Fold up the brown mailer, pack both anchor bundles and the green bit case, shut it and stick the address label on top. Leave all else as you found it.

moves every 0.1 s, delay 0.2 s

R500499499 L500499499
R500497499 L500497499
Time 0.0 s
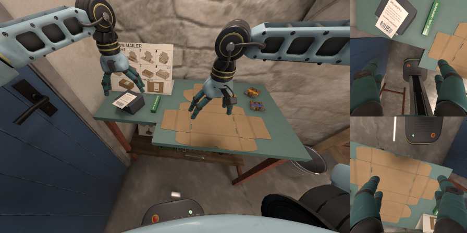C550 R529575325500600500401500485112t519434631i519566631m481566631r481434631e596516288 L449568348500600500599500515112t519566631i519434631m481434631r481566631e408525284

R500491499e499492501 L500491499e501492501
R500483499e499483501 L500483498e501483501
R500474498e499475501 L500473498e501475501
R500467498e499471500 L499467498e502471501
R500466498e499471500 L499466499e502471501
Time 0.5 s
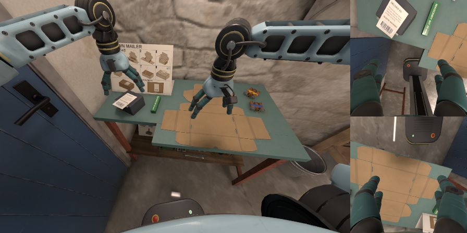C550 R529575325500600500401500485112t519434631i519566631m481566631r481434631e596515288 L449568348500600500599500515112t519566631i519434631m481434631r481566631e408524284

R499467499e498471501 L500468499e502472501
R499471499e498472501 L500471499e502473501
R499474499e499473501 L500474499e501474501
R500474499e499473501 L500474499e501474501
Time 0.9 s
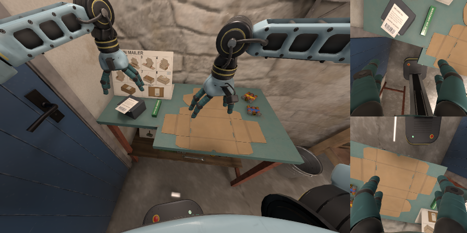C550 R529574325500600500401500485112t519434631i519566631m481566631r481434631e596515288 L449566348500600500599500515112t519566631i519434631m481434631r481566631e408523284

R500475499e499473502 L500475498e500474501
R500479499e499475502 L500479498e499476501
R500487499e499483502 L500486498e500484501
hold
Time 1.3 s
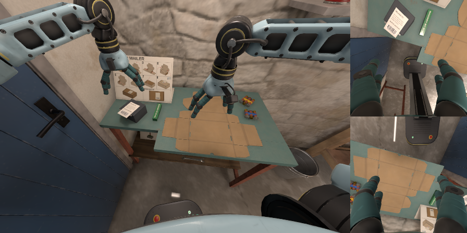C550 R529574325500600500401500485112t519434631i519566631m481566631r481434631e596515288 L449567348500600500599500515112t519566631i519434631m481434631r481566631e408524284

L499498499
hold
hold
hold
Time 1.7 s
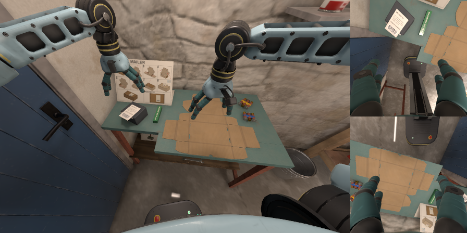C550 R529576325500600500401500485112t519434631i519566631m481566631r481434631e596516288 L449568348500600500599500515112t519566631i519434631m481434631r481566631e408525284

B501497497
B503488488
B505474475
B507460461
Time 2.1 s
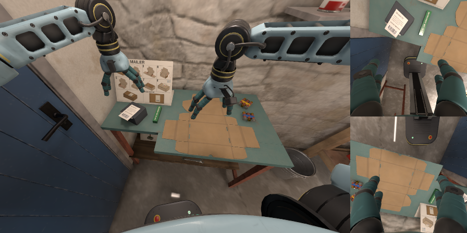C549 R530575326501600500401501485112t519434631i519566631m481566631r481434631e596516289 L449568348501600500599499515112t519566631i519434631m481434631r481566631e408525284

B509450451
B510445446
B509445447
B508451452
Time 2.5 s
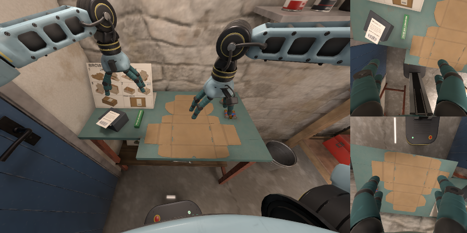C550 R530576325500600500401500486112t519434631i519566631m481566631r481434631e596516287 L449568348500600500599500515112t519566631i519434631m481434631r481566631e408525284

B507461462
B505474474
B503488488
hold
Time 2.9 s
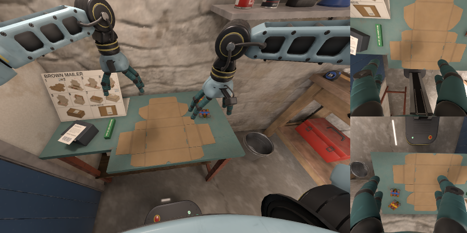C550 R528576325499600500401499485112t519434631i519566631m481566631r481434631e594516288 L448568348499600500599501515112t519566631i519434631m481434631r481566631e405525283

hold
hold
hold
hold
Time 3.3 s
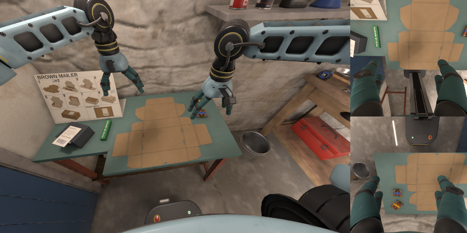C550 R529575325500600500401500485112t519434631i519566631m481566631r481434631e597516288 L449568348500600500599500515112t519566631i519434631m481434631r481566631e409525284

hold
hold
hold
hold
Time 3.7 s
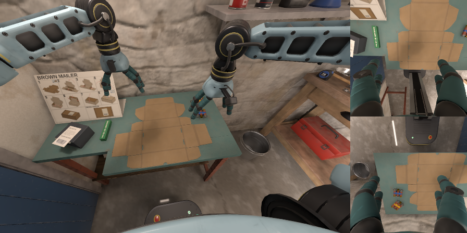C550 R529575325500600500401500485112t519434631i519566631m481566631r481434631e596516288 L449568348500600500599500515112t519566631i519434631m481434631r481566631e408525284

hold
hold
R499508506501485502500t500506500i500494500m500494500r500506500 L497510501500500498500t500494500i500506500m500506500r500494500
R497517514501471503500t500512500i500488500m500488500r500512500 L494521503501500496500t500488500i500512500m500512500r500488500
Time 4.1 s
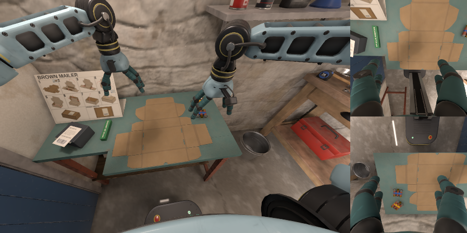C550 R529575325500600500401500485112t519434631i519566631m481566631r481434631e596516288 L449568348500600500599500515112t519566631i519434631m481434631r481566631e408525284

R496524521502459504500t500512500 L491531504501500495500t500488500i500512500m500512500r500488500
R495526523502455505500t500511500i500489500m500489500r500511500 L490534505501500495500t500489500i500511500m500511500r500489500
R495526523503453505500t500511500i500489500m500489500r500511500 L490533505501500495500t500489500i500511500m500511500r500489500
R496526522503453505500t500511500i500489500m500489500r500511500 L491533505501500494500t500489500i500511500m500511500r500489500
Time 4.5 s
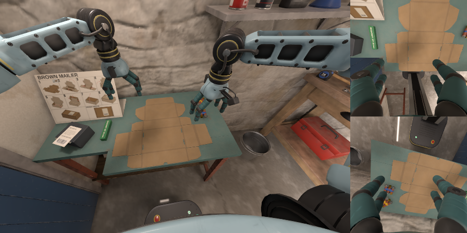C550 R528582331496600500413496450091t519447631i519554631m481554631r481446631e596521292 L447576350504600500599496515091t519553631i519446631m481446631r481554631e405529284

R496527522503453505500t500511500i500489500m500489500r500511500e495517513 L491533504501500494500t500489500i500511500m500511500r500489500
R496527523504454506500t500511500i500489500m500489500r500511500e494516513 L491533505501500494500t500489500i500511500m500511500r500489500
R495527523505454506500t500510500i500489500m500489500r500511500 L490533505501500494500t500490500i500511500m500511500r500489500
R495526523506454506500t500504500i500496500m500496500r500504500 L490533505501500494500t500496500i500504500m500504500r500496500
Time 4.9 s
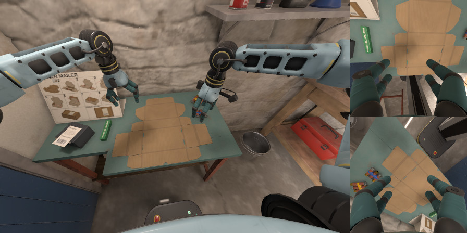C550 R527591339490599499451494413066t519460631i519542632m481542632r481458632e595527296 L444587352511599501598489515066t519540631i519458631m481458631r481542631e401535284

R496526523507454506500t500503500i500496500m500496500r500504500 L491533505502500494500t500497500i500505500m500505500r500495500
R496526523508454506500t500503499i500496499m500496499r500504499 L491533505502500495500t500497499i500504499m500504499r500496499
R496526523508454506500t500511498i500484497m500484497r500516497 L491533505502500495500t500489498i500517497m500517497r500483497
R496527523509454506500t500505499i500493499m500493499r500507499 L490533504501500495500t500495499i500507499m500507499r500493499
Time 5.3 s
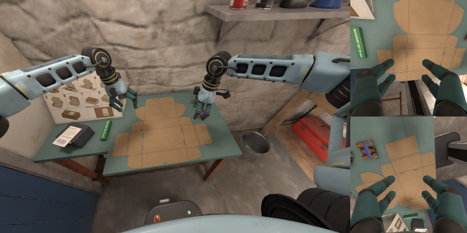C550 R525600347484599498502498400053t519466631i519536631m481536631r481464631e593533300 L441598354518598502597482514053t519534631i519465631m481465631r481535631e398541283

R496527523509454506500t500498500i500501500m500501500r500499500 L490533505501500494500t500502500i500499500m500499500r500501500
R496527523510454507500t500494501i500506501m500506501r500494501 L491533505501500494500
R495526523511455507500e487520511 L491533505501500494500
R496526523512455507500e487520510 L492534504501500495500
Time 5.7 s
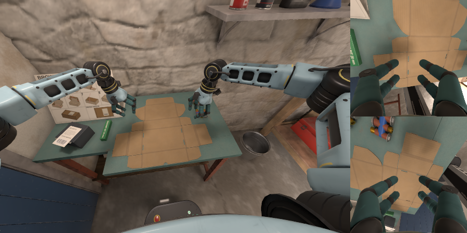C550 R524609355479598497552509415046t519469631i519531631m481531631r481469631e590540304 L438610356524597503596476514046t519531630i519470631m481470631r481530631e397548283

R496526523513455507500e485519510 L492534504502500495500
R496527523513455507500e484524510 L493534503502500496500
R496528523513455507500e481525511 L494534503501500496500
R496531523513456507500 L494534503501500497500
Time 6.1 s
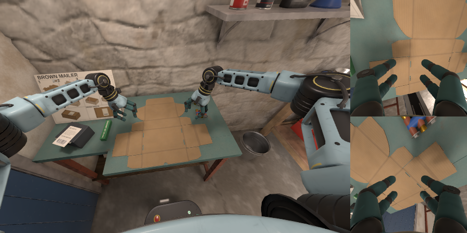C550 R522617362473596497585523453050t519467631i519533631m481533631r481467631e585547307 L435621358529595504595470514050t519533631i519467631m481467631r481533631e397554283

R496540522513458507500 L495534503501500497500
R496548519512463506500 L495532502501500497500
R498539512509475504500 L497523501
R499523506
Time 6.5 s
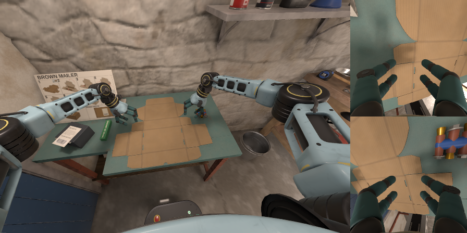C550 R521632371467594494594533506050t519467631i519533631m481533631r481467631e578556310 L434633359534594504593466513050t519533631i519467631m481467631r481533631e400560284

R500507501503495501500
hold
hold
hold
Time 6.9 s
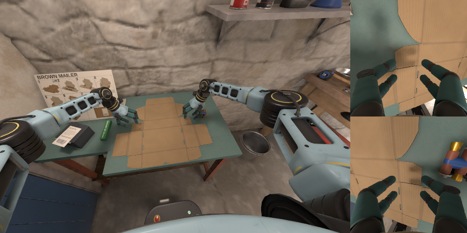C550 R521635372466594495593534514050t519467631i519533631m481533631r481467631e575560310 L433635359534594504593466513050t519533631i519467631m481467631r481533631e400562284

hold
hold
L500498498
L500498497
hold
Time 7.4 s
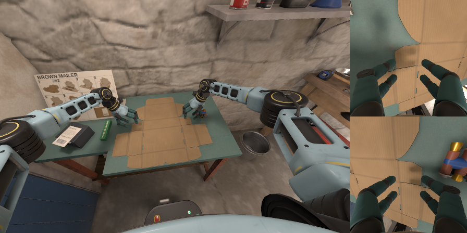C550 R521635372466594495593534514050t519467631i519533631m481533631r481467631e575560310 L433635359534594505593466513050t519533631i519467631m481467631r481533631e400562284

hold
hold
R499514500500501500500 L501514501
R497527501 L501528503
R497531500 L501531503
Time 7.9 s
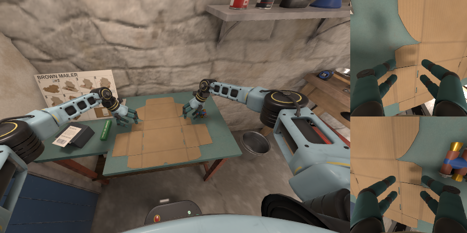C550 R521635372466594495593534514050t519467631i519533631m481533631r481467631e575561310 L433635359534594505593466513050t519533631i519467631m481467631r481533631e400563284

R498523500 L501524502
R500514499 L501515500
R501509498 L501509498
R500505498
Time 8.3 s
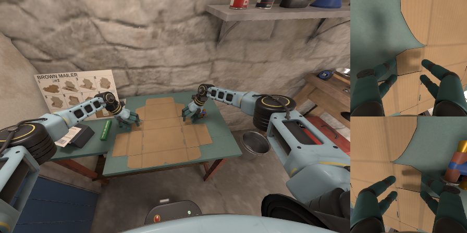C550 R520644372466594495593534513050t519467631i519533631m481533631r481467631e571566310 L434644360534594504593466513050t519533631i519467631m481467631r481533631e405568285

hold
hold
Li500499501m500499501
Ri500502501m500502501
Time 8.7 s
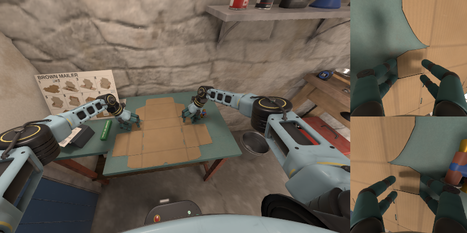C549 R520646373467594496593534513049t519467631i519532631m481532631r481467631e570566311 L433646361534594505593466513049t519533631i519468630m481468630r481533631e406568286

Li500498501m500498501
R497502498 L503502499
R493500498 L507501500
R489499497 L511500500i500497501
R487500497i500502500m500502500 L513500501m500498501
R489500497i500501500m500501500 L512500500
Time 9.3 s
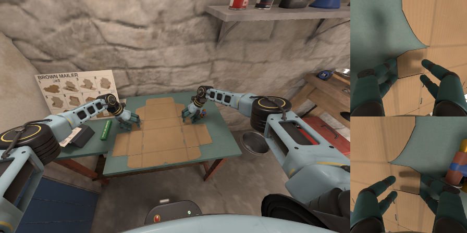C549 R518645373467594496593533513051t519467631i519533631m481533631r481467631e569566311 L435645361533594505593466513050t519533631i519467631m481467631r481533631e406568287

R492500497
R494500498i500498500m500498500 L507501499i500502500m500502500
R496501498i500497500m500497500 Lm500504500
Ri500496500m500496500 L504502499i500504500m500504500
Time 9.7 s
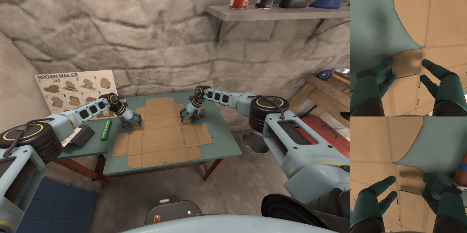C549 R516645373467594496593533513054t519467631i519537631m481537631r481467631e568566312 L437645362533594505593467513054t519533631i519463632m481463632r481533631e407568287

Ri500495500m500495500 Li500505499m500506499
R497501498i500494500m500494500 Li500506499
Ri500493500m500493500 Li500507499m500507499
Ri500492500m500492500 Li500508499m500508499
Rm500491500 Li500509500m500509500
Ri500491500m500491500
R496500498i500491500m500490500 L504500499i500510500m500510500
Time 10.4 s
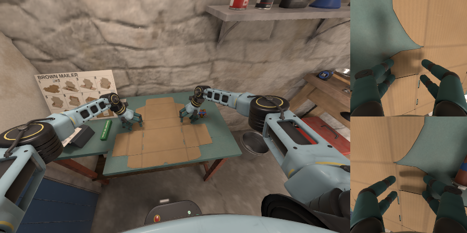C550 R516645372468595496594533513053t519467631i519536631m481536631r481467631e568566312 L437645361532594505594467513054t519533631i519463631m481463631r481533631e407568287

R496499498i500490499 L504499499m500511499
R496497498i500490499m500489499 L504498499i500511499
R496495498i500489499 L504496499i500512499m500512499
R497493498m500488499 L504494499
R497490497i500488499 L504491498i500513499m500513499
R496488497i500487498m500487498 L505488498m500513498
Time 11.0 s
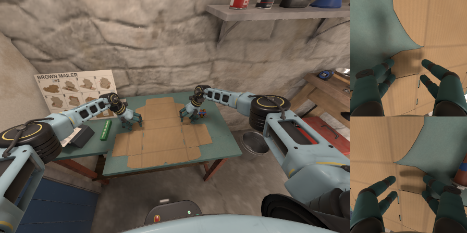C550 R516644372467594495594533513053t519467631i519536632m481536632r481467631e569565311 L437644361533594504593467514053t519533631i519464631m481464631r481533631e406567286

R495486497m500487498 L506485498i500513498m500514498
R493484497i500487498m500486498 L508483499i500513498
R490482497i500487498 L510482499i500513498
R488481497i500487498m500487498 L512482500i500513498m500513498e502490503
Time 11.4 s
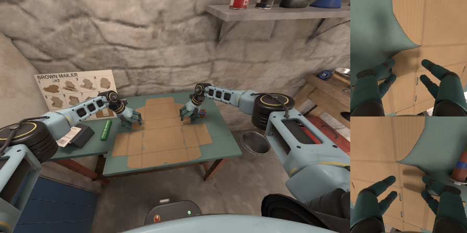C550 R516639372467594496594533513052t519467631i519534631m481534631r481467631e570563311 L437640361533594505593467513051t519533631i519466631m481466631r481533631e405565286

R486482496m500487498 L514482500m500513498
R484484496m500487498 L516484501
R483486496 L518486501
R482489496i500491499m500490499 L520489501
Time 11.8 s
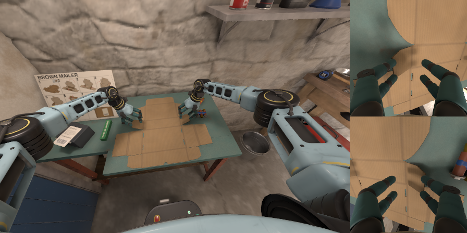C549 R513634372468595496594533513048t519467631i519531630m481531630r481467631e570560312 L440634362532594505594467513047t519533631i519469630m481469630r481533631e404561287

R481491496m500492499 L519491501i500507499m500507499
Ri500497500m500496500 L515496500i500504500m500504500
R491499497i500500501m500500501 Li500500501m500501501
R496501498i500504501m500503501 L505501499i500497502m500498502
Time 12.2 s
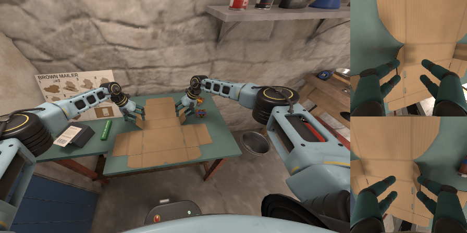C549 R508630371467594496593533513040t519467631i519523629m481523629r481467631e568558313 L445630363533594505593467513040t519533631i519476629m481477629r481533631e406559289

Ri500506502m500505502 Li500495502m500495502
Ri500507502m500506502 Li500493502m500493502
Ri500508502m500507502 Li500492502m500493502
Ri500508501m500507501 Li500493502m500493502
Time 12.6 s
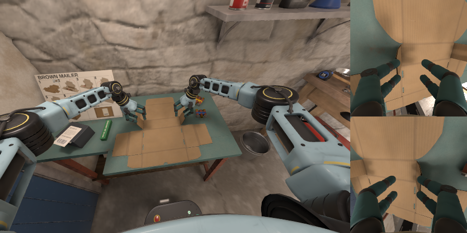C549 R507629371467594496593533513044t519467631i519527630m481527630r481467631e568558313 L446629363533594505593467513043t519533631i519474630m481474630r481533631e406559289

Ri500506501m500506501 Li500494501m500494501
Ri500504501 Lm500496501
R500500499i500502501 L501501498i500498500
R505493499 L496494498
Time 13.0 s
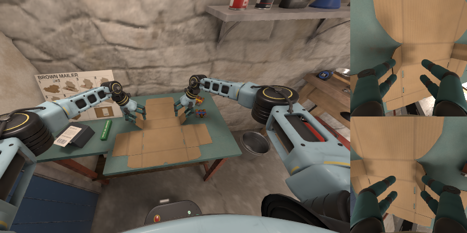C549 R507629371467594496593533513053t519467631i519535631m481535631r481467631e568558313 L446629363533594505593467513052t519533631i519464632m481465632r481533631e406559289

R514489501i500499500m500498500 L487489496i500502500m500502500
R530493503i500498500m500498500 L471493494i500503499m500503499
R540504503i500497499m500498499 L461504492
R537522502 L464522492
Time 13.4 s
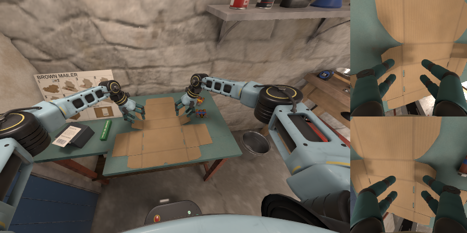C550 R511627371466594495593534513053t519467631i519536632m481535632r481467631e572557311 L442627361534594505593466513052t519533631i519465632m481465632r481533631e403558286

R526534502 L474534495i500501500
R513540501 L487540498
R503538500 L497538499
R494528498 L506528499
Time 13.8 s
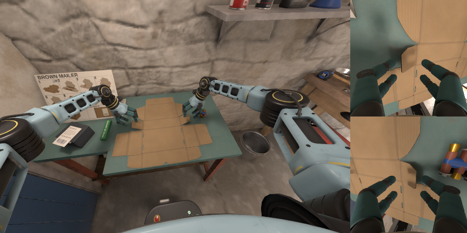C550 R521636373466594495593534513050t519467631i519533631m481533631r481467631e575562310 L432636360534594504593465513050t519533631i519467631m481467631r481533631e402563285

R488518496 L513518499
R483508496 L517508500
R482500496 L519500501
R483492496e490494503 L518492502
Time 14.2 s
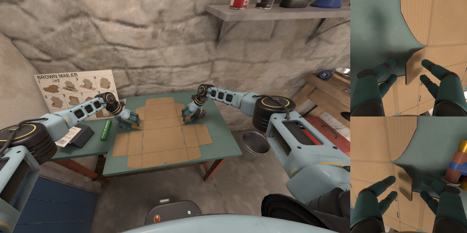C550 R518644372466594495593534513050t519467631i519533631m481533631r481467631e571566311 L435644360534594504593466513050t519533631i519467631m481467631r481533631e405567286

R483484496 L518484502
R481477496 L520477501
R476476494 L524475501
R470480494 L530480502
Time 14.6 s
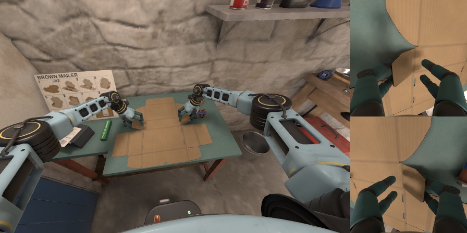C550 R512640371466594495593534513050t519467631i519533631m481533631r481467631e569563311 L441641361534594505593466513050t519533631i519467631m481467631r481533631e407565287

R466489493 L535489503
R463498494 L537499504
R464507493 L537507504m500501500
R467515493 L533515503
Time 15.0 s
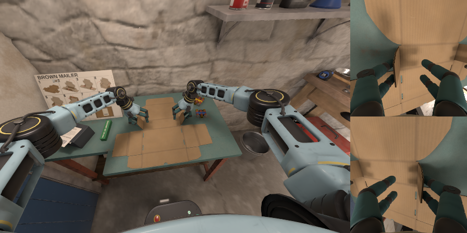C550 R502636370466594495593534513051t519467631i519534631m481534631r481467631e563561313 L451636363534594505593466513051t519533631i519466631m481466631r481533631e411563290

R473520494m500499501 L527520502i500501500
R480521496i500499500 L520522501m500501500
R487519497 L514519501i500501500
R493512498m500499500 L508512500
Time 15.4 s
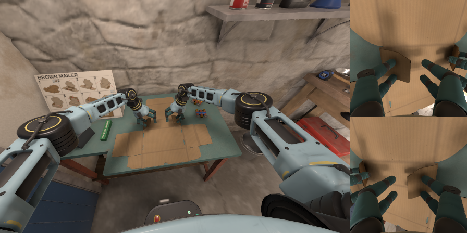C550 R492641369466594495593534513051t519467631i519533631m481534631r481467631e554565313 L461642364534594504593466513050t519533631i519466631m481467631r481533631e419567292

R501502498 L500502498
R513489500 L488489496
R527477503 L474477495
R541465505 L460465493
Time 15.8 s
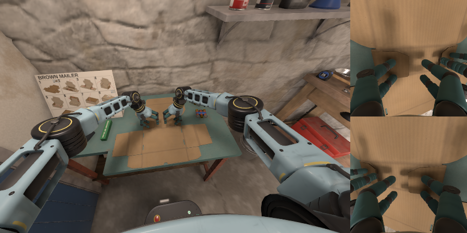C550 R491643369467594495593534513050t519467631i519533631m481533631r481467631e553566312 L462644364534594504593466513049t519533631i519468631m481467631r481533631e421568292

R550462504 L451463489
R557465501 L444466485i500499500e458479483
R561473495 L443473478
R557483480 L451482465
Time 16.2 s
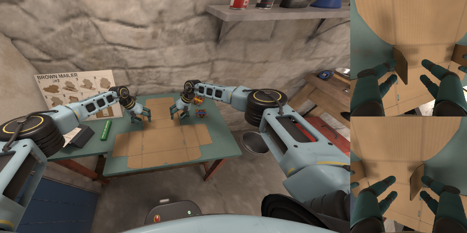C550 R506632370466594496593534513050t519467631i519533631m481533631r481467631e568559312 L448633362534594505593466513049t519533631i519468631m481467631r481533631e406561288

R549491463e558485479 L464490451
R534496446 L482496439
R522499435 L497500431
R514502429 L507502428
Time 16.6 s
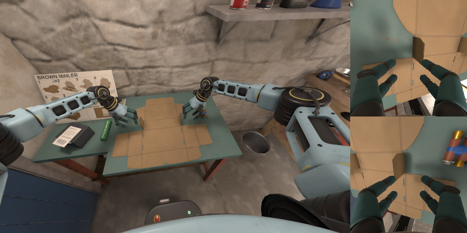C550 R522628361466594497593534513050t519467631i519533631m481533631r481467631e588554306 L434629349534594506593466513050t519533631i519467631m481467631r481533631e390556276

R511503428 L510504428
R509505428 L511505428
R508509431 L512509431
R505519438 L513519439e486501471
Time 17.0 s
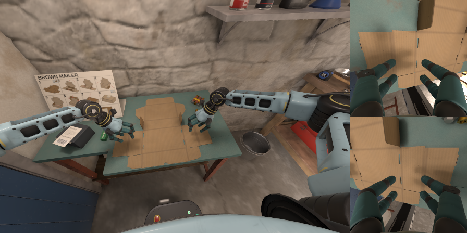C550 R526629339466594497593534513050t519467631i519533631m481533631r481467631e602553296 L436630326533594506593466513050t519533631i519467631m481467631r481533631e378555261

R503528449e513507486 L512528451
R501533468e502508497 L508533469
R500530483 L504530484
R500520493 L502520494
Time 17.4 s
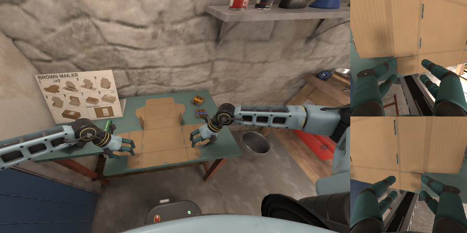C549 R527636322466594496593534513050t519467631i519533631m481533631r481467631e607554290 L440637310534594505593466513050t519533631i519467631m481467631r481533631e374556254

R500510497 L501510497
hold
L500500498
hold
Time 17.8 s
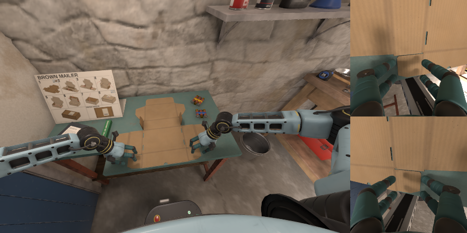C550 R528642320466594495593534513050t519467631i519533631m481533631r481467631e607556291 L440642308534594505593466513050t519533631i519467631m481467631r481533631e375557254

hold
hold
R500506500 L501506499
R500511499 L502512499
R500512499 L503512499
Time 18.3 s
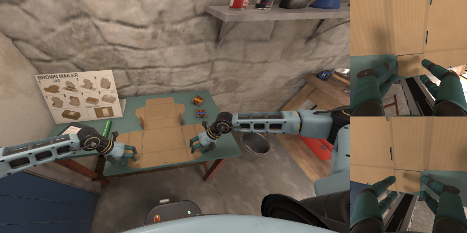C550 R528642320466594495593534513050t519467631i519533631m481533631r481467631e607556291 L440642308534594505593466513050t519533631i519467631m481467631r481533631e375558255

R498508499 L504508499
R495504498 L507503499
R491501498 L509501499
R489500498m500501500 L512500500
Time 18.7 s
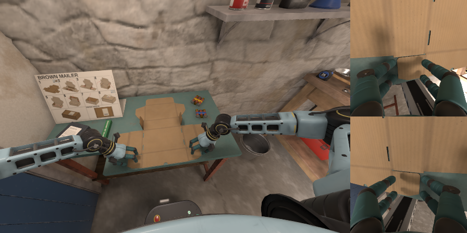C550 R527646320466594495593534513050t519467631i519533631m481533631r481467631e605557292 L441646308534594505593466513050t519533631i519467631m481467631r481533631e376559256

R489499498 L512500501m500499500
R491499498 L510500501
Ri500499500
Rm500497500 L505501500i500503500m500503500
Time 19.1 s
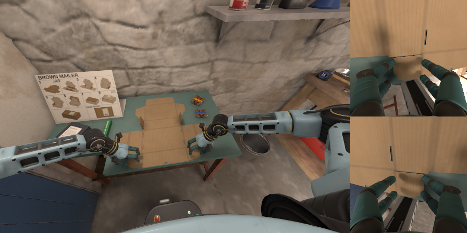C549 R524645320467594495593534513052t519467631i519535631m481535631r481467631e603558294 L444646309533594505593466513052t519533631i519465631m481465631r481533631e377559259

R497501499m500495500 Li500505500m500505500
Ri500494500m500494500 Li500506500
Rm500493500 Li500507500m500507500
Ri500492500m500492500 Li500508500m500508500
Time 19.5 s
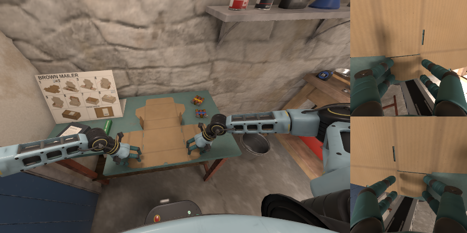C549 R523645320467594495594533513055t519467631i519537631m481537631r481467631e603558295 L445645309533594505593467513055t519533631i519462631m481462631r481533631e377559259

Rm500491499 Li500509500m500509500
Ri500491500m500490499 Li500510500m500510500
Ri500490500 Li500511500m500511500
R497500499i500489500m500489499 Li500511500m500511500
R497499499m500488499 L504500500i500512500m500512500
R497498499i500488499 L504499500i500513500
R497497499i500487499m500487499 L504497500m500513499
R498495498i500486499m500486499 L503495500i500514499
R498492498m500485498 L503493499m500514498
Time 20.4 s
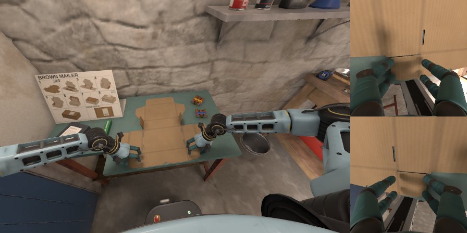C550 R524645320468594496594533513054t519467631i519537632m481537631r481467631e603557294 L445645309532595504594467514054t519533631i519463632m481463632r481533631e377559259

R497490497i500485498m500485498 L503490499i500515498m500515498
R496487497m500485498 L505488499i500516498
R494485497i500485498m500485498 L507485499i500516497m500515497
R492483498i500485498m500485498 L509483500m500515497
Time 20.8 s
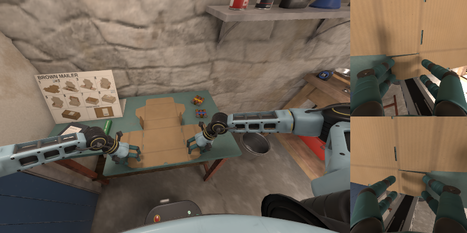C550 R524642320467594496594533513052t519467631i519535632m481535631r481467631e604556293 L445642309533594505593467513052t519533631i519464632m481464632r481533631e377558258

R490482498m500485498 L511482500i500516497m500516497
R488483497500499502500 L513482501
R486485497i500486498 L515484501
R484486497 L517486501
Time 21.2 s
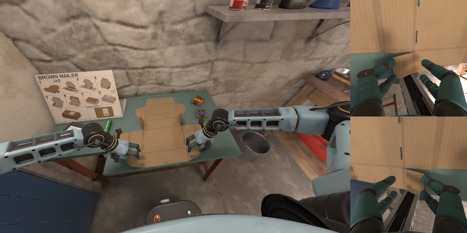C549 R522636320468595496594532513050t519467631i519533631m481533631r481467631e604555294 L446636309532595505594467513049t519533631i519467631m481468631r481533631e376556258

R483488497i500488498m500488498 L518488501i500512498
R481490497i500490498m500490498 L519490502m500510499
R484494497i500493499m500493499e492496508 L517494501i500507499m500507499
Ri500498500m500498500 L512498501i500502500m500502500
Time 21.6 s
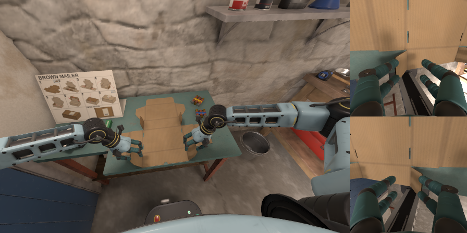C549 R517631320468595496594533514042t519467631i519525630m481524629r481467631e602553296 L451631310532595505594467513041t519533631i519476629m481476629r481533631e377555261

R495500498i500502501m500503501 Li500498501m500497501
Ri500506502m500506502 Li500494502m500494502
Ri500508502m500508502 Li500492503m500491503
R499502499i500509502m500509502 Li500490503m500490503
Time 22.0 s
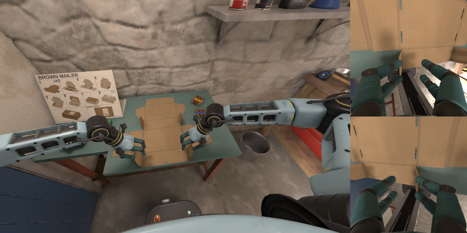C549 R515630319467594496593534514040t519467631i519523629m481522629r481467631e601552297 L453630310533594505593467513039t519533631i519478629m481479629r481533631e378555262

Ri500509502m500509502 Li500490503m500489503
Ri500508502m500508502 Li500491502m500490502
Ri500506501m500506501 Li500493501m500492501
Rm500504501 Lm500496501
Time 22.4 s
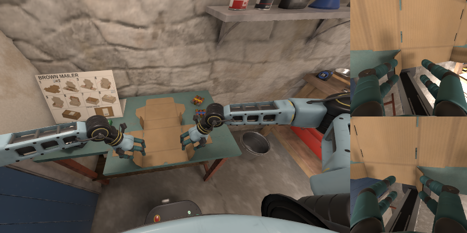C549 R515629319467594496593533514050t519467631i519533631m481532631r481467631e601552297 L453629310533594505593467513050t519533631i519467631m481467631r481533631e378555262

R502498500 L499498499
R508490500i500498500m500499500 L493490498i500503500m500502500
R521490502i500497500m500498500 L480490496i500505500m500504500
R536496503i500497500m500497500 L465496493m500504499
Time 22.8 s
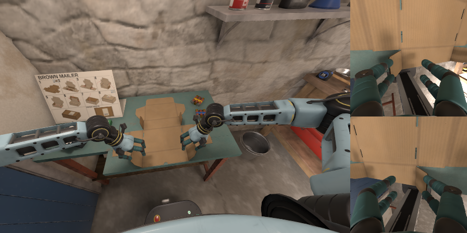C550 R516629319467594495593534513054t519467631i519537631m481537632r481467631e602552296 L453629310533594504593466513054t519533631i519463632m481462632r481533631e378554261

R539512504 L461512491
R533528503m500497500 L467528493i500502499m500503499
R520538503 L480538496e499508496
R509541501 L491541500m500501500e503508507
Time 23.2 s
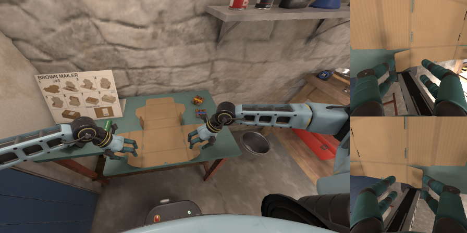C549 R526631321466594495593535514051t519467631i519534632m481534632r481467631e609553289 L442631308534594505593465513051t519533631i519466632m481466631r481533631e374555252

R499534500 L501534500
R492525498 L509525500
R486513496 L515513500
R482505496 L518505501
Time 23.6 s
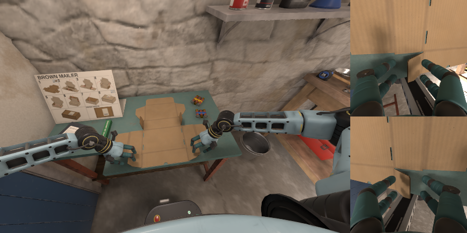C550 R528643320466594495593534514051t519467631i519534632m481533632r481467631e607557290 L441643308534594504593466513050t519533631i519467631m481467631r481533631e375558254

R481497496 L519497502
R483489497e491494510 L517490502
R482482496 L518482502
R480476496 L521476502
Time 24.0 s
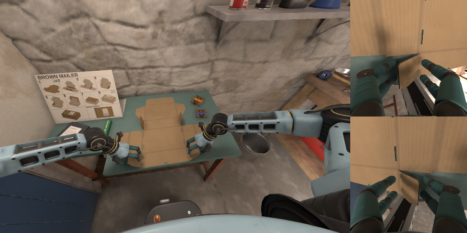C550 R522643320466594495593534514051t519467631i519534632m481533632r481467631e603557294 L446643309534594504593466513050t519533631i519467631m481467631r481533631e377559259

R474477495 L527477503
R469483494m500500499 L532483504
R464493494 L536493504
R463503494 L537502505
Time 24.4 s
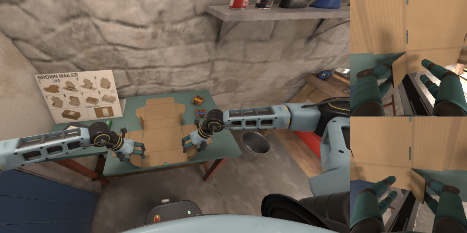C549 R514636319466594495593534514051t519467631i519534632m481533632r481467631e599554298 L454636310534594505593466513050t519533631i519467631m481467631r481533631e379557263

R465511494i500499499 L535511504
R469518494m500499500 L531518503i500501501e522508526
R477521495i500498499 L524521502
R483521496i500499500 L517521501m500501500
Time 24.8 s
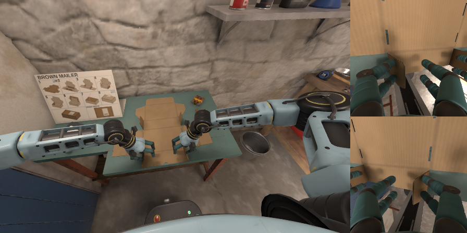C550 R503638317467594495593534514051t519467631i519533631m481533631r481467631e590557305 L466639311534594504593466513050t519533631i519467631m481467631r481533631e386559272

R490516497 L511516500
hold
R505497499 L496497498i500501500
R517484501 L484486496
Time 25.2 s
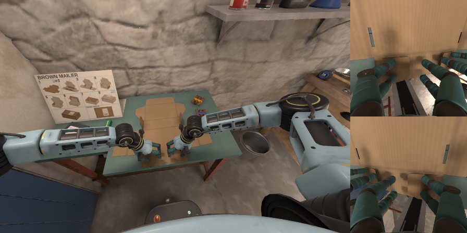C549 R498644316467594495593534514050t519467631i519533631m481533631r481467631e585560307 L470644312533594505593466513051t519533631i519466631m481467631r481533631e390561276

R530473504 L471474495
R540466505 L460466493
R548466507e541481472 L452465493
R554469511e542483467 L445469495
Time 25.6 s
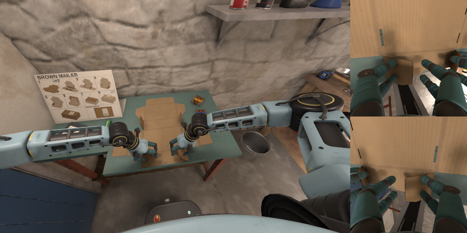C550 R506637317466594496593534514050t519467631i519532631m481533631r481467631e593556302 L463638311534594505593466513049t519533631i519468631m481467631r481533631e384558269

R556476519i500501500 L441476502
R556485527 L438485509i500499500
R552494537 L439494520
R548501545 L442500529
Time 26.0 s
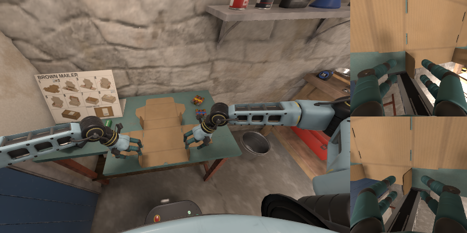C549 R523628323466594496593535514050t519467631i519533631m481533631r481467631e606552292 L444629311534594505593465513049t519533631i519468631m481467631r481533631e375554256

R543505550 L445505536
R539508553 L448508539e505499513
R533513546 L455513535e507501516
R524520536 L466520528e508505517
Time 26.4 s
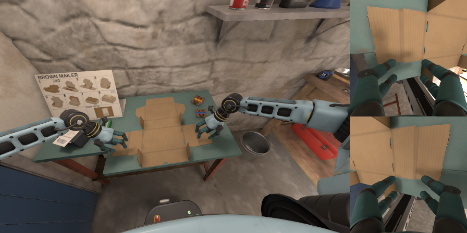C550 R538629338466594495593535514050t519467631i519533631m481533631r481467631e608553290 L426630322535594504593465513050t519533631i519467631m481467631r481533631e375554254

R515526524 L478526519
R508530515 L487530512
R504525509 L494525507
R502516504 L497516502
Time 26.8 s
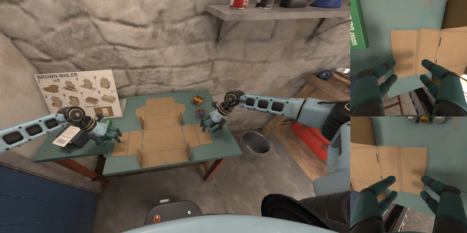C550 R545637348466594494593535514050t519467631i519533631m481533631r481467631e604556293 L417637330535594504593465513050t519533631i519467631m481467631r481533631e377556259

hold
hold
hold
hold
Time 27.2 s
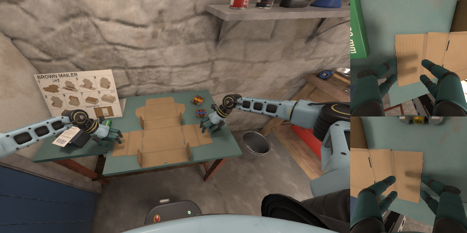C550 R545641350466594495593534514050t519467631i519533631m481533631r481467631e603557294 L416641331534594504593466513050t519533631i519467631m481467631r481533631e378558261

R500507498 L501507500
R499513497500501500500 L501513501
R498514497e495503504 L502514501
R497509498 L503509501
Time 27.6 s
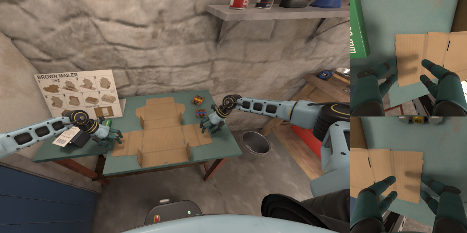C550 R545643349466594495593534513050t519467631i519533631m481533631r481467631e603558295 L416643331534594504593466513050t519533631i519467631m481467631r481533631e379559261

R494503498 L506503500
R492500497 L509501499
R489500497 L512501500
R488499498 L512500501m500499500
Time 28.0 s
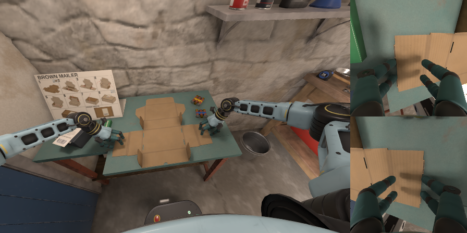C549 R543645349466594495593534513050t519467631i519533631m481533631r481467631e602558296 L417646332534594505593466513050t519533631i519467631m481467631r481533631e379560263

L510500501
R493501499i500498501 Lm500501500
R495501499 Li500503500m500503500
Ri500494500m500494500 L504502500i500505500m500505500
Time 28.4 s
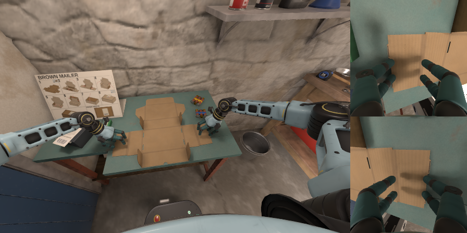C549 R541645349467594496593533513054t519467631i519537631m481537631r481467631e600558297 L420645332533594505593467513054t519533631i519463631m481463631r481533631e380560264

Ri500493500m500493500 Li500506500m500506500
Ri500491500m500491500 Li500507500m500507500
Li500508500m500508500
Ri500490500m500489500 Li500509500m500509500
Ri500489500m500489500 Li500510500m500510500
Ri500488499m500488499 Lm500511500
R496501499i500487499m500487499 L504501499i500511499
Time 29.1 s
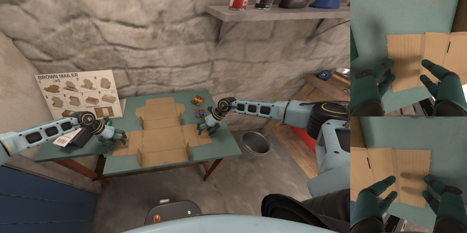C549 R541645349468594496594533513054t519467631i519537631m481537631r481467631e600558297 L420645332532595505594467514054t519533631i519463631m481463631r481533631e380560265

R496500499i500487499m500487499 L504500499i500512499m500512499
R496498499i500486499m500486499 L504499499i500512499m500512499
R496497499m500485499 L504497499i500513499m500513499
R496495498i500485498m500485498 L504495499m500514499
R497492498i500485498m500484498 L504492499i500514498
R496490498i500484498 L504490499i500515498m500515498
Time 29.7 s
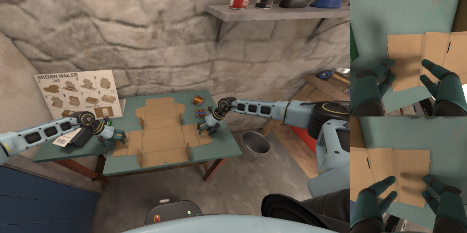C550 R541644349467594496594533513054t519467631i519536632m481536632r481467631e601558296 L420645332532595504594467514054t519533631i519463631m481463631r481533631e380559263

R495487498m500484497 L505487500i500516498m500516498
R493484498i500484497m500484497 L507484500m500516498
R491482497m500484497 L510482501i500516498m500516498
R488481497i500484497m500484497 L512480501i500516497m500517497
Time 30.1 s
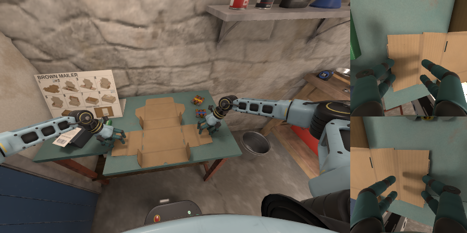C550 R541641349467594496594533513052t519467631i519535632m481535631r481467631e602556296 L419642332533594504593467514053t519533631i519464631m481464631r481533631e379558263

R486481497 L515481501i500517497
R483482497 L518482501m500517497
R481485496 L520484502m500517497
R479487496 L522487502i500515498
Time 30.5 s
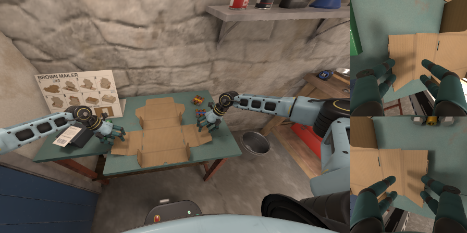C549 R539635349468595496594533513049t519467631i519532631m481532631r481467631e602554296 L422635332532595505594468514051t519533631i519466631m481466631r481533631e379556263

R478490496i500490499m500489499 L524490502m500514498
R481494496i500494500m500493500 L521494502i500509499m500510499
R487498497i500498501m500498501 L515499501500501498500i500504500m500504500
Ri500503501m500502501 Li500498502m500498502
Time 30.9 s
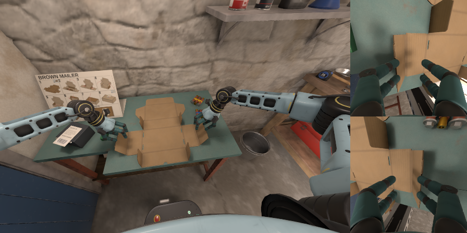C549 R533629348467594496594533513039t519467631i519522629m481522629r481467631e600553298 L428629334532595505594467513039t519533631i519478629m481478629r481533631e380554265

Ri500506502m500506502 Li500494503m500494503
Ri500509502m500508502 L501502499i500490503m500491503
Ri500510502m500509502 Li500488503m500489503
R499503499i500510502m500509502 Li500487502m500487502
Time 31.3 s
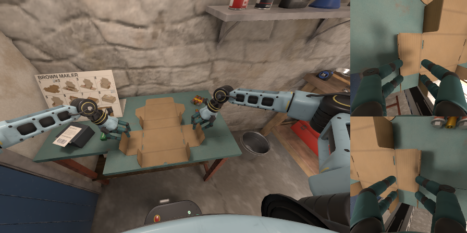C549 R530628348467594496593534513040t519467631i519523630m481523629r481467631e600553298 L430629334533594505593467513037t519533631i519480629m481480629r481533631e380554265

Ri500509501m500508502 Li500488502m500488502
Ri500507501m500506501 Li500490501m500490501
R499503499m500504501 L502503499i500493501m500493501
R502494499 L499495499m500496501
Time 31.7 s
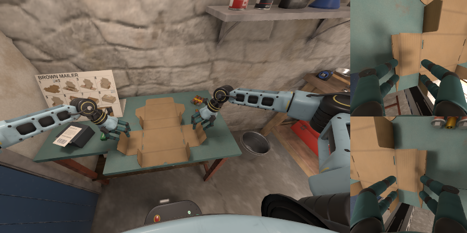C549 R531628348467594496593533513051t519467631i519533631m481533631r481467631e600552298 L430628334533594505594467513050t519533631i519467631m481467631r481533631e380554266

R502485499m500499501e503492497 L495486498e498498498
R485483496500500498500i500498500m500497500 L484490497i500502500m500502500e494497490
R461488490501500493500i500497499m500497499 L473501494i500504499m500504499e494499490
R441496485502500490500 L466516493i500505499m500505499
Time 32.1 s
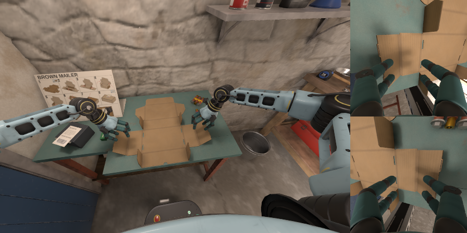C550 R531626347467594495593534513054t519467631i519536632m481536632r481467631e600550297 L429626333533594504593467513055t519533631i519462632m481462632r481533631e379553263

R431500485502500488500 L466525494
R429502485502500488500m500499500 L474530496
R430503485502500488500i500499500 L485532497
R435512485502500488500 L495531498
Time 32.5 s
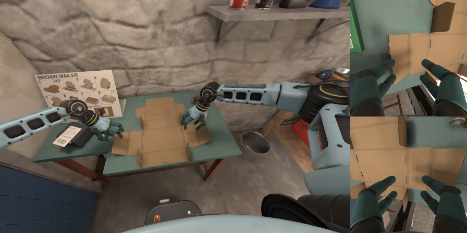C550 R513625344477597497596523513051t519467631i519534631m481534631r481467631e585547308 L419631332534594504593466513051t519533631i519466631m481466631r481533631e378555260

R443525487503500488500 L502529499
R455541490503500488500 L509523500
R468551493503500490500 L515516501
R481550495502500493500 L521508502
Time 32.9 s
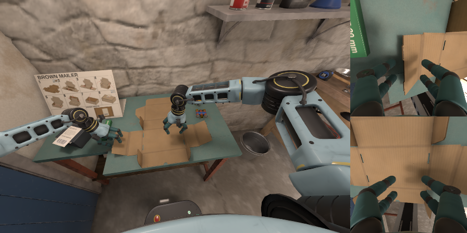C550 R492630339492600498599508513050t519467631i519533631m481533631r481467631e561550314 L417642331534594504593466513050t519533631i519467631m481466631r481533631e379559262

R492543497 L524504502
R499533498 L525501502
R502525499 L524499502
R502515500 L520488502
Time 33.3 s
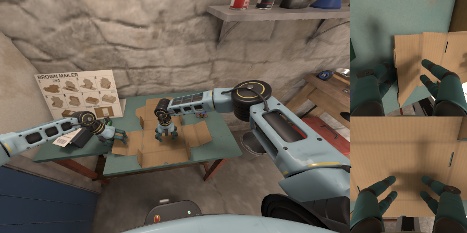C550 R486645338500600500599500514050t519467631i519533631m481533631r481467631e550558314 L423645332534594504593466513050t519533631i519467631m481466631r481533631e381560265

L515477501
L512468502e498485500
Re496504500 L511465503
Ri500500501 L514465503
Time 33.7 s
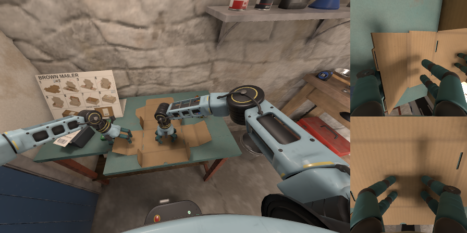C549 R485648339500600500599500513050t519468631i519533631m481534631r481468631e549559315 L429641334534594505593466513050t519533631i519467631m481466631r481533631e382559267

Rr500498501 L518467503
L523470504m500501500
Ri500499501m500498501 L528474504
Rt500498501 L532478505
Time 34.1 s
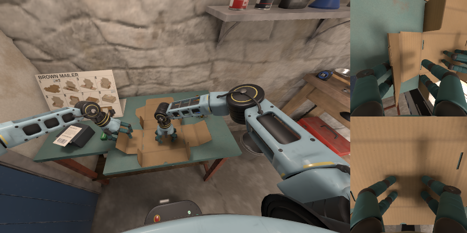C549 R485647339500600500599500513050t519468631i519534631m481534631r481468631e549558315 L434629334534594505593466513051t519533631i519466631m481466631r481533631e382553268

L535482505
Rr500497501 L537487506i500502501m500502500
L538490506
Rt500498501m500498501 L537489506
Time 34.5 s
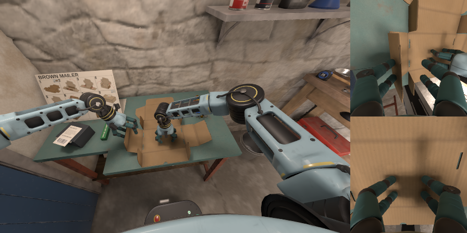C549 R485647339500600501599500513050t518468631i519533631m481534631r481468631e549558315 L445622336533594505593466513051t519533631i519466631m481466631r481533631e385551273

L534485505i500502500m500502500
L528478505
Rr500497501 L521472504i500503499
L514467503e505485504
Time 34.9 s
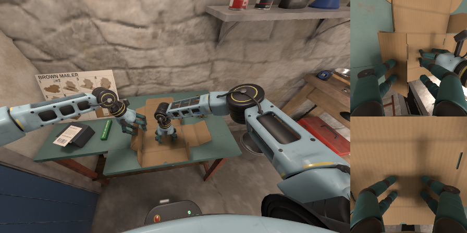C549 R485647339500600501599500513050t518467631i519533631m481533631r481467631e549558315 L455618337533594505593466513051t519533631i519466632m481467631r481533631e390550278

Rm500498500 L508465501e503482501
Rt500498500r500497501 L504474501m500499500e501485499
Li500499500m500499500e500493499
L500495501
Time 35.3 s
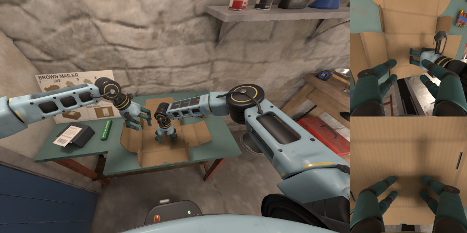C549 R485648339500600501599500513050t518467631i519533631m481533631r481467631e549558315 L460607338534594505593466513048t519533631i519469631m481468631r481533631e391545279

Rr500497501
Ri500501500 Li500499500
Li500499500
hold
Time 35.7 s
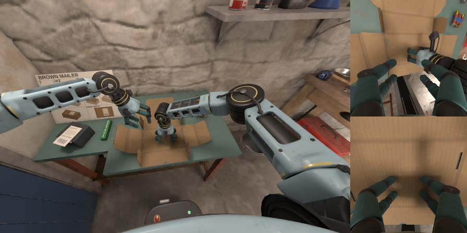C549 R485648339500600500599500513050t518467631i519533631m481533631r481467631e549558315 L460605338534594505593466513049t519533631i519468631m481467631r481533631e391544279

hold
Rm500498501 L500501502
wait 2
Rt501498501 L500501501
Ri500501501
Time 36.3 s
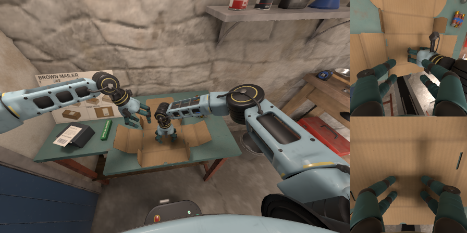C549 R485648339500600500599500514050t519467631i519533631m481533631r481467631e549558315 L460605338534594505593466513050t519533631i519467631m481467631r481533631e391544279

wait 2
R502497500r500496501
R504484500i500502500
R510469502499500502500t500498500
R520458503499500506500t500501500i500500499m500501500r500501500
R538458506498500512500t499502499i500499500r500503499
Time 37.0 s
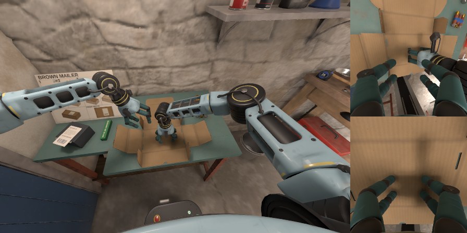C550 R486645338500600500599500514052t519465632i519534632m481531632r481464632e552555314 L460606338534594504593466513050t519533631i519467631m481467631r481533631e392544277

R554463509498500517500i500499500m500502499
R565468513497500520500
R570472515496500521500 L504502500500500501500
R572480514497500518500 L514512499499500508500
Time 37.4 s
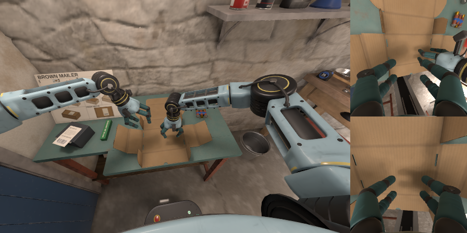C550 R498632341486599499598514514050t518467631i519533631m481533631r481466631e574550312 L460605338534594505593466513050t519533631i519467631m481467631r481533631e391544278

R572490513497500513500e561506466 L526524497498500515500
R573501511e546505469 L535536497497500521500
R572510511499500503500e535505473 L537545498497500522500
R567519509 L531555499498500518500
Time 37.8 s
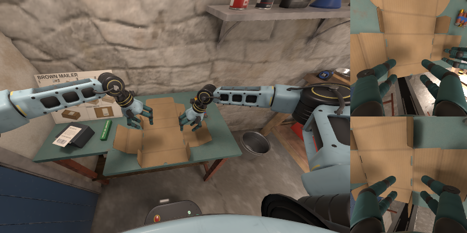C550 R520626345468595496594532513050t518467631i519533631m481533631r481467631e597551300 L465610337525597503596475513050t519533631i519467631m481467631r481533631e399543284

R557527507 L522562499499500513500
R537536504 L514566499500500509500
R517541501 L509565499501500507500
R494535498 L505556499
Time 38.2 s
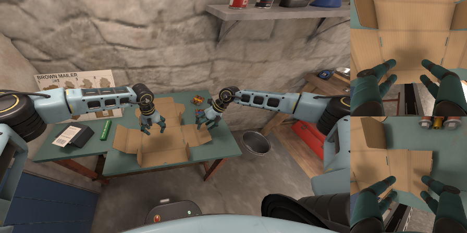C550 R541632349466594495593535513050t518467631i519533631m481533631r481467631e603554294 L473628337505600499599495513050t519533631i519467631m481467631r481533631e414550293

R479525495 L503545499501500502500
R469513494 L501533499
R467503493 L499524498
R472489494 L499514498
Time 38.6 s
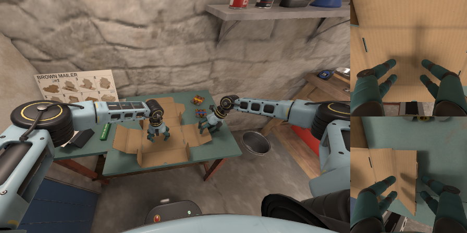C550 R540643348466594495593534513050t518467631i519533631m481533631r481467631e600558297 L475646337500600499599500514050t519533631i519467631m481467631r481533631e421558294

R480477497e496490504 Lt500500501
R486468500e500486501 Lr500501501
R488464500e502483500 Lm500501501
R485465498 Lt500501501
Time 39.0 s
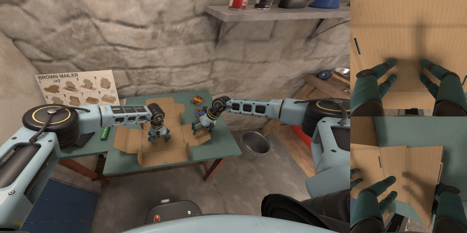C549 R532640348466594496593534513050t518467631i519533631m481533631r481467631e598556300 L476648338500600500599500514050t519532630i519467631m481466631r481532630e422559296

R481467498 Li500501501
R476470497m500499500 Lr500502502
R471474497
R467479496 Lt500502501m500502501
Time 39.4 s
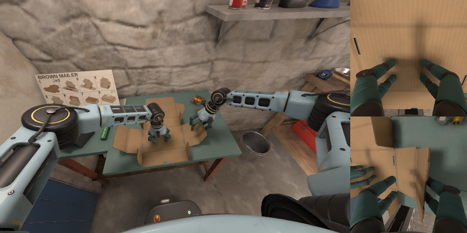C549 R527628347466594496593534513051t518467631i519534631m481534631r481467631e597551301 L476647338500600500599500514050t519532631i519467631m481466631r481532630e422559296

R465483496i500498499m500498500
R463487495
R463490495 Lr500503501
R464488495i500498500m500498500 Lm500502501
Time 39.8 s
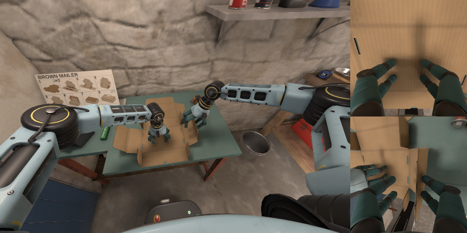C549 R515621346467594496593534513051t518467631i519534631m481534631r481467631e592548304 L476647339500600500599500514050t519533631i519467631m481467631r481532631e422559296

R466485495
R472478496500500501500m500498500
R479471498
R487466499e495484501 Lt500502501
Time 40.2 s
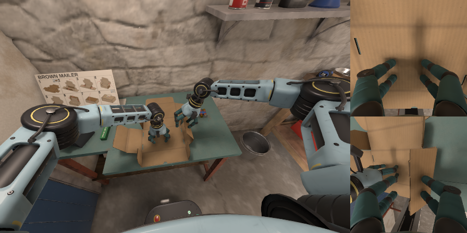C549 R505617344467594496593534513050t518467631i519533631m481533631r481467631e585547308 L476647339500600500599500514050t519533631i519467631m481467631r481533631e422559296

R495466497500500499500e498481499
R507479480501500492500i500500501
R518495461502500485500i500501500m500498500 Lr500503501
R527508447503500479500m500500501 Lt500502500
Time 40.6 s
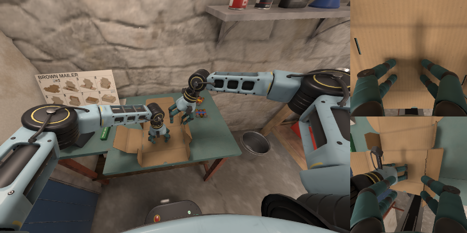C549 R501607343467594496593533513049t518467631i519532631m481533631r481467631e585541308 L476648338500600500599500514050t519533631i519467631m481467631r481533631e422559296

R531516443503500477500m500501500
R527529450502500479500
R522542460501500483500
R513554475e487513509 Li500499501
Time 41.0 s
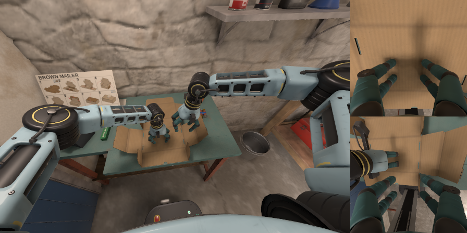C549 R510609327488599500598512513050t518467631i519533631m481533631r481467631e587537306 L476648339500600500599500514050t519533631i519468631m481467631r481533631e422559296

R507558488
R502554496500499498500
R501545499
R500529499
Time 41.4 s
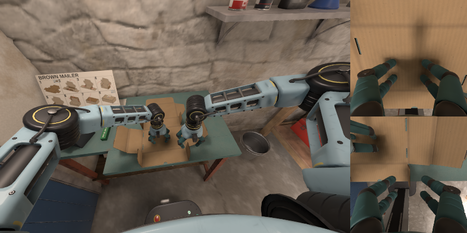C549 R514626319499600500599501513050t518467631i519533631m481533631r481467631e583542309 L476648339500600500599500514050t519533631i519468631m481467631r481533631e422560296

R500515500500500500500
hold
hold
hold
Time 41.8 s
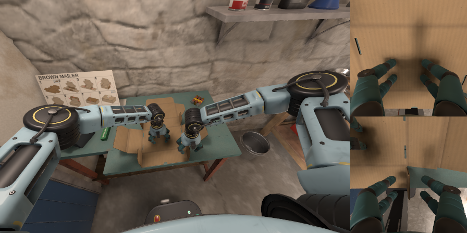C549 R515636319500600500599500514050t518467631i519533631m481533631r481467631e582546310 L476648339500600500599500514050t519533631i519468631m481467631r481533631e422560296

Li500498501m500501501
Lt500501500i500498500
R500501501
R499501502
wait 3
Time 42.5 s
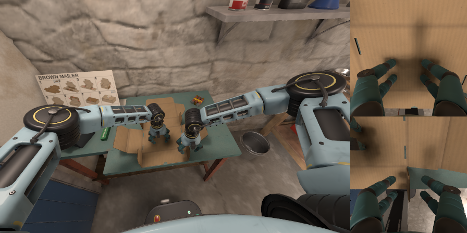C549 R514636319500600500599500514050t518467631i519533631m481533631r481467631e582546310 L476648338500600500599500514050t519533631i519467631m481467631r481533631e422560296

Rm500492500r500508500
Rm500491502r500510502 Lt500501501i500498500m500501500
Rm500488500r500512500
Rm500488500r500513500
Rm500486498r500514498 Lr500504501
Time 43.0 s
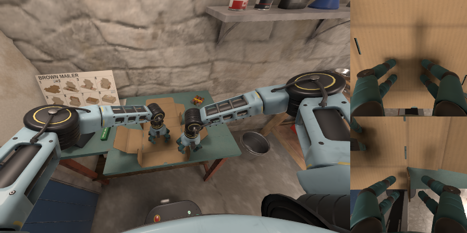C549 R514636319500600500599500514050t518467631i519533631m481525632r481475632e581546310 L476648338500600500599500514050t519533631i519467631m481467631r481533631e422560296

Rm500487498r500514498 Li500498501
Rm500487497r500513497
Rm500490498r500509498 Lt500502500m500501501
hold
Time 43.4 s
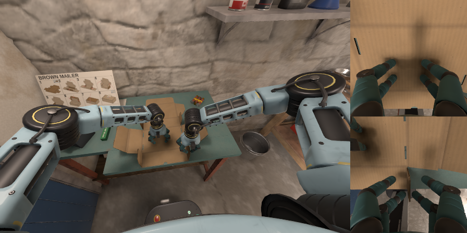C549 R514636319500600500599500514050t518467631i519533631m481509630r481492630e581546310 L476648339500600500599500514050t519533631i519467631m481467631r481533631e422560296

Rm500493499r500505499
Rm500490497r500508497
Rm500487496r500511496 Lr500504501
Rm500485494r500513494
Rm500484492r500516492
R499498506r500517491 Lt500502501i500497501
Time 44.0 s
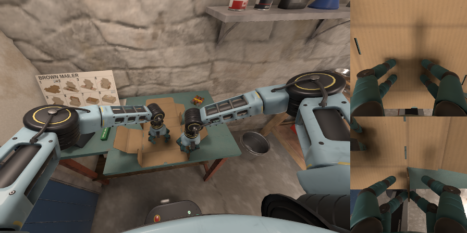C549 R514636319500600500599500514050t518467631i519533631m481506631r481492631e581546310 L476648339500600500599500514050t519533631i519467631m481467631r481533631e422560296

R498492515
R496488526 Lm500501501
R495488534
R495492538
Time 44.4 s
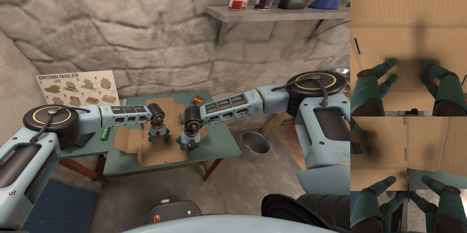C549 R514633324500600500599500514050t518467631i519533631m481506631r481492630e581546310 L476648339500600501599500514050t519533631i519467631m481467631r481533631e422560296

R494497540
R494504539
R494510538 Lr500505501
R495516536
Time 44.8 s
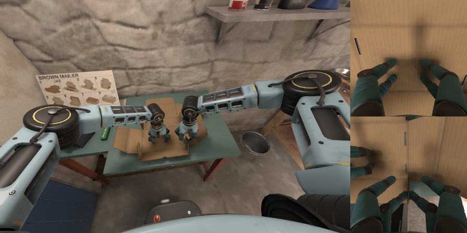C549 R512632336500600499599500514050t518467631i519533631m481506631r481493630e578546311 L476648339500600501599500514050t519533631i519467631m481467631r481533631e422560296

R496522533e481513506 Lt500502500
R497521526 L499505498
R498515516 L499492496
L500476493i500496501
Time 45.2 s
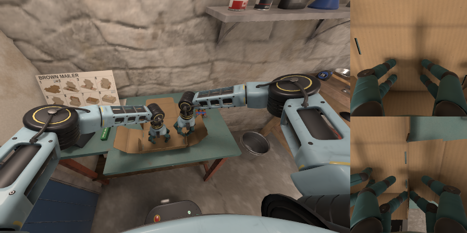C549 R511637345500600499599500514050t518467631i519533631m481506631r481493630e572550313 L476648339500600500599500514050t519533631i519468631m481467631r481533631e422559296

L502459487499500500500t501500500r500502500
Re500500501 L503449479498500500500t500499500i500501500m500499500r500498500e485468497
L504447472497500499500i500502499m500499499r500496499e484469495
L504457467495500499500e485473494
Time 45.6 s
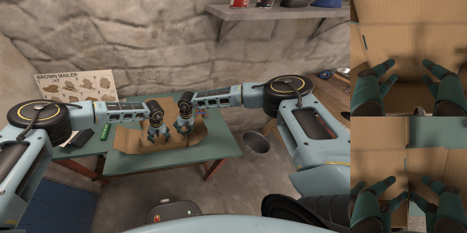C550 R511638345500600500599500514050t518467631i519533631m481506631r481493630e571550312 L476638334500600500599500514054t519534631i519464632m481468632r481537632e418553294

L504474464494500499500t500499500i500502499
L504494469
L503513478496500500500
L501526488
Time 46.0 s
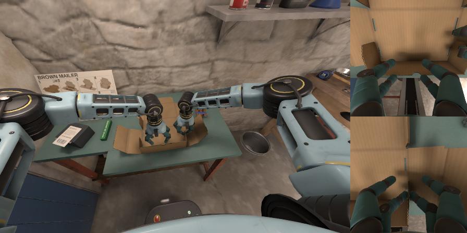C550 R511639346500600500599500514050t518467631i519533631m481507631r481493630e572551312 L478627324501600495599500514050t519534631i519467631m481467631r481533631e414546292

L501534495
L500536499
L499536501
L499533502
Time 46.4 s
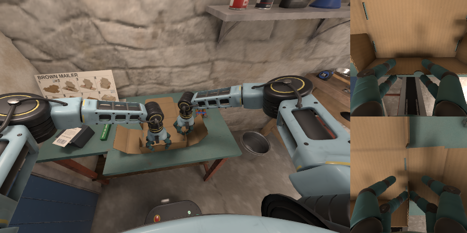C550 R511639346500600500599500514050t518467631i519533631m481507631r481493630e572551312 L478637321501600493599500514050t519533631i519467631m481467631r481533631e415551293

L499529502
L500524501
L500520501
L500515500
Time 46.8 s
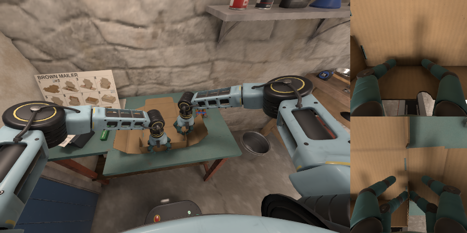C550 R511639346500600500599500514050t518467631i519533631m481507631r481493630e572551312 L478647322501600493599500514050t519533631i519467631m481467631r481533631e418557294

hold
L498513500i500501501
L498513500t500502501
hold
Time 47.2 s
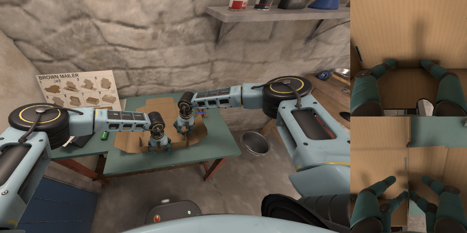C549 R511639347500600500599500514050t518467631i519533631m481507631r481493630e571551314 L478648323501600496599499514050t519532630i519466630m481467631r481533631e418557295

Li500502502
Rm500509500r500491500
Lt500503501
Rm500508499r500492499 Lt500503502m500501501
Rm500509499r500491499 Li500502503
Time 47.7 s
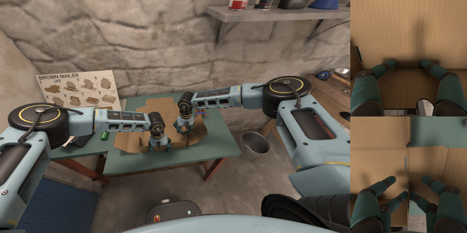C549 R511639347500600500599500514050t518467631i519533631m481511630r481489630e571551314 L478648323501600496599500514050t519532630i519466630m481467631r481533631e418557295

Rm500512500r500487501
Rm500514501r500485502
Rm500515501r500486502 Lt500504501i500502502
Rm500510501
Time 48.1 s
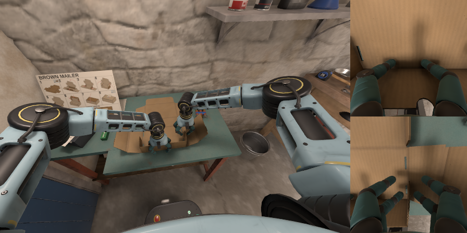C549 R511639347500600500599500514050t518467631i519533631m481523630r481477630e571551314 L478648323501600496599500514049t518532631i519467631m481467632r481533631e418557295

hold
Lm500500499
hold
hold
hold
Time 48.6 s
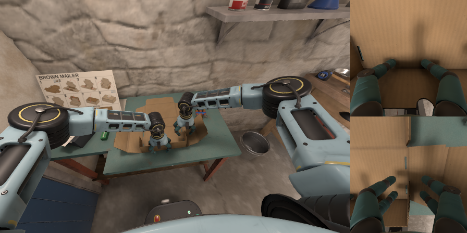C549 R511639347500600500599500514050t518467631i519533631m481532631r481468631e571551314 L478648323500600496599500514049t518533631i519467631m481468631r481533631e418557295

hold
R500501503 Lm500499500
Lt500504502
hold
R499502502 Lt500505501
Lm500499500
Lr500499501
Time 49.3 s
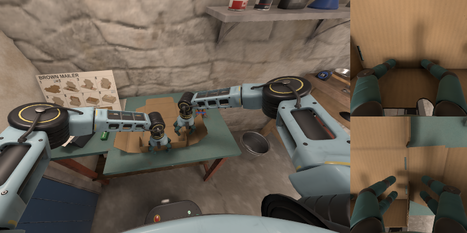C549 R511639347500600500599500514050t518467631i519533631m481532631r481468631e571551314 L478648323501600497599500514049t518532631i519467631m481467631r481533631e418557295

R500501502
R500490504 Li500501501
R499469507502500500500
R497459519507500501500
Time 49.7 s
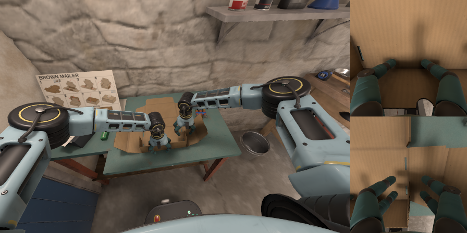C549 R511638347500600500599500514050t518467631i519533631m481532631r481468631e571551314 L478648323500600496599500514049t518533631i519467631m481467631r481533632e418557295

R494463536513500502500 Lr500500499
R492474551518500503500e492486501 Lt501506501
R491483560522500503500
R491498556521500503500
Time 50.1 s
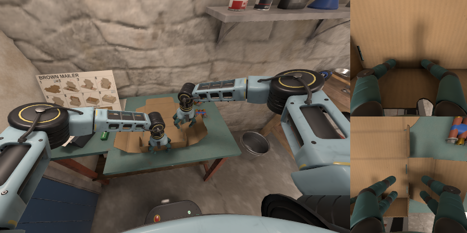C549 R509626356498599512599500514050t518467631i519533631m481532631r481468631e572546314 L478648324500600496599500514049t518533631i519467631m481467631r481532631e418557295

R493519544517499502500
R496536529511499502500 Lm500499501
R498542516
R499535507
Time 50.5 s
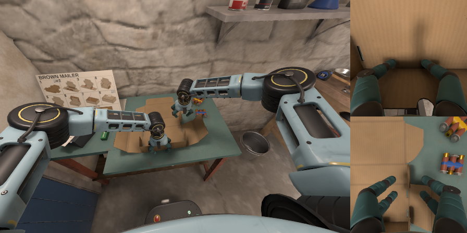C549 R507629372496595531599500514050t518467631i519533631m481532631r481468631e567548315 L478648323500600496599500514049t519533631i519467631m481467631r481533631e418557295

R499522503502500500500
R500511501
Lr500501500
Lm500501499
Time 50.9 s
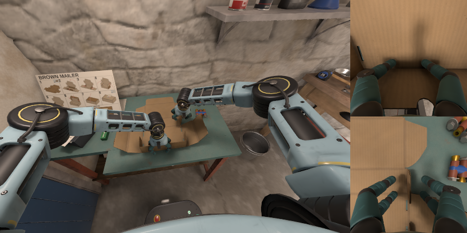C549 R507637374495594534599500514050t518467631i519533631m481532631r481468631e565552315 L478648323500600496599500514049t519533631i519467631m481466632r481533631e418557295

hold
Rt500509500i500492500
Rt500519501i500491502 Lt500506502i500500502
Rt500519500i500488501
Rt500520499i500488500
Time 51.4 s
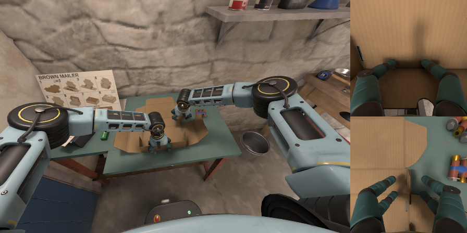C549 R507637373495594534599500514044t518471631i519531631m481532631r481468631e565552315 L478648323500600496599500514049t519533631i519467631m481467631r481533631e418557295

Ri500486499
Ri500486498 Lt500507501
Rt500503499i500486497 Lm500499500
Lr500500501
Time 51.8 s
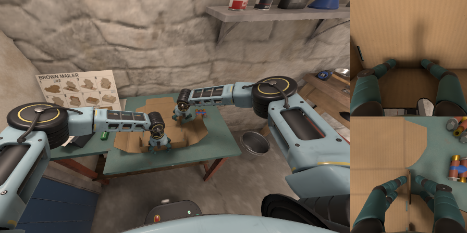C549 R507637373495594534599500514007t518493631i519516632m481532631r481468631e565552315 L478647323501600496599500514049t519533631i519467631m481467631r481533631e418557295

Ri500490497
Rt501502498i500486495
Rt501504498i500485494
Rt501506497i500484493
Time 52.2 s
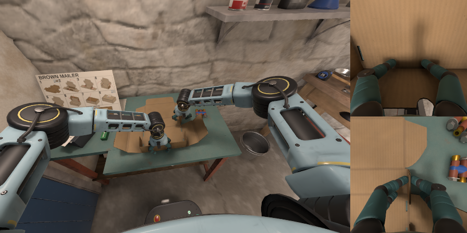C549 R507637373495594534599500514000t518493631i519508630m481532631r481468631e565552315 L478647323501600496599500514049t518533631i519467631m481467631r481533632e418557295

Rt500509496i500484492 Li500499501
Rt500512495i500484491
Lr500499499
R500499498
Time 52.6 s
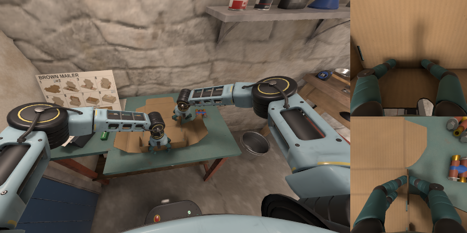C549 R507637373495594534599500514000t519492630i519506630m481532631r481468631e565552315 L478648323501600496599500514049t518533631i519467631m481467631r481533632e418557295

R501495492
R503492485 Lt501508500
R504490480 Lm500499501
R504491476
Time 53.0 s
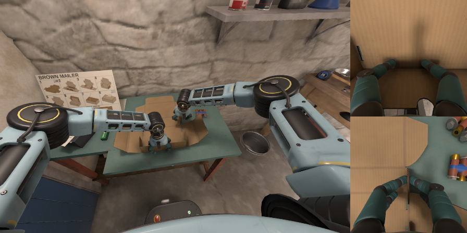C549 R507636371495594534599500514000t519492630i519506630m481532631r481468631e567551315 L478648323501600496599500514049t518533631i519467631m481467631r481532631e418557295

R504493473
R504497470 Lr500501500
R505501468499500500500 Lt501507502
R505506467
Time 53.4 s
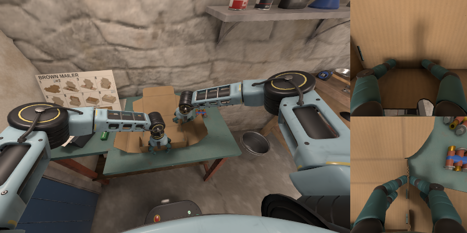C549 R508633363495594535599500514000t519492631i519506630m481532631r481468631e572547313 L478648323500600496599500514050t519533630i519468631m481466632r481533631e418557295

R505511467e510498497 Li500498502m500500499
R505516469e507501498
R504521471e504503499
R503520477
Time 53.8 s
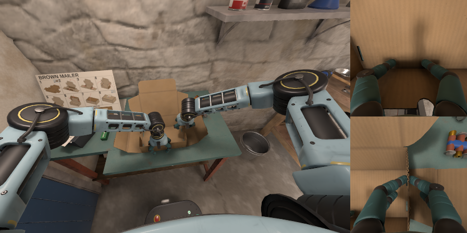C549 R510635352495594535599500514000t520492631i519506630m481532631r481468631e575546312 L478648323501600496599500513050t519533631i519467631m481466631r481533631e418557295

R502514486 Lt500508501
R501508494
Lm500501500
Li500498502r500500501
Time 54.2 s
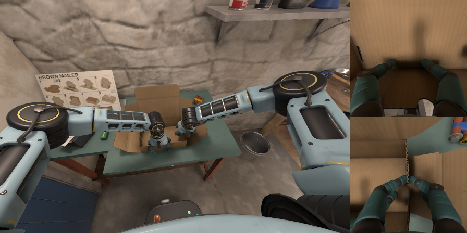C549 R511640347495594535599500514000t520492631i519506630m481532631r481468631e576547312 L478647323501600496599500514050t519533631i519467631m481467631r481533631e418557295

R500502499
Rt499503499i500498498m500492500r500508500
Rt498505498i500496497m500489501r500511501
Rt497507498i500494496m500481496r500519496 Lt500508502
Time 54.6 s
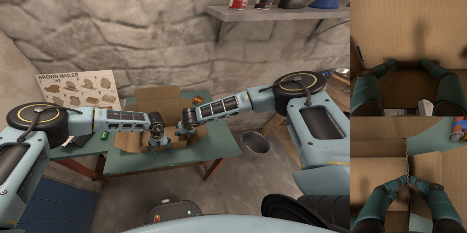C549 R511640347495594535599500514000t519492631i519507630m481531631r481469631e576547312 L478647323501600496599500514050t519533631i519467631m481467631r481533632e418557295

Rt497509497i500491495m500481495r500519495 Lm500499500
Rt498510496i500488493m500482494r500518494 Lr500500499
Rt500510495i500485492m500484494r500516494
Rt502510495i500483491m500486495r500514495
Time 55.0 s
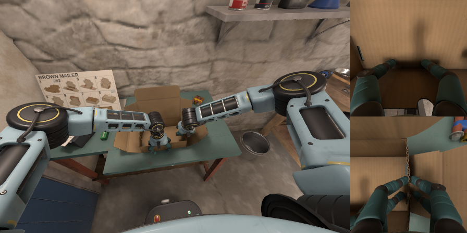C549 R511640346495594534599500514000t517494631i519509630m481511628r481489627e576547312 L478647323501600496599500514049t518533631i519467631m481467631r481533632e418557295

Rt503510494m500486494r500514494
Li500497502
Lt501508501
Rt499500500i500493498
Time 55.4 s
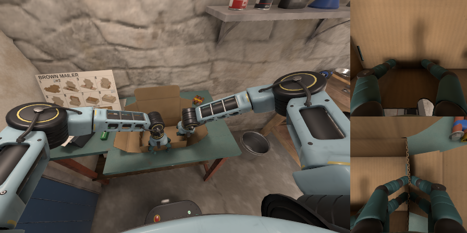C549 R511640346495594534599500514000t519495630i519508630m481507627r481493627e576547312 L478647323501600497599500514049t518533632i519467631m481467631r481533631e417557295

Ri500490497
Rt498501500i500488497
Rt499504499i500487496
Rt499507497i500486494
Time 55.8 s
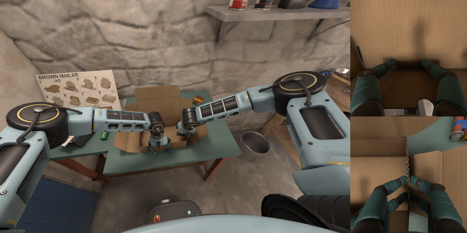C549 R511640346495594534599500514000t518491631i519506630m481507627r481493627e576547313 L478647323501600497599500514049t519533631i519467631m481467631r481533631e418557295

Rt500510496i500485492
hold
R499504500 Lt500508501r500500501
R496508500t501504498i500499497 Lt500508501
R493512499t502507497 Lt500508500
R491515499t502509496
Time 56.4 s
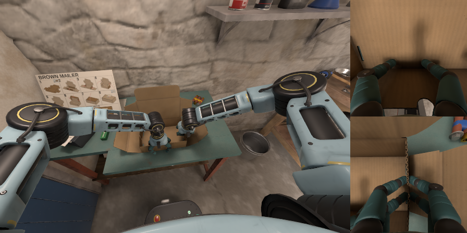C549 R510640346495594535599500514000t518492631i519506630m481507627r481493627e575548313 L478647324501600497599500514049t519533631i519467631m481467631r481533631e418557295

R492515499t502510495i500494495 L499506500t500508500i500496502
Rt501509496i500489495 L499493501r500500499
Rt499508497i500485494 L499476501497500499500
L498457500499500499500t500502500i500499500m500502500r500497499
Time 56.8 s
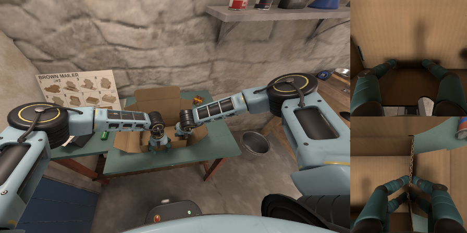C549 R508642346495594534599500514000t520496629i519510629m481507627r481494626e573549313 L478647323500600495599501514054t519538631i519468632m481467631r481533632e418557295

L494445498502500500500t500487498i500518495m500516497r500483497e483466494
L487442498505500501500t500474494i500537486m500533489r500467489e478462490
L475448500507500501500t500463488i500548475m500546477r500455477e472464485
L461457502509500501500t500504501i500488501m500488502r500513502
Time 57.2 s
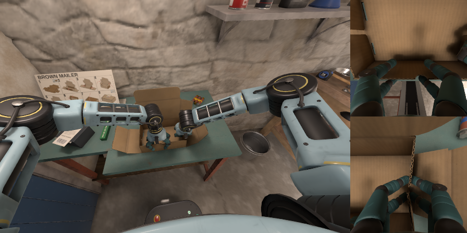C549 R508642345495594534599500514000t519496629i519509629m481507627r481494626e573549313 L476632323500600497599500514034t519529630i519479629m481479629r481520629e413548293

L460471503508500501500i500472508
L472484502t500520506
L487493501502500501500m500485503
hold
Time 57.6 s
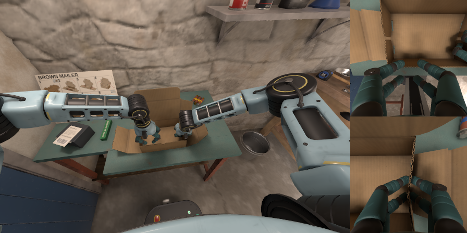C549 R508642345495594534599500514000t519496630i519509630m481507627r481494626e573549313 L465621324500600507599499514041t519531631i519474630m481473630r481527630e402540286

hold
hold
hold
Lm500499500
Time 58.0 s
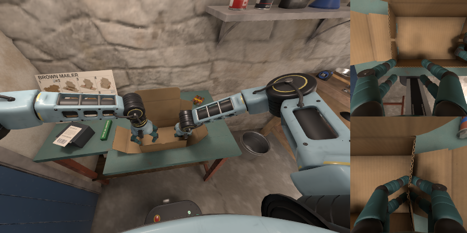C549 R508642345495594534599500514000t519496630i519509630m481507627r481494626e573549313 L464620324499600507599500514049t519533631i519467631m481467631r481533631e401539286

Lt500505501i500495501m500495501r500505501
Lt500516502i500484502m500484502r500516502
Lt500525501i500474501m500474501r500527501
Lt500525499i500472499m500471499r500529499
Lt500519498i500479498
hold
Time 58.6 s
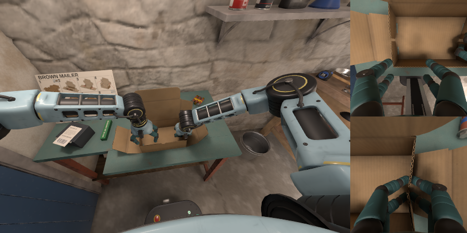C549 R508642345495594534599500514000t519496630i519509630m481507627r481494626e573549313 L464620324499600507599500514085t519552633i519450633m481450633r481550633e401539286

hold
hold
L484501503503499498500t500494500i500506500m500505500r500494500
L469501507506499495500t500488500i500512500m500511500r500488500
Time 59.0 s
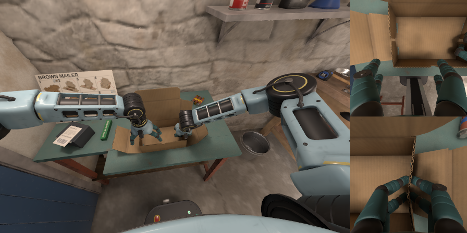C549 R508642345495594534599500514000t519496630i519509630m481507627r481494626e573549313 L464620324499600507599500514112t519566631i519434631m481435631r481565631e401539286

L455502509508499492500m500511500r500488500
L451502510508499491500t500489500i500510500m500510500r500489500
L451502510508499491500t500489500i500510500m500510500r500489500
L452502511508499491500t500489497i500511499m500510500r500489496
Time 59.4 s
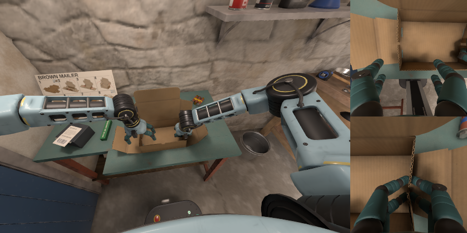C549 R508642345495594534599500514000t519496630i519509630m481507627r481494626e573549313 L454620326505599513599493514094t519555631i519445632m481444632r481555631e390541277

L452502510508499492500t500489490i500511494m500510495r500489491
L451503510508499492500t500486484i500511488m500510490r500486485
L451504509508499491500t500485483i500516482m500514484r500484483e478511461
L452506508507499491500t500488488i500514485m500515484r500487487e481510462
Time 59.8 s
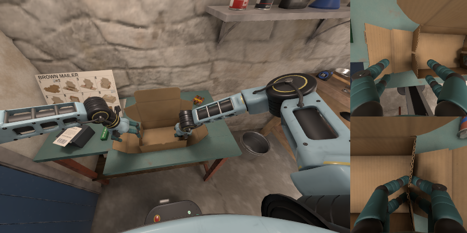C549 R508642345495594534599500514000t519496630i519509630m481507627r481494626e573549313 L438621330515596522597481514067t519540626i519457629m481456630r481542627e379545263

L452509506506499491500t500495495i500511488m500513487r500494493e486511468
L452513504504499491500t500497497i500504495m500505494r500497496e489511471
L454516502503499491500i500502497m500503496r500498497
L457519500502500491500t500499500i500501500m500500499r500499500
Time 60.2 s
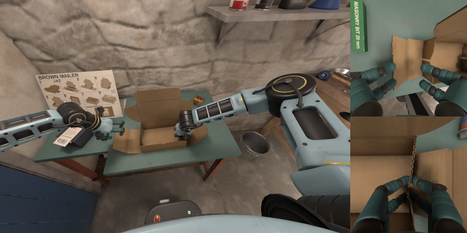C549 R508643345495594534599500514000t519496630i519509630m481507627r481494626e573549313 L423623332525592529594470513039t519527612i519472612m481472613r481528612e374549252

L467524500501500493500t500496498i500506497m500506497r500494497
L478529500501500495500t500500499i500501499m500501499r500500499
L490532500t500498498i500504498m500505498r500495498
L499532501501500498500t500502501i500498501m500499500r500502501
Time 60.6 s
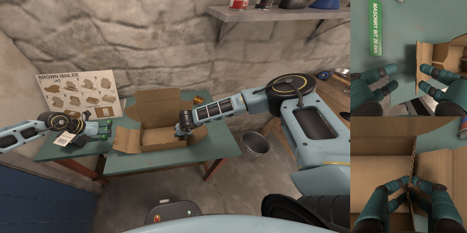C549 R508642345495594534599500514000t519496630i519509630m481507627r481494626e573549313 L409630333534589531591460513033t519524610i519475610m481475611r481525610e372553248

L506529501500500498500r500502501
L511525502500500497500i500498500
L520515503501499495500t500501500i500499500
L528506504502499492500
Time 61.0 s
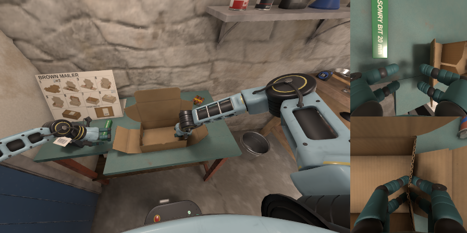C549 R508642345495594534599500514000t519496630i519509630m481507627r481494626e573549313 L409640333537587531590457512034t519525610i519475611m481475610r481525610e374556251

L534497503502500489500
L536493503502500487500
L537490502502500485500
L536489500503500483500
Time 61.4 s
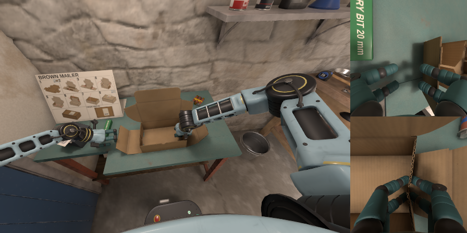C549 R508642345495594534599500514000t519496630i519509630m481507627r481494626e573549313 L417642334545583532585449512035t519526610i519475610m481475610r481526610e375558253

L535488500503500483500
L535488500503500483500e501508500
L535488500503500485500
Rt499498501i500491499 L537489499502500488500
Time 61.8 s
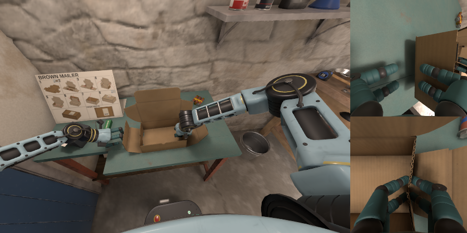C549 R508643345495594534599500514000t519496630i519509630m481507627r481494626e573549313 L429638334560572535574434511035t519526610i519475610m481475610r481526610e375561252

Ri500490499 L538490500501500494500
Rt498497501 L539492501500500501500
Rt498501499i500488497 L538497503498500509500
Rt499506497i500487495 L535501503497500517500
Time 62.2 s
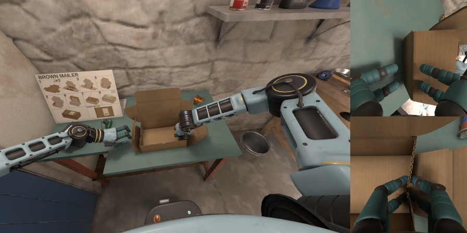C549 R508642345495594534599500514000t519491631i519507630m481507627r481494626e573549313 L441634334568564536566425510035t519526610i519475610m481475610r481525610e376561255

Rt500511495i500488493 L528506503497500522500r500501501
L520508503497500524500e527462545
Rt501507497i500501497 L512507503498500518500e522475532
Rt502511496i500501497 Lr500503502e513487517
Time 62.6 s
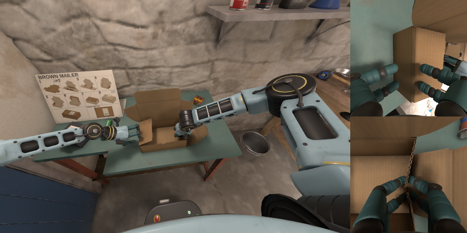C549 R508643345495594534599500514000t518490631i519504630m481507627r481494626e573549313 L451635335556576533577438511035t519526610i519475610m481474610r481524609e382551267

Rt502513495 Lr500502502
Rt501514495i500496496 Lr500502502
Ri500489496 Lr500502502
Rt499508497i500487497
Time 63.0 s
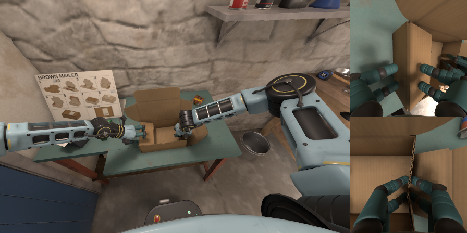C549 R508642345495594534599500514000t520497629i519512629m481507627r481494626e573549313 L453635335547582532584448512035t519526610i519475610m481475610r481526610e384547271

L500501500501500501500
L501504500500500505500t500496499i500503499m500503499e502501503
L501508500498500513500r500499500e508503510
L502512501496500519500i500503499r500499500e515505518
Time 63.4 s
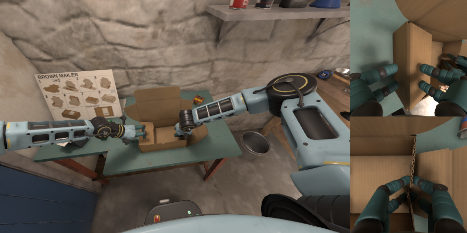C549 R508642345495594534599500514000t519497630i519511631m481507627r481494626e573549313 L453635335546583532585448512035t519526610i519475610m481475610r481527611e385547271

L501515501494501523500t500496499i500505499m500505499r500500499e520505523
R501506500 L500517501491501523500t500497498i500505497m500505497r500495498
R501504500 L498520501488502521500
R501502500 L497523501486502520500t500497499i500504498m500504498r500495498
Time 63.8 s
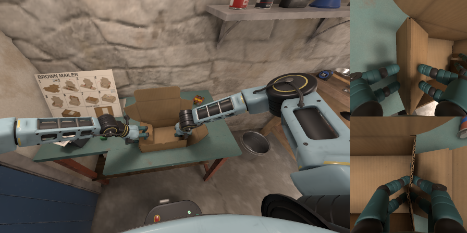C549 R508642345495594534599500514000t519497630i519511631m481507627r481494626e573549313 L453640335530591528593466513026t519521609i519479609m481478609r481526610e390548278

R501500500 L496526501485502518500m500503499
R500499500 L498522500487502515500t500497500i500503499m500503499
Lt500496500i500503499m500503499r500497499
L499507499i500504499m500504499
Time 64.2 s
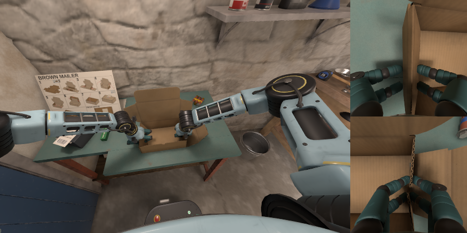C550 R508643345495594534599500514000t519497630i519511631m481507627r481493627e573549312 L452648335507599511599491514020t519519607i519483607m481483607r481522608e400551286

Li500504499m500504499r500497499
Lt500497499i500505498m500505498
Lr500497499
L500503499i500503499m500503499r500499500
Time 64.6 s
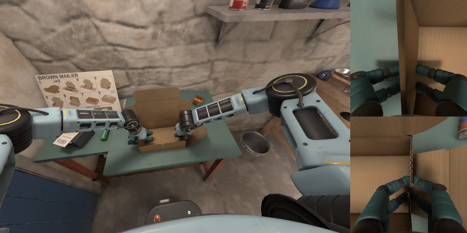C549 R508643345495594534599500514000t519497630i519511631m481508627r481494627e573549312 L451649335503600508599495514017t519517607i519484606m481484606r481520608e403552287

Lt500499500i500501500m500501500r500501500
R501500499 Lt500500501i500499501m500499501r500503501
R501499498 Lt500501502i500498502m500498502r500504502
Lr500502501
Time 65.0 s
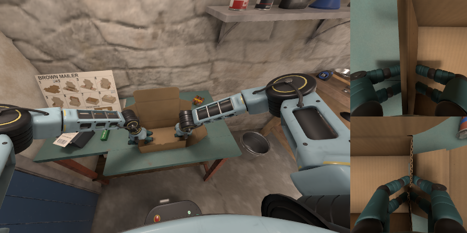C549 R508643345495594534599500514000t519497630i519511631m481508627r481494627e573549312 L451650335503600508599496514017t519517607i519485606m481485606r481520608e403552287

Lm500499501
R500499498 Li500501500r500499499
Lm500501499
hold
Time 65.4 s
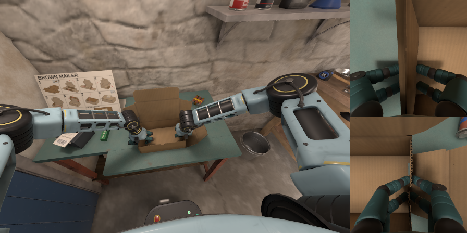C550 R508642344495594534599500514000t519497630i519511631m481507627r481493627e573549312 L451650334503600508599496514020t519519609i519483608m481483608r481522609e403552287

Rt500497499 Lt500499500i500501499
Ri500492497m500492496r500508496 L499501499500500501500t500497499i500504498m500504498r500497499
Rt500497499 Lt500496498i500505497m500505497r500495498
Rt500499498i500497499m500491496 L499501499499500502500i500505497m500505497
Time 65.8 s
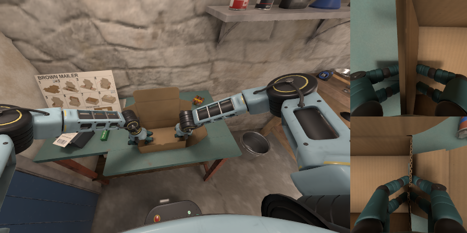C550 R508642344495594534599500514000t519493630i519508630m481508628r481493627e573549312 L451650334503600508599496514019t519518609i519483607m481483607r481521608e403552287

Rt500502498i500498499 L499501498499499502500t500495498i500506497m500506497r500496497
Rt500506498 L499501498499499502500m500505498r500497498
L498501499500499503500t500496499
L499501499500500502500
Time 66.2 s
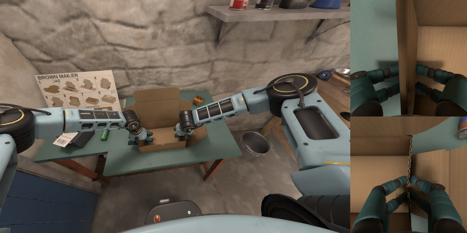C550 R508642344495594534599500514000t519492629i519508630m481508628r481493627e573549312 L451650334501600507599498514015t519517608i519486606m481486606r481518607e404552287

hold
Rt500501501i500495498
Rt500502501
Rt500503501i500494498m500494498r500505498
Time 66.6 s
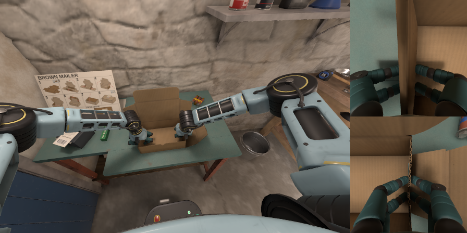C550 R508642344495594534599500514000t519494630i519510631m481508628r481493627e573549312 L451651334499600507599500514014t519516608i519486606m481486606r481518607e404552288

Rt500504500
Rt500505498m500494497
Rt500505497i500493497r500506497
hold
L498503499500500501500
L496506499500500502500
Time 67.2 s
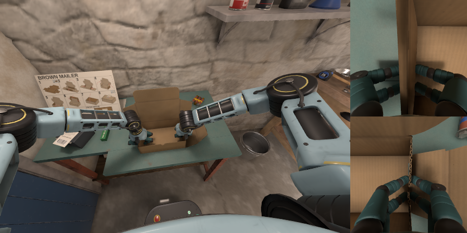C550 R508642344495594534599500514000t519495631i519510631m481508628r481493627e573549312 L451651334499600507599500514014t519516608i519486606m481487606r481518607e404552288

L496509499e502509501
L497510499499499502500e501514500
L498511499
L499511498499499502500
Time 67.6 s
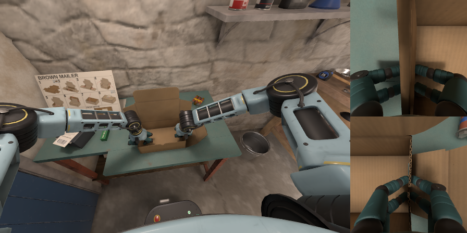C549 R508642344495594534599500514000t519495630i519510631m481508628r481493627e573549312 L450651334497600507599502513011t519515607i519488605m481488605r481517606e404553288

L499512499t500496499i500502501m500503500r500498500
L499514499r500498500
L499515499i500503501r500497500
L499516499t500498500i500503500m500503500
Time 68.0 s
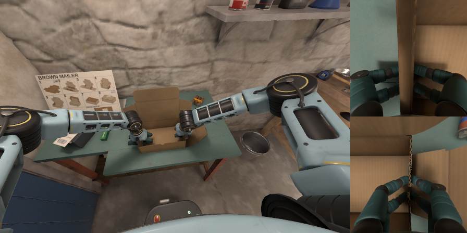C549 R508642345495594534599500514000t519495630i519510631m481508628r481493627e573549313 L450652335495600506599504514008t519513606i519489605m481489605r481516606e405555289

L499516499
L499515499501501500500
hold
hold
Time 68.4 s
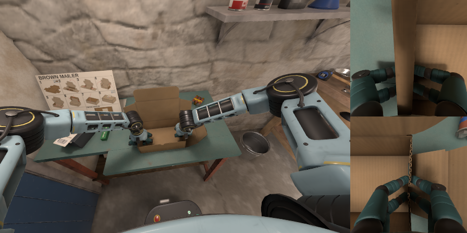C549 R508642345495594534599500514000t519495630i519510631m481508628r481493627e573549313 L449653335495600506599504514006t519511607i519489606m481489605r481513605e406555290

L499514499501500500500
hold
hold
Rt500498500i500495498m500495498r500504498
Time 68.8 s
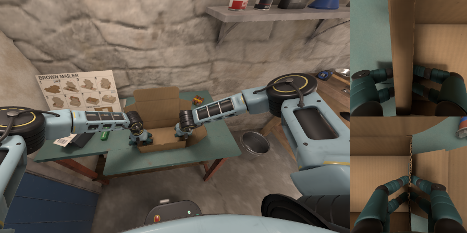C549 R508642345495594534599500514000t519495630i519510631m481508628r481493627e573549313 L449653335494600505599505514006t519511607i519489606m481489606r481513605e406555290

Rt500486504i500507502m500507504r500492504
Rt500466506i500529506m500530508r500469509
Rt500452502i500549502m500548505r500449506
Rt500453497i500550498m500551500r500448501
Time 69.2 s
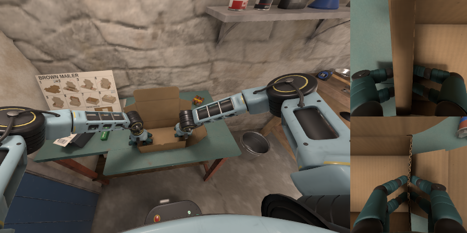C549 R508642345495594534599500514018t519481634i519516633m481515631r481486631e573549313 L449653335494600506599505514006t519511607i519489606m481489606r481513605e406555290

Ri500535495m500537496
Rt500485496m500522495
Rm500513496
Rm500509497
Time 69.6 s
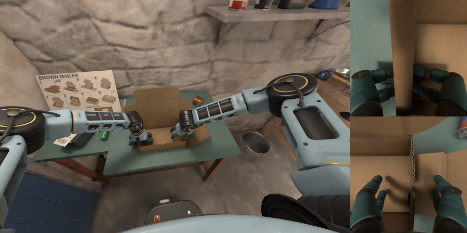C549 R508642345495594534599500514112t519436632i519563632m481563632r481437633e573549313 L449653335494600505599505514006t519511607i519489606m481489606r481513605e406555290

R499494501t500509500i500491500m500492500r500508499
R500479501t500512500i500489500m500486501r500511499 L500513499
R501464501t500511500i500489500
R506455501499500502500t500510499i500490499m500489499r500510499 L499512499
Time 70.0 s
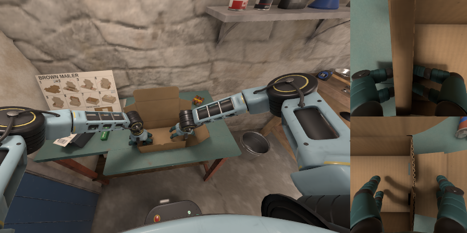C549 R508640345495594534599500514101t519442632i519559632m481562631r481441632e573548313 L449653335494600505599505514006t519511607i519489606m481489606r481513605e406555290

R514457502498500504500t500511499i500490499m500489499r500511499
R527466504496500507500t500511495i500490498m500489499r500512497
R539477506494500510500t500513488i500489491m500488492r500512490
R547486507493499513500t500517482i500486485m500486486r500516484 L500511499
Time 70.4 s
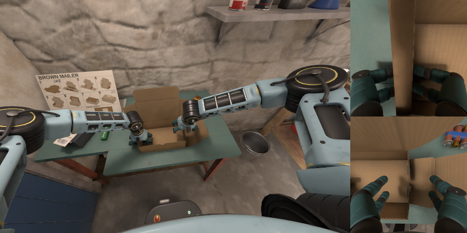C549 R512626345491594533599504514076t519455630i519547631m481548631r481453630e583542309 L450653335494600506599505514006t519511607i519489606m481489606r481513605e406555290

R550491508493499514500t500514485i500484483m500483483r500515484
R551495508493499514500t500510490i500487486m500487486r500512487e550510460
R551499509494500513500t500503496i500491491m500491490r500505494e541510462
R550505511495500512500t500502498i500497496m500496496r500503496 L499510499
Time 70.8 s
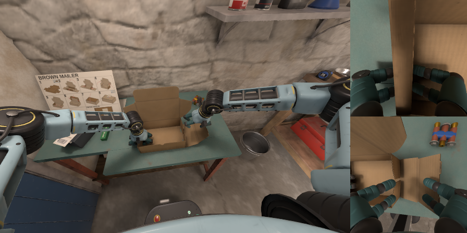C549 R529622348475594524596522515040t519473612i519529614m481529614r481472613e601543297 L449653335494600506599505514006t519511607i519489606m481489606r481513605e406555290

R549510512497500512500i500498498m500498497r500502498
R547515513498500511500t500502499i500498500m500498500r500503499
R543520512498500510500t500500499i500499499m500499499r500501499
R533527509499500507500i500500499 L499509499
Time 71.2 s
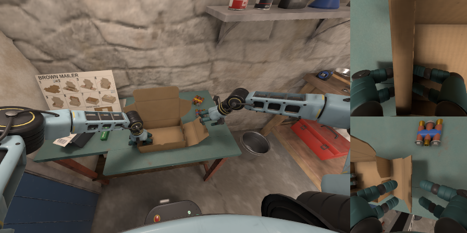C549 R543624351463591521593534514036t519474610i519526611m481526611r481474611e611548286 L449653335494600506599505514006t519511607i519489606m481489606r481513605e405555290

R521532506499500504500t500499500
R509533503500500502500
R500532501500500502500
R493529499500500503500 L500508499
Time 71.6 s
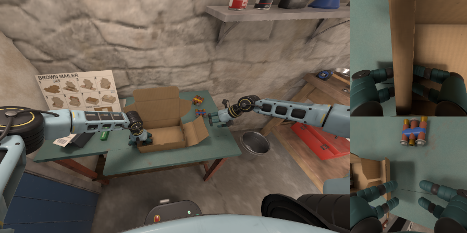C549 R552635353457588520590541513035t519474610i519526610m481526610r481474610e612552284 L449653335494600506599505514006t519511607i519489606m481489606r481513605e405555289

R486524498500500504500
R478513497499501506500
R470503495499501509500
R466495493498500512500
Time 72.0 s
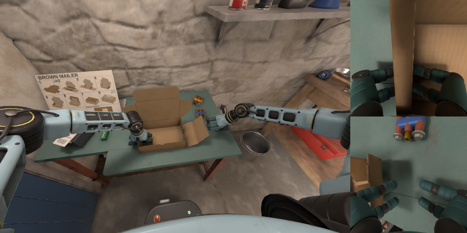C549 R549642353453586519588545513036t519474610i519526610m481526610r481474610e610555287 L449653335494600506599505514006t519511607i519489606m481489606r481513605e405555289

R464492492498500514500e497506503
R465490491498500516500e498506502
R466489490498500517500
R467488490498500517500
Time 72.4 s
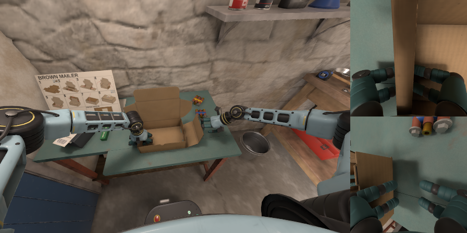C549 R537640350441579517581558511035t519474610i519526610m481526610r481474610e609557288 L449653335494600506599505514006t519511607i519489606m481489606r481513605e405555289

R467488489498500516500
R466488489498500514500
R465489489499500510500
R464491490499500505500
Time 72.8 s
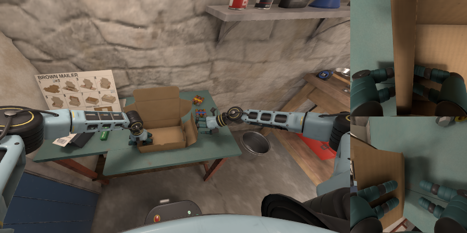C549 R526635347428567516569572510035t519474610i519526610m481526610r481474610e609560288 L449653335494600506599505514006t519511607i519489606m481489606r481513605e405555289

R463494491500500497500
R464498492502500488500r500499501
R467502493503500481500
R474506495504500477500r500499501e453451540
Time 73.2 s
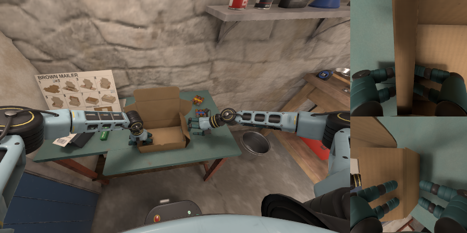C549 R514633344428567515569572509035t519474610i519526610m481526610r481475610e604558293 L449653335494600506599505514006t519511607i519489606m481489606r481513605e405555289

R483508498504500478500r500498502e456459532
R490507500503500484500r500496503
hold
Rr500497503
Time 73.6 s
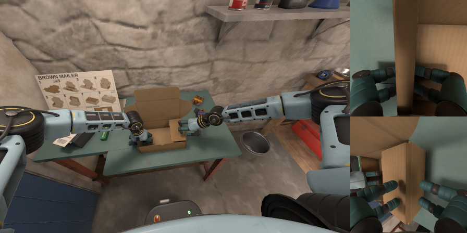C549 R508635343444581518583554512035t519474610i519526610m481526610r481475609e592545304 L450653335494600506599505514006t519511607i519490606m481489606r481513605e406555290

L499508499
hold
Rt500503499i500497499m500498499
R499505499501501493500t500504499i500496499m500497499r500499500e490497505
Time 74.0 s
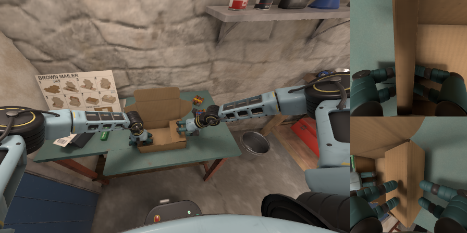C549 R508636343446582518584552512035t519474610i519526610m481526610r481473611e590544304 L450653335494600506599505514006t519511607i519490606m481489606r481513605e406555290

R497509497502502485500m500497499r500501500e484501509
R496513496502501479500t500505500i500495500m500496500r500501500e479506512
R496515497500501476500t500501499i500499499m500498499r500502499e474512514
R498518499497500476500t500501499i500497498m500496498r500505498e473518514
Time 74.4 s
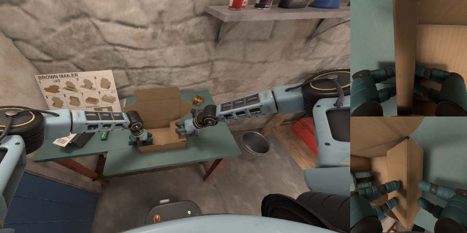C549 R507638342457588519590541512027t519479609i519522609m481523609r481473611e587544307 L450653335494600506599505514006t519511607i519490606m481489606r481513605e406555290

R499520500493498477500t500501498m500497497e470521514
R501523501491498478500t500503499i500496498m500495498r500505498
R501525501490498479500i500496499
R501520501493499484500
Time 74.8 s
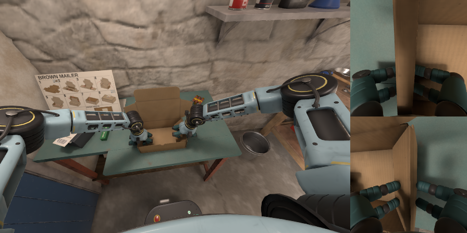C549 R508644341481597513598517511023t519480607i519519607m481519607r481477609e578549311 L450653335494600506599505514006t519511607i519490606m481489606r481513605e406555290

R501512500t500503500i500497500m500497500r500502499
Ri500497499m500497499r500503499
hold
Rt500503499i500496498m500497498r500503498
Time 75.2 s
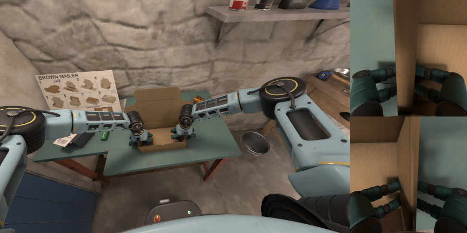C549 R508649342495600507599504512019t519482607i519516607m481516607r481479608e570552313 L450653335494600506599505514006t519512607i519490606m481489606r481513605e406555290

R501503500i500498499m500498499r500502499
Rt500502500i500499500m500499500r500500499
Rm500500501r500499501
Rt500501501i500500501
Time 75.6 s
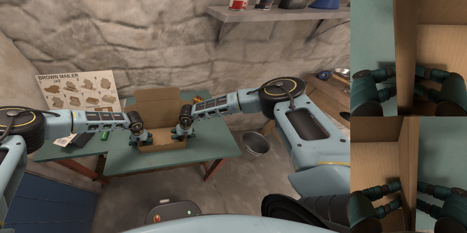C549 R508649342495600507599504512017t519482607i519516607m481516607r481480608e570552313 L450653335494600506599505514006t519512607i519490606m481489606r481513605e406555290

Rt500502500i500499500m500499500r500501500
R501503500499500499500t500503499i500497498m500497498r500503498
R502503500500500498500m500496498r500504498
R502503500500500498500
R502503500500500498500i500497499r500502499
R502503500500500498500m500498499
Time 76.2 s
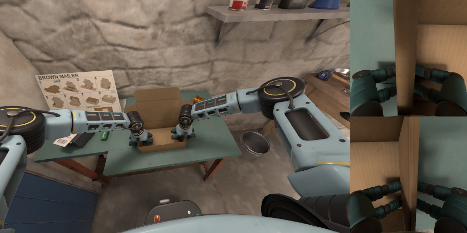C549 R509649342496600507599503512016t519483607i519515606m481515606r481481607e569552313 L450653335494600506599505514006t519512607i519490606m481489606r481513605e406555290

R502503500500500498500
R502503500
hold
hold
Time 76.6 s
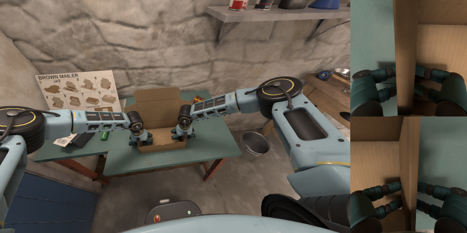C549 R509649342499600507599500512015t519483607i519514606m481514606r481481607e568552314 L450653335494600506599505514006t519512607i519490606m481489606r481513605e406555290

hold
R503506500500501498500
R505509501500501497500i500499500m500499500
R505512501
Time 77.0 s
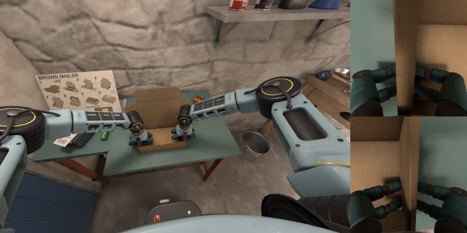C549 R509650342499600507599500512015t519483607i519514606m481514606r481481607e568552314 L450653335494600506599505514006t519512607i519490606m481489606r481513605e406555290

R504511501500500498500t500503499i500500501
R503510500
R503510500500500499500t500505499i500497500m500497500r500502500
R503512500i500496499
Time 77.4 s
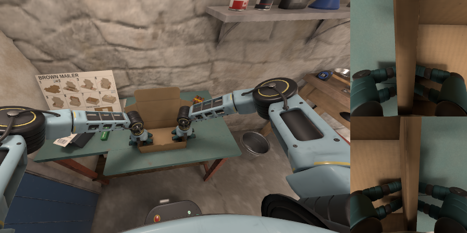C549 R510652342502600507599497512014t519484607i519513606m481513606r481482606e567553314 L450653335494600506599505514006t519512607i519490606m481489606r481513605e406555290

R503513500r500503499
R503515500501500499500t500503500i500496499m500497499r500503499
R502516501t500503500m500496499r500503499
R502516501t500503500i500496499
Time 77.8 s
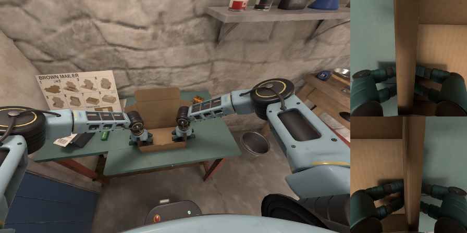C549 R510652342504600507599495512009t519487606i519512606m481512606r481484606e565554315 L450653335494600506599505514006t519512607i519490606m481489606r481513605e407556290

hold
Rr500501500
hold
hold
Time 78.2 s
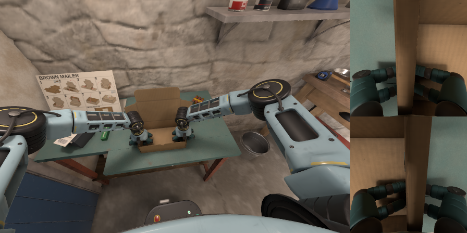C549 R510653342506600507599494512006t519489607i519511606m481511605r481486605e564555315 L450653336494600506599505514006t519512607i519490606m481489606r481513605e406556291

R501516500
R501517500
hold
R501517501
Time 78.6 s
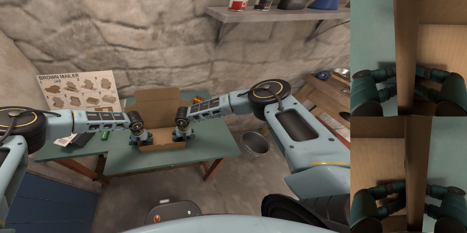C549 R510653343506600507599494512006t519489607i519511606m481511605r481487605e564555315 L450653336494600506599505514006t519512607i519490606m481489606r481513605e406556291

hold
hold
hold
R499506500501500505500i500498500m500498500 L499503500501501497500t500499499i500501499m500501499
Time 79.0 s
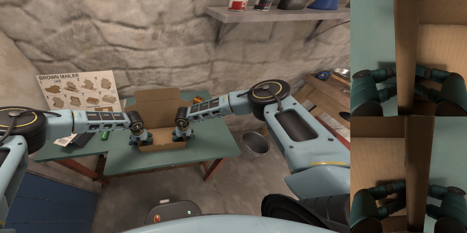C549 R510653343506600507599493512006t519489607i519511606m481511606r481487605e564555315 L450653336494600506599505514006t519512607i519490606m481489606r481513605e406556291

R498498500500500507500t500501500i500500499m500500499 L499499500502503495500t500501500i500500499m500500499
R497496500t500498500i500502500m500502500r500498500 L499498500t500502500i500498500m500498500r500502500
R498496500501499505500t500495500i500504500m500504500r500495500 L499498499502502496500t500504500i500496500m500496500r500505500
Rt500487501i500510501m500510501r500490503 Lt500511501i500488502m500489502r500510503
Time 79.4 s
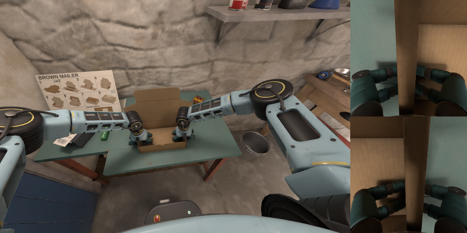C550 R509652341502600506599497511007t519489607i519512606m481512606r481487605e566554313 L450653335497600506599502512008t519513607i519489606m481489606r481513605e404555288

R500496499t500487502i500513502m500513502 L499497498t500511501i500487502m500489502
R501486499t500491502i500509503m500509503r500493503 L500487498t500508502i500490503m500491503r500507503
R501473499i500505502 L499473499
R502457499 L499458499m500497501
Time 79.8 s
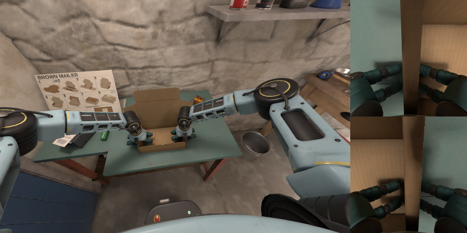C550 R509651341500600507599500512031t519476609i519523608m481523608r481478608e568553313 L450651334499600507599500511030t519524608i519477608m481478608r481522608e403554287

R502447499r500498501 L498447499m500498501
R503441500e513469494 L498441498
R503441500e512471493 L497441498
R503457499e508478494 L498457499r500501501
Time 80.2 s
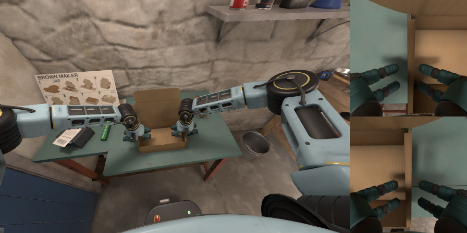C550 R510635341499600508599500512033t519475609i519524609m481525609r481476609e573544311 L449636334499600508599500511033t519524609i519476609m481476609r481524609e399546284

L499476499
hold
R500498500
hold
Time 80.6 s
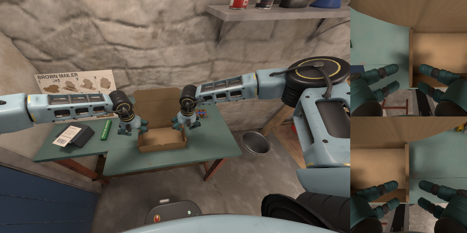C550 R511624341499600507599500512033t519475609i519524609m481525609r481475609e576538310 L448624334499600507599500511033t519524609i519476609m481475609r481525610e396541282

hold
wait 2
L501500498
L501500497
R500500498
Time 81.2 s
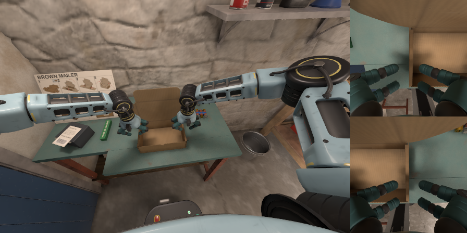C550 R511624341499600507599500512033t519475609i519524609m481525609r481475609e576538310 L448624334499600507599500511033t519524609i519476609m481475609r481525610e396541282

L500499498
hold
hold
hold
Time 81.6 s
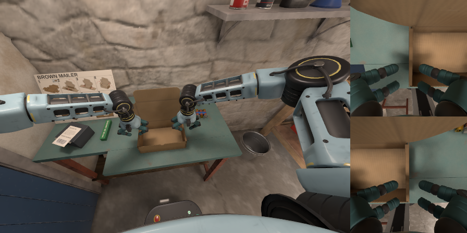C550 R510624341499600507599500512033t519475609i519524609m481525609r481475609e576538310 L449624333499600507599500511033t519524609i519476609m481475609r481525610e396541281

Lt500501502i500498502m500499502r500501502
Lt500509511i500490511m500491511r500509511
Lt500523519i500476520m500476520r500524520
Lt500535519i500467520m500467520r500533520
Lt500530512i500471513m500471513r500529513
Li500478504m500478504r500522504
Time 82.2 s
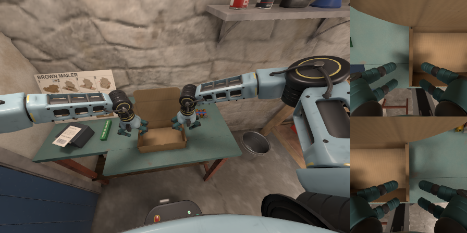C550 R510624341499600507599500512033t519475609i519524609m481525609r481475609e576538310 L449624333499600507599500511061t519539624i519462623m481462624r481538624e396541281

Lt500508500m500488500
Lr500506499
hold
Rt500499502i500502502m500501502r500499502
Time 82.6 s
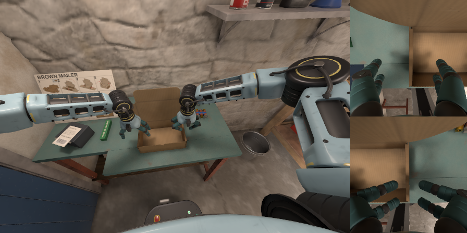C550 R510624341499600507599500512033t519475609i519524609m481525609r481475609e576538310 L449624333499600507599500511112t519564632i519435631m481435631r481565632e396541281

Rt500491511i500510511m500509511r500491511
Rt500477519i500524520m500524520r500476520
Rt500465519i500533520m500533520r500467520
Rt500470512i500529513m500529513r500471513
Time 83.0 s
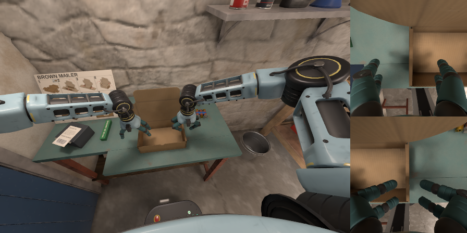C550 R510624341499600507599500512051t519466620i519533619m481532619r481467619e576538310 L449624333499600507599500511112t519565631i519434631m481434631r481566631e396541281

Ri500522504m500522504r500478504
Rt500492500m500512500
hold
hold
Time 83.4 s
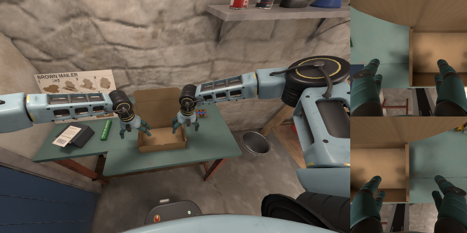C550 R510624341499600507599500512112t519435631i519565631m481565631r481435631e576538310 L449624333499600507599500511112t519565631i519434631m481434631r481566631e396541281

R524495497501501500500t500504500i500494500m500495500r500505500 L481493493498505500500
R548490494503502500500t500505500 L462487486497509500500e476493477
R567486493504503501500m500495500 L447481481496513500500
R570485496504504501500t500503501i500494502m500494502r500505502 L443479478496515500500
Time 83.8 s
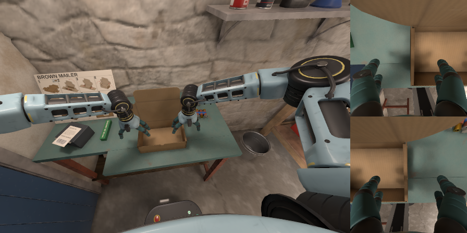C550 R517623340499600508599500511108t519438631i519562631m481562631r481438631e581537307 L444623332500600506600500507112t519565631i519434631m481434631r481566631e393540278

R560492515504504500500t500513502i500479503m500479503r500521503e545511473 L442481476496519501500
R546499537505504499500t500505501i500492502m500492502r500507502 L443484474496523501500
R529507557505504499500t500511502i500482502m500483502r500517502 L447490472497528501500
R516511568505505499500t500494498i500511497m500510497r500490497 L454495473498530501500
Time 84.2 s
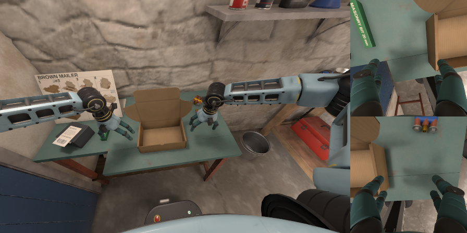C549 R536620344498599513600501507085t519447633i519548634m481549634r481451634e597539298 L425617325500600502599500487112t519565631i519434631m481434631r481566631e381539265

R509512572506505500500 L469498479498523500500
R506512573507504500500i500514497m500513497
R506512573507504500500
R505513570507504500500 L500500498
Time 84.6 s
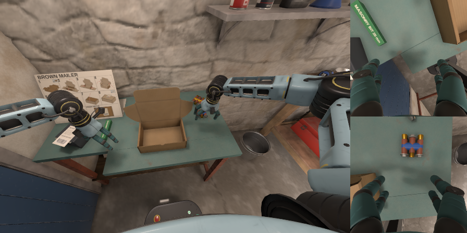C550 R541623367499598518600500502098t519442631i519556631m481556632r481443632e591543304 L414615318501600500592499461112t519565631i519434631m481434631r481566631e376541254

R504509550t500499500 L500500499500500501500
R501504527
L500499498
R500499501
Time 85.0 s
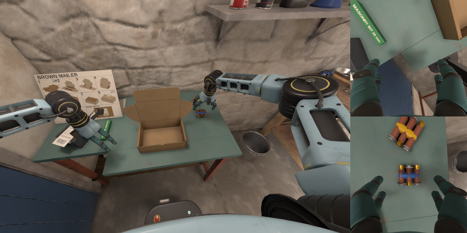C550 R543627385500597523600500499102t519441631i519559631m481559631r481441631e580549309 L413616317500600500592500460112t519565631i519434631m481434631r481566631e375541253

hold
hold
hold
hold
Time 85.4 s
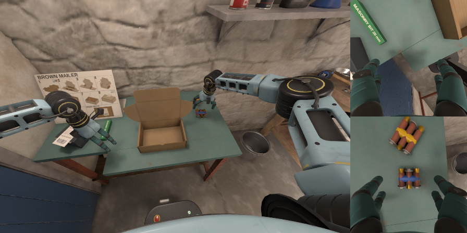C550 R543627386500597524600500499102t519441631i519559631m481559631r481441631e579549310 L413615317500600500592500460112t519565631i519434631m481434631r481566631e375541253

R501499500 L500499499
R501499500 L500499500
hold
hold
hold
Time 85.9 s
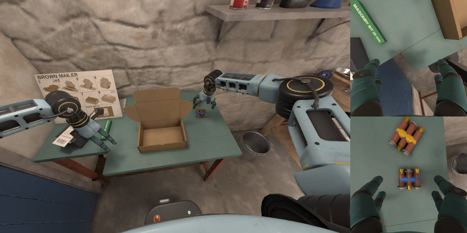C550 R543627386500597524600500499102t519441631i519559631m481559631r481441631e579549310 L413615318500600500592500460112t519565631i519434631m481434631r481566631e375541253

hold
R501519498
R501537499
R501547498e486523504
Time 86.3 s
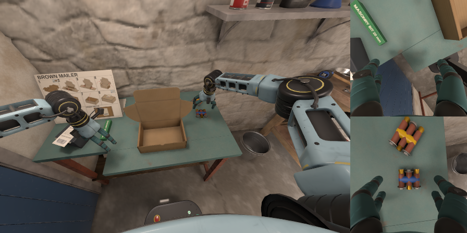C550 R543630386500597524600500499102t519441631i519559631m481559631r481441631e579550310 L413615318500600500592500460112t519565631i519434631m481434631r481566631e375541254

R501542499
R501532499
R501524499
R500515498
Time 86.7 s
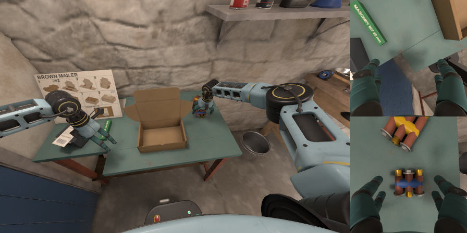C550 R543642386500597524600500499102t519441631i519559631m481559631r481441631e575557311 L413615318500600500592500460112t519565631i519434631m481434631r481566631e375541253

hold
hold
R501500499
hold
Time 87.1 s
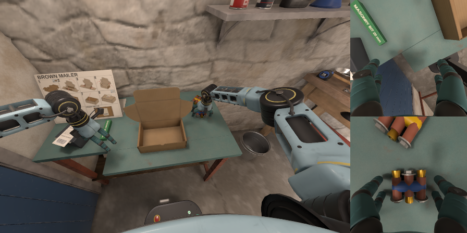C550 R543646386500597524600500499102t519441631i519559631m481559631r481441631e574559311 L413615318500600500592500460112t519565631i519434631m481434631r481566631e375541253

hold
Rt500505500i500495500m500495500r500505500
hold
Rt500505500i500495500m500495500r500505500
Rt500505500i500495500m500495500r500505500
Rt500505500i500495500m500495500r500505500
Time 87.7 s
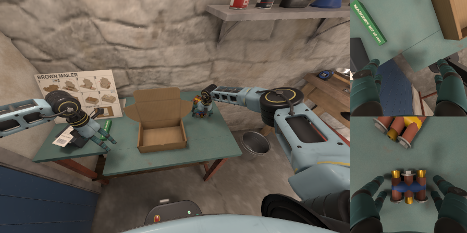C550 R543646386500597524600500499093t519446631i519554631m481554631r481446631e574559311 L413615318500600500592500460112t519565631i519434631m481434631r481566631e375541253

Rt500505500i500495500m500495500r500505500
Rt500505500i500495500m500495500r500505500
Rt500505500i500495500m500495500r500505500
Rt500505500i500495500m500495500r500505500
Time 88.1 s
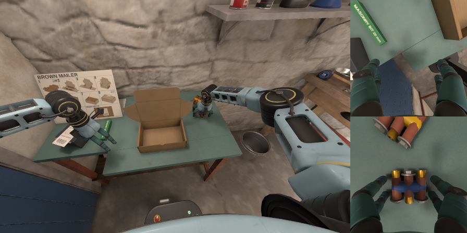C550 R543646386500597524600500499083t519451631i519550631m481550631r481450631e574559311 L413615318500600500592500460112t519565631i519434631m481434631r481566631e375541253

Rt500505500i500495500m500495500r500505500
Rt500505500i500495500m500499500r500505500
Rt500505500i500495500r500501500
Rt500505500i500495500
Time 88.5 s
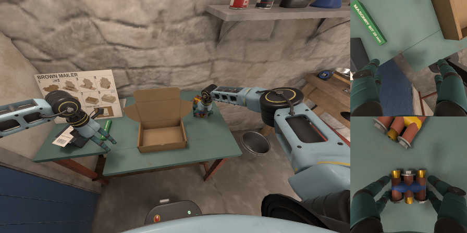C550 R543646386500597524600500499072t519457631i519544631m481546631r481455631e574559311 L413615318500600500592500460112t519565631i519434631m481434631r481566631e375541253

Rt500501500i500495500
Rt500504500i500493500m500491500r500508500
Rt500509499i500485499m500483500r500517499
Rt500515498i500478497m500477498r500524497
Rm500482498r500520498
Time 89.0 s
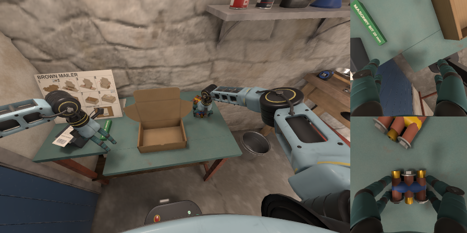C550 R543646386500597524600500499065t519460631i519541631m481544631r481457631e574559311 L413615318500600500592500460112t519565631i519434631m481434631r481566631e375541253

R501493496500499500500i500479497r500518498
R502482492500496500500
R504471480500489500500
R507467461500478500500t500508499i500484498m500481498r500520498
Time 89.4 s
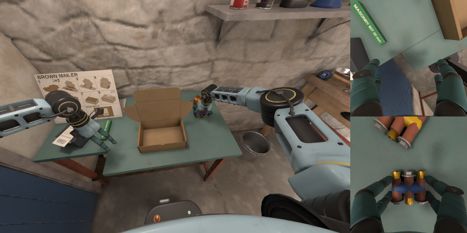C550 R543645386500597524600500499060t519462630i519539631m481541631r481460631e576558311 L413615318500600500592500460112t519565631i519434631m481434631r481566631e375541253

R510466445500469500500t500502500r500519498
R511467435500463500500i500497500
R512467432499461501500
R511467432499461501500e550485457
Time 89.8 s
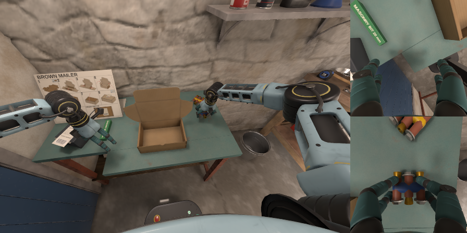C550 R545635374495597524597499523032t519473629i519521629m481541631r481460631e593549303 L413615318500600500592500460112t519565631i519434631m481434631r481566631e375541253

R510468433499461500500 Le501497502
R508469433499461500500
R496472440499462500500
R477478453498464500500
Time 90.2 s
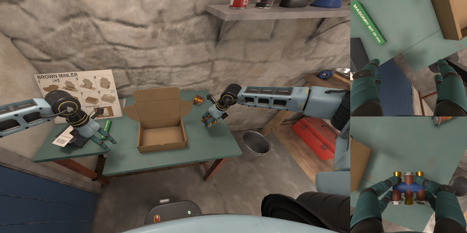C550 R548625352485597520578499562032t519473629i519521629m481541631r481460631e609544288 L413615318500600500592500460112t519565631i519434631m481434631r481566631e375541254

R455486469498468500500
R439493485498474500500
R430498495499479500500
R427499500500481500500
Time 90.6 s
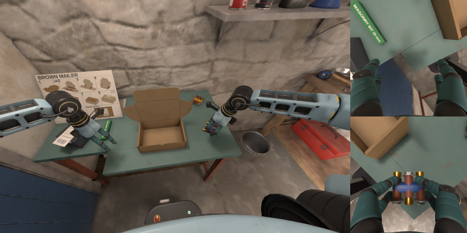C549 R540619338479597512548499588032t519473629i519521629m481541631r481460631e608543288 L413615318500600500592500460112t519565631i519434631m481434631r481566631e375541254

R426500500500482500500
R425500500500482501500e442497540
R425500501500483501500e437500536
R425500501501483501500e437503530
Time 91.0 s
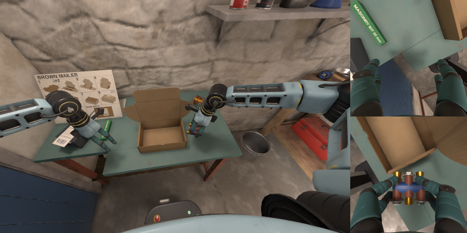C550 R517619337478597507528500596032t519473629i519521629m481541631r481460631e592542303 L413616318500600500592500460112t519565631i519434631m481434631r481566631e375541254

R425499502501483501500e435508525
R425500501501482501500e434509519
R426500501500482501500e430511514
R426500501501482502500
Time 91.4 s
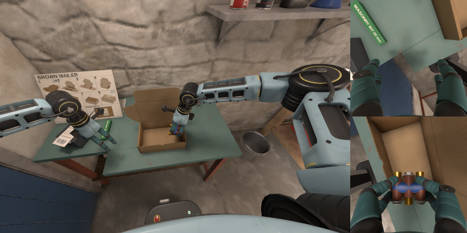C550 R493620338477597502509500600032t519473629i519521629m481541631r481460631e571543312 L413616318500600500592500460112t519565631i519434631m481434631r481566631e376541254

R438499500501486502500
R460499499501491502500
hold
hold
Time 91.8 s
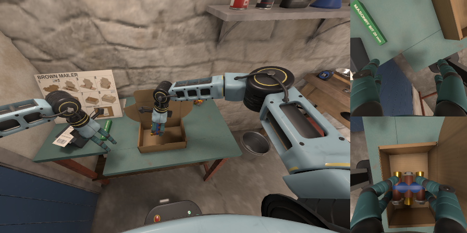C550 R471621339477597497490501600032t519473629i519521629m481541631r481460631e552547314 L413616318500600500592500460112t519565631i519434631m481434631r481566631e376541253

hold
hold
R502516499499500508500
R503533499498500515500
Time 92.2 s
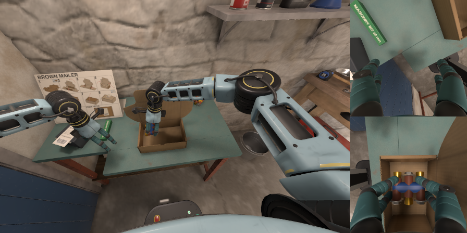C550 R468621339476597497488500599032t519473629i519521629m481541631r481460631e550547314 L413615318500600500592500460112t519565631i519434631m481434631r481566631e376541254

R505547499498500520500
R506548500498500520500 L502499499
R505542499499500516500
R503533499499500511500
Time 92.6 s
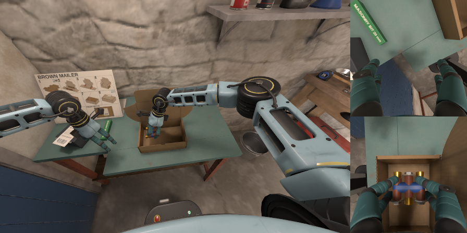C550 R468631339462592495488500599032t519473629i519521629m481541631r481460631e558558314 L413616318500600500592500460112t519565631i519434631m481434631r481566631e376541254

R502524499
R501517499
hold
hold
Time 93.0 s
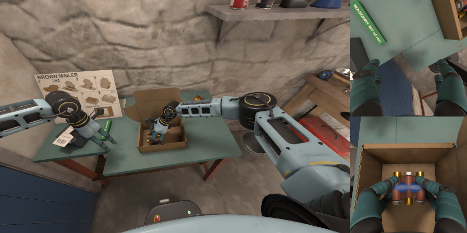C550 R468642339451587494488500599032t519473629i519521629m481541631r481460631e560566312 L413616318500600500592500460112t519565631i519434631m481434631r481566631e376541253

hold
hold
R501499499
hold
R501500499
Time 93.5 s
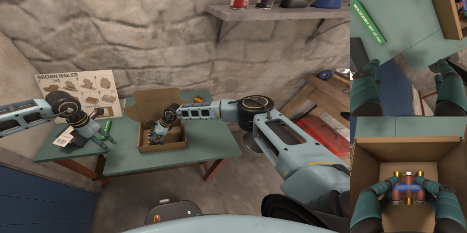C550 R468644339451587494488500599032t519473629i519521629m481541631r481460631e560567312 L413616318500600500592500460112t519565631i519434631m481434631r481566631e376541253

R501501499
R501502499
hold
hold
R501499499
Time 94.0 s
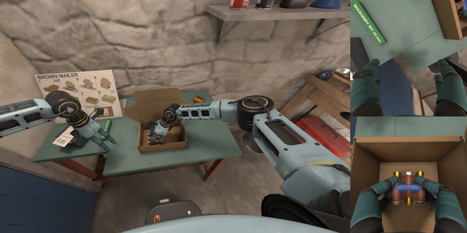C550 R468644339450587494488500599032t519473629i519521629m481541631r481460631e560567312 L413616318500600500592500460112t519565631i519434631m481434631r481566631e376541254

hold
hold
hold
R501498499
hold
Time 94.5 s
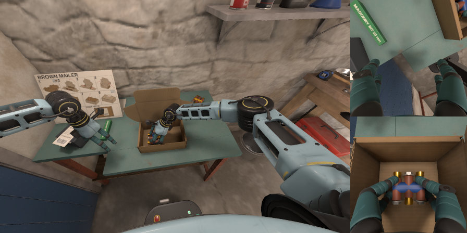C550 R468644339450587494488500599032t519473629i519521629m481541631r481460631e560567312 L413616318500600500592500460112t519565631i519434631m481434631r481566631e376541254

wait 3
R501500499t500497501i500503501m500485499r500516499
Rt500488502i500515502m500495500r500505500
Rt500479502i500526502m500507500r500493500
Rt500479501i500529502m500509500r500490500
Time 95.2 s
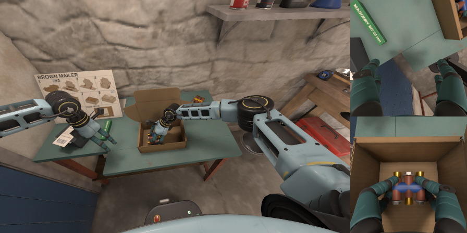C550 R468644339450587494488500599033t519472630i519521629m481541631r481459631e560567312 L413616318500600500592500460112t519565631i519434631m481434631r481566631e376541253

Ri500527501m500510500r500488500
Ri500513500m500507500r500492500
R501499499i500505500m500503500r500497500
hold
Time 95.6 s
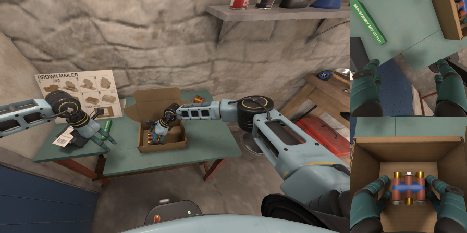C550 R468644339451587494488500599083t519450631i519549632m481550631r481450631e560567312 L413616318500600500592500460112t519565631i519434631m481434631r481566631e376541254

R501489499i500499500m500499500 L506499489
R501475499 L514499475500499500500
R501456499 L521499461500498500500
R502442498 L525499454500497500500
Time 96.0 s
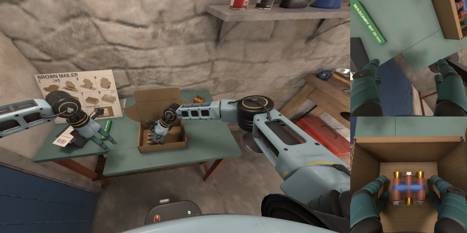C550 R468642339450587494488500599086t519449631i519551632m481551631r481448631e560565312 L414616315500600500592500460112t519565631i519434631m481434631r481566631e375541252

R511436499500501499500 L521499461
R524438498499503496500 L513499476
R544453498499506492500
R561471498498509489500e539468491
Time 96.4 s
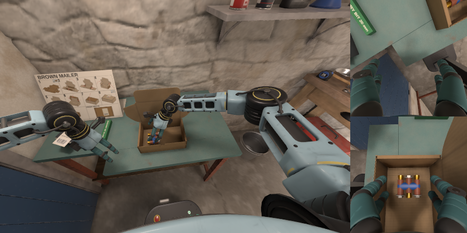C549 R470625339451587495489499599086t519449631i519551632m481551631r481448631e566555314 L421615304500600501593501463112t519565631i519434631m481434631r481566631e373543246

R573487498498511486500e545475486
R578495497498511485500e544479483
R580498496498512485500
R580499497498512484500
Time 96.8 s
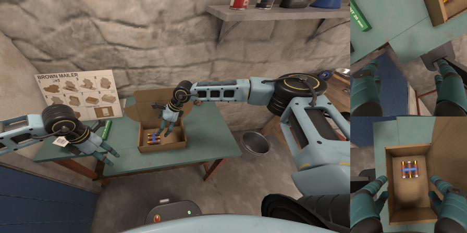C550 R492615339463593499501501600086t519449631i519551632m481551631r481448631e581546309 L421615302500600500593500463112t519565631i519434631m481434631r481566631e372543245

R581499497497512484500 L501500499
R581499497497512484500
R581500497497512484500
R580500497498512484500e533497472
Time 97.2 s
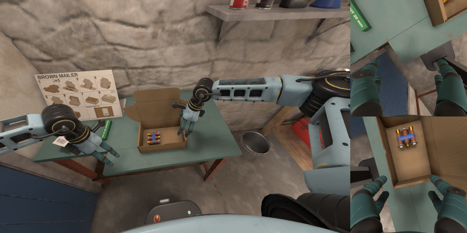C550 R515615338476597501513502599086t519449631i519551632m481551631r481448631e595543301 L421615302500600500593500463112t519565631i519434631m481434631r481566631e372543246

R579500502498513485500e530498472
R578501508498515487500e524499475
R575502520498518490500
R571503532498522493500
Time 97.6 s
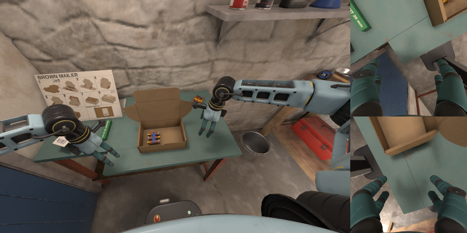C550 R541615338492600501527501596086t519449631i519551632m481551631r481448631e606543291 L421616302500600500593500463112t519565631i519434631m481434631r481566631e372543246

R568504541499525496500 L500499499
R566505546499526497500
R564505549500526498500
R563505550500526499500
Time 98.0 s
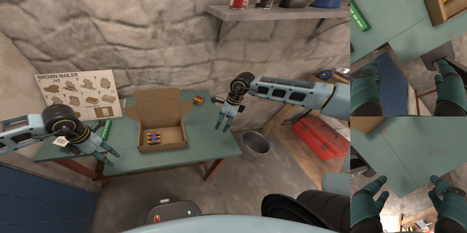C550 R564616349499600500549501587086t519449631i519551632m481551631r481448631e609544288 L421615302500600500593500463112t519565631i519434631m481434631r481566631e372543246

R563505550501526499500
R563505550501526499500
R551504539502521499500
R531502524502513499500
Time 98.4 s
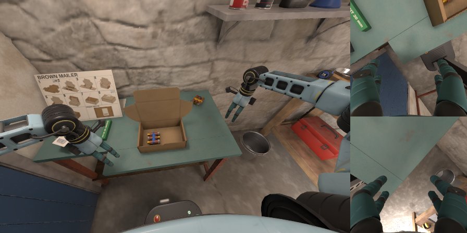C550 R585618365499600499573502569086t519449631i519551632m481551631r481448631e603546294 L421615302500600500593500463112t519565631i519434631m481434631r481566631e372543245

R514500509
R504499502501502498500
R501499499
hold
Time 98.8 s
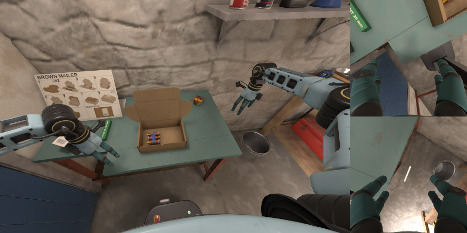C550 R595619373499600500582501557086t519449631i519551632m481551631r481448631e600548298 L421615302500600500593500463112t519565631i519434631m481434631r481566631e372543245

B501500501
B504497510
B510493526
B517489543
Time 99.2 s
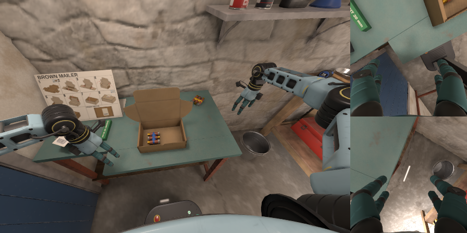C549 R595618373500600500582500557086t519449631i519551632m481551631r481448631e599548298 L421615302500600500593500463112t519565631i519434631m481434631r481566631e372543246

B523486557
B527484566
B528483570
B527483568
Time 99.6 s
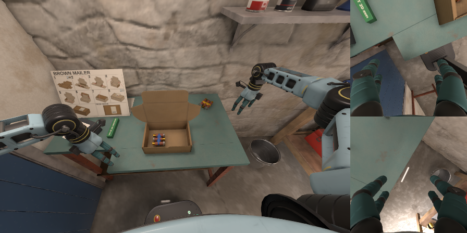C549 R595619374500600500582500557086t519449631i519551632m481551631r481448631e598548303 L421615303500600500593500463112t519565631i519434631m481434631r481566631e372543245

B525485562
B520488550
B514491535
B507496517
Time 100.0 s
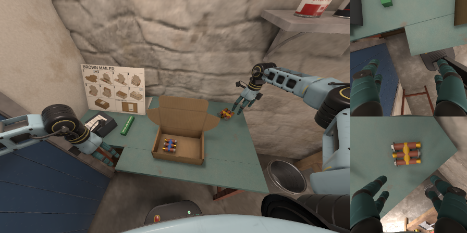C550 R595619373500600500582500557086t519449631i519551632m481551631r481448631e598548300 L421615302500600500593500463112t519565631i519434631m481434631r481566631e372543244

hold
hold
hold
hold
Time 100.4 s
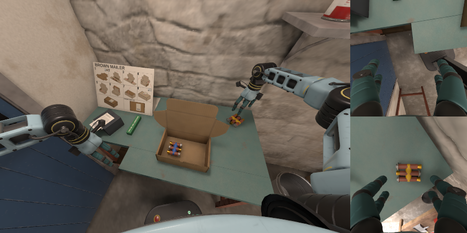C550 R595619373500600500582500557086t519449631i519551632m481551631r481448631e600548297 L421615302500600500593500463112t519565631i519434631m481434631r481566631e372543245

hold
R500503499500517500500t500492500i500508500m500508500r500493500
R500506498500535500500
R500509497500549500500
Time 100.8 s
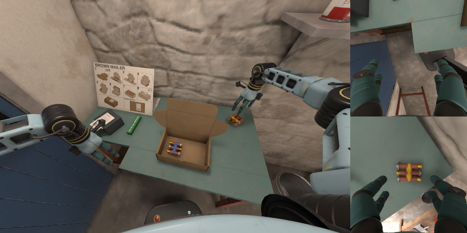C550 R595619373500600500582500557086t519449631i519551632m481551631r481448631e599548298 L421615302500600500593500463112t519565631i519434631m481434631r481566631e372543245

R500510498500554500500
R501511498501555500500
R501511498501555500500
R501511498500555500500r500499500
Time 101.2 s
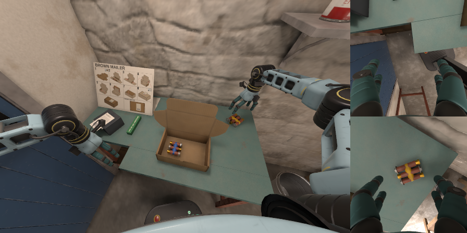C550 R595622373500600499600500507102t519441631i519559632m481559631r481442631e599549298 L421615302500600500593500463112t519565631i519434631m481434631r481566631e372543245

R500511498500555500500
R500511498500555500500e495501504 Le500501501
R500510498500552499500
R500506498500537499500
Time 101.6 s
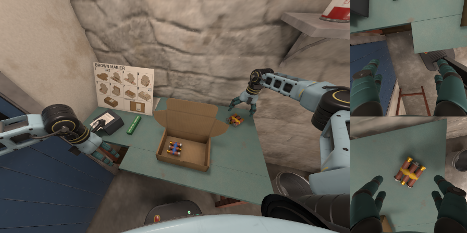C550 R596626373500600500585500447102t519441631i519559631m481559631r481441631e599551299 L421615302500600500593500463112t519565631i519434631m481434631r481566631e372543245

R500503498500520500500
R500501498500507500500
hold
R500499499
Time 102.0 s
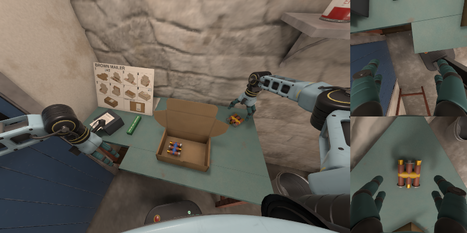C550 R596628372500600500557500418102t519441631i519559631m481559631r481441631e598550299 L421615302500600500593500463112t519565631i519434631m481434631r481566631e372544245

hold
R499509499
R499527499501501500500
R500541499501502500500
R500543499
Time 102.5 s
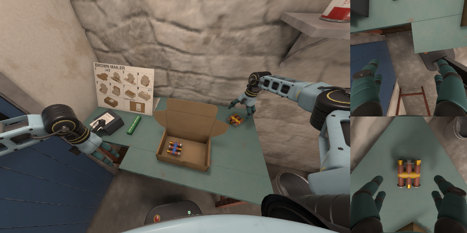C550 R596630372500600499557500418102t519441631i519559631m481559631r481441631e597552300 L421615302500600500593500463112t519565631i519434631m481434631r481566631e372544245

R501537498
R500528498
R500519498
R499510499
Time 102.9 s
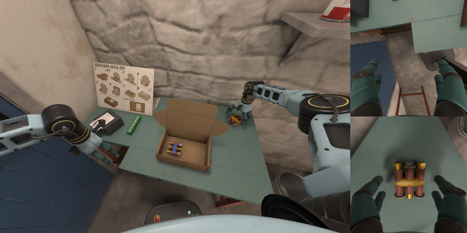C550 R596643372500600500555500417102t519441631i519559631m481559631r481441631e594559301 L421615302500600500593500463112t519565631i519434631m481434631r481566631e372544245

hold
hold
hold
hold
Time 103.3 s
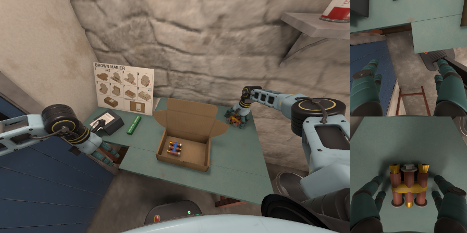C550 R596647372500600500555500417102t519441631i519559631m481559631r481441631e593560302 L421615302500600500593500463112t519565631i519434631m481434631r481566631e372544245

hold
hold
R500498498
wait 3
Rt500504500i500496500m500496500r500504500
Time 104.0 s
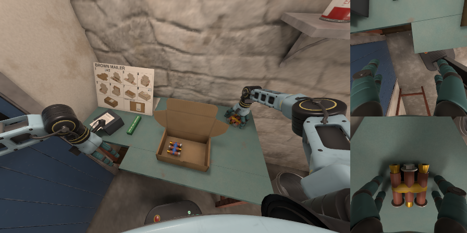C550 R596647372500600500555500417098t519443631i519557632m481557631r481442631e593560302 L421615302500600500593500463112t519565631i519434631m481434631r481566631e372544245

hold
Rt500504500m500496500r500504500
Rt500504500i500497500m500496500r500504500
Rt500504500i500497500m500496500r500504500
Rt500504500i500497500m500496500r500504500
Rt500504500i500497500m500496500r500504500
Rt500504500i500497500m500496500r500504500
Rt500504500i500496500m500496500r500504500
Rt500504500m500496500r500504500
Rt500504500i500496500m500496500r500504500
Rt500504500i500496500m500496500r500504500
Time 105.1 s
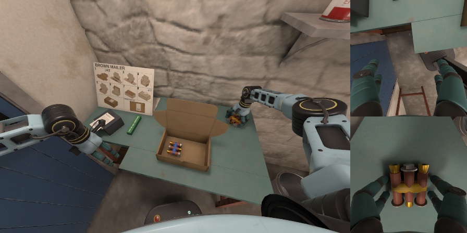C550 R596647372500600500555500417077t519455631i519548631m481547631r481453631e593560302 L421615302500600500593500463112t519565631i519434631m481434631r481566631e372544245

Rt500504500m500496500r500504500
Rt500504500i500496500m500496500r500504500
Rt500504500i500496500m500496500r500504500
Rt500504500i500496500m500496500r500504500
Rt500499500i500496500m500501500r500504500
Ri500496500m500501500r500504500
Ri500501500r500499500
Rt500506500i500493500m500492500r500507500
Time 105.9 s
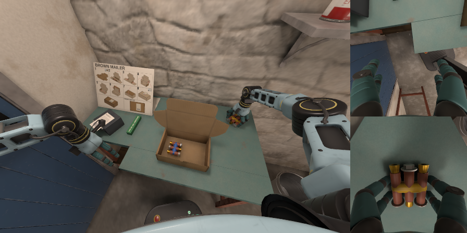C550 R596647372500600500555500417065t519461631i519542631m481542631r481461631e593560302 L421615302500600500593500463112t519565631i519434631m481434631r481566631e372544245

Rt500512499i500485499m500483499r500515499
Rt500515498i500478497m500477497r500522497
R499497498500499500500
R499487496500497500500
R498475493500492500500
R497467487500482500500
R495466481500472500500
R494467476500465500500
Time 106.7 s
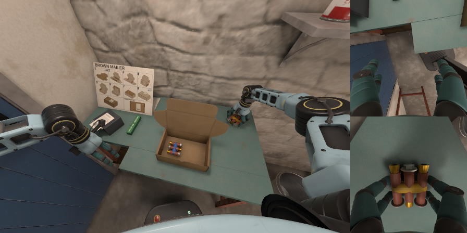C550 R595643371500600500560500420065t519461631i519541631m481541631r481461631e597556299 L421615302500600500593500463112t519565631i519434631m481434631r481566631e372544245

R494468474500462500500
R494469473499461500500
R494469473499461500500
R493470474499461500500e517489478
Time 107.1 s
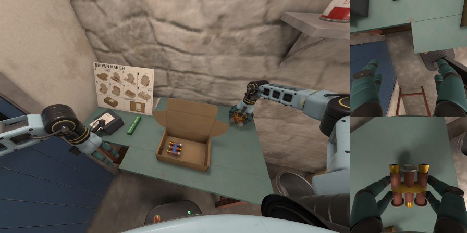C550 R593632363500600501588500453065t519461631i519541631m481541631r481461631e606550291 L421615302500600500593500463112t519565631i519434631m481434631r481566631e372544245

R493470474499461501500e516489477
R493470474499461501500
R494471475499463500500
R496479481499474500500
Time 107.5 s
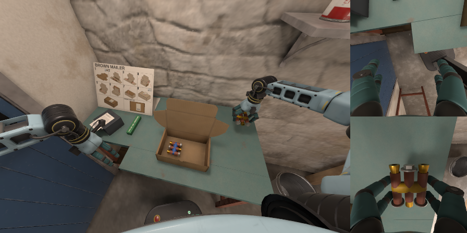C550 R592624356500600501599500490065t519461631i519541631m481541631r481461631e612547283 L421615302500600500593500463112t519565631i519434631m481434631r481566631e372544245

R497488489499485500500
hold
R499497498
hold
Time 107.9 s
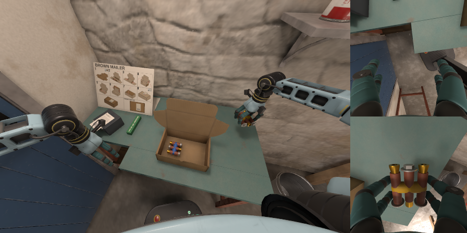C550 R590618351500600500598500518065t519461631i519541631m481541631r481461631e614547279 L421615302500600500593500463112t519565631i519434631m481434631r481566631e372544245

hold
B499501496
B495505485
B489511468
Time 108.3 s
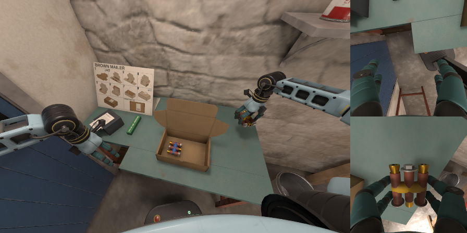C550 R590618350500600500598500519065t519461631i519541631m481541631r481461631e615547279 L421615302500600500593500463112t519565631i519434631m481434631r481566631e372544245

B484517452
B480521440
B478524432
B477525429
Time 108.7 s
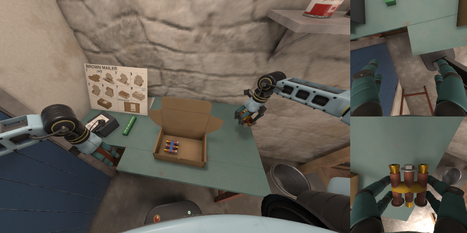C550 R590618350500600500598500519065t519461631i519541631m481541631r481461631e615547274 L421615301500600500593500463112t519565631i519434631m481434631r481566631e371544246

B478524430
B480522436
B483518447
B487513462
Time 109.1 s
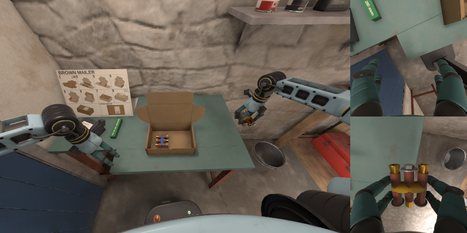C549 R590617351500600500598500519065t519461631i519541631m481541631r481461631e615547276 L421615302500600500593500463112t519565631i519434631m481434631r481566631e372544247

B493507479
hold
R500499501
hold
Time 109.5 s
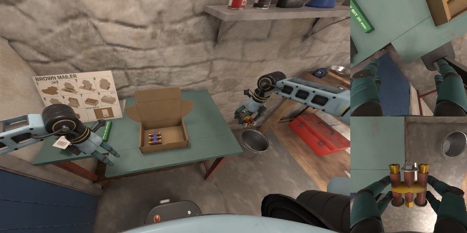C549 R590617351500600500598500519065t519461631i519541631m481541631r481461631e615547281 L421615303500600500593500463112t519565631i519434631m481434631r481566631e372544247

hold
hold
hold
hold
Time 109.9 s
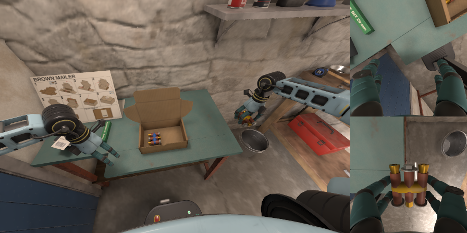C550 R590618350500600500598500519065t519461631i519541631m481541631r481461631e614547279 L421615302500600500593500463112t519565631i519434631m481434631r481566631e372544245

hold
R481498493500488500500
R463497487500475500500
R448497482500465500500
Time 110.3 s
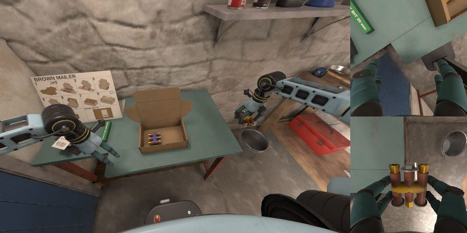C550 R590618351500600500598500519065t519461631i519541631m481541631r481461631e614547279 L421615302500600500593500463112t519565631i519434631m481434631r481566631e372544245

R443497481500462500500
R442497480500461500500
R442497481500461501500
R441498482500461501500e484491521
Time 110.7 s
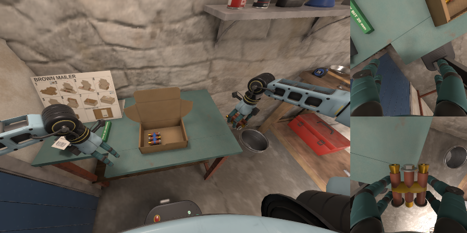C550 R574618346501600500584500554065t519461631i519541631m481541631r481461631e613546282 L421615302500600500593500463112t519565631i519434631m481434631r481566631e372544245

R439499483500463501500
R435499487500466500500
R431499492500470501500
R429500497500473501500
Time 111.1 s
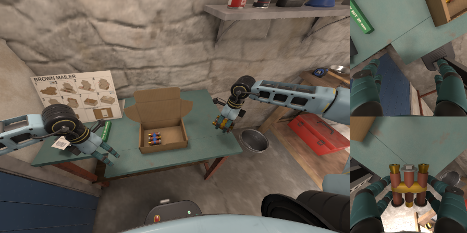C550 R555617340501600500554499584065t519461631i519541631m481541631r481461631e607543290 L421615302500600500593500463112t519565631i519434631m481434631r481566631e372544245

R428501501500476501500
R428502503500478501500e446497537
R428502503500479501500e442499534
R428501503500479501500e441502529
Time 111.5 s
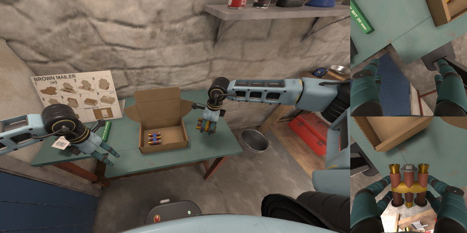C550 R532618340501600500525500597065t519461631i519541631m481541631r481461631e592542303 L421615302500600500593500463112t519565631i519434631m481434631r481566631e372544245

R428501502500479501500e437504525
R428501503501479501500
R432501503501480501500
R451500502501485501500
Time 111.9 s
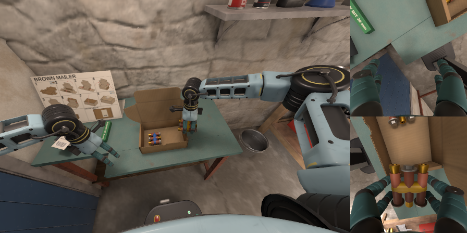C550 R509620341501600499501501600065t519461631i519541631m481541631r481461631e572543311 L421615302500600500593500463112t519565631i519434631m481434631r481566631e372544245

hold
R492498500
hold
hold
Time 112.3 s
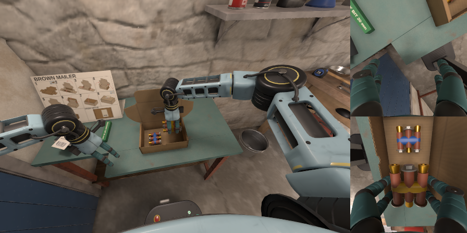C550 R493620342501600500485500599065t519461631i519541631m481541631r481461631e562545314 L421615302500600500593500463112t519565631i519434631m481434631r481566631e373544245

hold
hold
hold
R502499500
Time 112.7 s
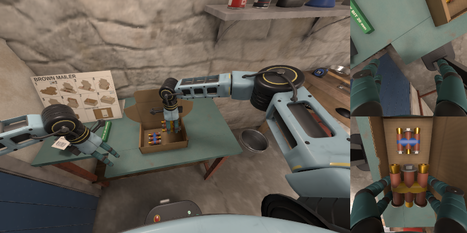C550 R493620342500600500485500599065t519461631i519541631m481541631r481461631e561545314 L421615302500600500593500463112t519565631i519434631m481434631r481566631e372544245

hold
hold
hold
hold
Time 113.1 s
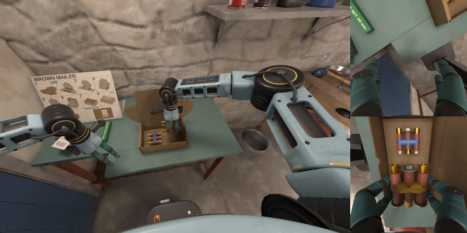C550 R493621343500600500485500599065t519461631i519541631m481541631r481461631e561545314 L421615302500600500593500463112t519565631i519434631m481434631r481566631e372544245

R501517499
R501535499
R501550498
R501551499
R501545498
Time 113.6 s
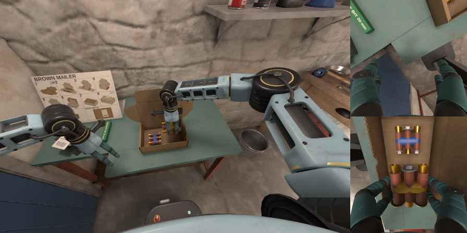C550 R493627343500600500485500599065t519461631i519541631m481541631r481461631e560550314 L421615302500600500593500463112t519565631i519434631m481434631r481566631e372544245

R501538498
R501527498
R501518499
R501509499
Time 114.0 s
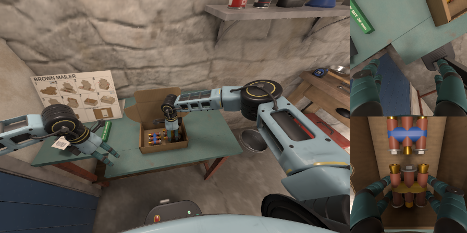C550 R493643342500600500485500599065t519461631i519541631m481541631r481461631e557557314 L421615302500600500593500463112t519565631i519434631m481434631r481566631e372544245

hold
R501500499
hold
hold
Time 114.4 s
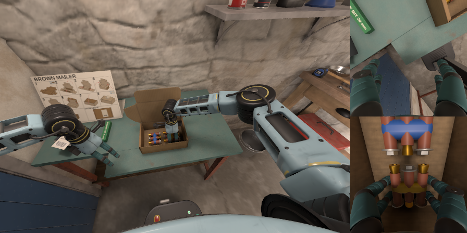C550 R493646343500600500485500599065t519461631i519541631m481541631r481461631e557559314 L421615302500600500593500463112t519565631i519434631m481434631r481566631e372544245

R501501499t500506500i500490500m500490500r500510499 Lt500489500i500512500m500512500r500488500
Rt500499500i500501500m500501500r500499500
Rt500498500i500502500m500502500r500498500 Lt500490500i500512500m500511500r500489500
Rt500496500i500504500m500504500r500496500 Lt500490499i500511499m500510499r500490499
Rt500489500i500510500m500510500r500489500 Lt500490500i500511500m500511500r500489500
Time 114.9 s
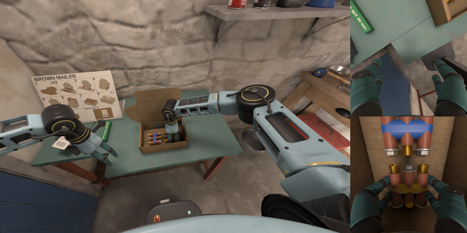C550 R493646343500600500485500599067t519460631i519543631m481543631r481460631e557559314 L421615302500600500593500463096t519556632i519444631m481444632r481556632e372544245

Rt500489500i500510500m500510500 Lt500490500i500512500m500511500r500489500
Rt500493500i500506500m500506500 Lt500489500i500512500m500512500r500488500
Ri500501500m500501500r500497500 Lt500489500i500511500m500511500r500489500
Lt500492499i500513499m500513499r500487499
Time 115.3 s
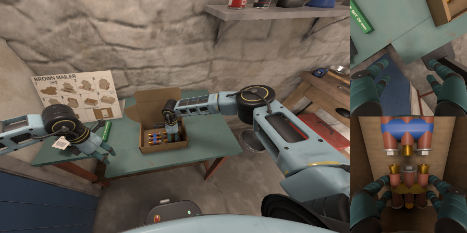C550 R493647343500600500485500599086t519449631i519551631m481551631r481451631e557559314 L421615302500600500593500463073t519545632i519456631m481455631r481545631e372544245

Lt500497500i500504500m500503500r500497500
Lt500490498i500514498m500514498r500486498
Lt500499500i500498500m500499500r500501500
R501490499 L495500509501497500500t500501500
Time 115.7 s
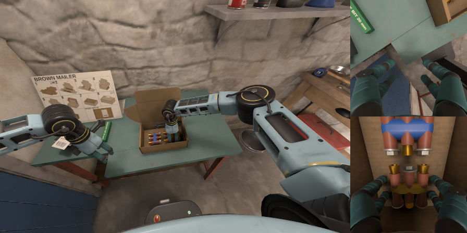C550 R493647343500600500485500599087t519449631i519551631m481551631r481449631e557559314 L421615302500600500593500463053t519536631i519467631m481466631r481534631e372544245

R501475499 L485501527502491500500
R501458499e509476501 L475503545503486500500
R501445500e508470501 L469504555504483500500
R505437499e513465499 L467504558505482500500
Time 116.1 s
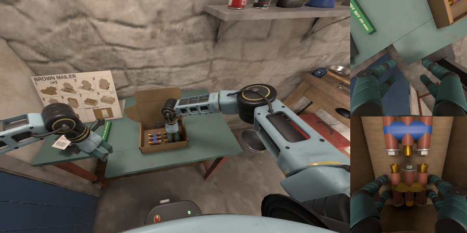C550 R493642343500600500485500599087t519449631i519551631m481551631r481449631e558555314 L418616307500600501595500468053t519535631i519466631m481466631r481534631e373543248

R513433497499502500500 L467504559506482500500
R529443492499504500500 L467504558506482500500
R549461488499506500500 L467503559506482500500
R565480485499508499500 L467503559506482500500
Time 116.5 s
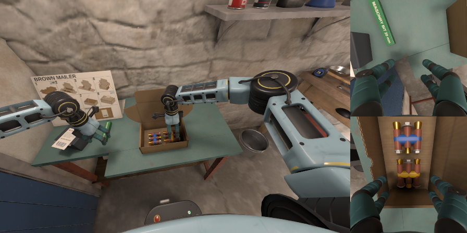C550 R495622342500600501486499599087t519449631i519551631m481551631r481449631e565544313 L408618326500600505599500487054t519535631i519465631m481465631r481535631e377543257

R575492483499509499500 L468504559506482500500e523505538
R577497483499510499500 L473503549505485500500
R577499483499510500500 L483501530
R576500490499513499500e557503462 L493499513503496501500
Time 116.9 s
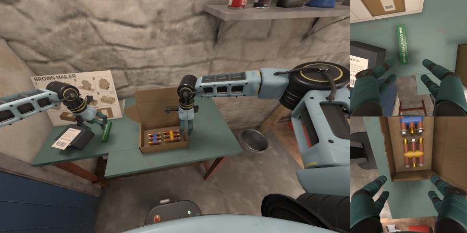C550 R515615338500600501495499600087t519449631i519551631m481551631r481449631e586540306 L396619346500600509600499508054t519535631i519465631m481465631r481535631e383544269

R574500503499518499500e548505463
R570500520499523499500e532505472
R565500537499527499500e518504483
R559501546499530499500
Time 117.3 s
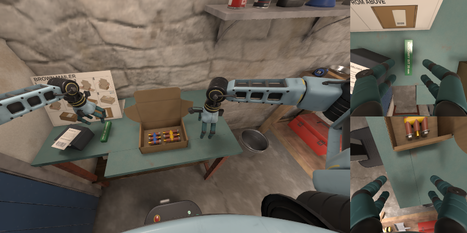C549 R542615337499600501514499599087t519449631i519551631m481551631r481449631e603542294 L393619351499599512599500513054t519535631i519465631m481465631r481535631e385545271

R554500549500533499500
R538500531500535499500
R513499500501535499500
R488499469501533499500
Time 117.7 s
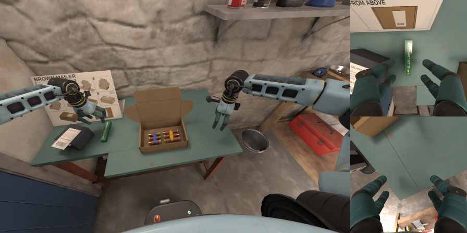C550 R558615350499600499543501590087t519449631i519551631m481551631r481449631e605543291 L393619351499599512599500513054t519535631i519465631m481465631r481535631e385545270

R469499448501530499500
R468499450500523499500
R478500467
R490501484499506500500
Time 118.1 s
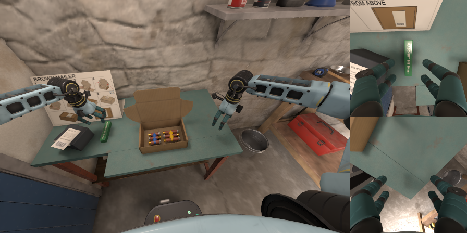C550 R555615342500600501573499569087t519449631i519551631m481551631r481449631e608543288 L393619351499599512599500513054t519535631i519465631m481465631r481535631e384545271

R498501495 L500500500
hold
hold
R500499499
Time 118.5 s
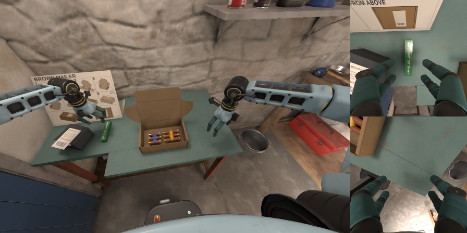C550 R551615336500600500578500562087t519449631i519551631m481551631r481449631e609543288 L393619351499599512599500513054t519535631i519465631m481465631r481535631e385545271

hold
hold
R499499499 L500499498
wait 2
L500499499
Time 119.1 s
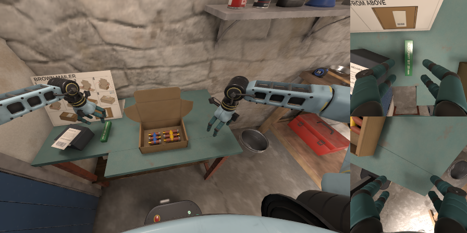C550 R551615336500600500578500562087t519449631i519551631m481551631r481449631e608543288 L393619351499599512599500513054t519535631i519465631m481465631r481535631e385545270

R500500499
hold
L500503499
L500520500
L500540501
L500552501
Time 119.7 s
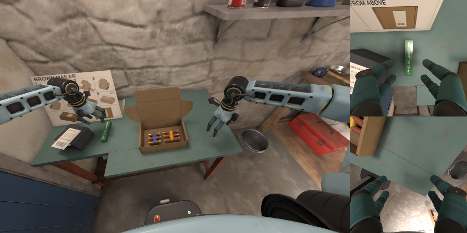C550 R551615336500600500578500562087t519449631i519551631m481551631r481449631e608543288 L393620351499599512599500513054t519535631i519465631m481465631r481535631e385545271

L499553501
L499545500
L500536499
L500528499
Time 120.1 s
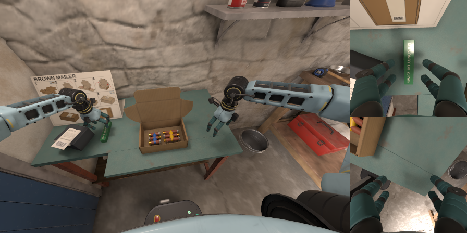C550 R551615336500600500578500562087t519449631i519551631m481551631r481449631e608543288 L393636352499599512599500513054t519535631i519465631m481465631r481535631e388553275

L501521498
L500514499
L500506499
hold
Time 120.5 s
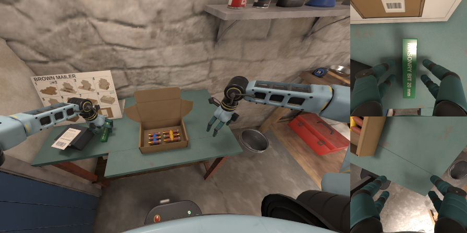C550 R551615336500600500578500562087t519449631i519551631m481551631r481449631e608543288 L393645352499599512599500513054t519535631i519465631m481465631r481535631e389557276

hold
Lt500495500i500505500m500505500r500495500
hold
Lt500495500m500505500r500495500
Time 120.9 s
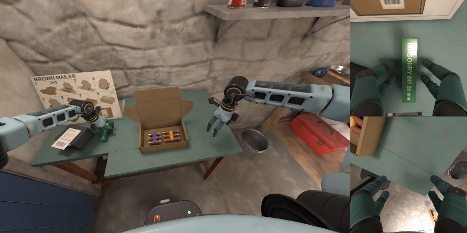C550 R551615336500600500578500562087t519449631i519551631m481551631r481449631e608543288 L393646352499599512599500513053t519535631i519465631m481465631r481534631e390558276

Lt500495500i500505500m500505500r500495500
Lt500495500i500505500m500505500r500495500
Lt500495500m500505500r500495500
Lt500495500i500505500m500505500r500495500
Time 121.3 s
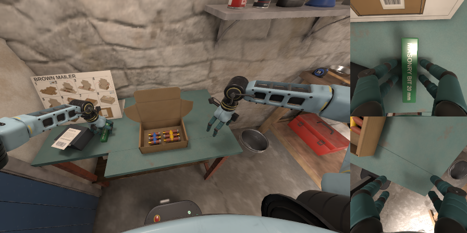C550 R551615336500600500578500562087t519449631i519551631m481551631r481449631e608543288 L393646352499599512599500513039t519527631i519472631m481472631r481528631e390558276

Lt500495500i500505500m500505500r500495500
Lt500495500m500505500r500495500
Lt500499500i500505500m500505500r500495500
Lt500501500i500504500m500505500r500495500
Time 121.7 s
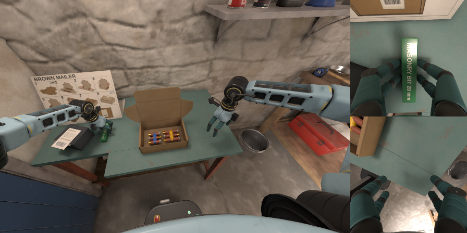C550 R551615336500600500578500562087t519449631i519551631m481551631r481449631e608543288 L393646352499599512599500513030t519522631i519476631m481477631r481523631e390558276

Lt500499500i500500501m500501500r500499500
Lt500494499i500507498m500508498r500492498
Lt500488497i500514495m500515495r500484495
L500498499t500486495i500520492m500520492r500479492
L500486499
L500472499
L501452499e492475494
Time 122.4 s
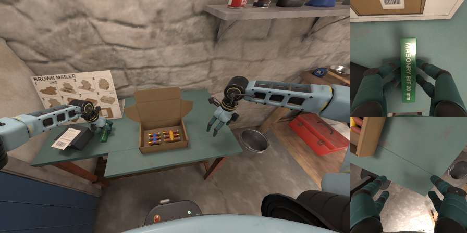C550 R551615336500600500578500562087t519449631i519551631m481551631r481449631e608543288 L393645352499599512599500513024t519520631i519479631m481480631r481520631e389557276

L502438497e491470492
L507432493500506500500e489468487
L514436486500513500500e487472482
L523453477500524500500e486479479
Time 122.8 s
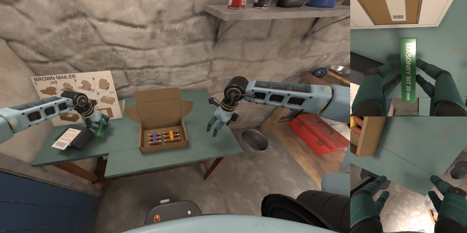C550 R551615336500600500578500562087t519449631i519551631m481551631r481449631e609543288 L393629351498599513599500512024t519520631i519479631m481480631r481520631e386548272

L531472469499532500500
L537488464499537500500
L539495462499539500500
L540498461499540499500
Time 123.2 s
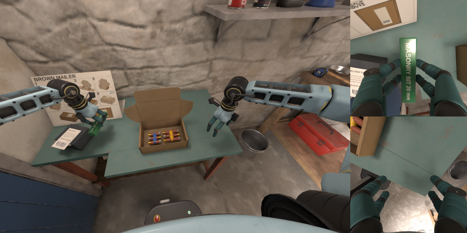C550 R551615336500600500578500562087t519449631i519551631m481551631r481449631e608543288 L402617343502599513598501481024t519520631i519479631m481480631r481520631e381543264

L540499462499540499500
L542500463499540499500
L545500466499540500500
L553501477499537500500e508496514
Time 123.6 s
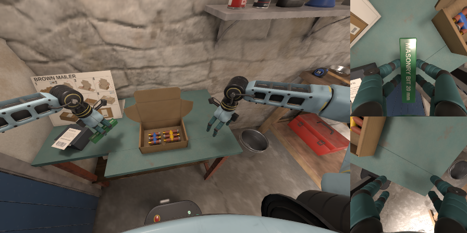C550 R551615336500600500578500562087t519449631i519551631m481551631r481449631e608543288 L415617331507599511580501441024t519520631i519479631m481480631r481520631e377543259

L562502490499533500500e517494529
L569503505499527499500e528494543
L571504514500522499500e536497549
L571504519500518499500
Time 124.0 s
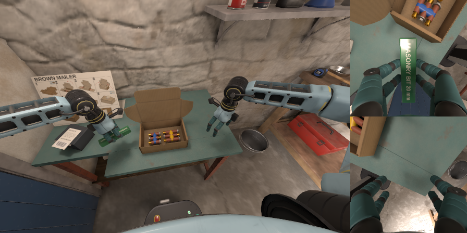C549 R551615336500600500578500562087t519449631i519551631m481551631r481449631e608543289 L434618326510599506552500415024t519519631i519479631m481480631r481520631e382542266

L571504520500517499500
L571504521500516499500
L571504521501517499500
L571504522501517499500
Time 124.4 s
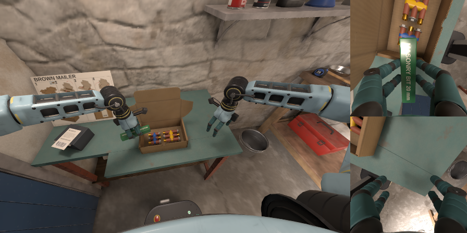C550 R551615336500600500578500562087t519449631i519551631m481551631r481449631e608543288 L456619333511599503534499406024t519519631i519479631m481480631r481520631e396542282

L568504520501516499500
L549502514501511499500
L527500506
L509499501
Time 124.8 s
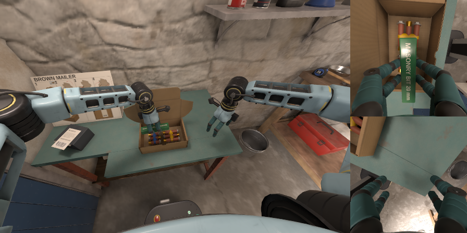C550 R551615336500600500578500562087t519449631i519551631m481551631r481449631e608543288 L478621340511599501517499401024t519519631i519479631m481480631r481520631e414546292

hold
hold
hold
hold
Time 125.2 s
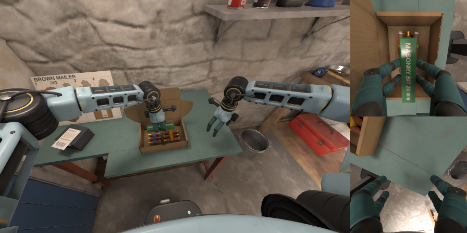C550 R551615336500600500578500562087t519449631i519551631m481551631r481449631e608543288 L480621340512599502515500401024t519519631i519479631m481480631r481520631e416547293

L499513499e504505502
L499527499e505511502
L499537499
L499536499
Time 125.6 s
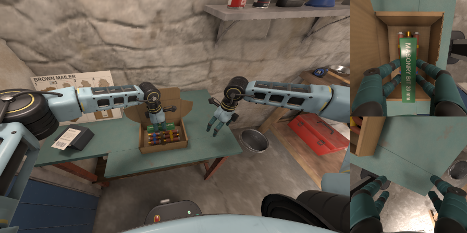C550 R551615336500600500578500562087t519449631i519551631m481551631r481449631e608543288 L480625340512599502515500401024t519519631i519479631m481480631r481520631e416548293

L499530499
L500523499
L499516499
L499512498
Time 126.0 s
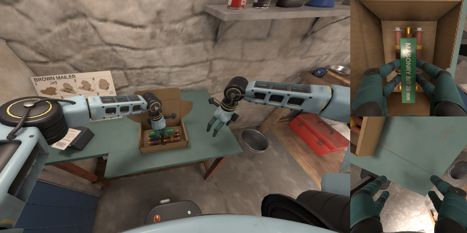C550 R551615336500600500578500562087t519449631i519551631m481551631r481449631e608543288 L480636340512599502515500401024t519519631i519479631m481480631r481520631e418554294

hold
L499503499
hold
hold
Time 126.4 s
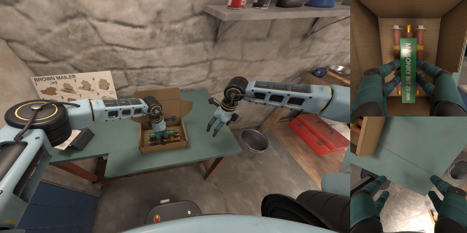C550 R551615336500600500578500562087t519449631i519551631m481551631r481449631e608543288 L480639341512599502515500401024t519519630i519479631m481480631r481520631e419555294

hold
L499499499
hold
hold
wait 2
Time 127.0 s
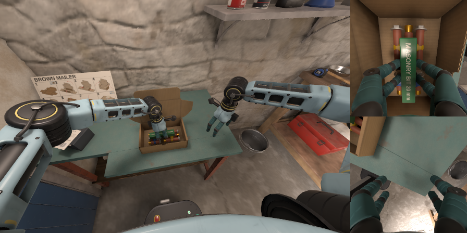C550 R551615336500600500578500562087t519449631i519551631m481551631r481449631e608543288 L480638341512599502515500401024t519520630i519479631m481480631r481520631e419555294

hold
hold
hold
L499499499
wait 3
Rt500505500i500496500m500496500r500504500 Lt500491497i500515495m500516494r500485494
Rt500512500i500489500m500489500r500511500 Lt500497499i500506498m500506498r500494498
Rt500512500i500489500m500489500 Lt500501500i500499500m500499500r500501500
Rt500512500i500489500m500489500r500511500 Lt500503500i500497500m500497500r500503500
Rt500512500i500489500m500489500r500511500 Lt500505500i500495500m500495500r500505500
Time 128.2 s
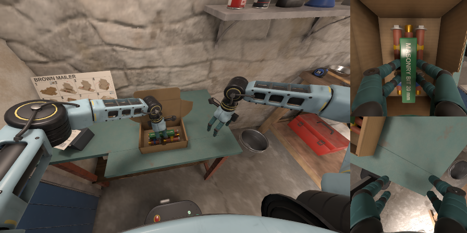C550 R551615336500600500578500562070t519458631i519544631m481544631r481456631e608543288 L480638341512599502515500401026t519521630i519478631m481479631r481521631e419555294

Rt500512500i500488500m500488500r500511500 Lt500509500i500491500m500491500r500509500
Rt500505500i500488500m500488500r500512500 Li500493500m500493500r500507500
Rt500505500i500495500m500495500r500505500 Lt500505500i500496500
Ri500495500m500495500r500506500
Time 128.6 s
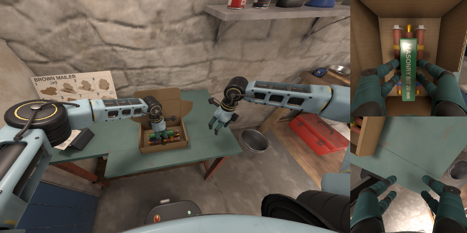C550 R551615336500600500578500562045t519471631i519531631m481531631r481468632e608543288 L480638341512599502515500401041t519529631i519471631m481472631r481528631e419555294

Rt500505500i500495499m500495499r500505499
Rt500502500i500497500m500497500r500503500
hold
R499498500500502501500 L499498499
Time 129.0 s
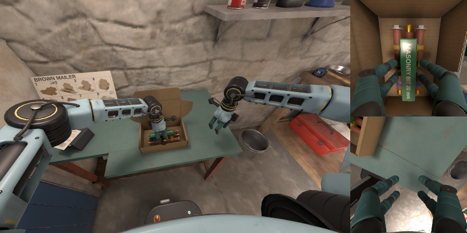C550 R551615336500600500578500562035t519475631i519526631m481526631r481474631e608543288 L480638341512599502515500401044t519530631i519470631m481470631r481530631e419555294

R497490505496512506500 L500486499
R496481511492525511500 L499471499
R494474516488536516500 L498452498
R493471519487541518500 L495441497500499499500
R492470520486543519500 L479442494500498497500
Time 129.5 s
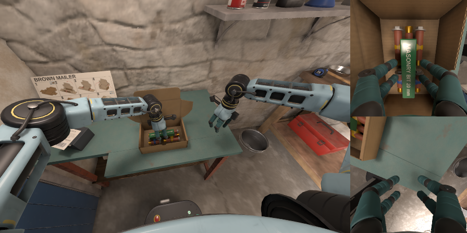C550 R550612338492600495587509549036t519474631i519526631m481526631r481474632e608543288 L480633341512599502515500401044t519530631i519470631m481470631r481530631e417551293

R492470520486543519500 L460452489500497494500
R490471520483542518500 L441467485500496491500
R486472520481541517500e495497505 L430478482499495490500e436496458
R482473521477539517500 L426485482499495489500e439500451
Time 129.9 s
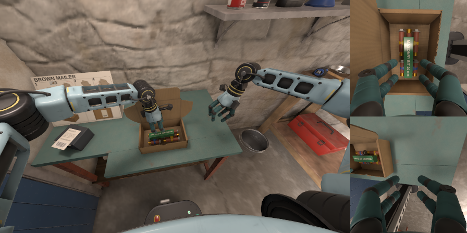C550 R547602345467594489594533500036t519474631i519526631m481526631r481474632e608544288 L473616339516599503517501402044t519530631i519470631m481470631r481530631e403544287

R479475522475537517500 L425487481499495489500
R477477522472535517500 L425488481499495489500
R475478522470534517500 L426488482499495489500
R473479522469533517500 L431489491499495487500
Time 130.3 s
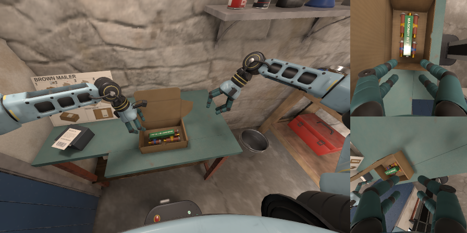C550 R541593352444582486576543451036t519474631i519526631m481526631r481474632e605543292 L450610334528596505523498403044t519530631i519470631m481470631r481530631e384544270

R470481522468532517500 L439489503500494485500
R464485520469529517500 L459492522500495484500
R457490517469525516500 L479494538500495484500
R451495513472520514500e478508518 L495497548500496485500e520506533
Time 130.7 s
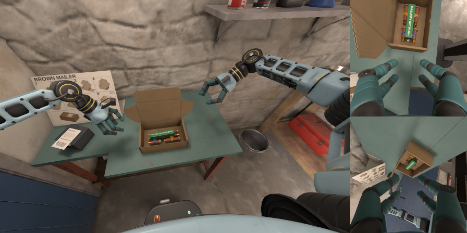C550 R532586360424563484542530414036t519474631i519526631m481526631r481474632e600545298 L428606332542590507528494404044t519530631i519470631m481470631r481530631e376548258

R450499510475516512500 L502497550500496486500
R463500505483511509500 L503497537501497490500
R479500501491506505500 L503498520501498494500
hold
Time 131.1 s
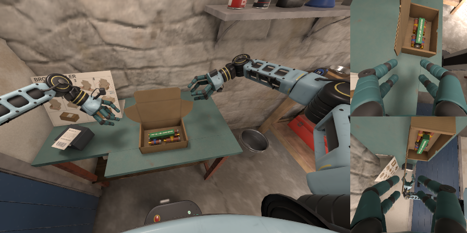C550 R516585364412546485519504402036t519474631i519526631m481526631r481474632e593548302 L426605347557582508530487406044t519530631i519470631m481470631r481530631e383550268

hold
hold
hold
hold
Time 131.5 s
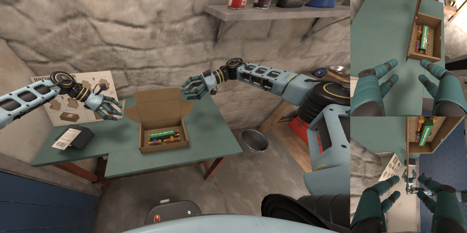C550 R512584365411542486515500401036t519474631i519526631m481526631r481474632e593549303 L426604350560580509531487406044t519530631i519470631m481470631r481530631e383551270

hold
R501500498 L500499499
hold
L500500500
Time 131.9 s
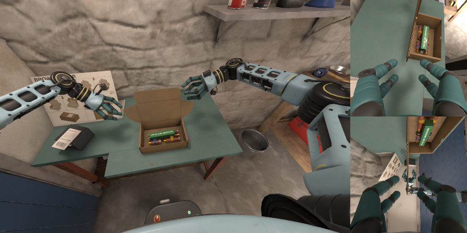C550 R512585365411542486515500401036t519474631i519526631m481526631r481474632e593549303 L427605350560580509531487406044t519530631i519470631m481470631r481530631e384551269

hold
hold
hold
hold
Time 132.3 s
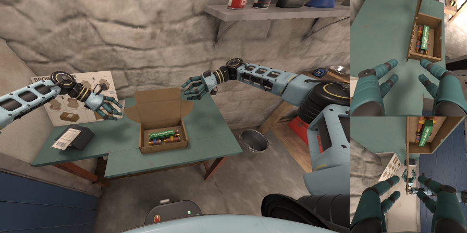C550 R513585365411542486515500401036t519474631i519526631m481526631r481474632e593549303 L426605351560580509531487406044t519530631i519470631m481470631r481530631e384551270

R489499498499500500500t500505500i500494500m500494500r500506500
R479499498498501500500
R471499497t500505500i500494500m500494500r500506500
R471499496t500505500i500494500m500494500r500506500
R475500495t500505500i500494500m500494500r500506500
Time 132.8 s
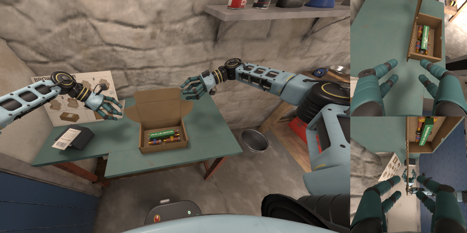C550 R507585365410542486515498401026t519479631i519521631m481521631r481479632e590549304 L426605351560580509531487406044t519530631i519470631m481470631r481530631e384551270

R480500495t500505500i500494500m500494500r500506500
R488500496t500505500i500494500m500494500r500506500
R494499498t500505500i500494500m500494500r500506500
Rt500505500i500494500m500494500r500506500
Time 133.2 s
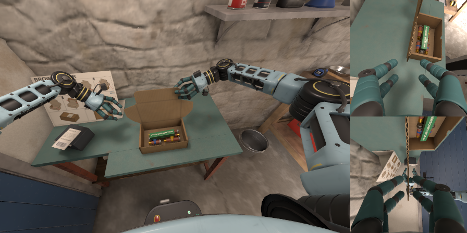C550 R501585364410542486515498401016t519484631i519515631m481515631r481485632e588549306 L426605351560580509531487406044t519530631i519470631m481470631r481530631e384551270

Rt500505500i500494500m500494500r500506500
Rt500505500i500494500m500494500r500506500
Rt500505500i500494500m500494500r500506500
Rt500505500i500499499m500499499r500501499
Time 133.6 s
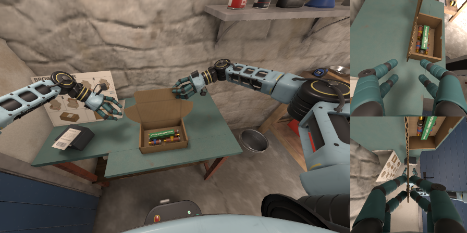C550 R500585364410542486514498401002t519491631i519508632m481508632r481491632e588549306 L426605351560580509531487406044t519530631i519470631m481470631r481530631e384551270

Rt500512494i500481489m500481489r500520489
Rt500523485i500465474m500465474r500536474
R500500498502500500500t500530477i500456460m500456459r500544460
R502500494515500502500t500529478m500457461r500542461
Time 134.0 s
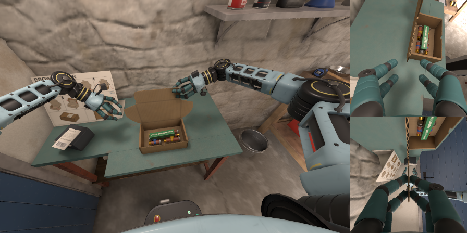C550 R500585364410542486514498401000t519493631i519507631m481507631r481493631e588549306 L426605351560580509531487406044t519530631i519470631m481470631r481530631e384551270

R503501489530500505500t499528479
R504502484543500506500t499527480
R504504483548500507500i500458461e536512474
R504507483550500507500 L501499499
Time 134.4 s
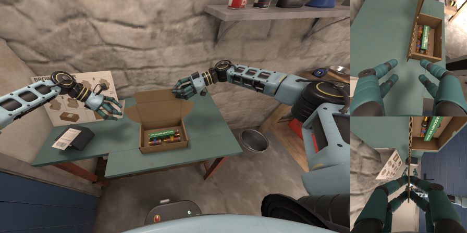C550 R500585362409541494514517403000t519495630i519507631m481506631r481494631e595550302 L426605351560580509531487406044t519530631i519470631m481470631r481530631e384551270

R503509484550500508500
R503511484551500508500m500459463
R503513485551500507500
R503515488551501507500
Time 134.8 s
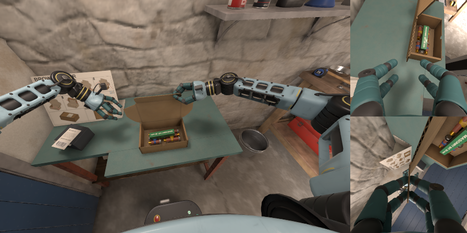C550 R500587357406531514510566426000t519495630i519507631m481505630r481493631e604557293 L426604351560580509531487406044t519530631i519470631m481470631r481530631e384551270

R502516490551501507500
R502517493551501508500
R502518495551501508500
R502518499551501508500
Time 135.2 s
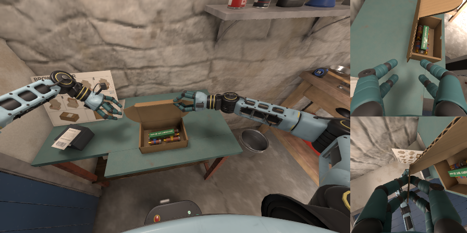C550 R501591354404511526504596473000t519495629i519507631m481505630r481493631e607573285 L426604351560580509531487406044t519530631i519470631m481470631r481530631e384551270

R501518501552502508500e471554485
R500518503552502508500t500526481m500460463
R500517504549502508500
R499512503535501506500
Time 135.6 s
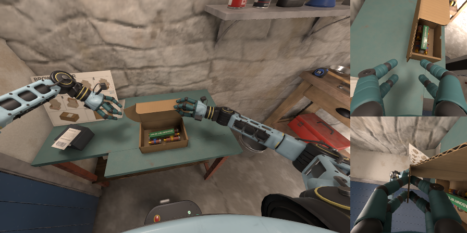C550 R501597353404488526496596528000t519495629i519507631m481505630r481493631e599591279 L426604351560580509531487406044t519530631i519470631m481470631r481530631e384551270

R499506501520501503500
hold
hold
hold
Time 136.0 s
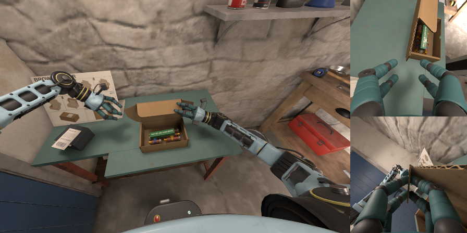C550 R501601354405474519491579561000t519495629i519507631m481505630r481493631e592599279 L427605351560580509531487406044t519530631i519470631m481470631r481530631e384551270

hold
hold
R500492497484501497500t500520487i500464473m500467475r500536473
R500485495466501495500t500507496i500486493m500487493r500514493
R501480494452500493500t500499500i500501500m500501500r500499500
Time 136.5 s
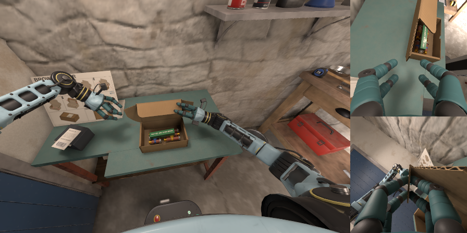C550 R501601354405474519491579561000t519495629i519507631m481505630r481493631e592598279 L426605351560580509531487406044t519530631i519470631m481470631r481530631e384551270

R502478494447500492500t500497500i500503500m500503500r500497500
R504479497446500491500t500495500i500504500m500505500r500496500
R508480500446501491500t500481501i500516499m500520500r500484499
R519482505449501492500t500478501i500524499m500523500r500476498
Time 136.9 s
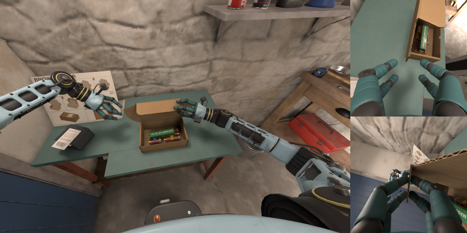C550 R501595353404497528499600506003t519492630i519511631m481507631r481489632e604583282 L426604351560580509531487406044t519530631i519470631m481470631r481530631e384551270

R532484509456500492500i500518499m500519500r500480498
R541490510478493489500i500509500r500490499e508461506
R544495510502484485500r500499500
R540500509523475482500
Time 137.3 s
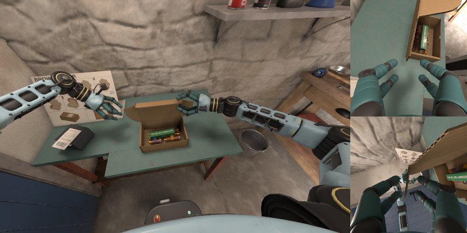C550 R509591355405519523508590458044t519471631i519530631m481529631r481468630e610565284 L427605351560580509531487406044t519530631i519470631m481470631r481530631e384551270

R533502507534469481500
R527503506539466481500
R525503505540465480500
R523503505541465480500
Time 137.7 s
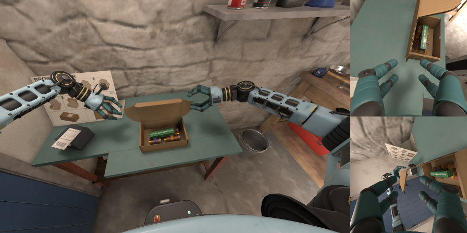C550 R520591357406533505532594486044t519470631i519530631m481530631r481470631e608561288 L426604351560580509531487406044t519530631i519470631m481470631r481530631e384551270

R522504505541465481500
R517508507541464483500
R511512509541463485500e480493520
R503518511540462487500
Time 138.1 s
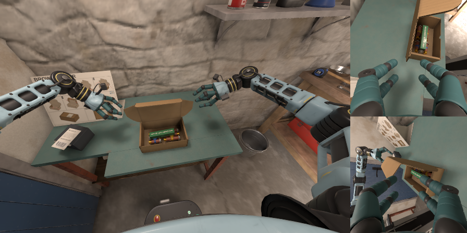C550 R528593359417554491546578542044t519470631i519530631m481530631r481470631e603559294 L426604351560580509531487406044t519530631i519470631m481470631r481530631e384551270

R498521513540462488500
R496523514540462489500
R496522513538464490500
R497516508528474493500
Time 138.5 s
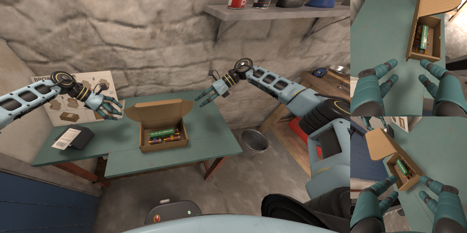C550 R530599363431571487527542587044t519470631i519530631m481530631r481470631e597559299 L426605351560580509531487406044t519530631i519470631m481470631r481530631e384551270

R498508504515485496500
hold
hold
hold
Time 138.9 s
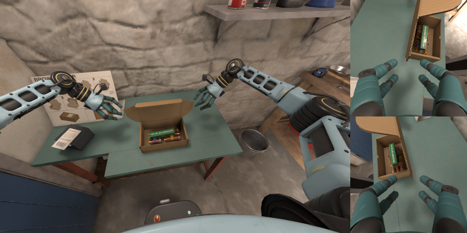C550 R530604366440580491502513599044t519470631i519530631m481530631r481470631e594559301 L426605351560580509531487406044t519530631i519470631m481470631r481530631e384551270

hold
R490512501t500504500i500495500m500495500r500505500 L509512503t500496500i500504500m500505500r500495500
R482523502500499500500 L517523507
R479526502t500504500i500495500 L519526508t500496500i500504500m500505500r500495500
R484520501t500504500i500495500m500495500r500504500 L515521506t500496500i500504500m500505500r500495500
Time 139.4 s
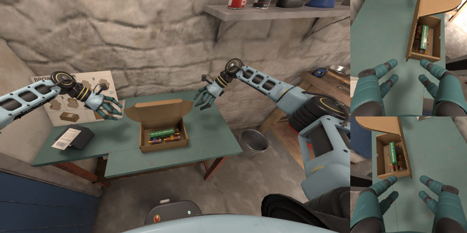C550 R528606367440580491502513599041t519471631i519528631m481528631r481471631e592560303 L428606351560580509531487406041t519529631i519471631m481471631r481529631e385552272

R491511499t500504500i500495500m500495500r500504500 L509511502t500496500i500504500m500505500r500495500
Rt500504500i500495500r500504500 L504504498501499500500t500496500i500504500m500505500r500495500
Rt500504500i500495500m500496500r500504500 Lt500496500i500504500m500505500r500495500
Rt500504500i500495500m500496500r500504500 Lt500496500i500504500m500505500r500495500
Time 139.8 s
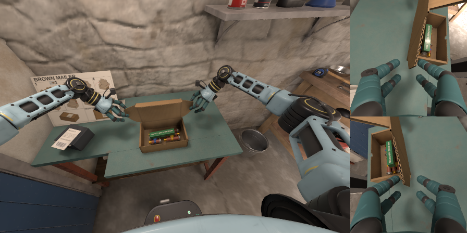C550 R523613367441580490501513599031t519476631i519523631m481523631r481476631e590563303 L432613353560580509531487406032t519524631i519476631m481477631r481523631e387555273

Rt500504500i500495500m500496500r500504500 Lt500496500i500504500m500505500r500495500
Rt500504500i500495500m500496500r500504500 Lt500496500i500504500m500505500r500495500
Rt500504500i500495500m500496500r500504500 Lt500496500i500504500m500505500r500495500
Rt500504500i500495500m500496500r500504500 L501499499t500496500i500504500m500505500r500495500
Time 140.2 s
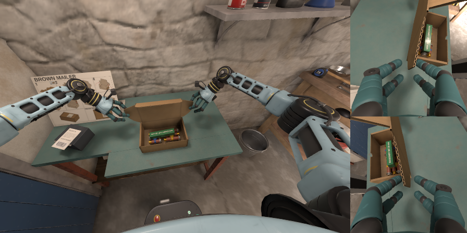C550 R523613367441580490501513599020t519481631i519517631m481519631r481481631e589563304 L432613353560580510532488406023t519519631i519480631m481483631r481517631e387555273

Rt500504500i500495500m500496500r500504500 Lt500496501i500501501m500505500r500495500
R500499497500502500500t500504500i500495500m500496500r500499500 L501499498500498500500t500496500i500498500m500505500r500495500
R500499490497512502500t500504500i500495500m500496500 L504499490497489497500t500496500m500505500r500495500
R499500480493523503500t500504500i500495500m500496500 L507500482494477495500t500495500i500498500m500505500r500495500
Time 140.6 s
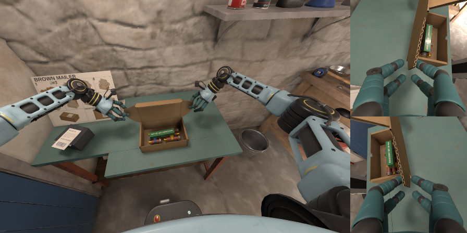C550 R523613367440580491501513599009t519486631i519511631m481514631r481485631e590563304 L433613353560580510532488406015t519514631i519483631m481489631r481511631e387555273

R497500473490532505500t500504500i500495500m500501500 L511500475492469492500m500505500r500495500
R495499469489535506500t500504500i500500499 L515499473492465491500t500496500m500504500r500496500e477492466
R491499470489536506500t500504500i500500499e530494474 L518499475492464490500t500495500
R487500471489536506500t500502499i500491496m500494498r500505499e524492478 L520500477491463490500t500499500i500501500m500502499r500498499
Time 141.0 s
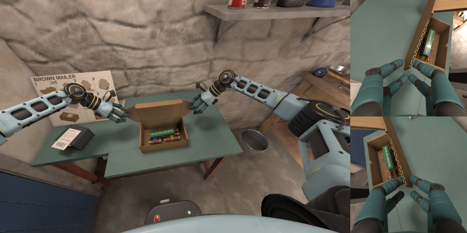C550 R522613362437578501526520595003t519490631i519509632m481512631r481483631e600563296 L435613348560578520553480418012t519509631i519481631m481493631r481507631e380553263

R484500473488536507500t500504497i500482492m500487495r500511496e518490483 L522500480490463490500t500497499i500507499m500507497r500493497
R481500474488536507500t500506496i500476489m500482493r500516494e513493487 L524500482490463491500t500495497i500513496m500513494r500487494
R478499477488536507500t500507496m500487494 L526500484491464491500t500492495i500518493m500517491r500483491
R477500479488536506500i500481491r500508497 L528500487491464490500r500483491
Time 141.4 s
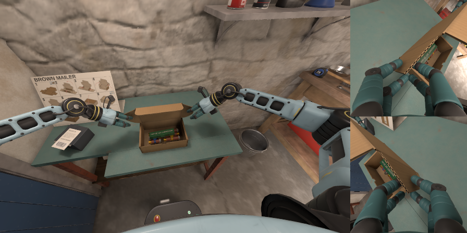C550 R518613354436574518559534573003t519491630i519510632m481506628r481488629e607559289 L441613342556574537579466449008t519506631i519482631m481494631r481506631e376549256

R475500483489536506500t500508497m500493497 L531500490491464490500t500495498i500517493m500517491r500483491
R474502486489535506500 L531501493491465490500i500516494m500517491
R478505486491530505500 L528505493493471492500t500498500
R485509485493523504500 L522509491495478494500
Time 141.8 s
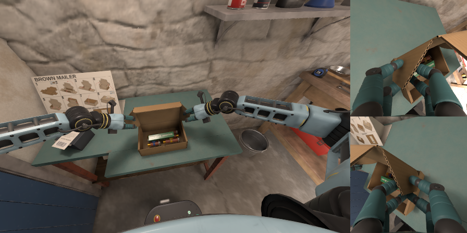C549 R512613348442574534580546539000t518491630i519507631m481503628r481491628e607559290 L449613339545574550588454489002t518502628i519483630m481495631r481505631e377545259

R492513484496514502500t500510496i500485493 L515513487497487497500t501497499
R497516484 L510516485t501496498
R500518484 L507519485499498499500
R502521485 L506522486
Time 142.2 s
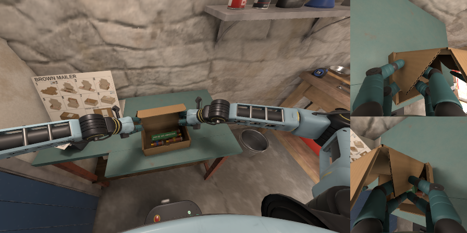C549 R507615344448574543585551514000t519490631i519506630m481503628r481491628e606563292 L455615336536574557585449513002t518503629i519485629m481495631r481505631e378549261

R502523487 L506525487
R501524489 L505526488t500493496
R501519491i500489496 L505520491
R501513494i500491497
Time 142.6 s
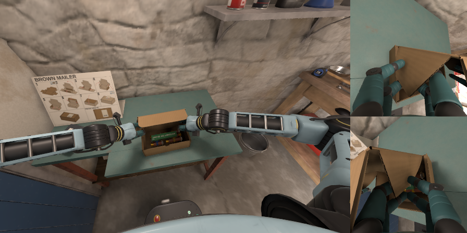C549 R507621339448573544584552514000t519489631i519503629m481503628r481491628e606565290 L456621332535573558585449513002t519505630i519486629m481495631r481506631e377553260

hold
hold
Rt499512494i500493497
hold
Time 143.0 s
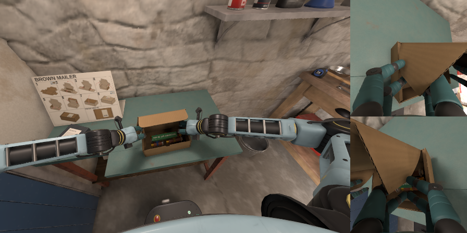C549 R507623338448574543585552514000t519489631i519503629m481503628r481491628e607566289 L456623331534574558585450513002t519504629i519486629m481495631r481506631e377554260

R501503499499498500500 L503507497
R500499500499495500500 L502503497498499498500
R501494503499494500500i500494498 L500499500499499499500
R501490505499494499500 L499496502499500499500
R502487507500496499500 L498493504500504500500
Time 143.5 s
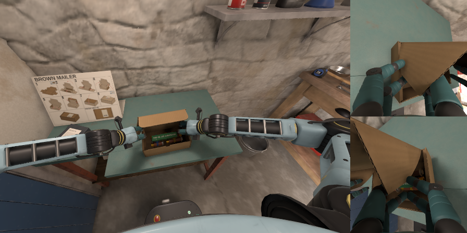C549 R507623338447574542584552516000t519489631i519503628m481503628r481491628e607565289 L456623330534574558585450514002t519504629i519486629m481495631r481506631e377554260

R503485509 L496492506501507501500
R503486510 L496491508502510502500
R503486511 L496491509503511502500i500511496
R502489509t500512494i500490496e499492503 L497492509503509502500
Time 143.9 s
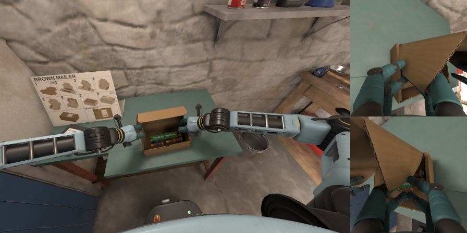C550 R508619340446575539584551519000t519490631i519505629m481503628r481491628e607563289 L455620331536574557586451510001t518504629i519488629m481495631r481506631e377552259

R502493506 Lt500495498i500505499m500512494r500487494
Lt500498500i500501501m500508497r500491497
Lt500497499i500503499m500510495r500490495
R500499499 Lt500496498i500506498m500512494r500488494
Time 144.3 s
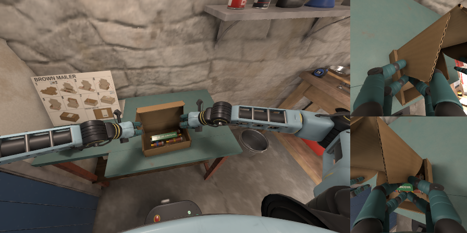C550 R509617343446575539584551519000t519490630i519506630m481503628r481491628e607561290 L454618334539574555588452501001t518504629i519487629m481495631r481506631e377550259

Lt500495497i500508497m500514493r500486493
Rt500509496i500492498m500495498r500506498 Lt500496498i500507498m500511495r500489495
Rt500503499i500497499m500498499r500502499 Lt500499500i500502500m500504499r500496499
Rt500499500i500501500m500501500r500499500 Lt500502500i500498500m500499500r500501500
Rt500497500i500503500m500503500r500498500 Lt500504500i500496500m500497500r500503500
Rr500501500 Lt500505500i500495500m500495499r500505499
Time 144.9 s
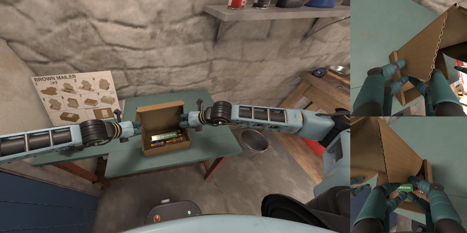C550 R509616343446575539584551519002t519489631i519507630m481503628r481490629e607561290 L454618334539573555588452501002t518505630i519486630m481494632r481506632e377550259

Lt500507501i500493501m500493499r500508499
Lt500506501i500492501
Lt500505501i500493501r500504500
Ri500499499 L501499499i500495501
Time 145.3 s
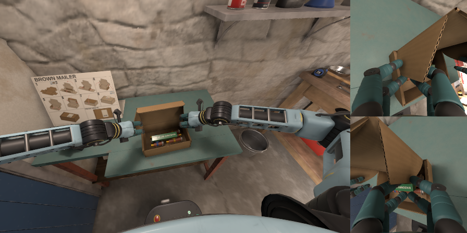C550 R509616343446574539584551519007t519487631i519510630m481506628r481490629e607561290 L454618334539573556588452501017t518511630i519478630m481488631r481513631e377550259

R500496501 L502494497499497499500i500497501
R500492503500499500500 L504489495498494498500
R500488505 L505485494498491498500i500500501
R499488505i500498499 L506484493498491498500i500503500
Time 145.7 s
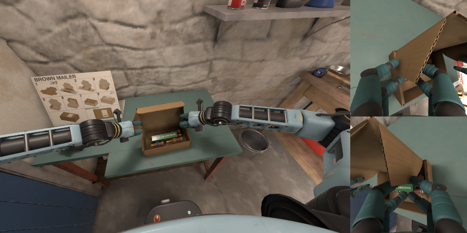C550 R509616343445574539584551519007t519487631i519510630m481506628r481491629e607561290 L455617334538574556587452504026t518514631i519472632m481486631r481515631e377550259

R499491503 L505488495499493498500i500505499
Li500506499
R500498500i500497499 Li500507499
Li500508499
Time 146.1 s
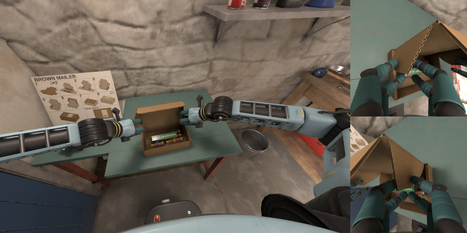C550 R508613345445574538584551520008t519487631i519510630m481506628r481491629e607559290 L456613332535574558586450512026t518514631i519471632m481486631r481515631e377549259

R500499499
Ri500496499 Li500508498
hold
Li500507498
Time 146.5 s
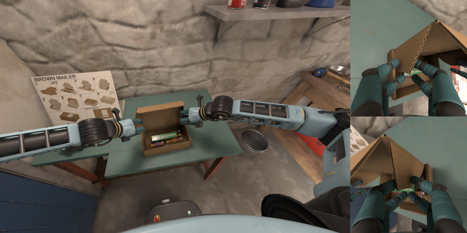C550 R509612345445574538584551520007t519487631i519510630m481506628r481491629e607559290 L456613332535574558586450512023t518514631i519475632m481486631r481515631e377549259

hold
hold
Li500506499
Li500503501
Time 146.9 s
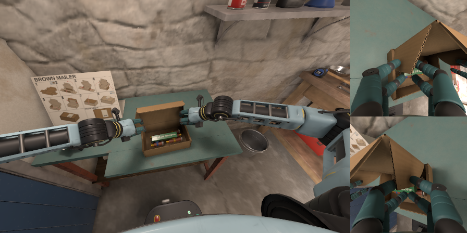C550 R509612345445574538584551520006t519487631i519509630m481506628r481491629e607559290 L456613332535574558586450512021t518514631i519477631m481486631r481515631e377549259

hold
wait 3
Ri500496499
hold
hold
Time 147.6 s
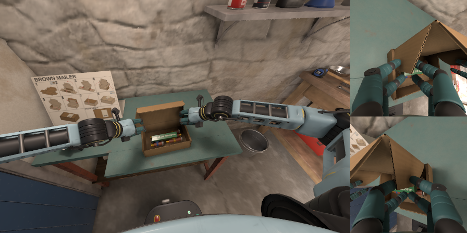C550 R509612345445574538584551520006t519487631i519509630m481506628r481491629e607559290 L456613332535574558586450512021t518514631i519477632m481486631r481515631e377549259

Ri500497498
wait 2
R500500498t500504500i500502501m500501503r500500502 L504500499500498500500
Ri500503502 L508500500499496499500
R501501497i500503502 L511500500499494498500e507498513
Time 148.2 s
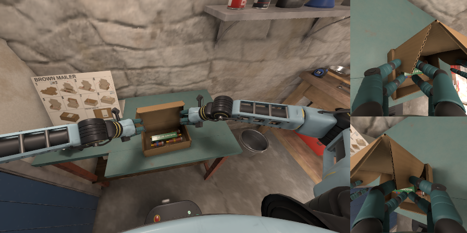C550 R509612345445574538584551520005t519487631i519508629m481506629r481490629e607559290 L456613332535574558585450513021t518514631i519477632m481486631r481515631e377550259

Rt500504500m500497501r500503501 L511500500498493498500e508499514
R501502498t500504500 L508500500
Rt500504500r500504500 L505500500
Rt500501500i500497499m500497499r500502499
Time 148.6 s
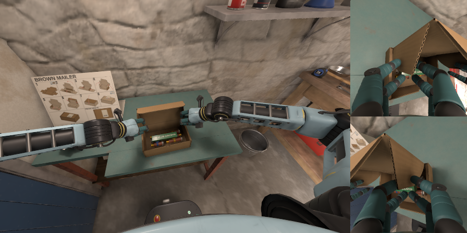C549 R509613344445574538584551520004t519492631i519511631m481506631r481492631e607560290 L459613333532574559583448519021t518514631i519477632m481486631r481515631e379549263

Rt500504498i500490496m500491496r500508496
Rt500508496i500484493m500486492r500514493
Rt500510495i500483492m500484491r500515492
Rt500517490i500473485m500474483r500526484 L499500499
R498499499t500526482i500462471m500463468r500538469 L496500497
Rt500528479i500459465m500460462r500541464 L495500497
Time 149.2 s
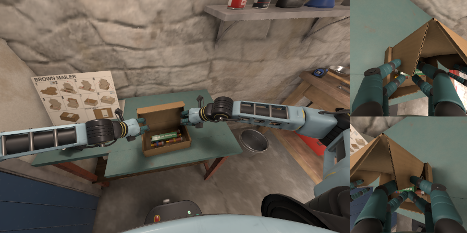C550 R509613344445574538584551520000t519493631i519509630m481504631r481493630e607560290 L460613333532574559583448520021t518514631i519477632m481486631r481515631e379549263

Rt500529479i500459465m500460462
Rm500460462r500540463
Li500502500
hold
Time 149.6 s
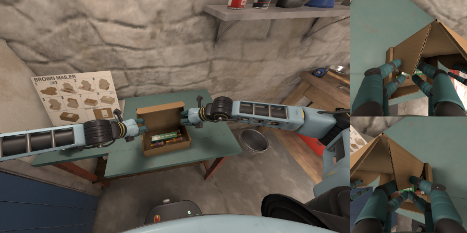C550 R508613344446575538584551519000t518494630i519508630m481503630r481494630e606560290 L458613332532574559583448520020t518514631i519478632m481486631r481515631e378549262

hold
Li500514498
Li500516496
hold
hold
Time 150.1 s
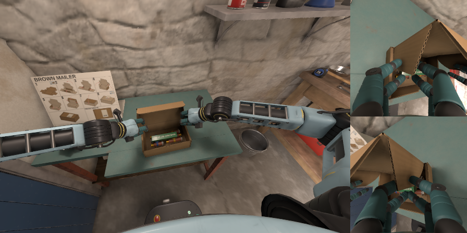C550 R508613344446575538584551519000t518494630i519508630m481503630r481494630e606560290 L458613332532574559583448520015t518514631i519483632m481486631r481515631e378549262

hold
hold
hold
hold
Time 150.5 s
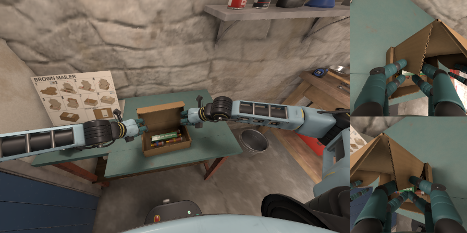C550 R508613344446575538584551519000t518494630i519508630m481503630r481494630e606560290 L458613332532574559583448520009t518514631i519489630m481486631r481515631e378549262

hold
R499499498 L501500499t500496500i500498501m500504500r500495500
R499499497 L502500499
R500500497 L503500499t500496500m500504500r500495500
L504500499t500496500m500505500r500495500
Lt500496500r500495500
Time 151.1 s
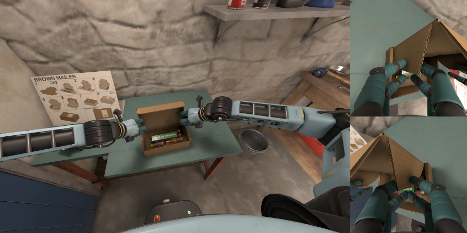C550 R508613344446575538584551519000t518494630i519508630m481503630r481494630e606560290 L459613332532574559583448520007t518510631i519487631m481489631r481510631e378550262

Lt500496500m500504500r500495500
R499499498 Li500501500r500498500
Lt500496498i500509497m500508497r500492496
Li500510496m500509496r500491495
L500500499t500494497i500513495m500511495r500489494
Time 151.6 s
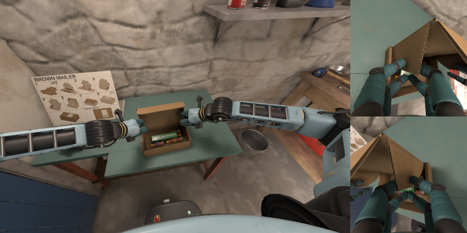C550 R508613344446575539584551519000t518494630i519508630m481503630r481494630e606560290 L459613332532574559583449520002t518506630i519488631m481493631r481505631e379550263

Rt500524483i500464473m500464470r500536471 Lt500493497i500513495m500512494r500488494
Rt500520488i499469481m500469478r500530479 Li500514495m500513494r500487494
R500500496t500517490i499473485m500473482r500527483 L501501497t500492496i500515494m500514493r500486493
R501503493t501515491i499476487m500476484r500524485 L502504493t500493497i500513495m500512494r500488494
R502507489t501514492i499478488m500478486r500522487 L504507490i500514495m500513494r500487494
R502509488t500513493i499480490m500479487r500520488 L504509489t500492496i500515494m500514493r500486493
R502510488t500512494i499481491m500480489r500519490 L504510489t500491495i500516493m500515492r500484492
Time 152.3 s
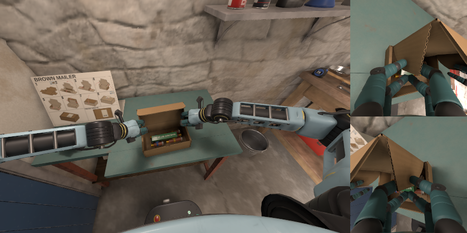C550 R509614343446575538584551519000t519494630i519509630m481504630r481494630e607560289 L460614331532574559583449520000t518506630i519489631m481494631r481505631e379551263

R502511489i499482491m500481489r500518490 L503511489t500490495i500517492m500516491r500483491
R502511489i499483492 L503512489t500489494i500518491m500518490r500482490
R502512490t500511495m500482490r500517491 L503512490
R502513490i499484493 L503513490t501489495
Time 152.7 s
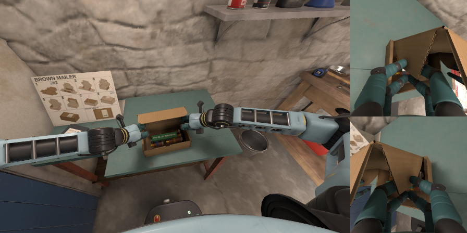C550 R510618339445574539584551520000t518494630i519509630m481504631r481494630e608561288 L461618328531574559583449520000t518506630i519490630m481494630r481505631e379553262

R502513491i499484493m500483490 L503513491i500517492m500517491
R502513491i499485493 L503513491
R501513492i499485493r500516491 L502514492
R501511493 L502511494
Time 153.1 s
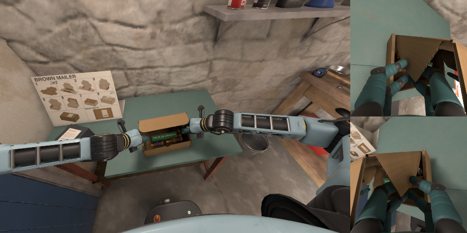C549 R510622337445574539584551520000t518493630i519508630m481504631r481494630e609563287 L462622325532574559583449520000t519506630i519490630m481494630r481505631e379556262

L501507496i500515493r500483491
R500503497i499486494m500483491
L500501498
hold
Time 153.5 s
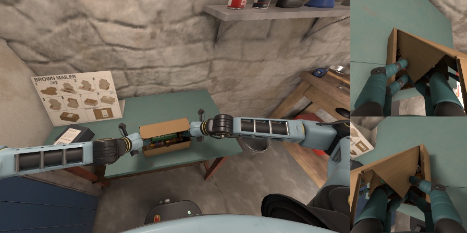C550 R511625335445574539584551520000t518493630i519508630m481504630r481493630e609564286 L462625324532574559583449520000t519506630i519491630m481494630r481505631e379557262

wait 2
Rt501508496i499489495m500487493r500512494
Rt500503499i500496499m500496498r500504498
Rt500499500i500501500m500501500r500499500
Rt500497500i500503500m500503500r500497500
Rt500495500i500505500m500505500r500495500
Rt500493500i500508500m500509500r500495500
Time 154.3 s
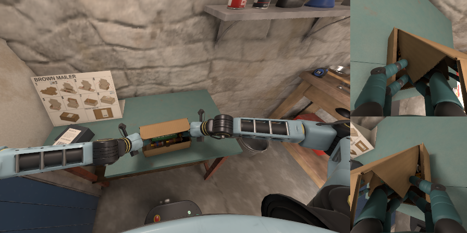C550 R511625335445574538584551520003t518491631i519510630m481506631r481491631e609564286 L462625324532574559583449520000t519506630i519491630m481494630r481505631e379557262

Rt500493500i500508500r500495500
Rt500494500i500508501
R500499498
R502499491498499500500t500499500i500502501m500498500r500501500
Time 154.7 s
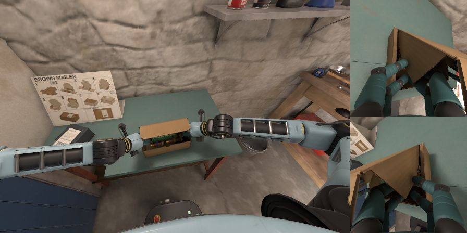C550 R511625335445574538583551520017t518485631i519517630m481513631r481487631e609564286 L462625324532574559583449520000t519506630i519491630m481494630r481505631e379557262

R505499483496498501500t500506499i500492498m500491497r500508498
R508498476494496501500t500511497i500484495m500484494r500514495
R511498473493495501500t500511496i500482493m500484493r500515493
R519495474491494499500t500498501i500499501m500507502r500494502
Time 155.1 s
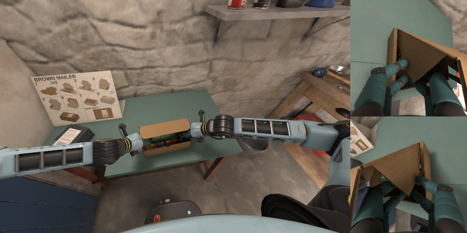C550 R512625331444575535583553519013t518487630i519516630m481508629r481491629e611563284 L462625323532574559583449520000t519506630i519491630m481494630r481505631e379557262

R527491479489493498500
R537483491488493496500t500493503
R541473503489493495500 Li501514494
R539462517492494493500
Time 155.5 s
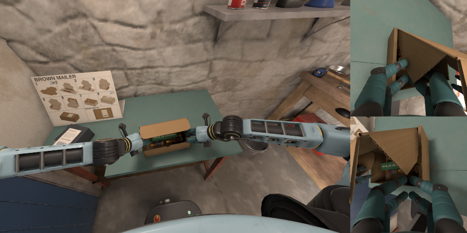C549 R520622324443579523582553519011t518486631i519513630m481513630r481487631e616559277 L462625324532574559583449520000t519506630i519491630m481494630r481505631e379557262

R531454529494495492500
R517451539497496491500m500501500r500499500
R503452547498497491500e480489538
R488458551498498491500e471488550
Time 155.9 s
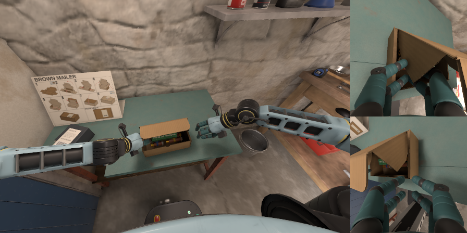C549 R530611330448584514585549520014t518485631i519515631m481514631r481486631e617554275 L462625324532574559583449520000t519506630i519491630m481494630r481505631e379558262

R475464551498499491500
R461476547499499491500
R450485542499499492500
R441495535499499494500
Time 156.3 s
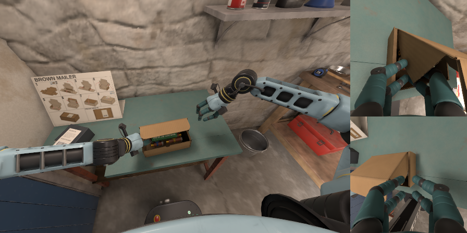C550 R525598348457590509589540521014t518485631i519515631m481515631r481485631e606551292 L462625323532574559583449520000t519506630i519491630m481494630r481505631e379557262

R436502526499499495500
R434509513
R433514502500500498500
R432518494e448503519
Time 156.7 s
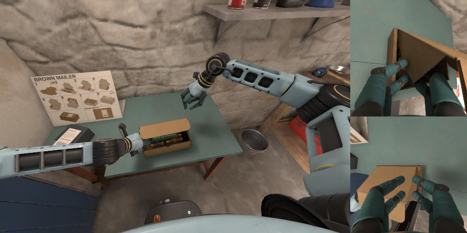C550 R508597357463593506591535521014t518485631i519515631m481515631r481485631e586550307 L462625323532574559583449520000t519506630i519491630m481494630r481505631e379557262

R434519490500500500500e448504516
R447521485
R464521481 Lt500488494i501514494
R482521478 Li501514494
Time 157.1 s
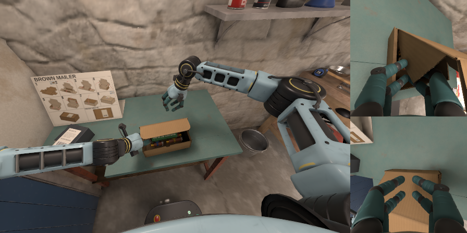C550 R486603356464593505592534521014t518485631i519515631m481515631r481485631e570551313 L462625323532574559583449520000t519506630i519491630m481494630r481505631e379557262

R496519478 Lt500489494i501514494
R502513484 Li501514494
Lt500488494i501514494
Lt500489494i501514494
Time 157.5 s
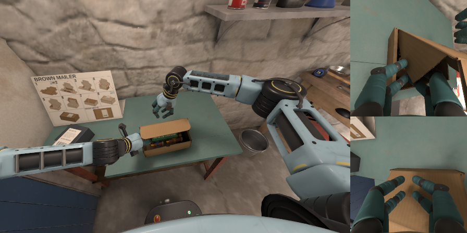C550 R480609350464593506592534522014t518485631i519515631m481515631r481485631e569553313 L462625323532574559583449520000t518506630i519491630m481494630r481505631e379557262

Li501514494
Li501514494
Li501514494
Li501514494
Li501514494
Li501514494
R501499499 Li501514494
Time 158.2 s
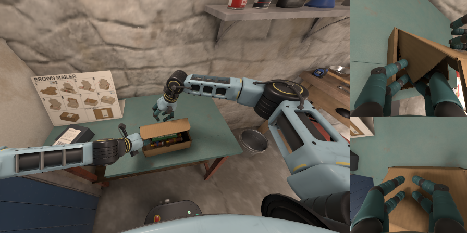C550 R480610349464593506591534522014t518485631i519515631m481515631r481485631e569553313 L462625323532574559583449520000t518506630i519490630m481494631r481505631e379557262

Li501514494
Li501514494
Li501514494
Li501514494
Li501514494
Lt500494497i501507497m500509496r500491496
Lt500500501i500499500m500501500r500501500
Lt500502500i500498500m500498500r500502500
Lt500504500i500496500m500496500r500504500
Lt500507499i500494500m500493499r500507499
Lt500507500i500492501m500494500r500507500
Li500493500m500495500r500506500
Lt500502501i500494501
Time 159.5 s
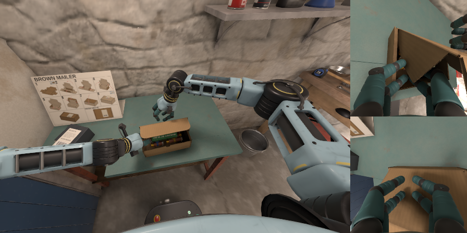C550 R480610349464593506591534522014t518485631i519515631m481515631r481485631e570553313 L462625323532574559583448520010t518511630i519485630m481489630r481510631e379557262

L502499496
L503499489498502499500e498495498
L504499482497503498500
Rm500501501 L504499477495504497500i500501500
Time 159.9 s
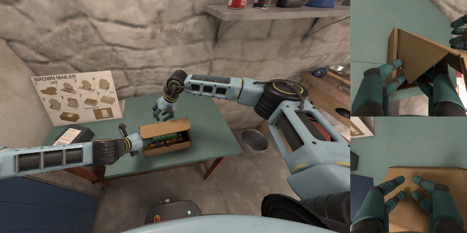C550 R480610349464593506591534522014t518485631i519515631m481515631r481485631e569553313 L462625323532574559583448520021t518515631i519478631m481486631r481515631e379557262

L504499473495504496500i500502500
L503498471494504496500i500504500
R501501498 L497496472493505497500i500507500
R501503497 L484492476491506497500
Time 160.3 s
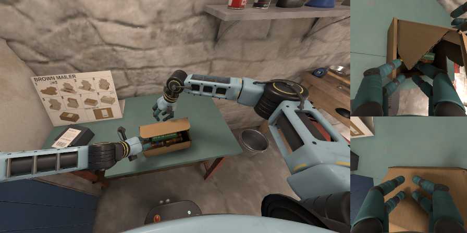C550 R480610349464593506591534522014t518485631i519515631m481515631r481485631e569553313 L463625315537576554582446519020t518515631i519478631m481485631r481515631e376556257

R501504496 L472486483490506498500
R501505495 L465478489489506500500
R501506495 L464469496490505502500
R502506495m500503501 L466461501491504505500
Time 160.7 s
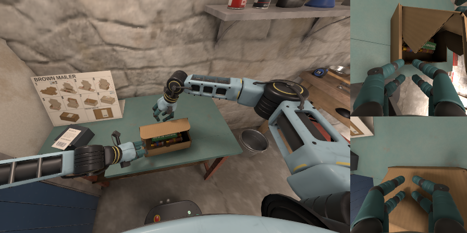C550 R480611348464593506591534522014t518485631i519515631m481514631r481485631e570554313 L458622308542580544582446519014t518515631i519484631m481485631r481515631e372552245

R502506495 L474456504492504508500
R502506495 L486453505491504512500e504478512
R502506496m500504501 L496459504491503512500e506476523
L501473503e506480521
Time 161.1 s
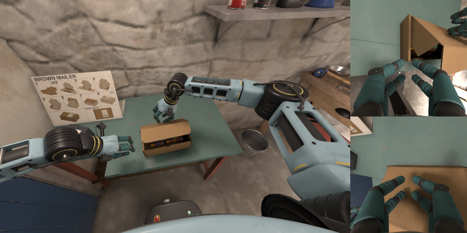C549 R481613347464593506592534522014t518485631i519515631m481514631r481485631e571554313 L447610308539586534586453521014t518515631i519485631m481485631r481515631e371548239

L502487501497501504500
Rm500506502
hold
Rm500507502
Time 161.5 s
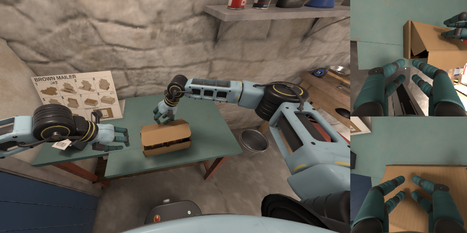C550 R481614347464593506591534522014t518485631i519515631m481513630r481485631e571555312 L446602309532591527590462521014t518515631i519485631m481485631r481515631e372543243

hold
Rm500507502
L502499500
hold
Rm500508502
Rm500508503
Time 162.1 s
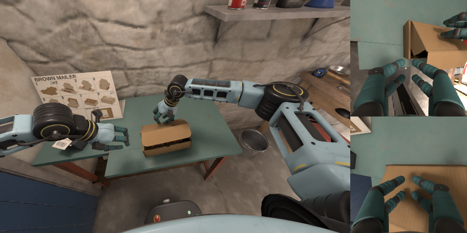C550 R481614347464593506591534522014t518485631i519515631m481514630r481485631e571555313 L447602309532591527590462521014t518515631i519485631m481485631r481515631e372543244

hold
hold
Rm500508502 L523492499499500501500
L545485499498500503500
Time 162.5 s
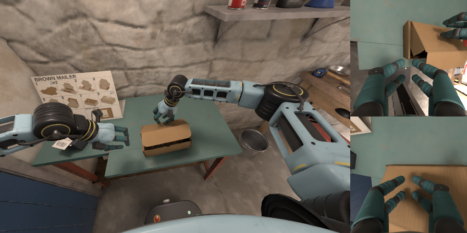C550 R481614347464593506591534522014t518485631i519515631m481515631r481485631e571555313 L447602309532591527590462521014t518515631i519485631m481485631r481515631e372543244

L564484500e531467562
L570489500500500503500
Rm500506502 L571499501
L570508501503499501500
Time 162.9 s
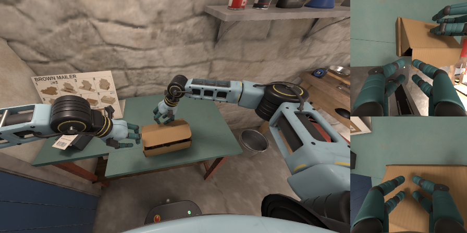C550 R481614347464593506591534522014t518485631i519515631m481516631r481485631e571555312 L466597309528592526591466522014t518515631i519485631m481485631r481515631e380534260

L568516501504499500500
L561521501504499500500e557497549
L544525501505499500500e543502535
Rm500505501 L525528501505498500500e528508523
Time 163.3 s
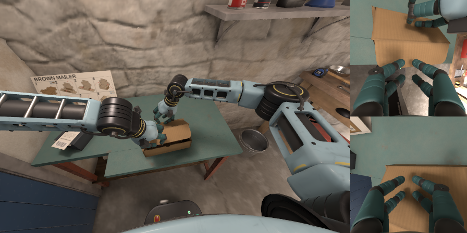C550 R481614346464593506591534522014t518485631i519515631m481516632r481485631e571555312 L487603310526592529592467522014t518515631i519485631m481485631r481515631e398530279

L509529502507498500500e516511514
L501527505509497501500
L498525509511496502500
Rm500504501 L497522513512496503500i500499500
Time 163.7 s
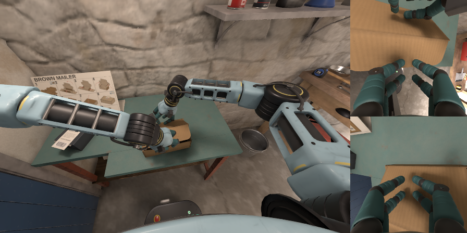C550 R481614346464593506591534522014t518485631i519515631m481517632r481485631e571555312 L491611311525590535591466522013t518515631i519486631m481485631r481515631e406532286

R501501499m500503501 L497519517513495503500
R500501498m500502501 L497516518513496503500
R501504496 L498514512
R501507493 L499514504505498501500i500498500
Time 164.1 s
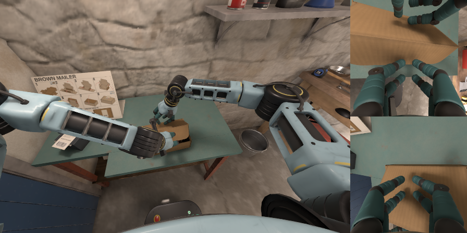C550 R481614347464593506591534522014t518485631i519515631m481517632r481485631e570555313 L489618317519584550592466522013t518515631i519486631m481485631r481515631e410537289

R502509491m500502500 L500514498
R502510490m500502500 L500514495
R501511490 L501513494i500498501
R501511491m500502501 L501512494i500498501
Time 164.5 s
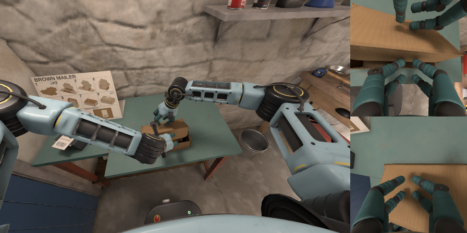C550 R481616345464593506591534522014t518485631i519515631m481515631r481485631e571556312 L489622317518583552591466522013t518515631i519485630m481485631r481515631e412540291

R501510491 L501511493
R501509492 L501510494e503506502
R500507493 L500507495e502504501
Le503499501
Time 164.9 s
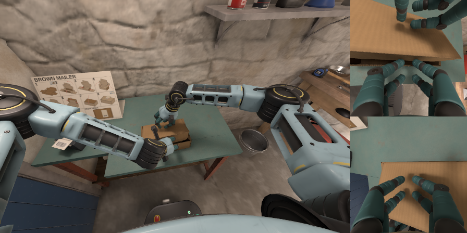C550 R482619343464593506591534522014t518485631i519515631m481514631r481485631e572557312 L490626315518583553591466522015t518515631i519484631m481485631r481515631e413543292

hold
Rm500504502
Li500501500
hold
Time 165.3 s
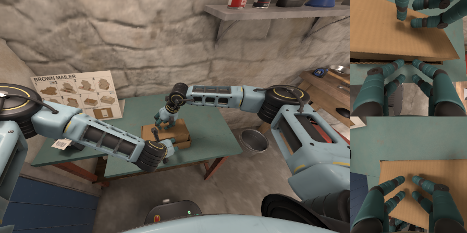C550 R482620342464593506591534522014t518485631i519515631m481514631r481485631e572557312 L490627315518583552591466522015t518515631i519484631m481485631r481515631e414543292

R500503497 L497495495499500500500t500512500i500488500m500488500r500512500
R500506496 L493489487497501499500t500516500i500481499m500484500r500516500
R500508495m500504502 L478482483493497498500i500479499m500485500
R500509495 L457479485489491498500i500483499
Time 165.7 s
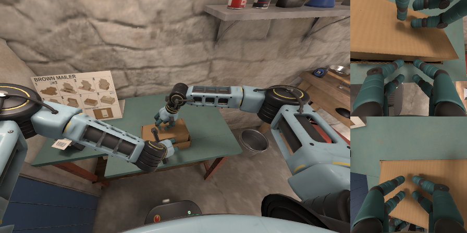C550 R482620342464593506591534522014t518485631i519515631m481514631r481485631e572557312 L489626313519584552591466522030t518523631i519477631m481478631r481522631e413542291

R500509495m500505502 L439477490487484498500t500503500i500497500
R500509495 L428478494487479498500i500503500e440481451
R500509496 L424482498489474496500i500505501e442488444
R500509496m500504501 L424488501493468495500i500504500e446500442
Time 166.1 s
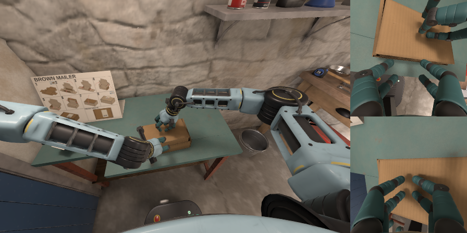C550 R482623341464593506591534522014t518485631i519515631m481515632r481485631e573558311 L470618310513589543585467542049t518531631i519466631m481469631r481531631e397537281

R501509497 L424494503498464494500e449519438
R501508497 L424498503501463493500e452534431
R501507498m500503500 L422502500504468493500e458540420
R500506498 L420504496506476493500e467540407
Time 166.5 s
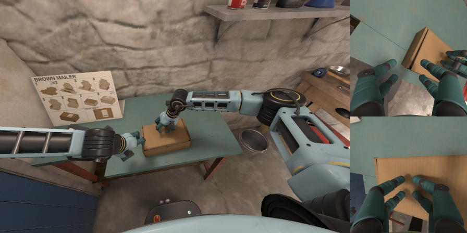C550 R482626341464593506591534522014t518485631i519515631m481515632r481485631e573560311 L448616311505590543564464568046t518531631i519469631m481469631r481531631e379540260

R500507498 L418507492508484494500
R500506498 L418508489510488495500
R501505498 L418508488510490495500
L420508488510491495500
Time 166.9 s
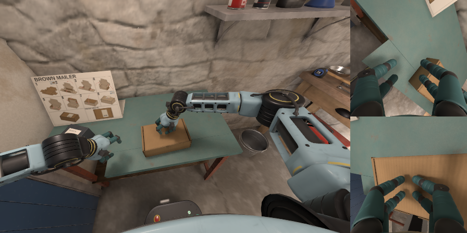C550 R483628340464593506592534522014t518485631i519515631m481515631r481485631e573560312 L421618311503586550543454577046t518531631i519469631m481469631r481531631e370553228

L420508489510492495500
L420508489510492495500e520508446
Rm500505502 L419508489511491495500e518505459
Rm500505503 L419507489511491494500e514503472
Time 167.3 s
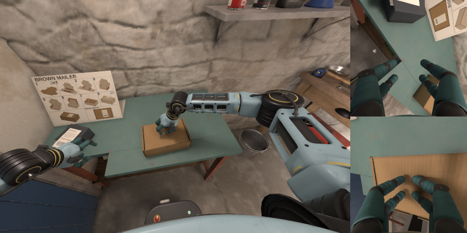C549 R483628341464593506592534522014t518485631i519515631m481514630r481485631e573561312 L395621308503580560533443575046t518531631i519469631m481469631r481531631e375558203

L420508489511491494500e509503484
Rm500506503 L421509490510491495500e505507493
L433513498509493496500
L453520509506495498500
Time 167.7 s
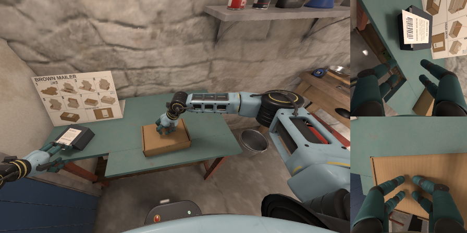C549 R483628341464593506592534522014t518485631i519515631m481514630r481485631e573561312 L369624305503572569521432570046t518531631i519469631m481469631r481531631e379559196

Rm500507503 L475522515
R500503499 L490515512
L498507506
hold
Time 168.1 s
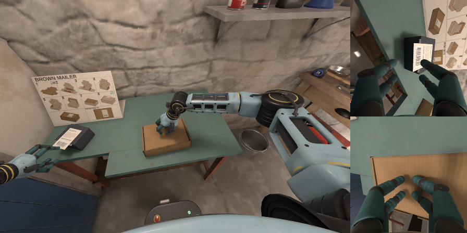C549 R483628341464593506592534522014t518485631i519515631m481514631r481485631e573561312 L356630308502569573516428567046t518531631i519469631m481469631r481531631e376561201

Rm500508503 L502500500500500500500
hold
hold
R502492500500500500500t500494500i500506500m500515503r500494500 L499500509t500495500i500505500m500505500r500495500e494492512
R507482502500500498500t500492500i500508500m500519502r500492500 L496502517500501500500e490490523
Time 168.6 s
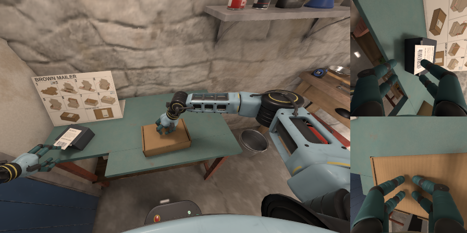C549 R483628341464593506592534522014t518485631i519515631m481514631r481485631e573561312 L356631309501569573516428568046t518531631i519469631m481469631r481531631e376561202

R523477511500500493500m500520501 L495503522t500495500e488489530
R541479519500499487500m500506499 L496502522t500494500i500505500m500505500r500495500e490491529
R554483524499499482500m500496498 L498501518500501500500t500494500i500504500m500505500r500495500e492492525
R559485526499499480500i500501500m500492499 L499500515t500494500i500504500m500505500r500495500
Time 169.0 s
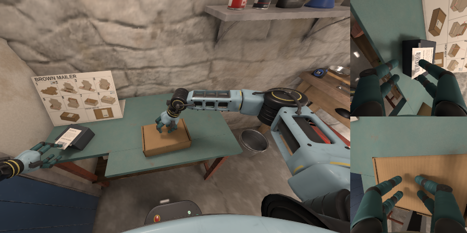C550 R487623342468595506593530522028t518478631i519522631m481531633r481478631e575557311 L355632314502569573517428567037t518526631i519473631m481473631r481527631e373558209

R560486527499499479500m500493499 L500500509t500494500i500504500m500505500r500495500
R557486526499499480500 Lt500494500i500504500m500505500r500495500
R542490519499499485500 Lt500494500i500504500m500505500r500495500
Lt500494500i500504500m500505500r500495500
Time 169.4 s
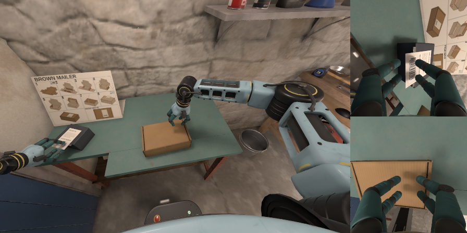C550 R505618351489599504597510523030t518477631i519523631m481525631r481477631e578551311 L354632318503569573517428567025t518519631i519478631m481479631r481521631e372556214

Lt500494500i500504500m500505500r500495500
R503499500 Lt500494500i500504500m500505500r500495500
Lt500494500i500504500m500504500r500495500
Lt500494499i500504500m500504500r500495500
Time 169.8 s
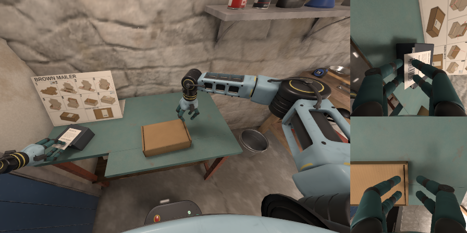C550 R514617354499600503597500523030t518477631i519523631m481523631r481477631e578550311 L354632319503569573517428567013t518511631i519482631m481484631r481515631e371556215

Li500504500m500505500r500495500
Lt500499500i500499500r500501500
Lm500505500r500501500
Lt500497499i500505499m500504499r500494498
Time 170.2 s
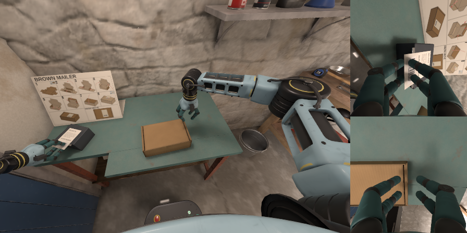C549 R514617354499600503597500523030t518477631i519523631m481523631r481477631e578550311 L354632319503569573517428567005t518506631i519485631m481489631r481512631e371556214

Lt500491496i500514495m500511495r500484494
Lt500486493i500521491m500518490r500477489
Lt500486492i500521490m500519489r500478488
Li500518491r500479489
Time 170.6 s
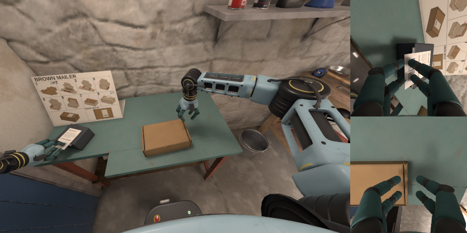C549 R514617355499600503597500523030t518477631i519523631m481523631r481477631e578550311 L354632319503568573517428567001t518505631i519488630m481492630r481510631e371556214

Li500516492m500516492
hold
hold
L502495504
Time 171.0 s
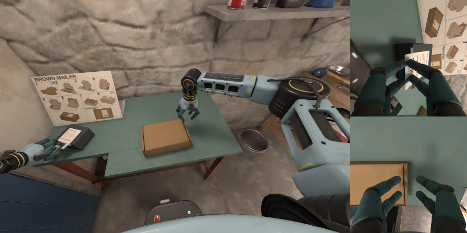C549 R514617355499600503597500523030t518477631i519523631m481523631r481477631e577550311 L354631319503568573517427567000t518504630i519490630m481494629r481508630e371556214

L504486510
L505474515
L506465518m500516491r500483491
L506458518
L505452516i500512494r500486492
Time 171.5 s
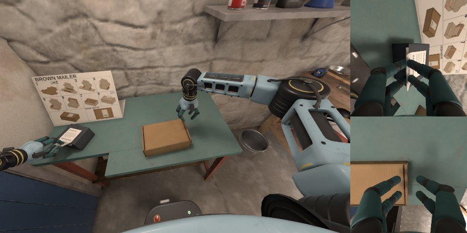C549 R514616355499600503597500523030t518477631i519523631m481523631r481477631e578550311 L355626322503569573517428567000t518503629i519492628m481493630r481505629e372555215

L504445511
L502442505
L502455501
hold
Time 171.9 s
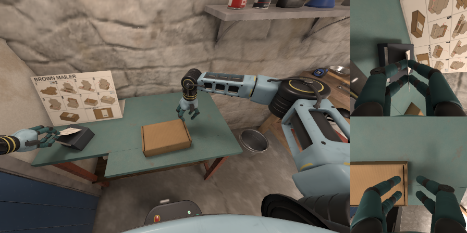C550 R514617354499600503597500523030t518477631i519523631m481523631r481477631e578550311 L356611327503569573517428567000t518503629i519492628m481494629r481505629e372554213

hold
hold
hold
hold
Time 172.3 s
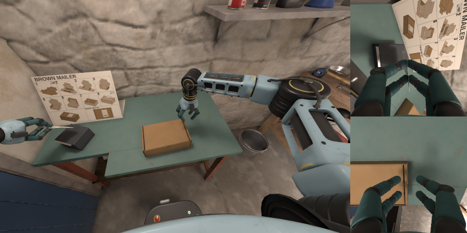C549 R514617354499600503597500523030t518477631i519523631m481523631r481477631e578550311 L356602327503569573517428567000t518503629i519492628m481494629r481505629e372554213

L528499500500497501500
L554499502500493501500
L576498504500491500500
L583497504500490500500
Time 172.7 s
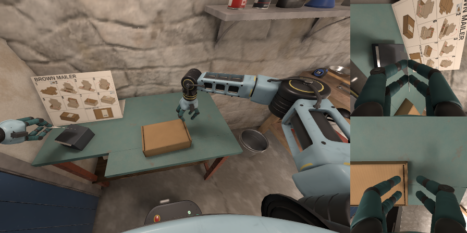C550 R514617354499600503597500523030t518477631i519523631m481523631r481477631e578550311 L360603327502569572516428568000t518503629i519492628m481494629r481505629e372554212

L584498504500490499500
L583498505500490500500
L583498505501489499500
L583498505501489500500
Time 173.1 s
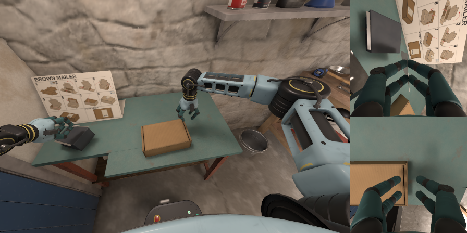C549 R514617354499600503597500523030t518477631i519523631m481523631r481477631e577550311 L389602329492570571508429570000t518503629i519492628m481494629r481505629e371553217

L583498504500489499500e501495576
L584498504500490500500e510493589
L583498504500490500500e523492596
L583499504500490500500e537494600
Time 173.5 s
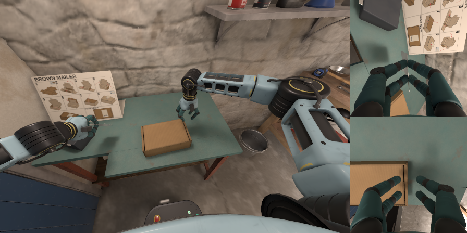C550 R514617354499600503597500523030t518477631i519523631m481523631r481477631e578550311 L413602330485569570500429570000t518503629i519492629m481494629r481505629e371552239

L583498504500490500500e551498598
L584498504500490500500e564501592
L585499503500490500500e573504582
L585500503499490499500e582500570
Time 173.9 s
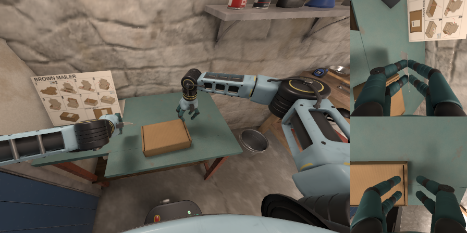C550 R514617354499600503597500523030t518477631i519523631m481523631r481477631e577550310 L443602332475569568491429570000t518503629i519492629m481494629r481505629e385551271

Re498499500 L584502506499493499500e585497556
L582505509499495499500e585499542
L579511512
R500499499 L572515514499500499500
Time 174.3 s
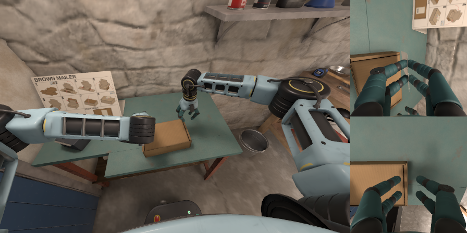C550 R514617354499600503597500523030t518477631i519523631m481523631r481477631e577550310 L466603333469570564484430569000t518503629i519492629m481494629r481505629e412551291

L552520510
L530524505
L512526495
R496499498 L504526488e507508500
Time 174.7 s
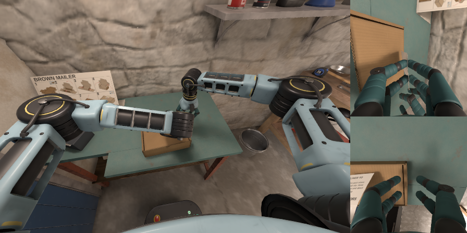C550 R513616354499600503597500523030t518477631i519523631m481523631r481477631e577549310 L489608338468571563483431570000t518503629i519492629m481494629r481505629e431554296

R482501495 L503524485e507501500
R465504492 L503521485e509499501
R452506488e463504509 L502519487500500500500
R446507487 L501518489
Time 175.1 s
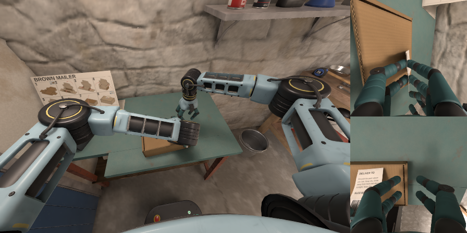C550 R511617354499600503597500523030t518477631i519523631m481523631r481477631e574550311 L490616335469571563483430570000t518502629i519491629m481494629r481505629e435556296

R445505487 L500516492
R448507487 L501516492
R463514489 L501511494
R480522492
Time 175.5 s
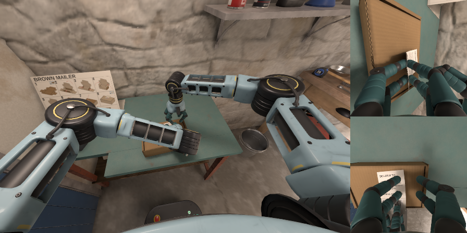C550 R494619350500600503597500523030t518477631i519523631m481523631r481477631e560551314 L491622331469571563483430569000t518502629i519491629m481494629r481505629e437558296

R494524495 L500502498
R499522497
R500516498
R500513498
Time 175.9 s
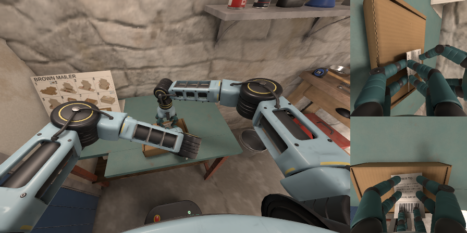C550 R487625348500600503597500523030t518477631i519523631m481523631r481477631e555555314 L491624330469571563483430570000t518502629i519491629m481494629r481505629e437559296

hold
R500507499
hold
hold
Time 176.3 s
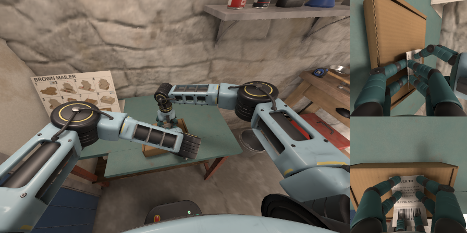C550 R487628348500600503597499523030t518477631i519523631m481523630r481477631e554556314 L491624331469571563483430570000t518502629i519491629m481494629r481505629e437559297

Rm500501502 L499500500
hold
hold
Rm500501502
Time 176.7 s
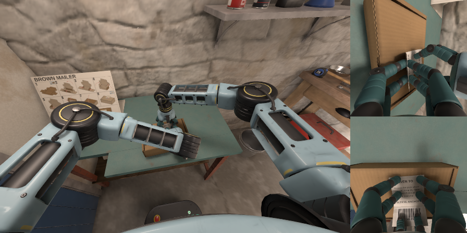C549 R487628348500600503597499523030t518477631i519523631m481523630r481477631e554556314 L491625331469571563483430570000t518502629i519491629m481494629r481505629e437559297

hold
Lt500493496i500510496m500511494r500490495
Rm500501503 Lt500498499i500502499m500503499r500498499
Rr500499500 Lt500502500i500498500m500498500r500502500
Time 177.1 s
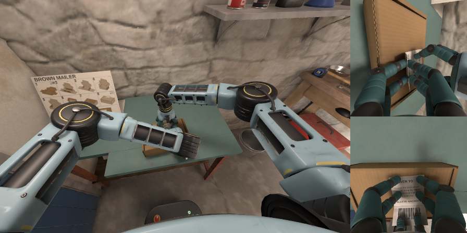C549 R487628348500600503597499523030t518477631i519523631m481523630r481477631e554556314 L491625331469571563483430570000t518502629i519491629m481494629r481505629e437559297

Rm500502503 Lt500504500i500495500m500496500r500505500
Lt500510500i500492500m500494499r500508500
Lt500524501i500478501m500480499r500520501
Lt500520502i500483502m500480499
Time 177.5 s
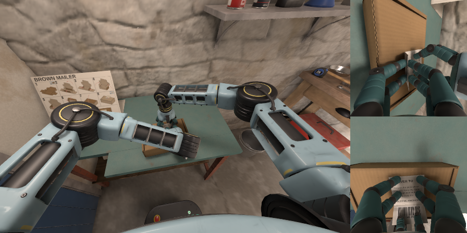C550 R487629348500600503597499523030t518477631i519523631m481522631r481477631e554556314 L491625331469571563483430570002t518506629i519488629m481488631r481508629e437559297

Rm500503501r500501500 Lt500514501i500490501m500481498r500514501
L500499497i500498501m500487499r500507501
hold
Lr500502500
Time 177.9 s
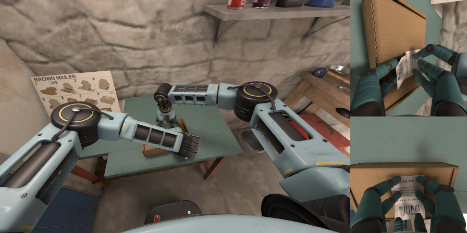C550 R487629348500600503597499523029t518477631i519523631m481522632r481477631e554556314 L491625331468570564483430569039t518527631i519471631m481470630r481525630e437559297

Rt500499500m500503501 L501497495
Rt501498501 L502496494r500501500
L502496492
L502496491m500495500
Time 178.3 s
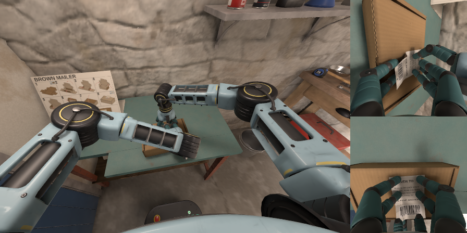C550 R487629348500600503597499523029t518478631i519523631m481523631r481477631e554556314 L491624331468570564483430569040t518528631i519472631m481468630r481527631e437559297

L502496492m500497500
L500498495m500506501
Rm500503501 L500498496m500508501
L500498496
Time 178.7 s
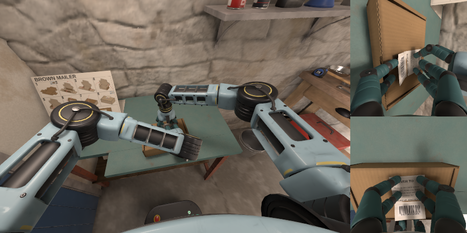C549 R487629348500600503597500523029t519478631i519523631m481523631r481477631e554556315 L492623329469571563483430569039t518528631i519472631m481464630r481528631e437558297

Rt500497501 Lm500505500
hold
L500500499
hold
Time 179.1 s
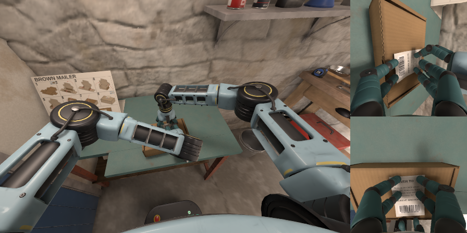C549 R487629348499600503597500523029t519478631i519523631m481523631r481477631e554556315 L492622328469571563483430570039t518528631i519472631m481471631r481528631e437558297

hold
hold
Rt499497500
L499500500
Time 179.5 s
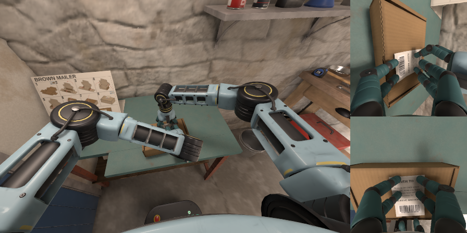C549 R487629348499600503597500523030t519478631i519523631m481523631r481477631e554556315 L492622328469571563483430570039t518528631i519472631m481472631r481528631e437558297

hold
L498500500
Rr500499500
hold
Rt501499501
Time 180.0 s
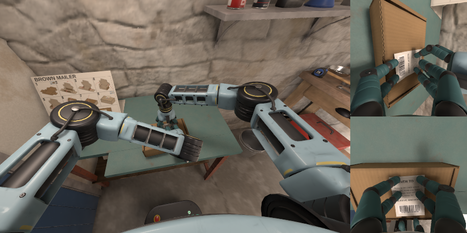C549 R487629348500600503597500523031t518476631i519523631m481523631r481477631e554556315 L492622328469571563483430570039t518528631i519472631m481472631r481528631e437558297

Rm500504501 L500500500
Rr500499501 L501500497
L503498489e504491501
L505498478499502498500e505488501
L507498468496505493500e496488501
Rr500501500 L507503462493507489500
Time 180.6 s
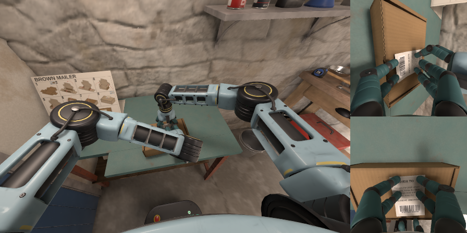C549 R487629348499600503597500523030t519477631i519523631m481524631r481477631e554556315 L492622326469571563483430570039t518528631i519472631m481472631r481528631e438556297

Rr500501500 L506516462490507488500
Rt500499500m500503501r500501500 L506527467488506489500
Rr500501500 L504536479489504493500
Rr500500499 L502537492492502496500
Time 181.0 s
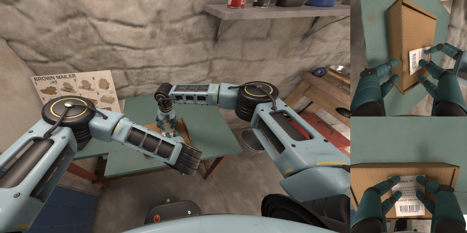C549 R487628348499600503597500523030t519477631i519523631m481524631r481477631e555556315 L495624314482578560481437576039t518528631i519472631m481472631r481528631e434557297

Rr500500499 L499535502
R501504497r500501500 L498528506
R503504489m500502501r500500501 L498518505
R505505481t500500501
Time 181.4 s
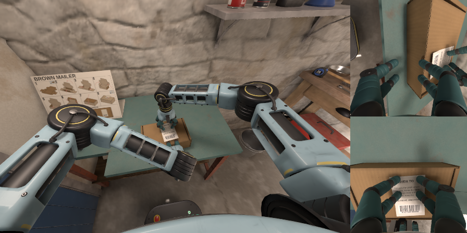C549 R487628348499600503597500523030t519476631i519523631m481523631r481477630e554556315 L496636311487584553480445581039t518528631i519472631m481472631r481528631e433563296

R507505474
R508505472r500499500 Lt500501501
R508505471 Lt500502501r500502500
R508505472
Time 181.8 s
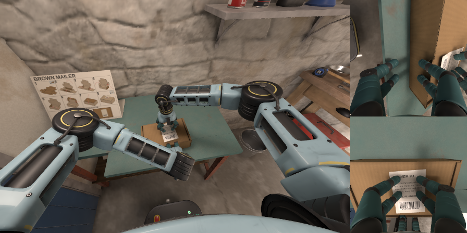C549 R488628343499600504597500523030t519477631i519523631m481524631r481478631e559555314 L495639312487584553480445581039t518527631i519472631m481472631r481527631e433564296

R507505472r500499500
R507505474t500499500 Lr500503501
R505504481 Lt501503500
hold
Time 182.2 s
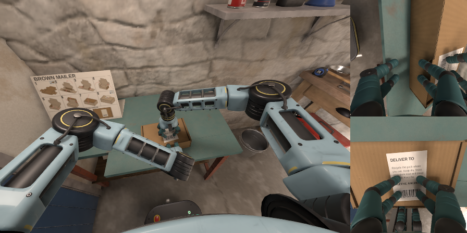C549 R490628335499600504597500523030t519477632i519523631m481524631r481477631e563554314 L495639312487584553480445581039t518527631i519472631m481472631r481527631e433564296

Rm500501501
hold
hold
R501493498t500491499i500509500m500510500r500492500 L496493493499501500500t500508500i500495500m500495500r500509500
R503482499t500487499i500510500m500514500r500490500 L489486485498503501500t500509500r500510500
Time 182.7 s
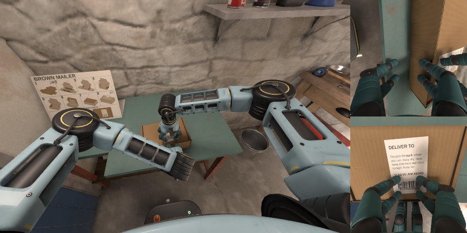C549 R491628331499600504597500523030t519477631i519523631m481523631r481477631e564554314 L495639312487584553480445581039t519528631i519472631m481472631r481527631e433564296

R513473501500500501500m500514500 L473476482495507502500t499509500r500510500
R525470502499500502500t500496500m500505500r500495500 L456471484493511504500t499506500r500504500
R537473504498500503500t500501501m500499500e541487490 L443468487491513505500t500499500r500499500e439461487
R544476505497500504500 L438467489491514506500t500497500r500497500
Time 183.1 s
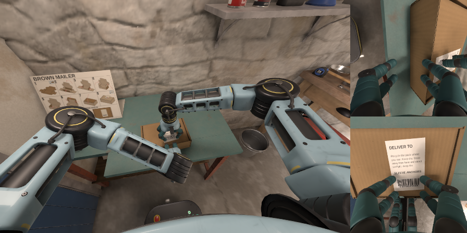C550 R494622331498600503597501523051t519465630i519532631m481536631r481468631e569551313 L488633307489586550487449585053t519537631i519468631m481467631r481537631e425559295

R548478506497500504500 L437466491490514507500t500496500r500497500
R550479506497500504500t500501500 L437466492489515507500
R550479506497500504500 L437465496487518507500
R550479506497500504500 L438464501485521506500r500499500
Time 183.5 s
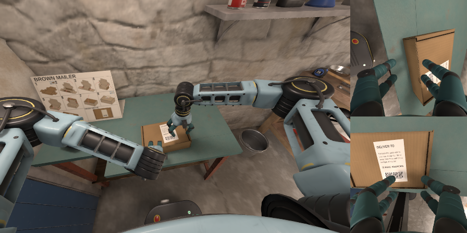C550 R507616333494600501597506523050t519466631i519532631m481534631r481467631e585549307 L471624305491589544502456590051t519534631i519467631m481467631r481534631e402546286

R550479506497500504500 L438463506484524506500
R547480506498499504500 L443465509484525505500
R534486504 L459474507488519503500e475490458
R519493502 Le489494479
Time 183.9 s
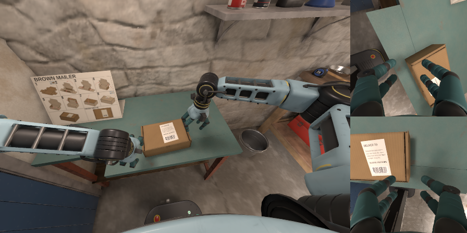C550 R523609335488599498597512523050t519467631i519533631m481533631r481467631e599548299 L450613306493595531526472592050t518533631i519467631m481467631r481533631e382539266

R507498501499500500500
hold
hold
L500499499
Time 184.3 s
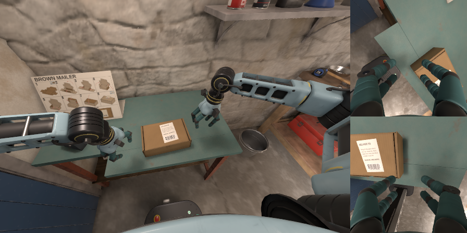C550 R530607336486599497596514523050t519467631i519533631m481533631r481467631e602548296 L443608307495597524539480590050t518533631i519467631m481467631r481533631e379537260

R500499498
hold
L500499498
R499499499
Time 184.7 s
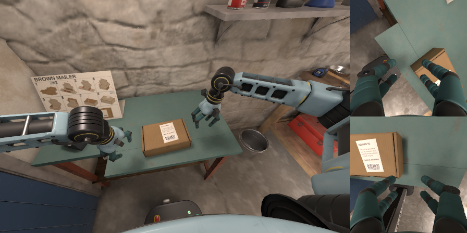C550 R530607336487599497596514523050t519467631i519533631m481533631r481467631e602548296 L443608307495597524539480590050t518533631i519467631m481467631r481533631e379537260

hold
hold
L501499499
hold
hold
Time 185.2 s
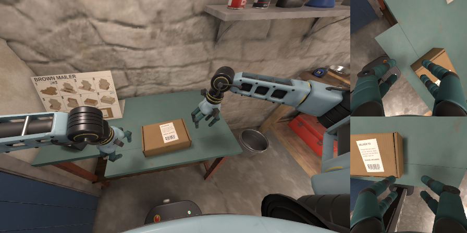C550 R530606336487599497596514523050t519467631i519533631m481533631r481467631e601548296 L443608307495597524539480590050t518533631i519467631m481467631r481533631e379537260

hold
hold
hold
hold
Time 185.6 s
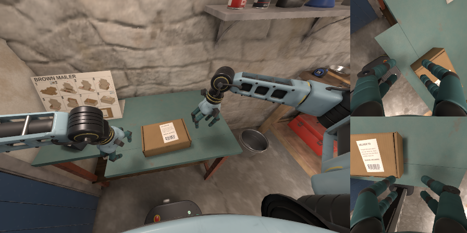C550 R530606336487599497596514523050t519467631i519533631m481533631r481467631e601548296 L443608307495597524539480590050t518533631i519467631m481467631r481533631e379537260

hold
hold
hold
hold
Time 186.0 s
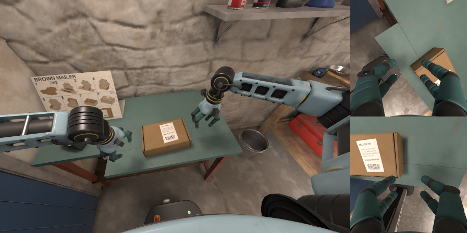C550 R530606336487599497596514523050t519467631i519533631m481533631r481467631e601548296 L443608307495597524539480590050t518533631i519467631m481467631r481533631e379537260

done
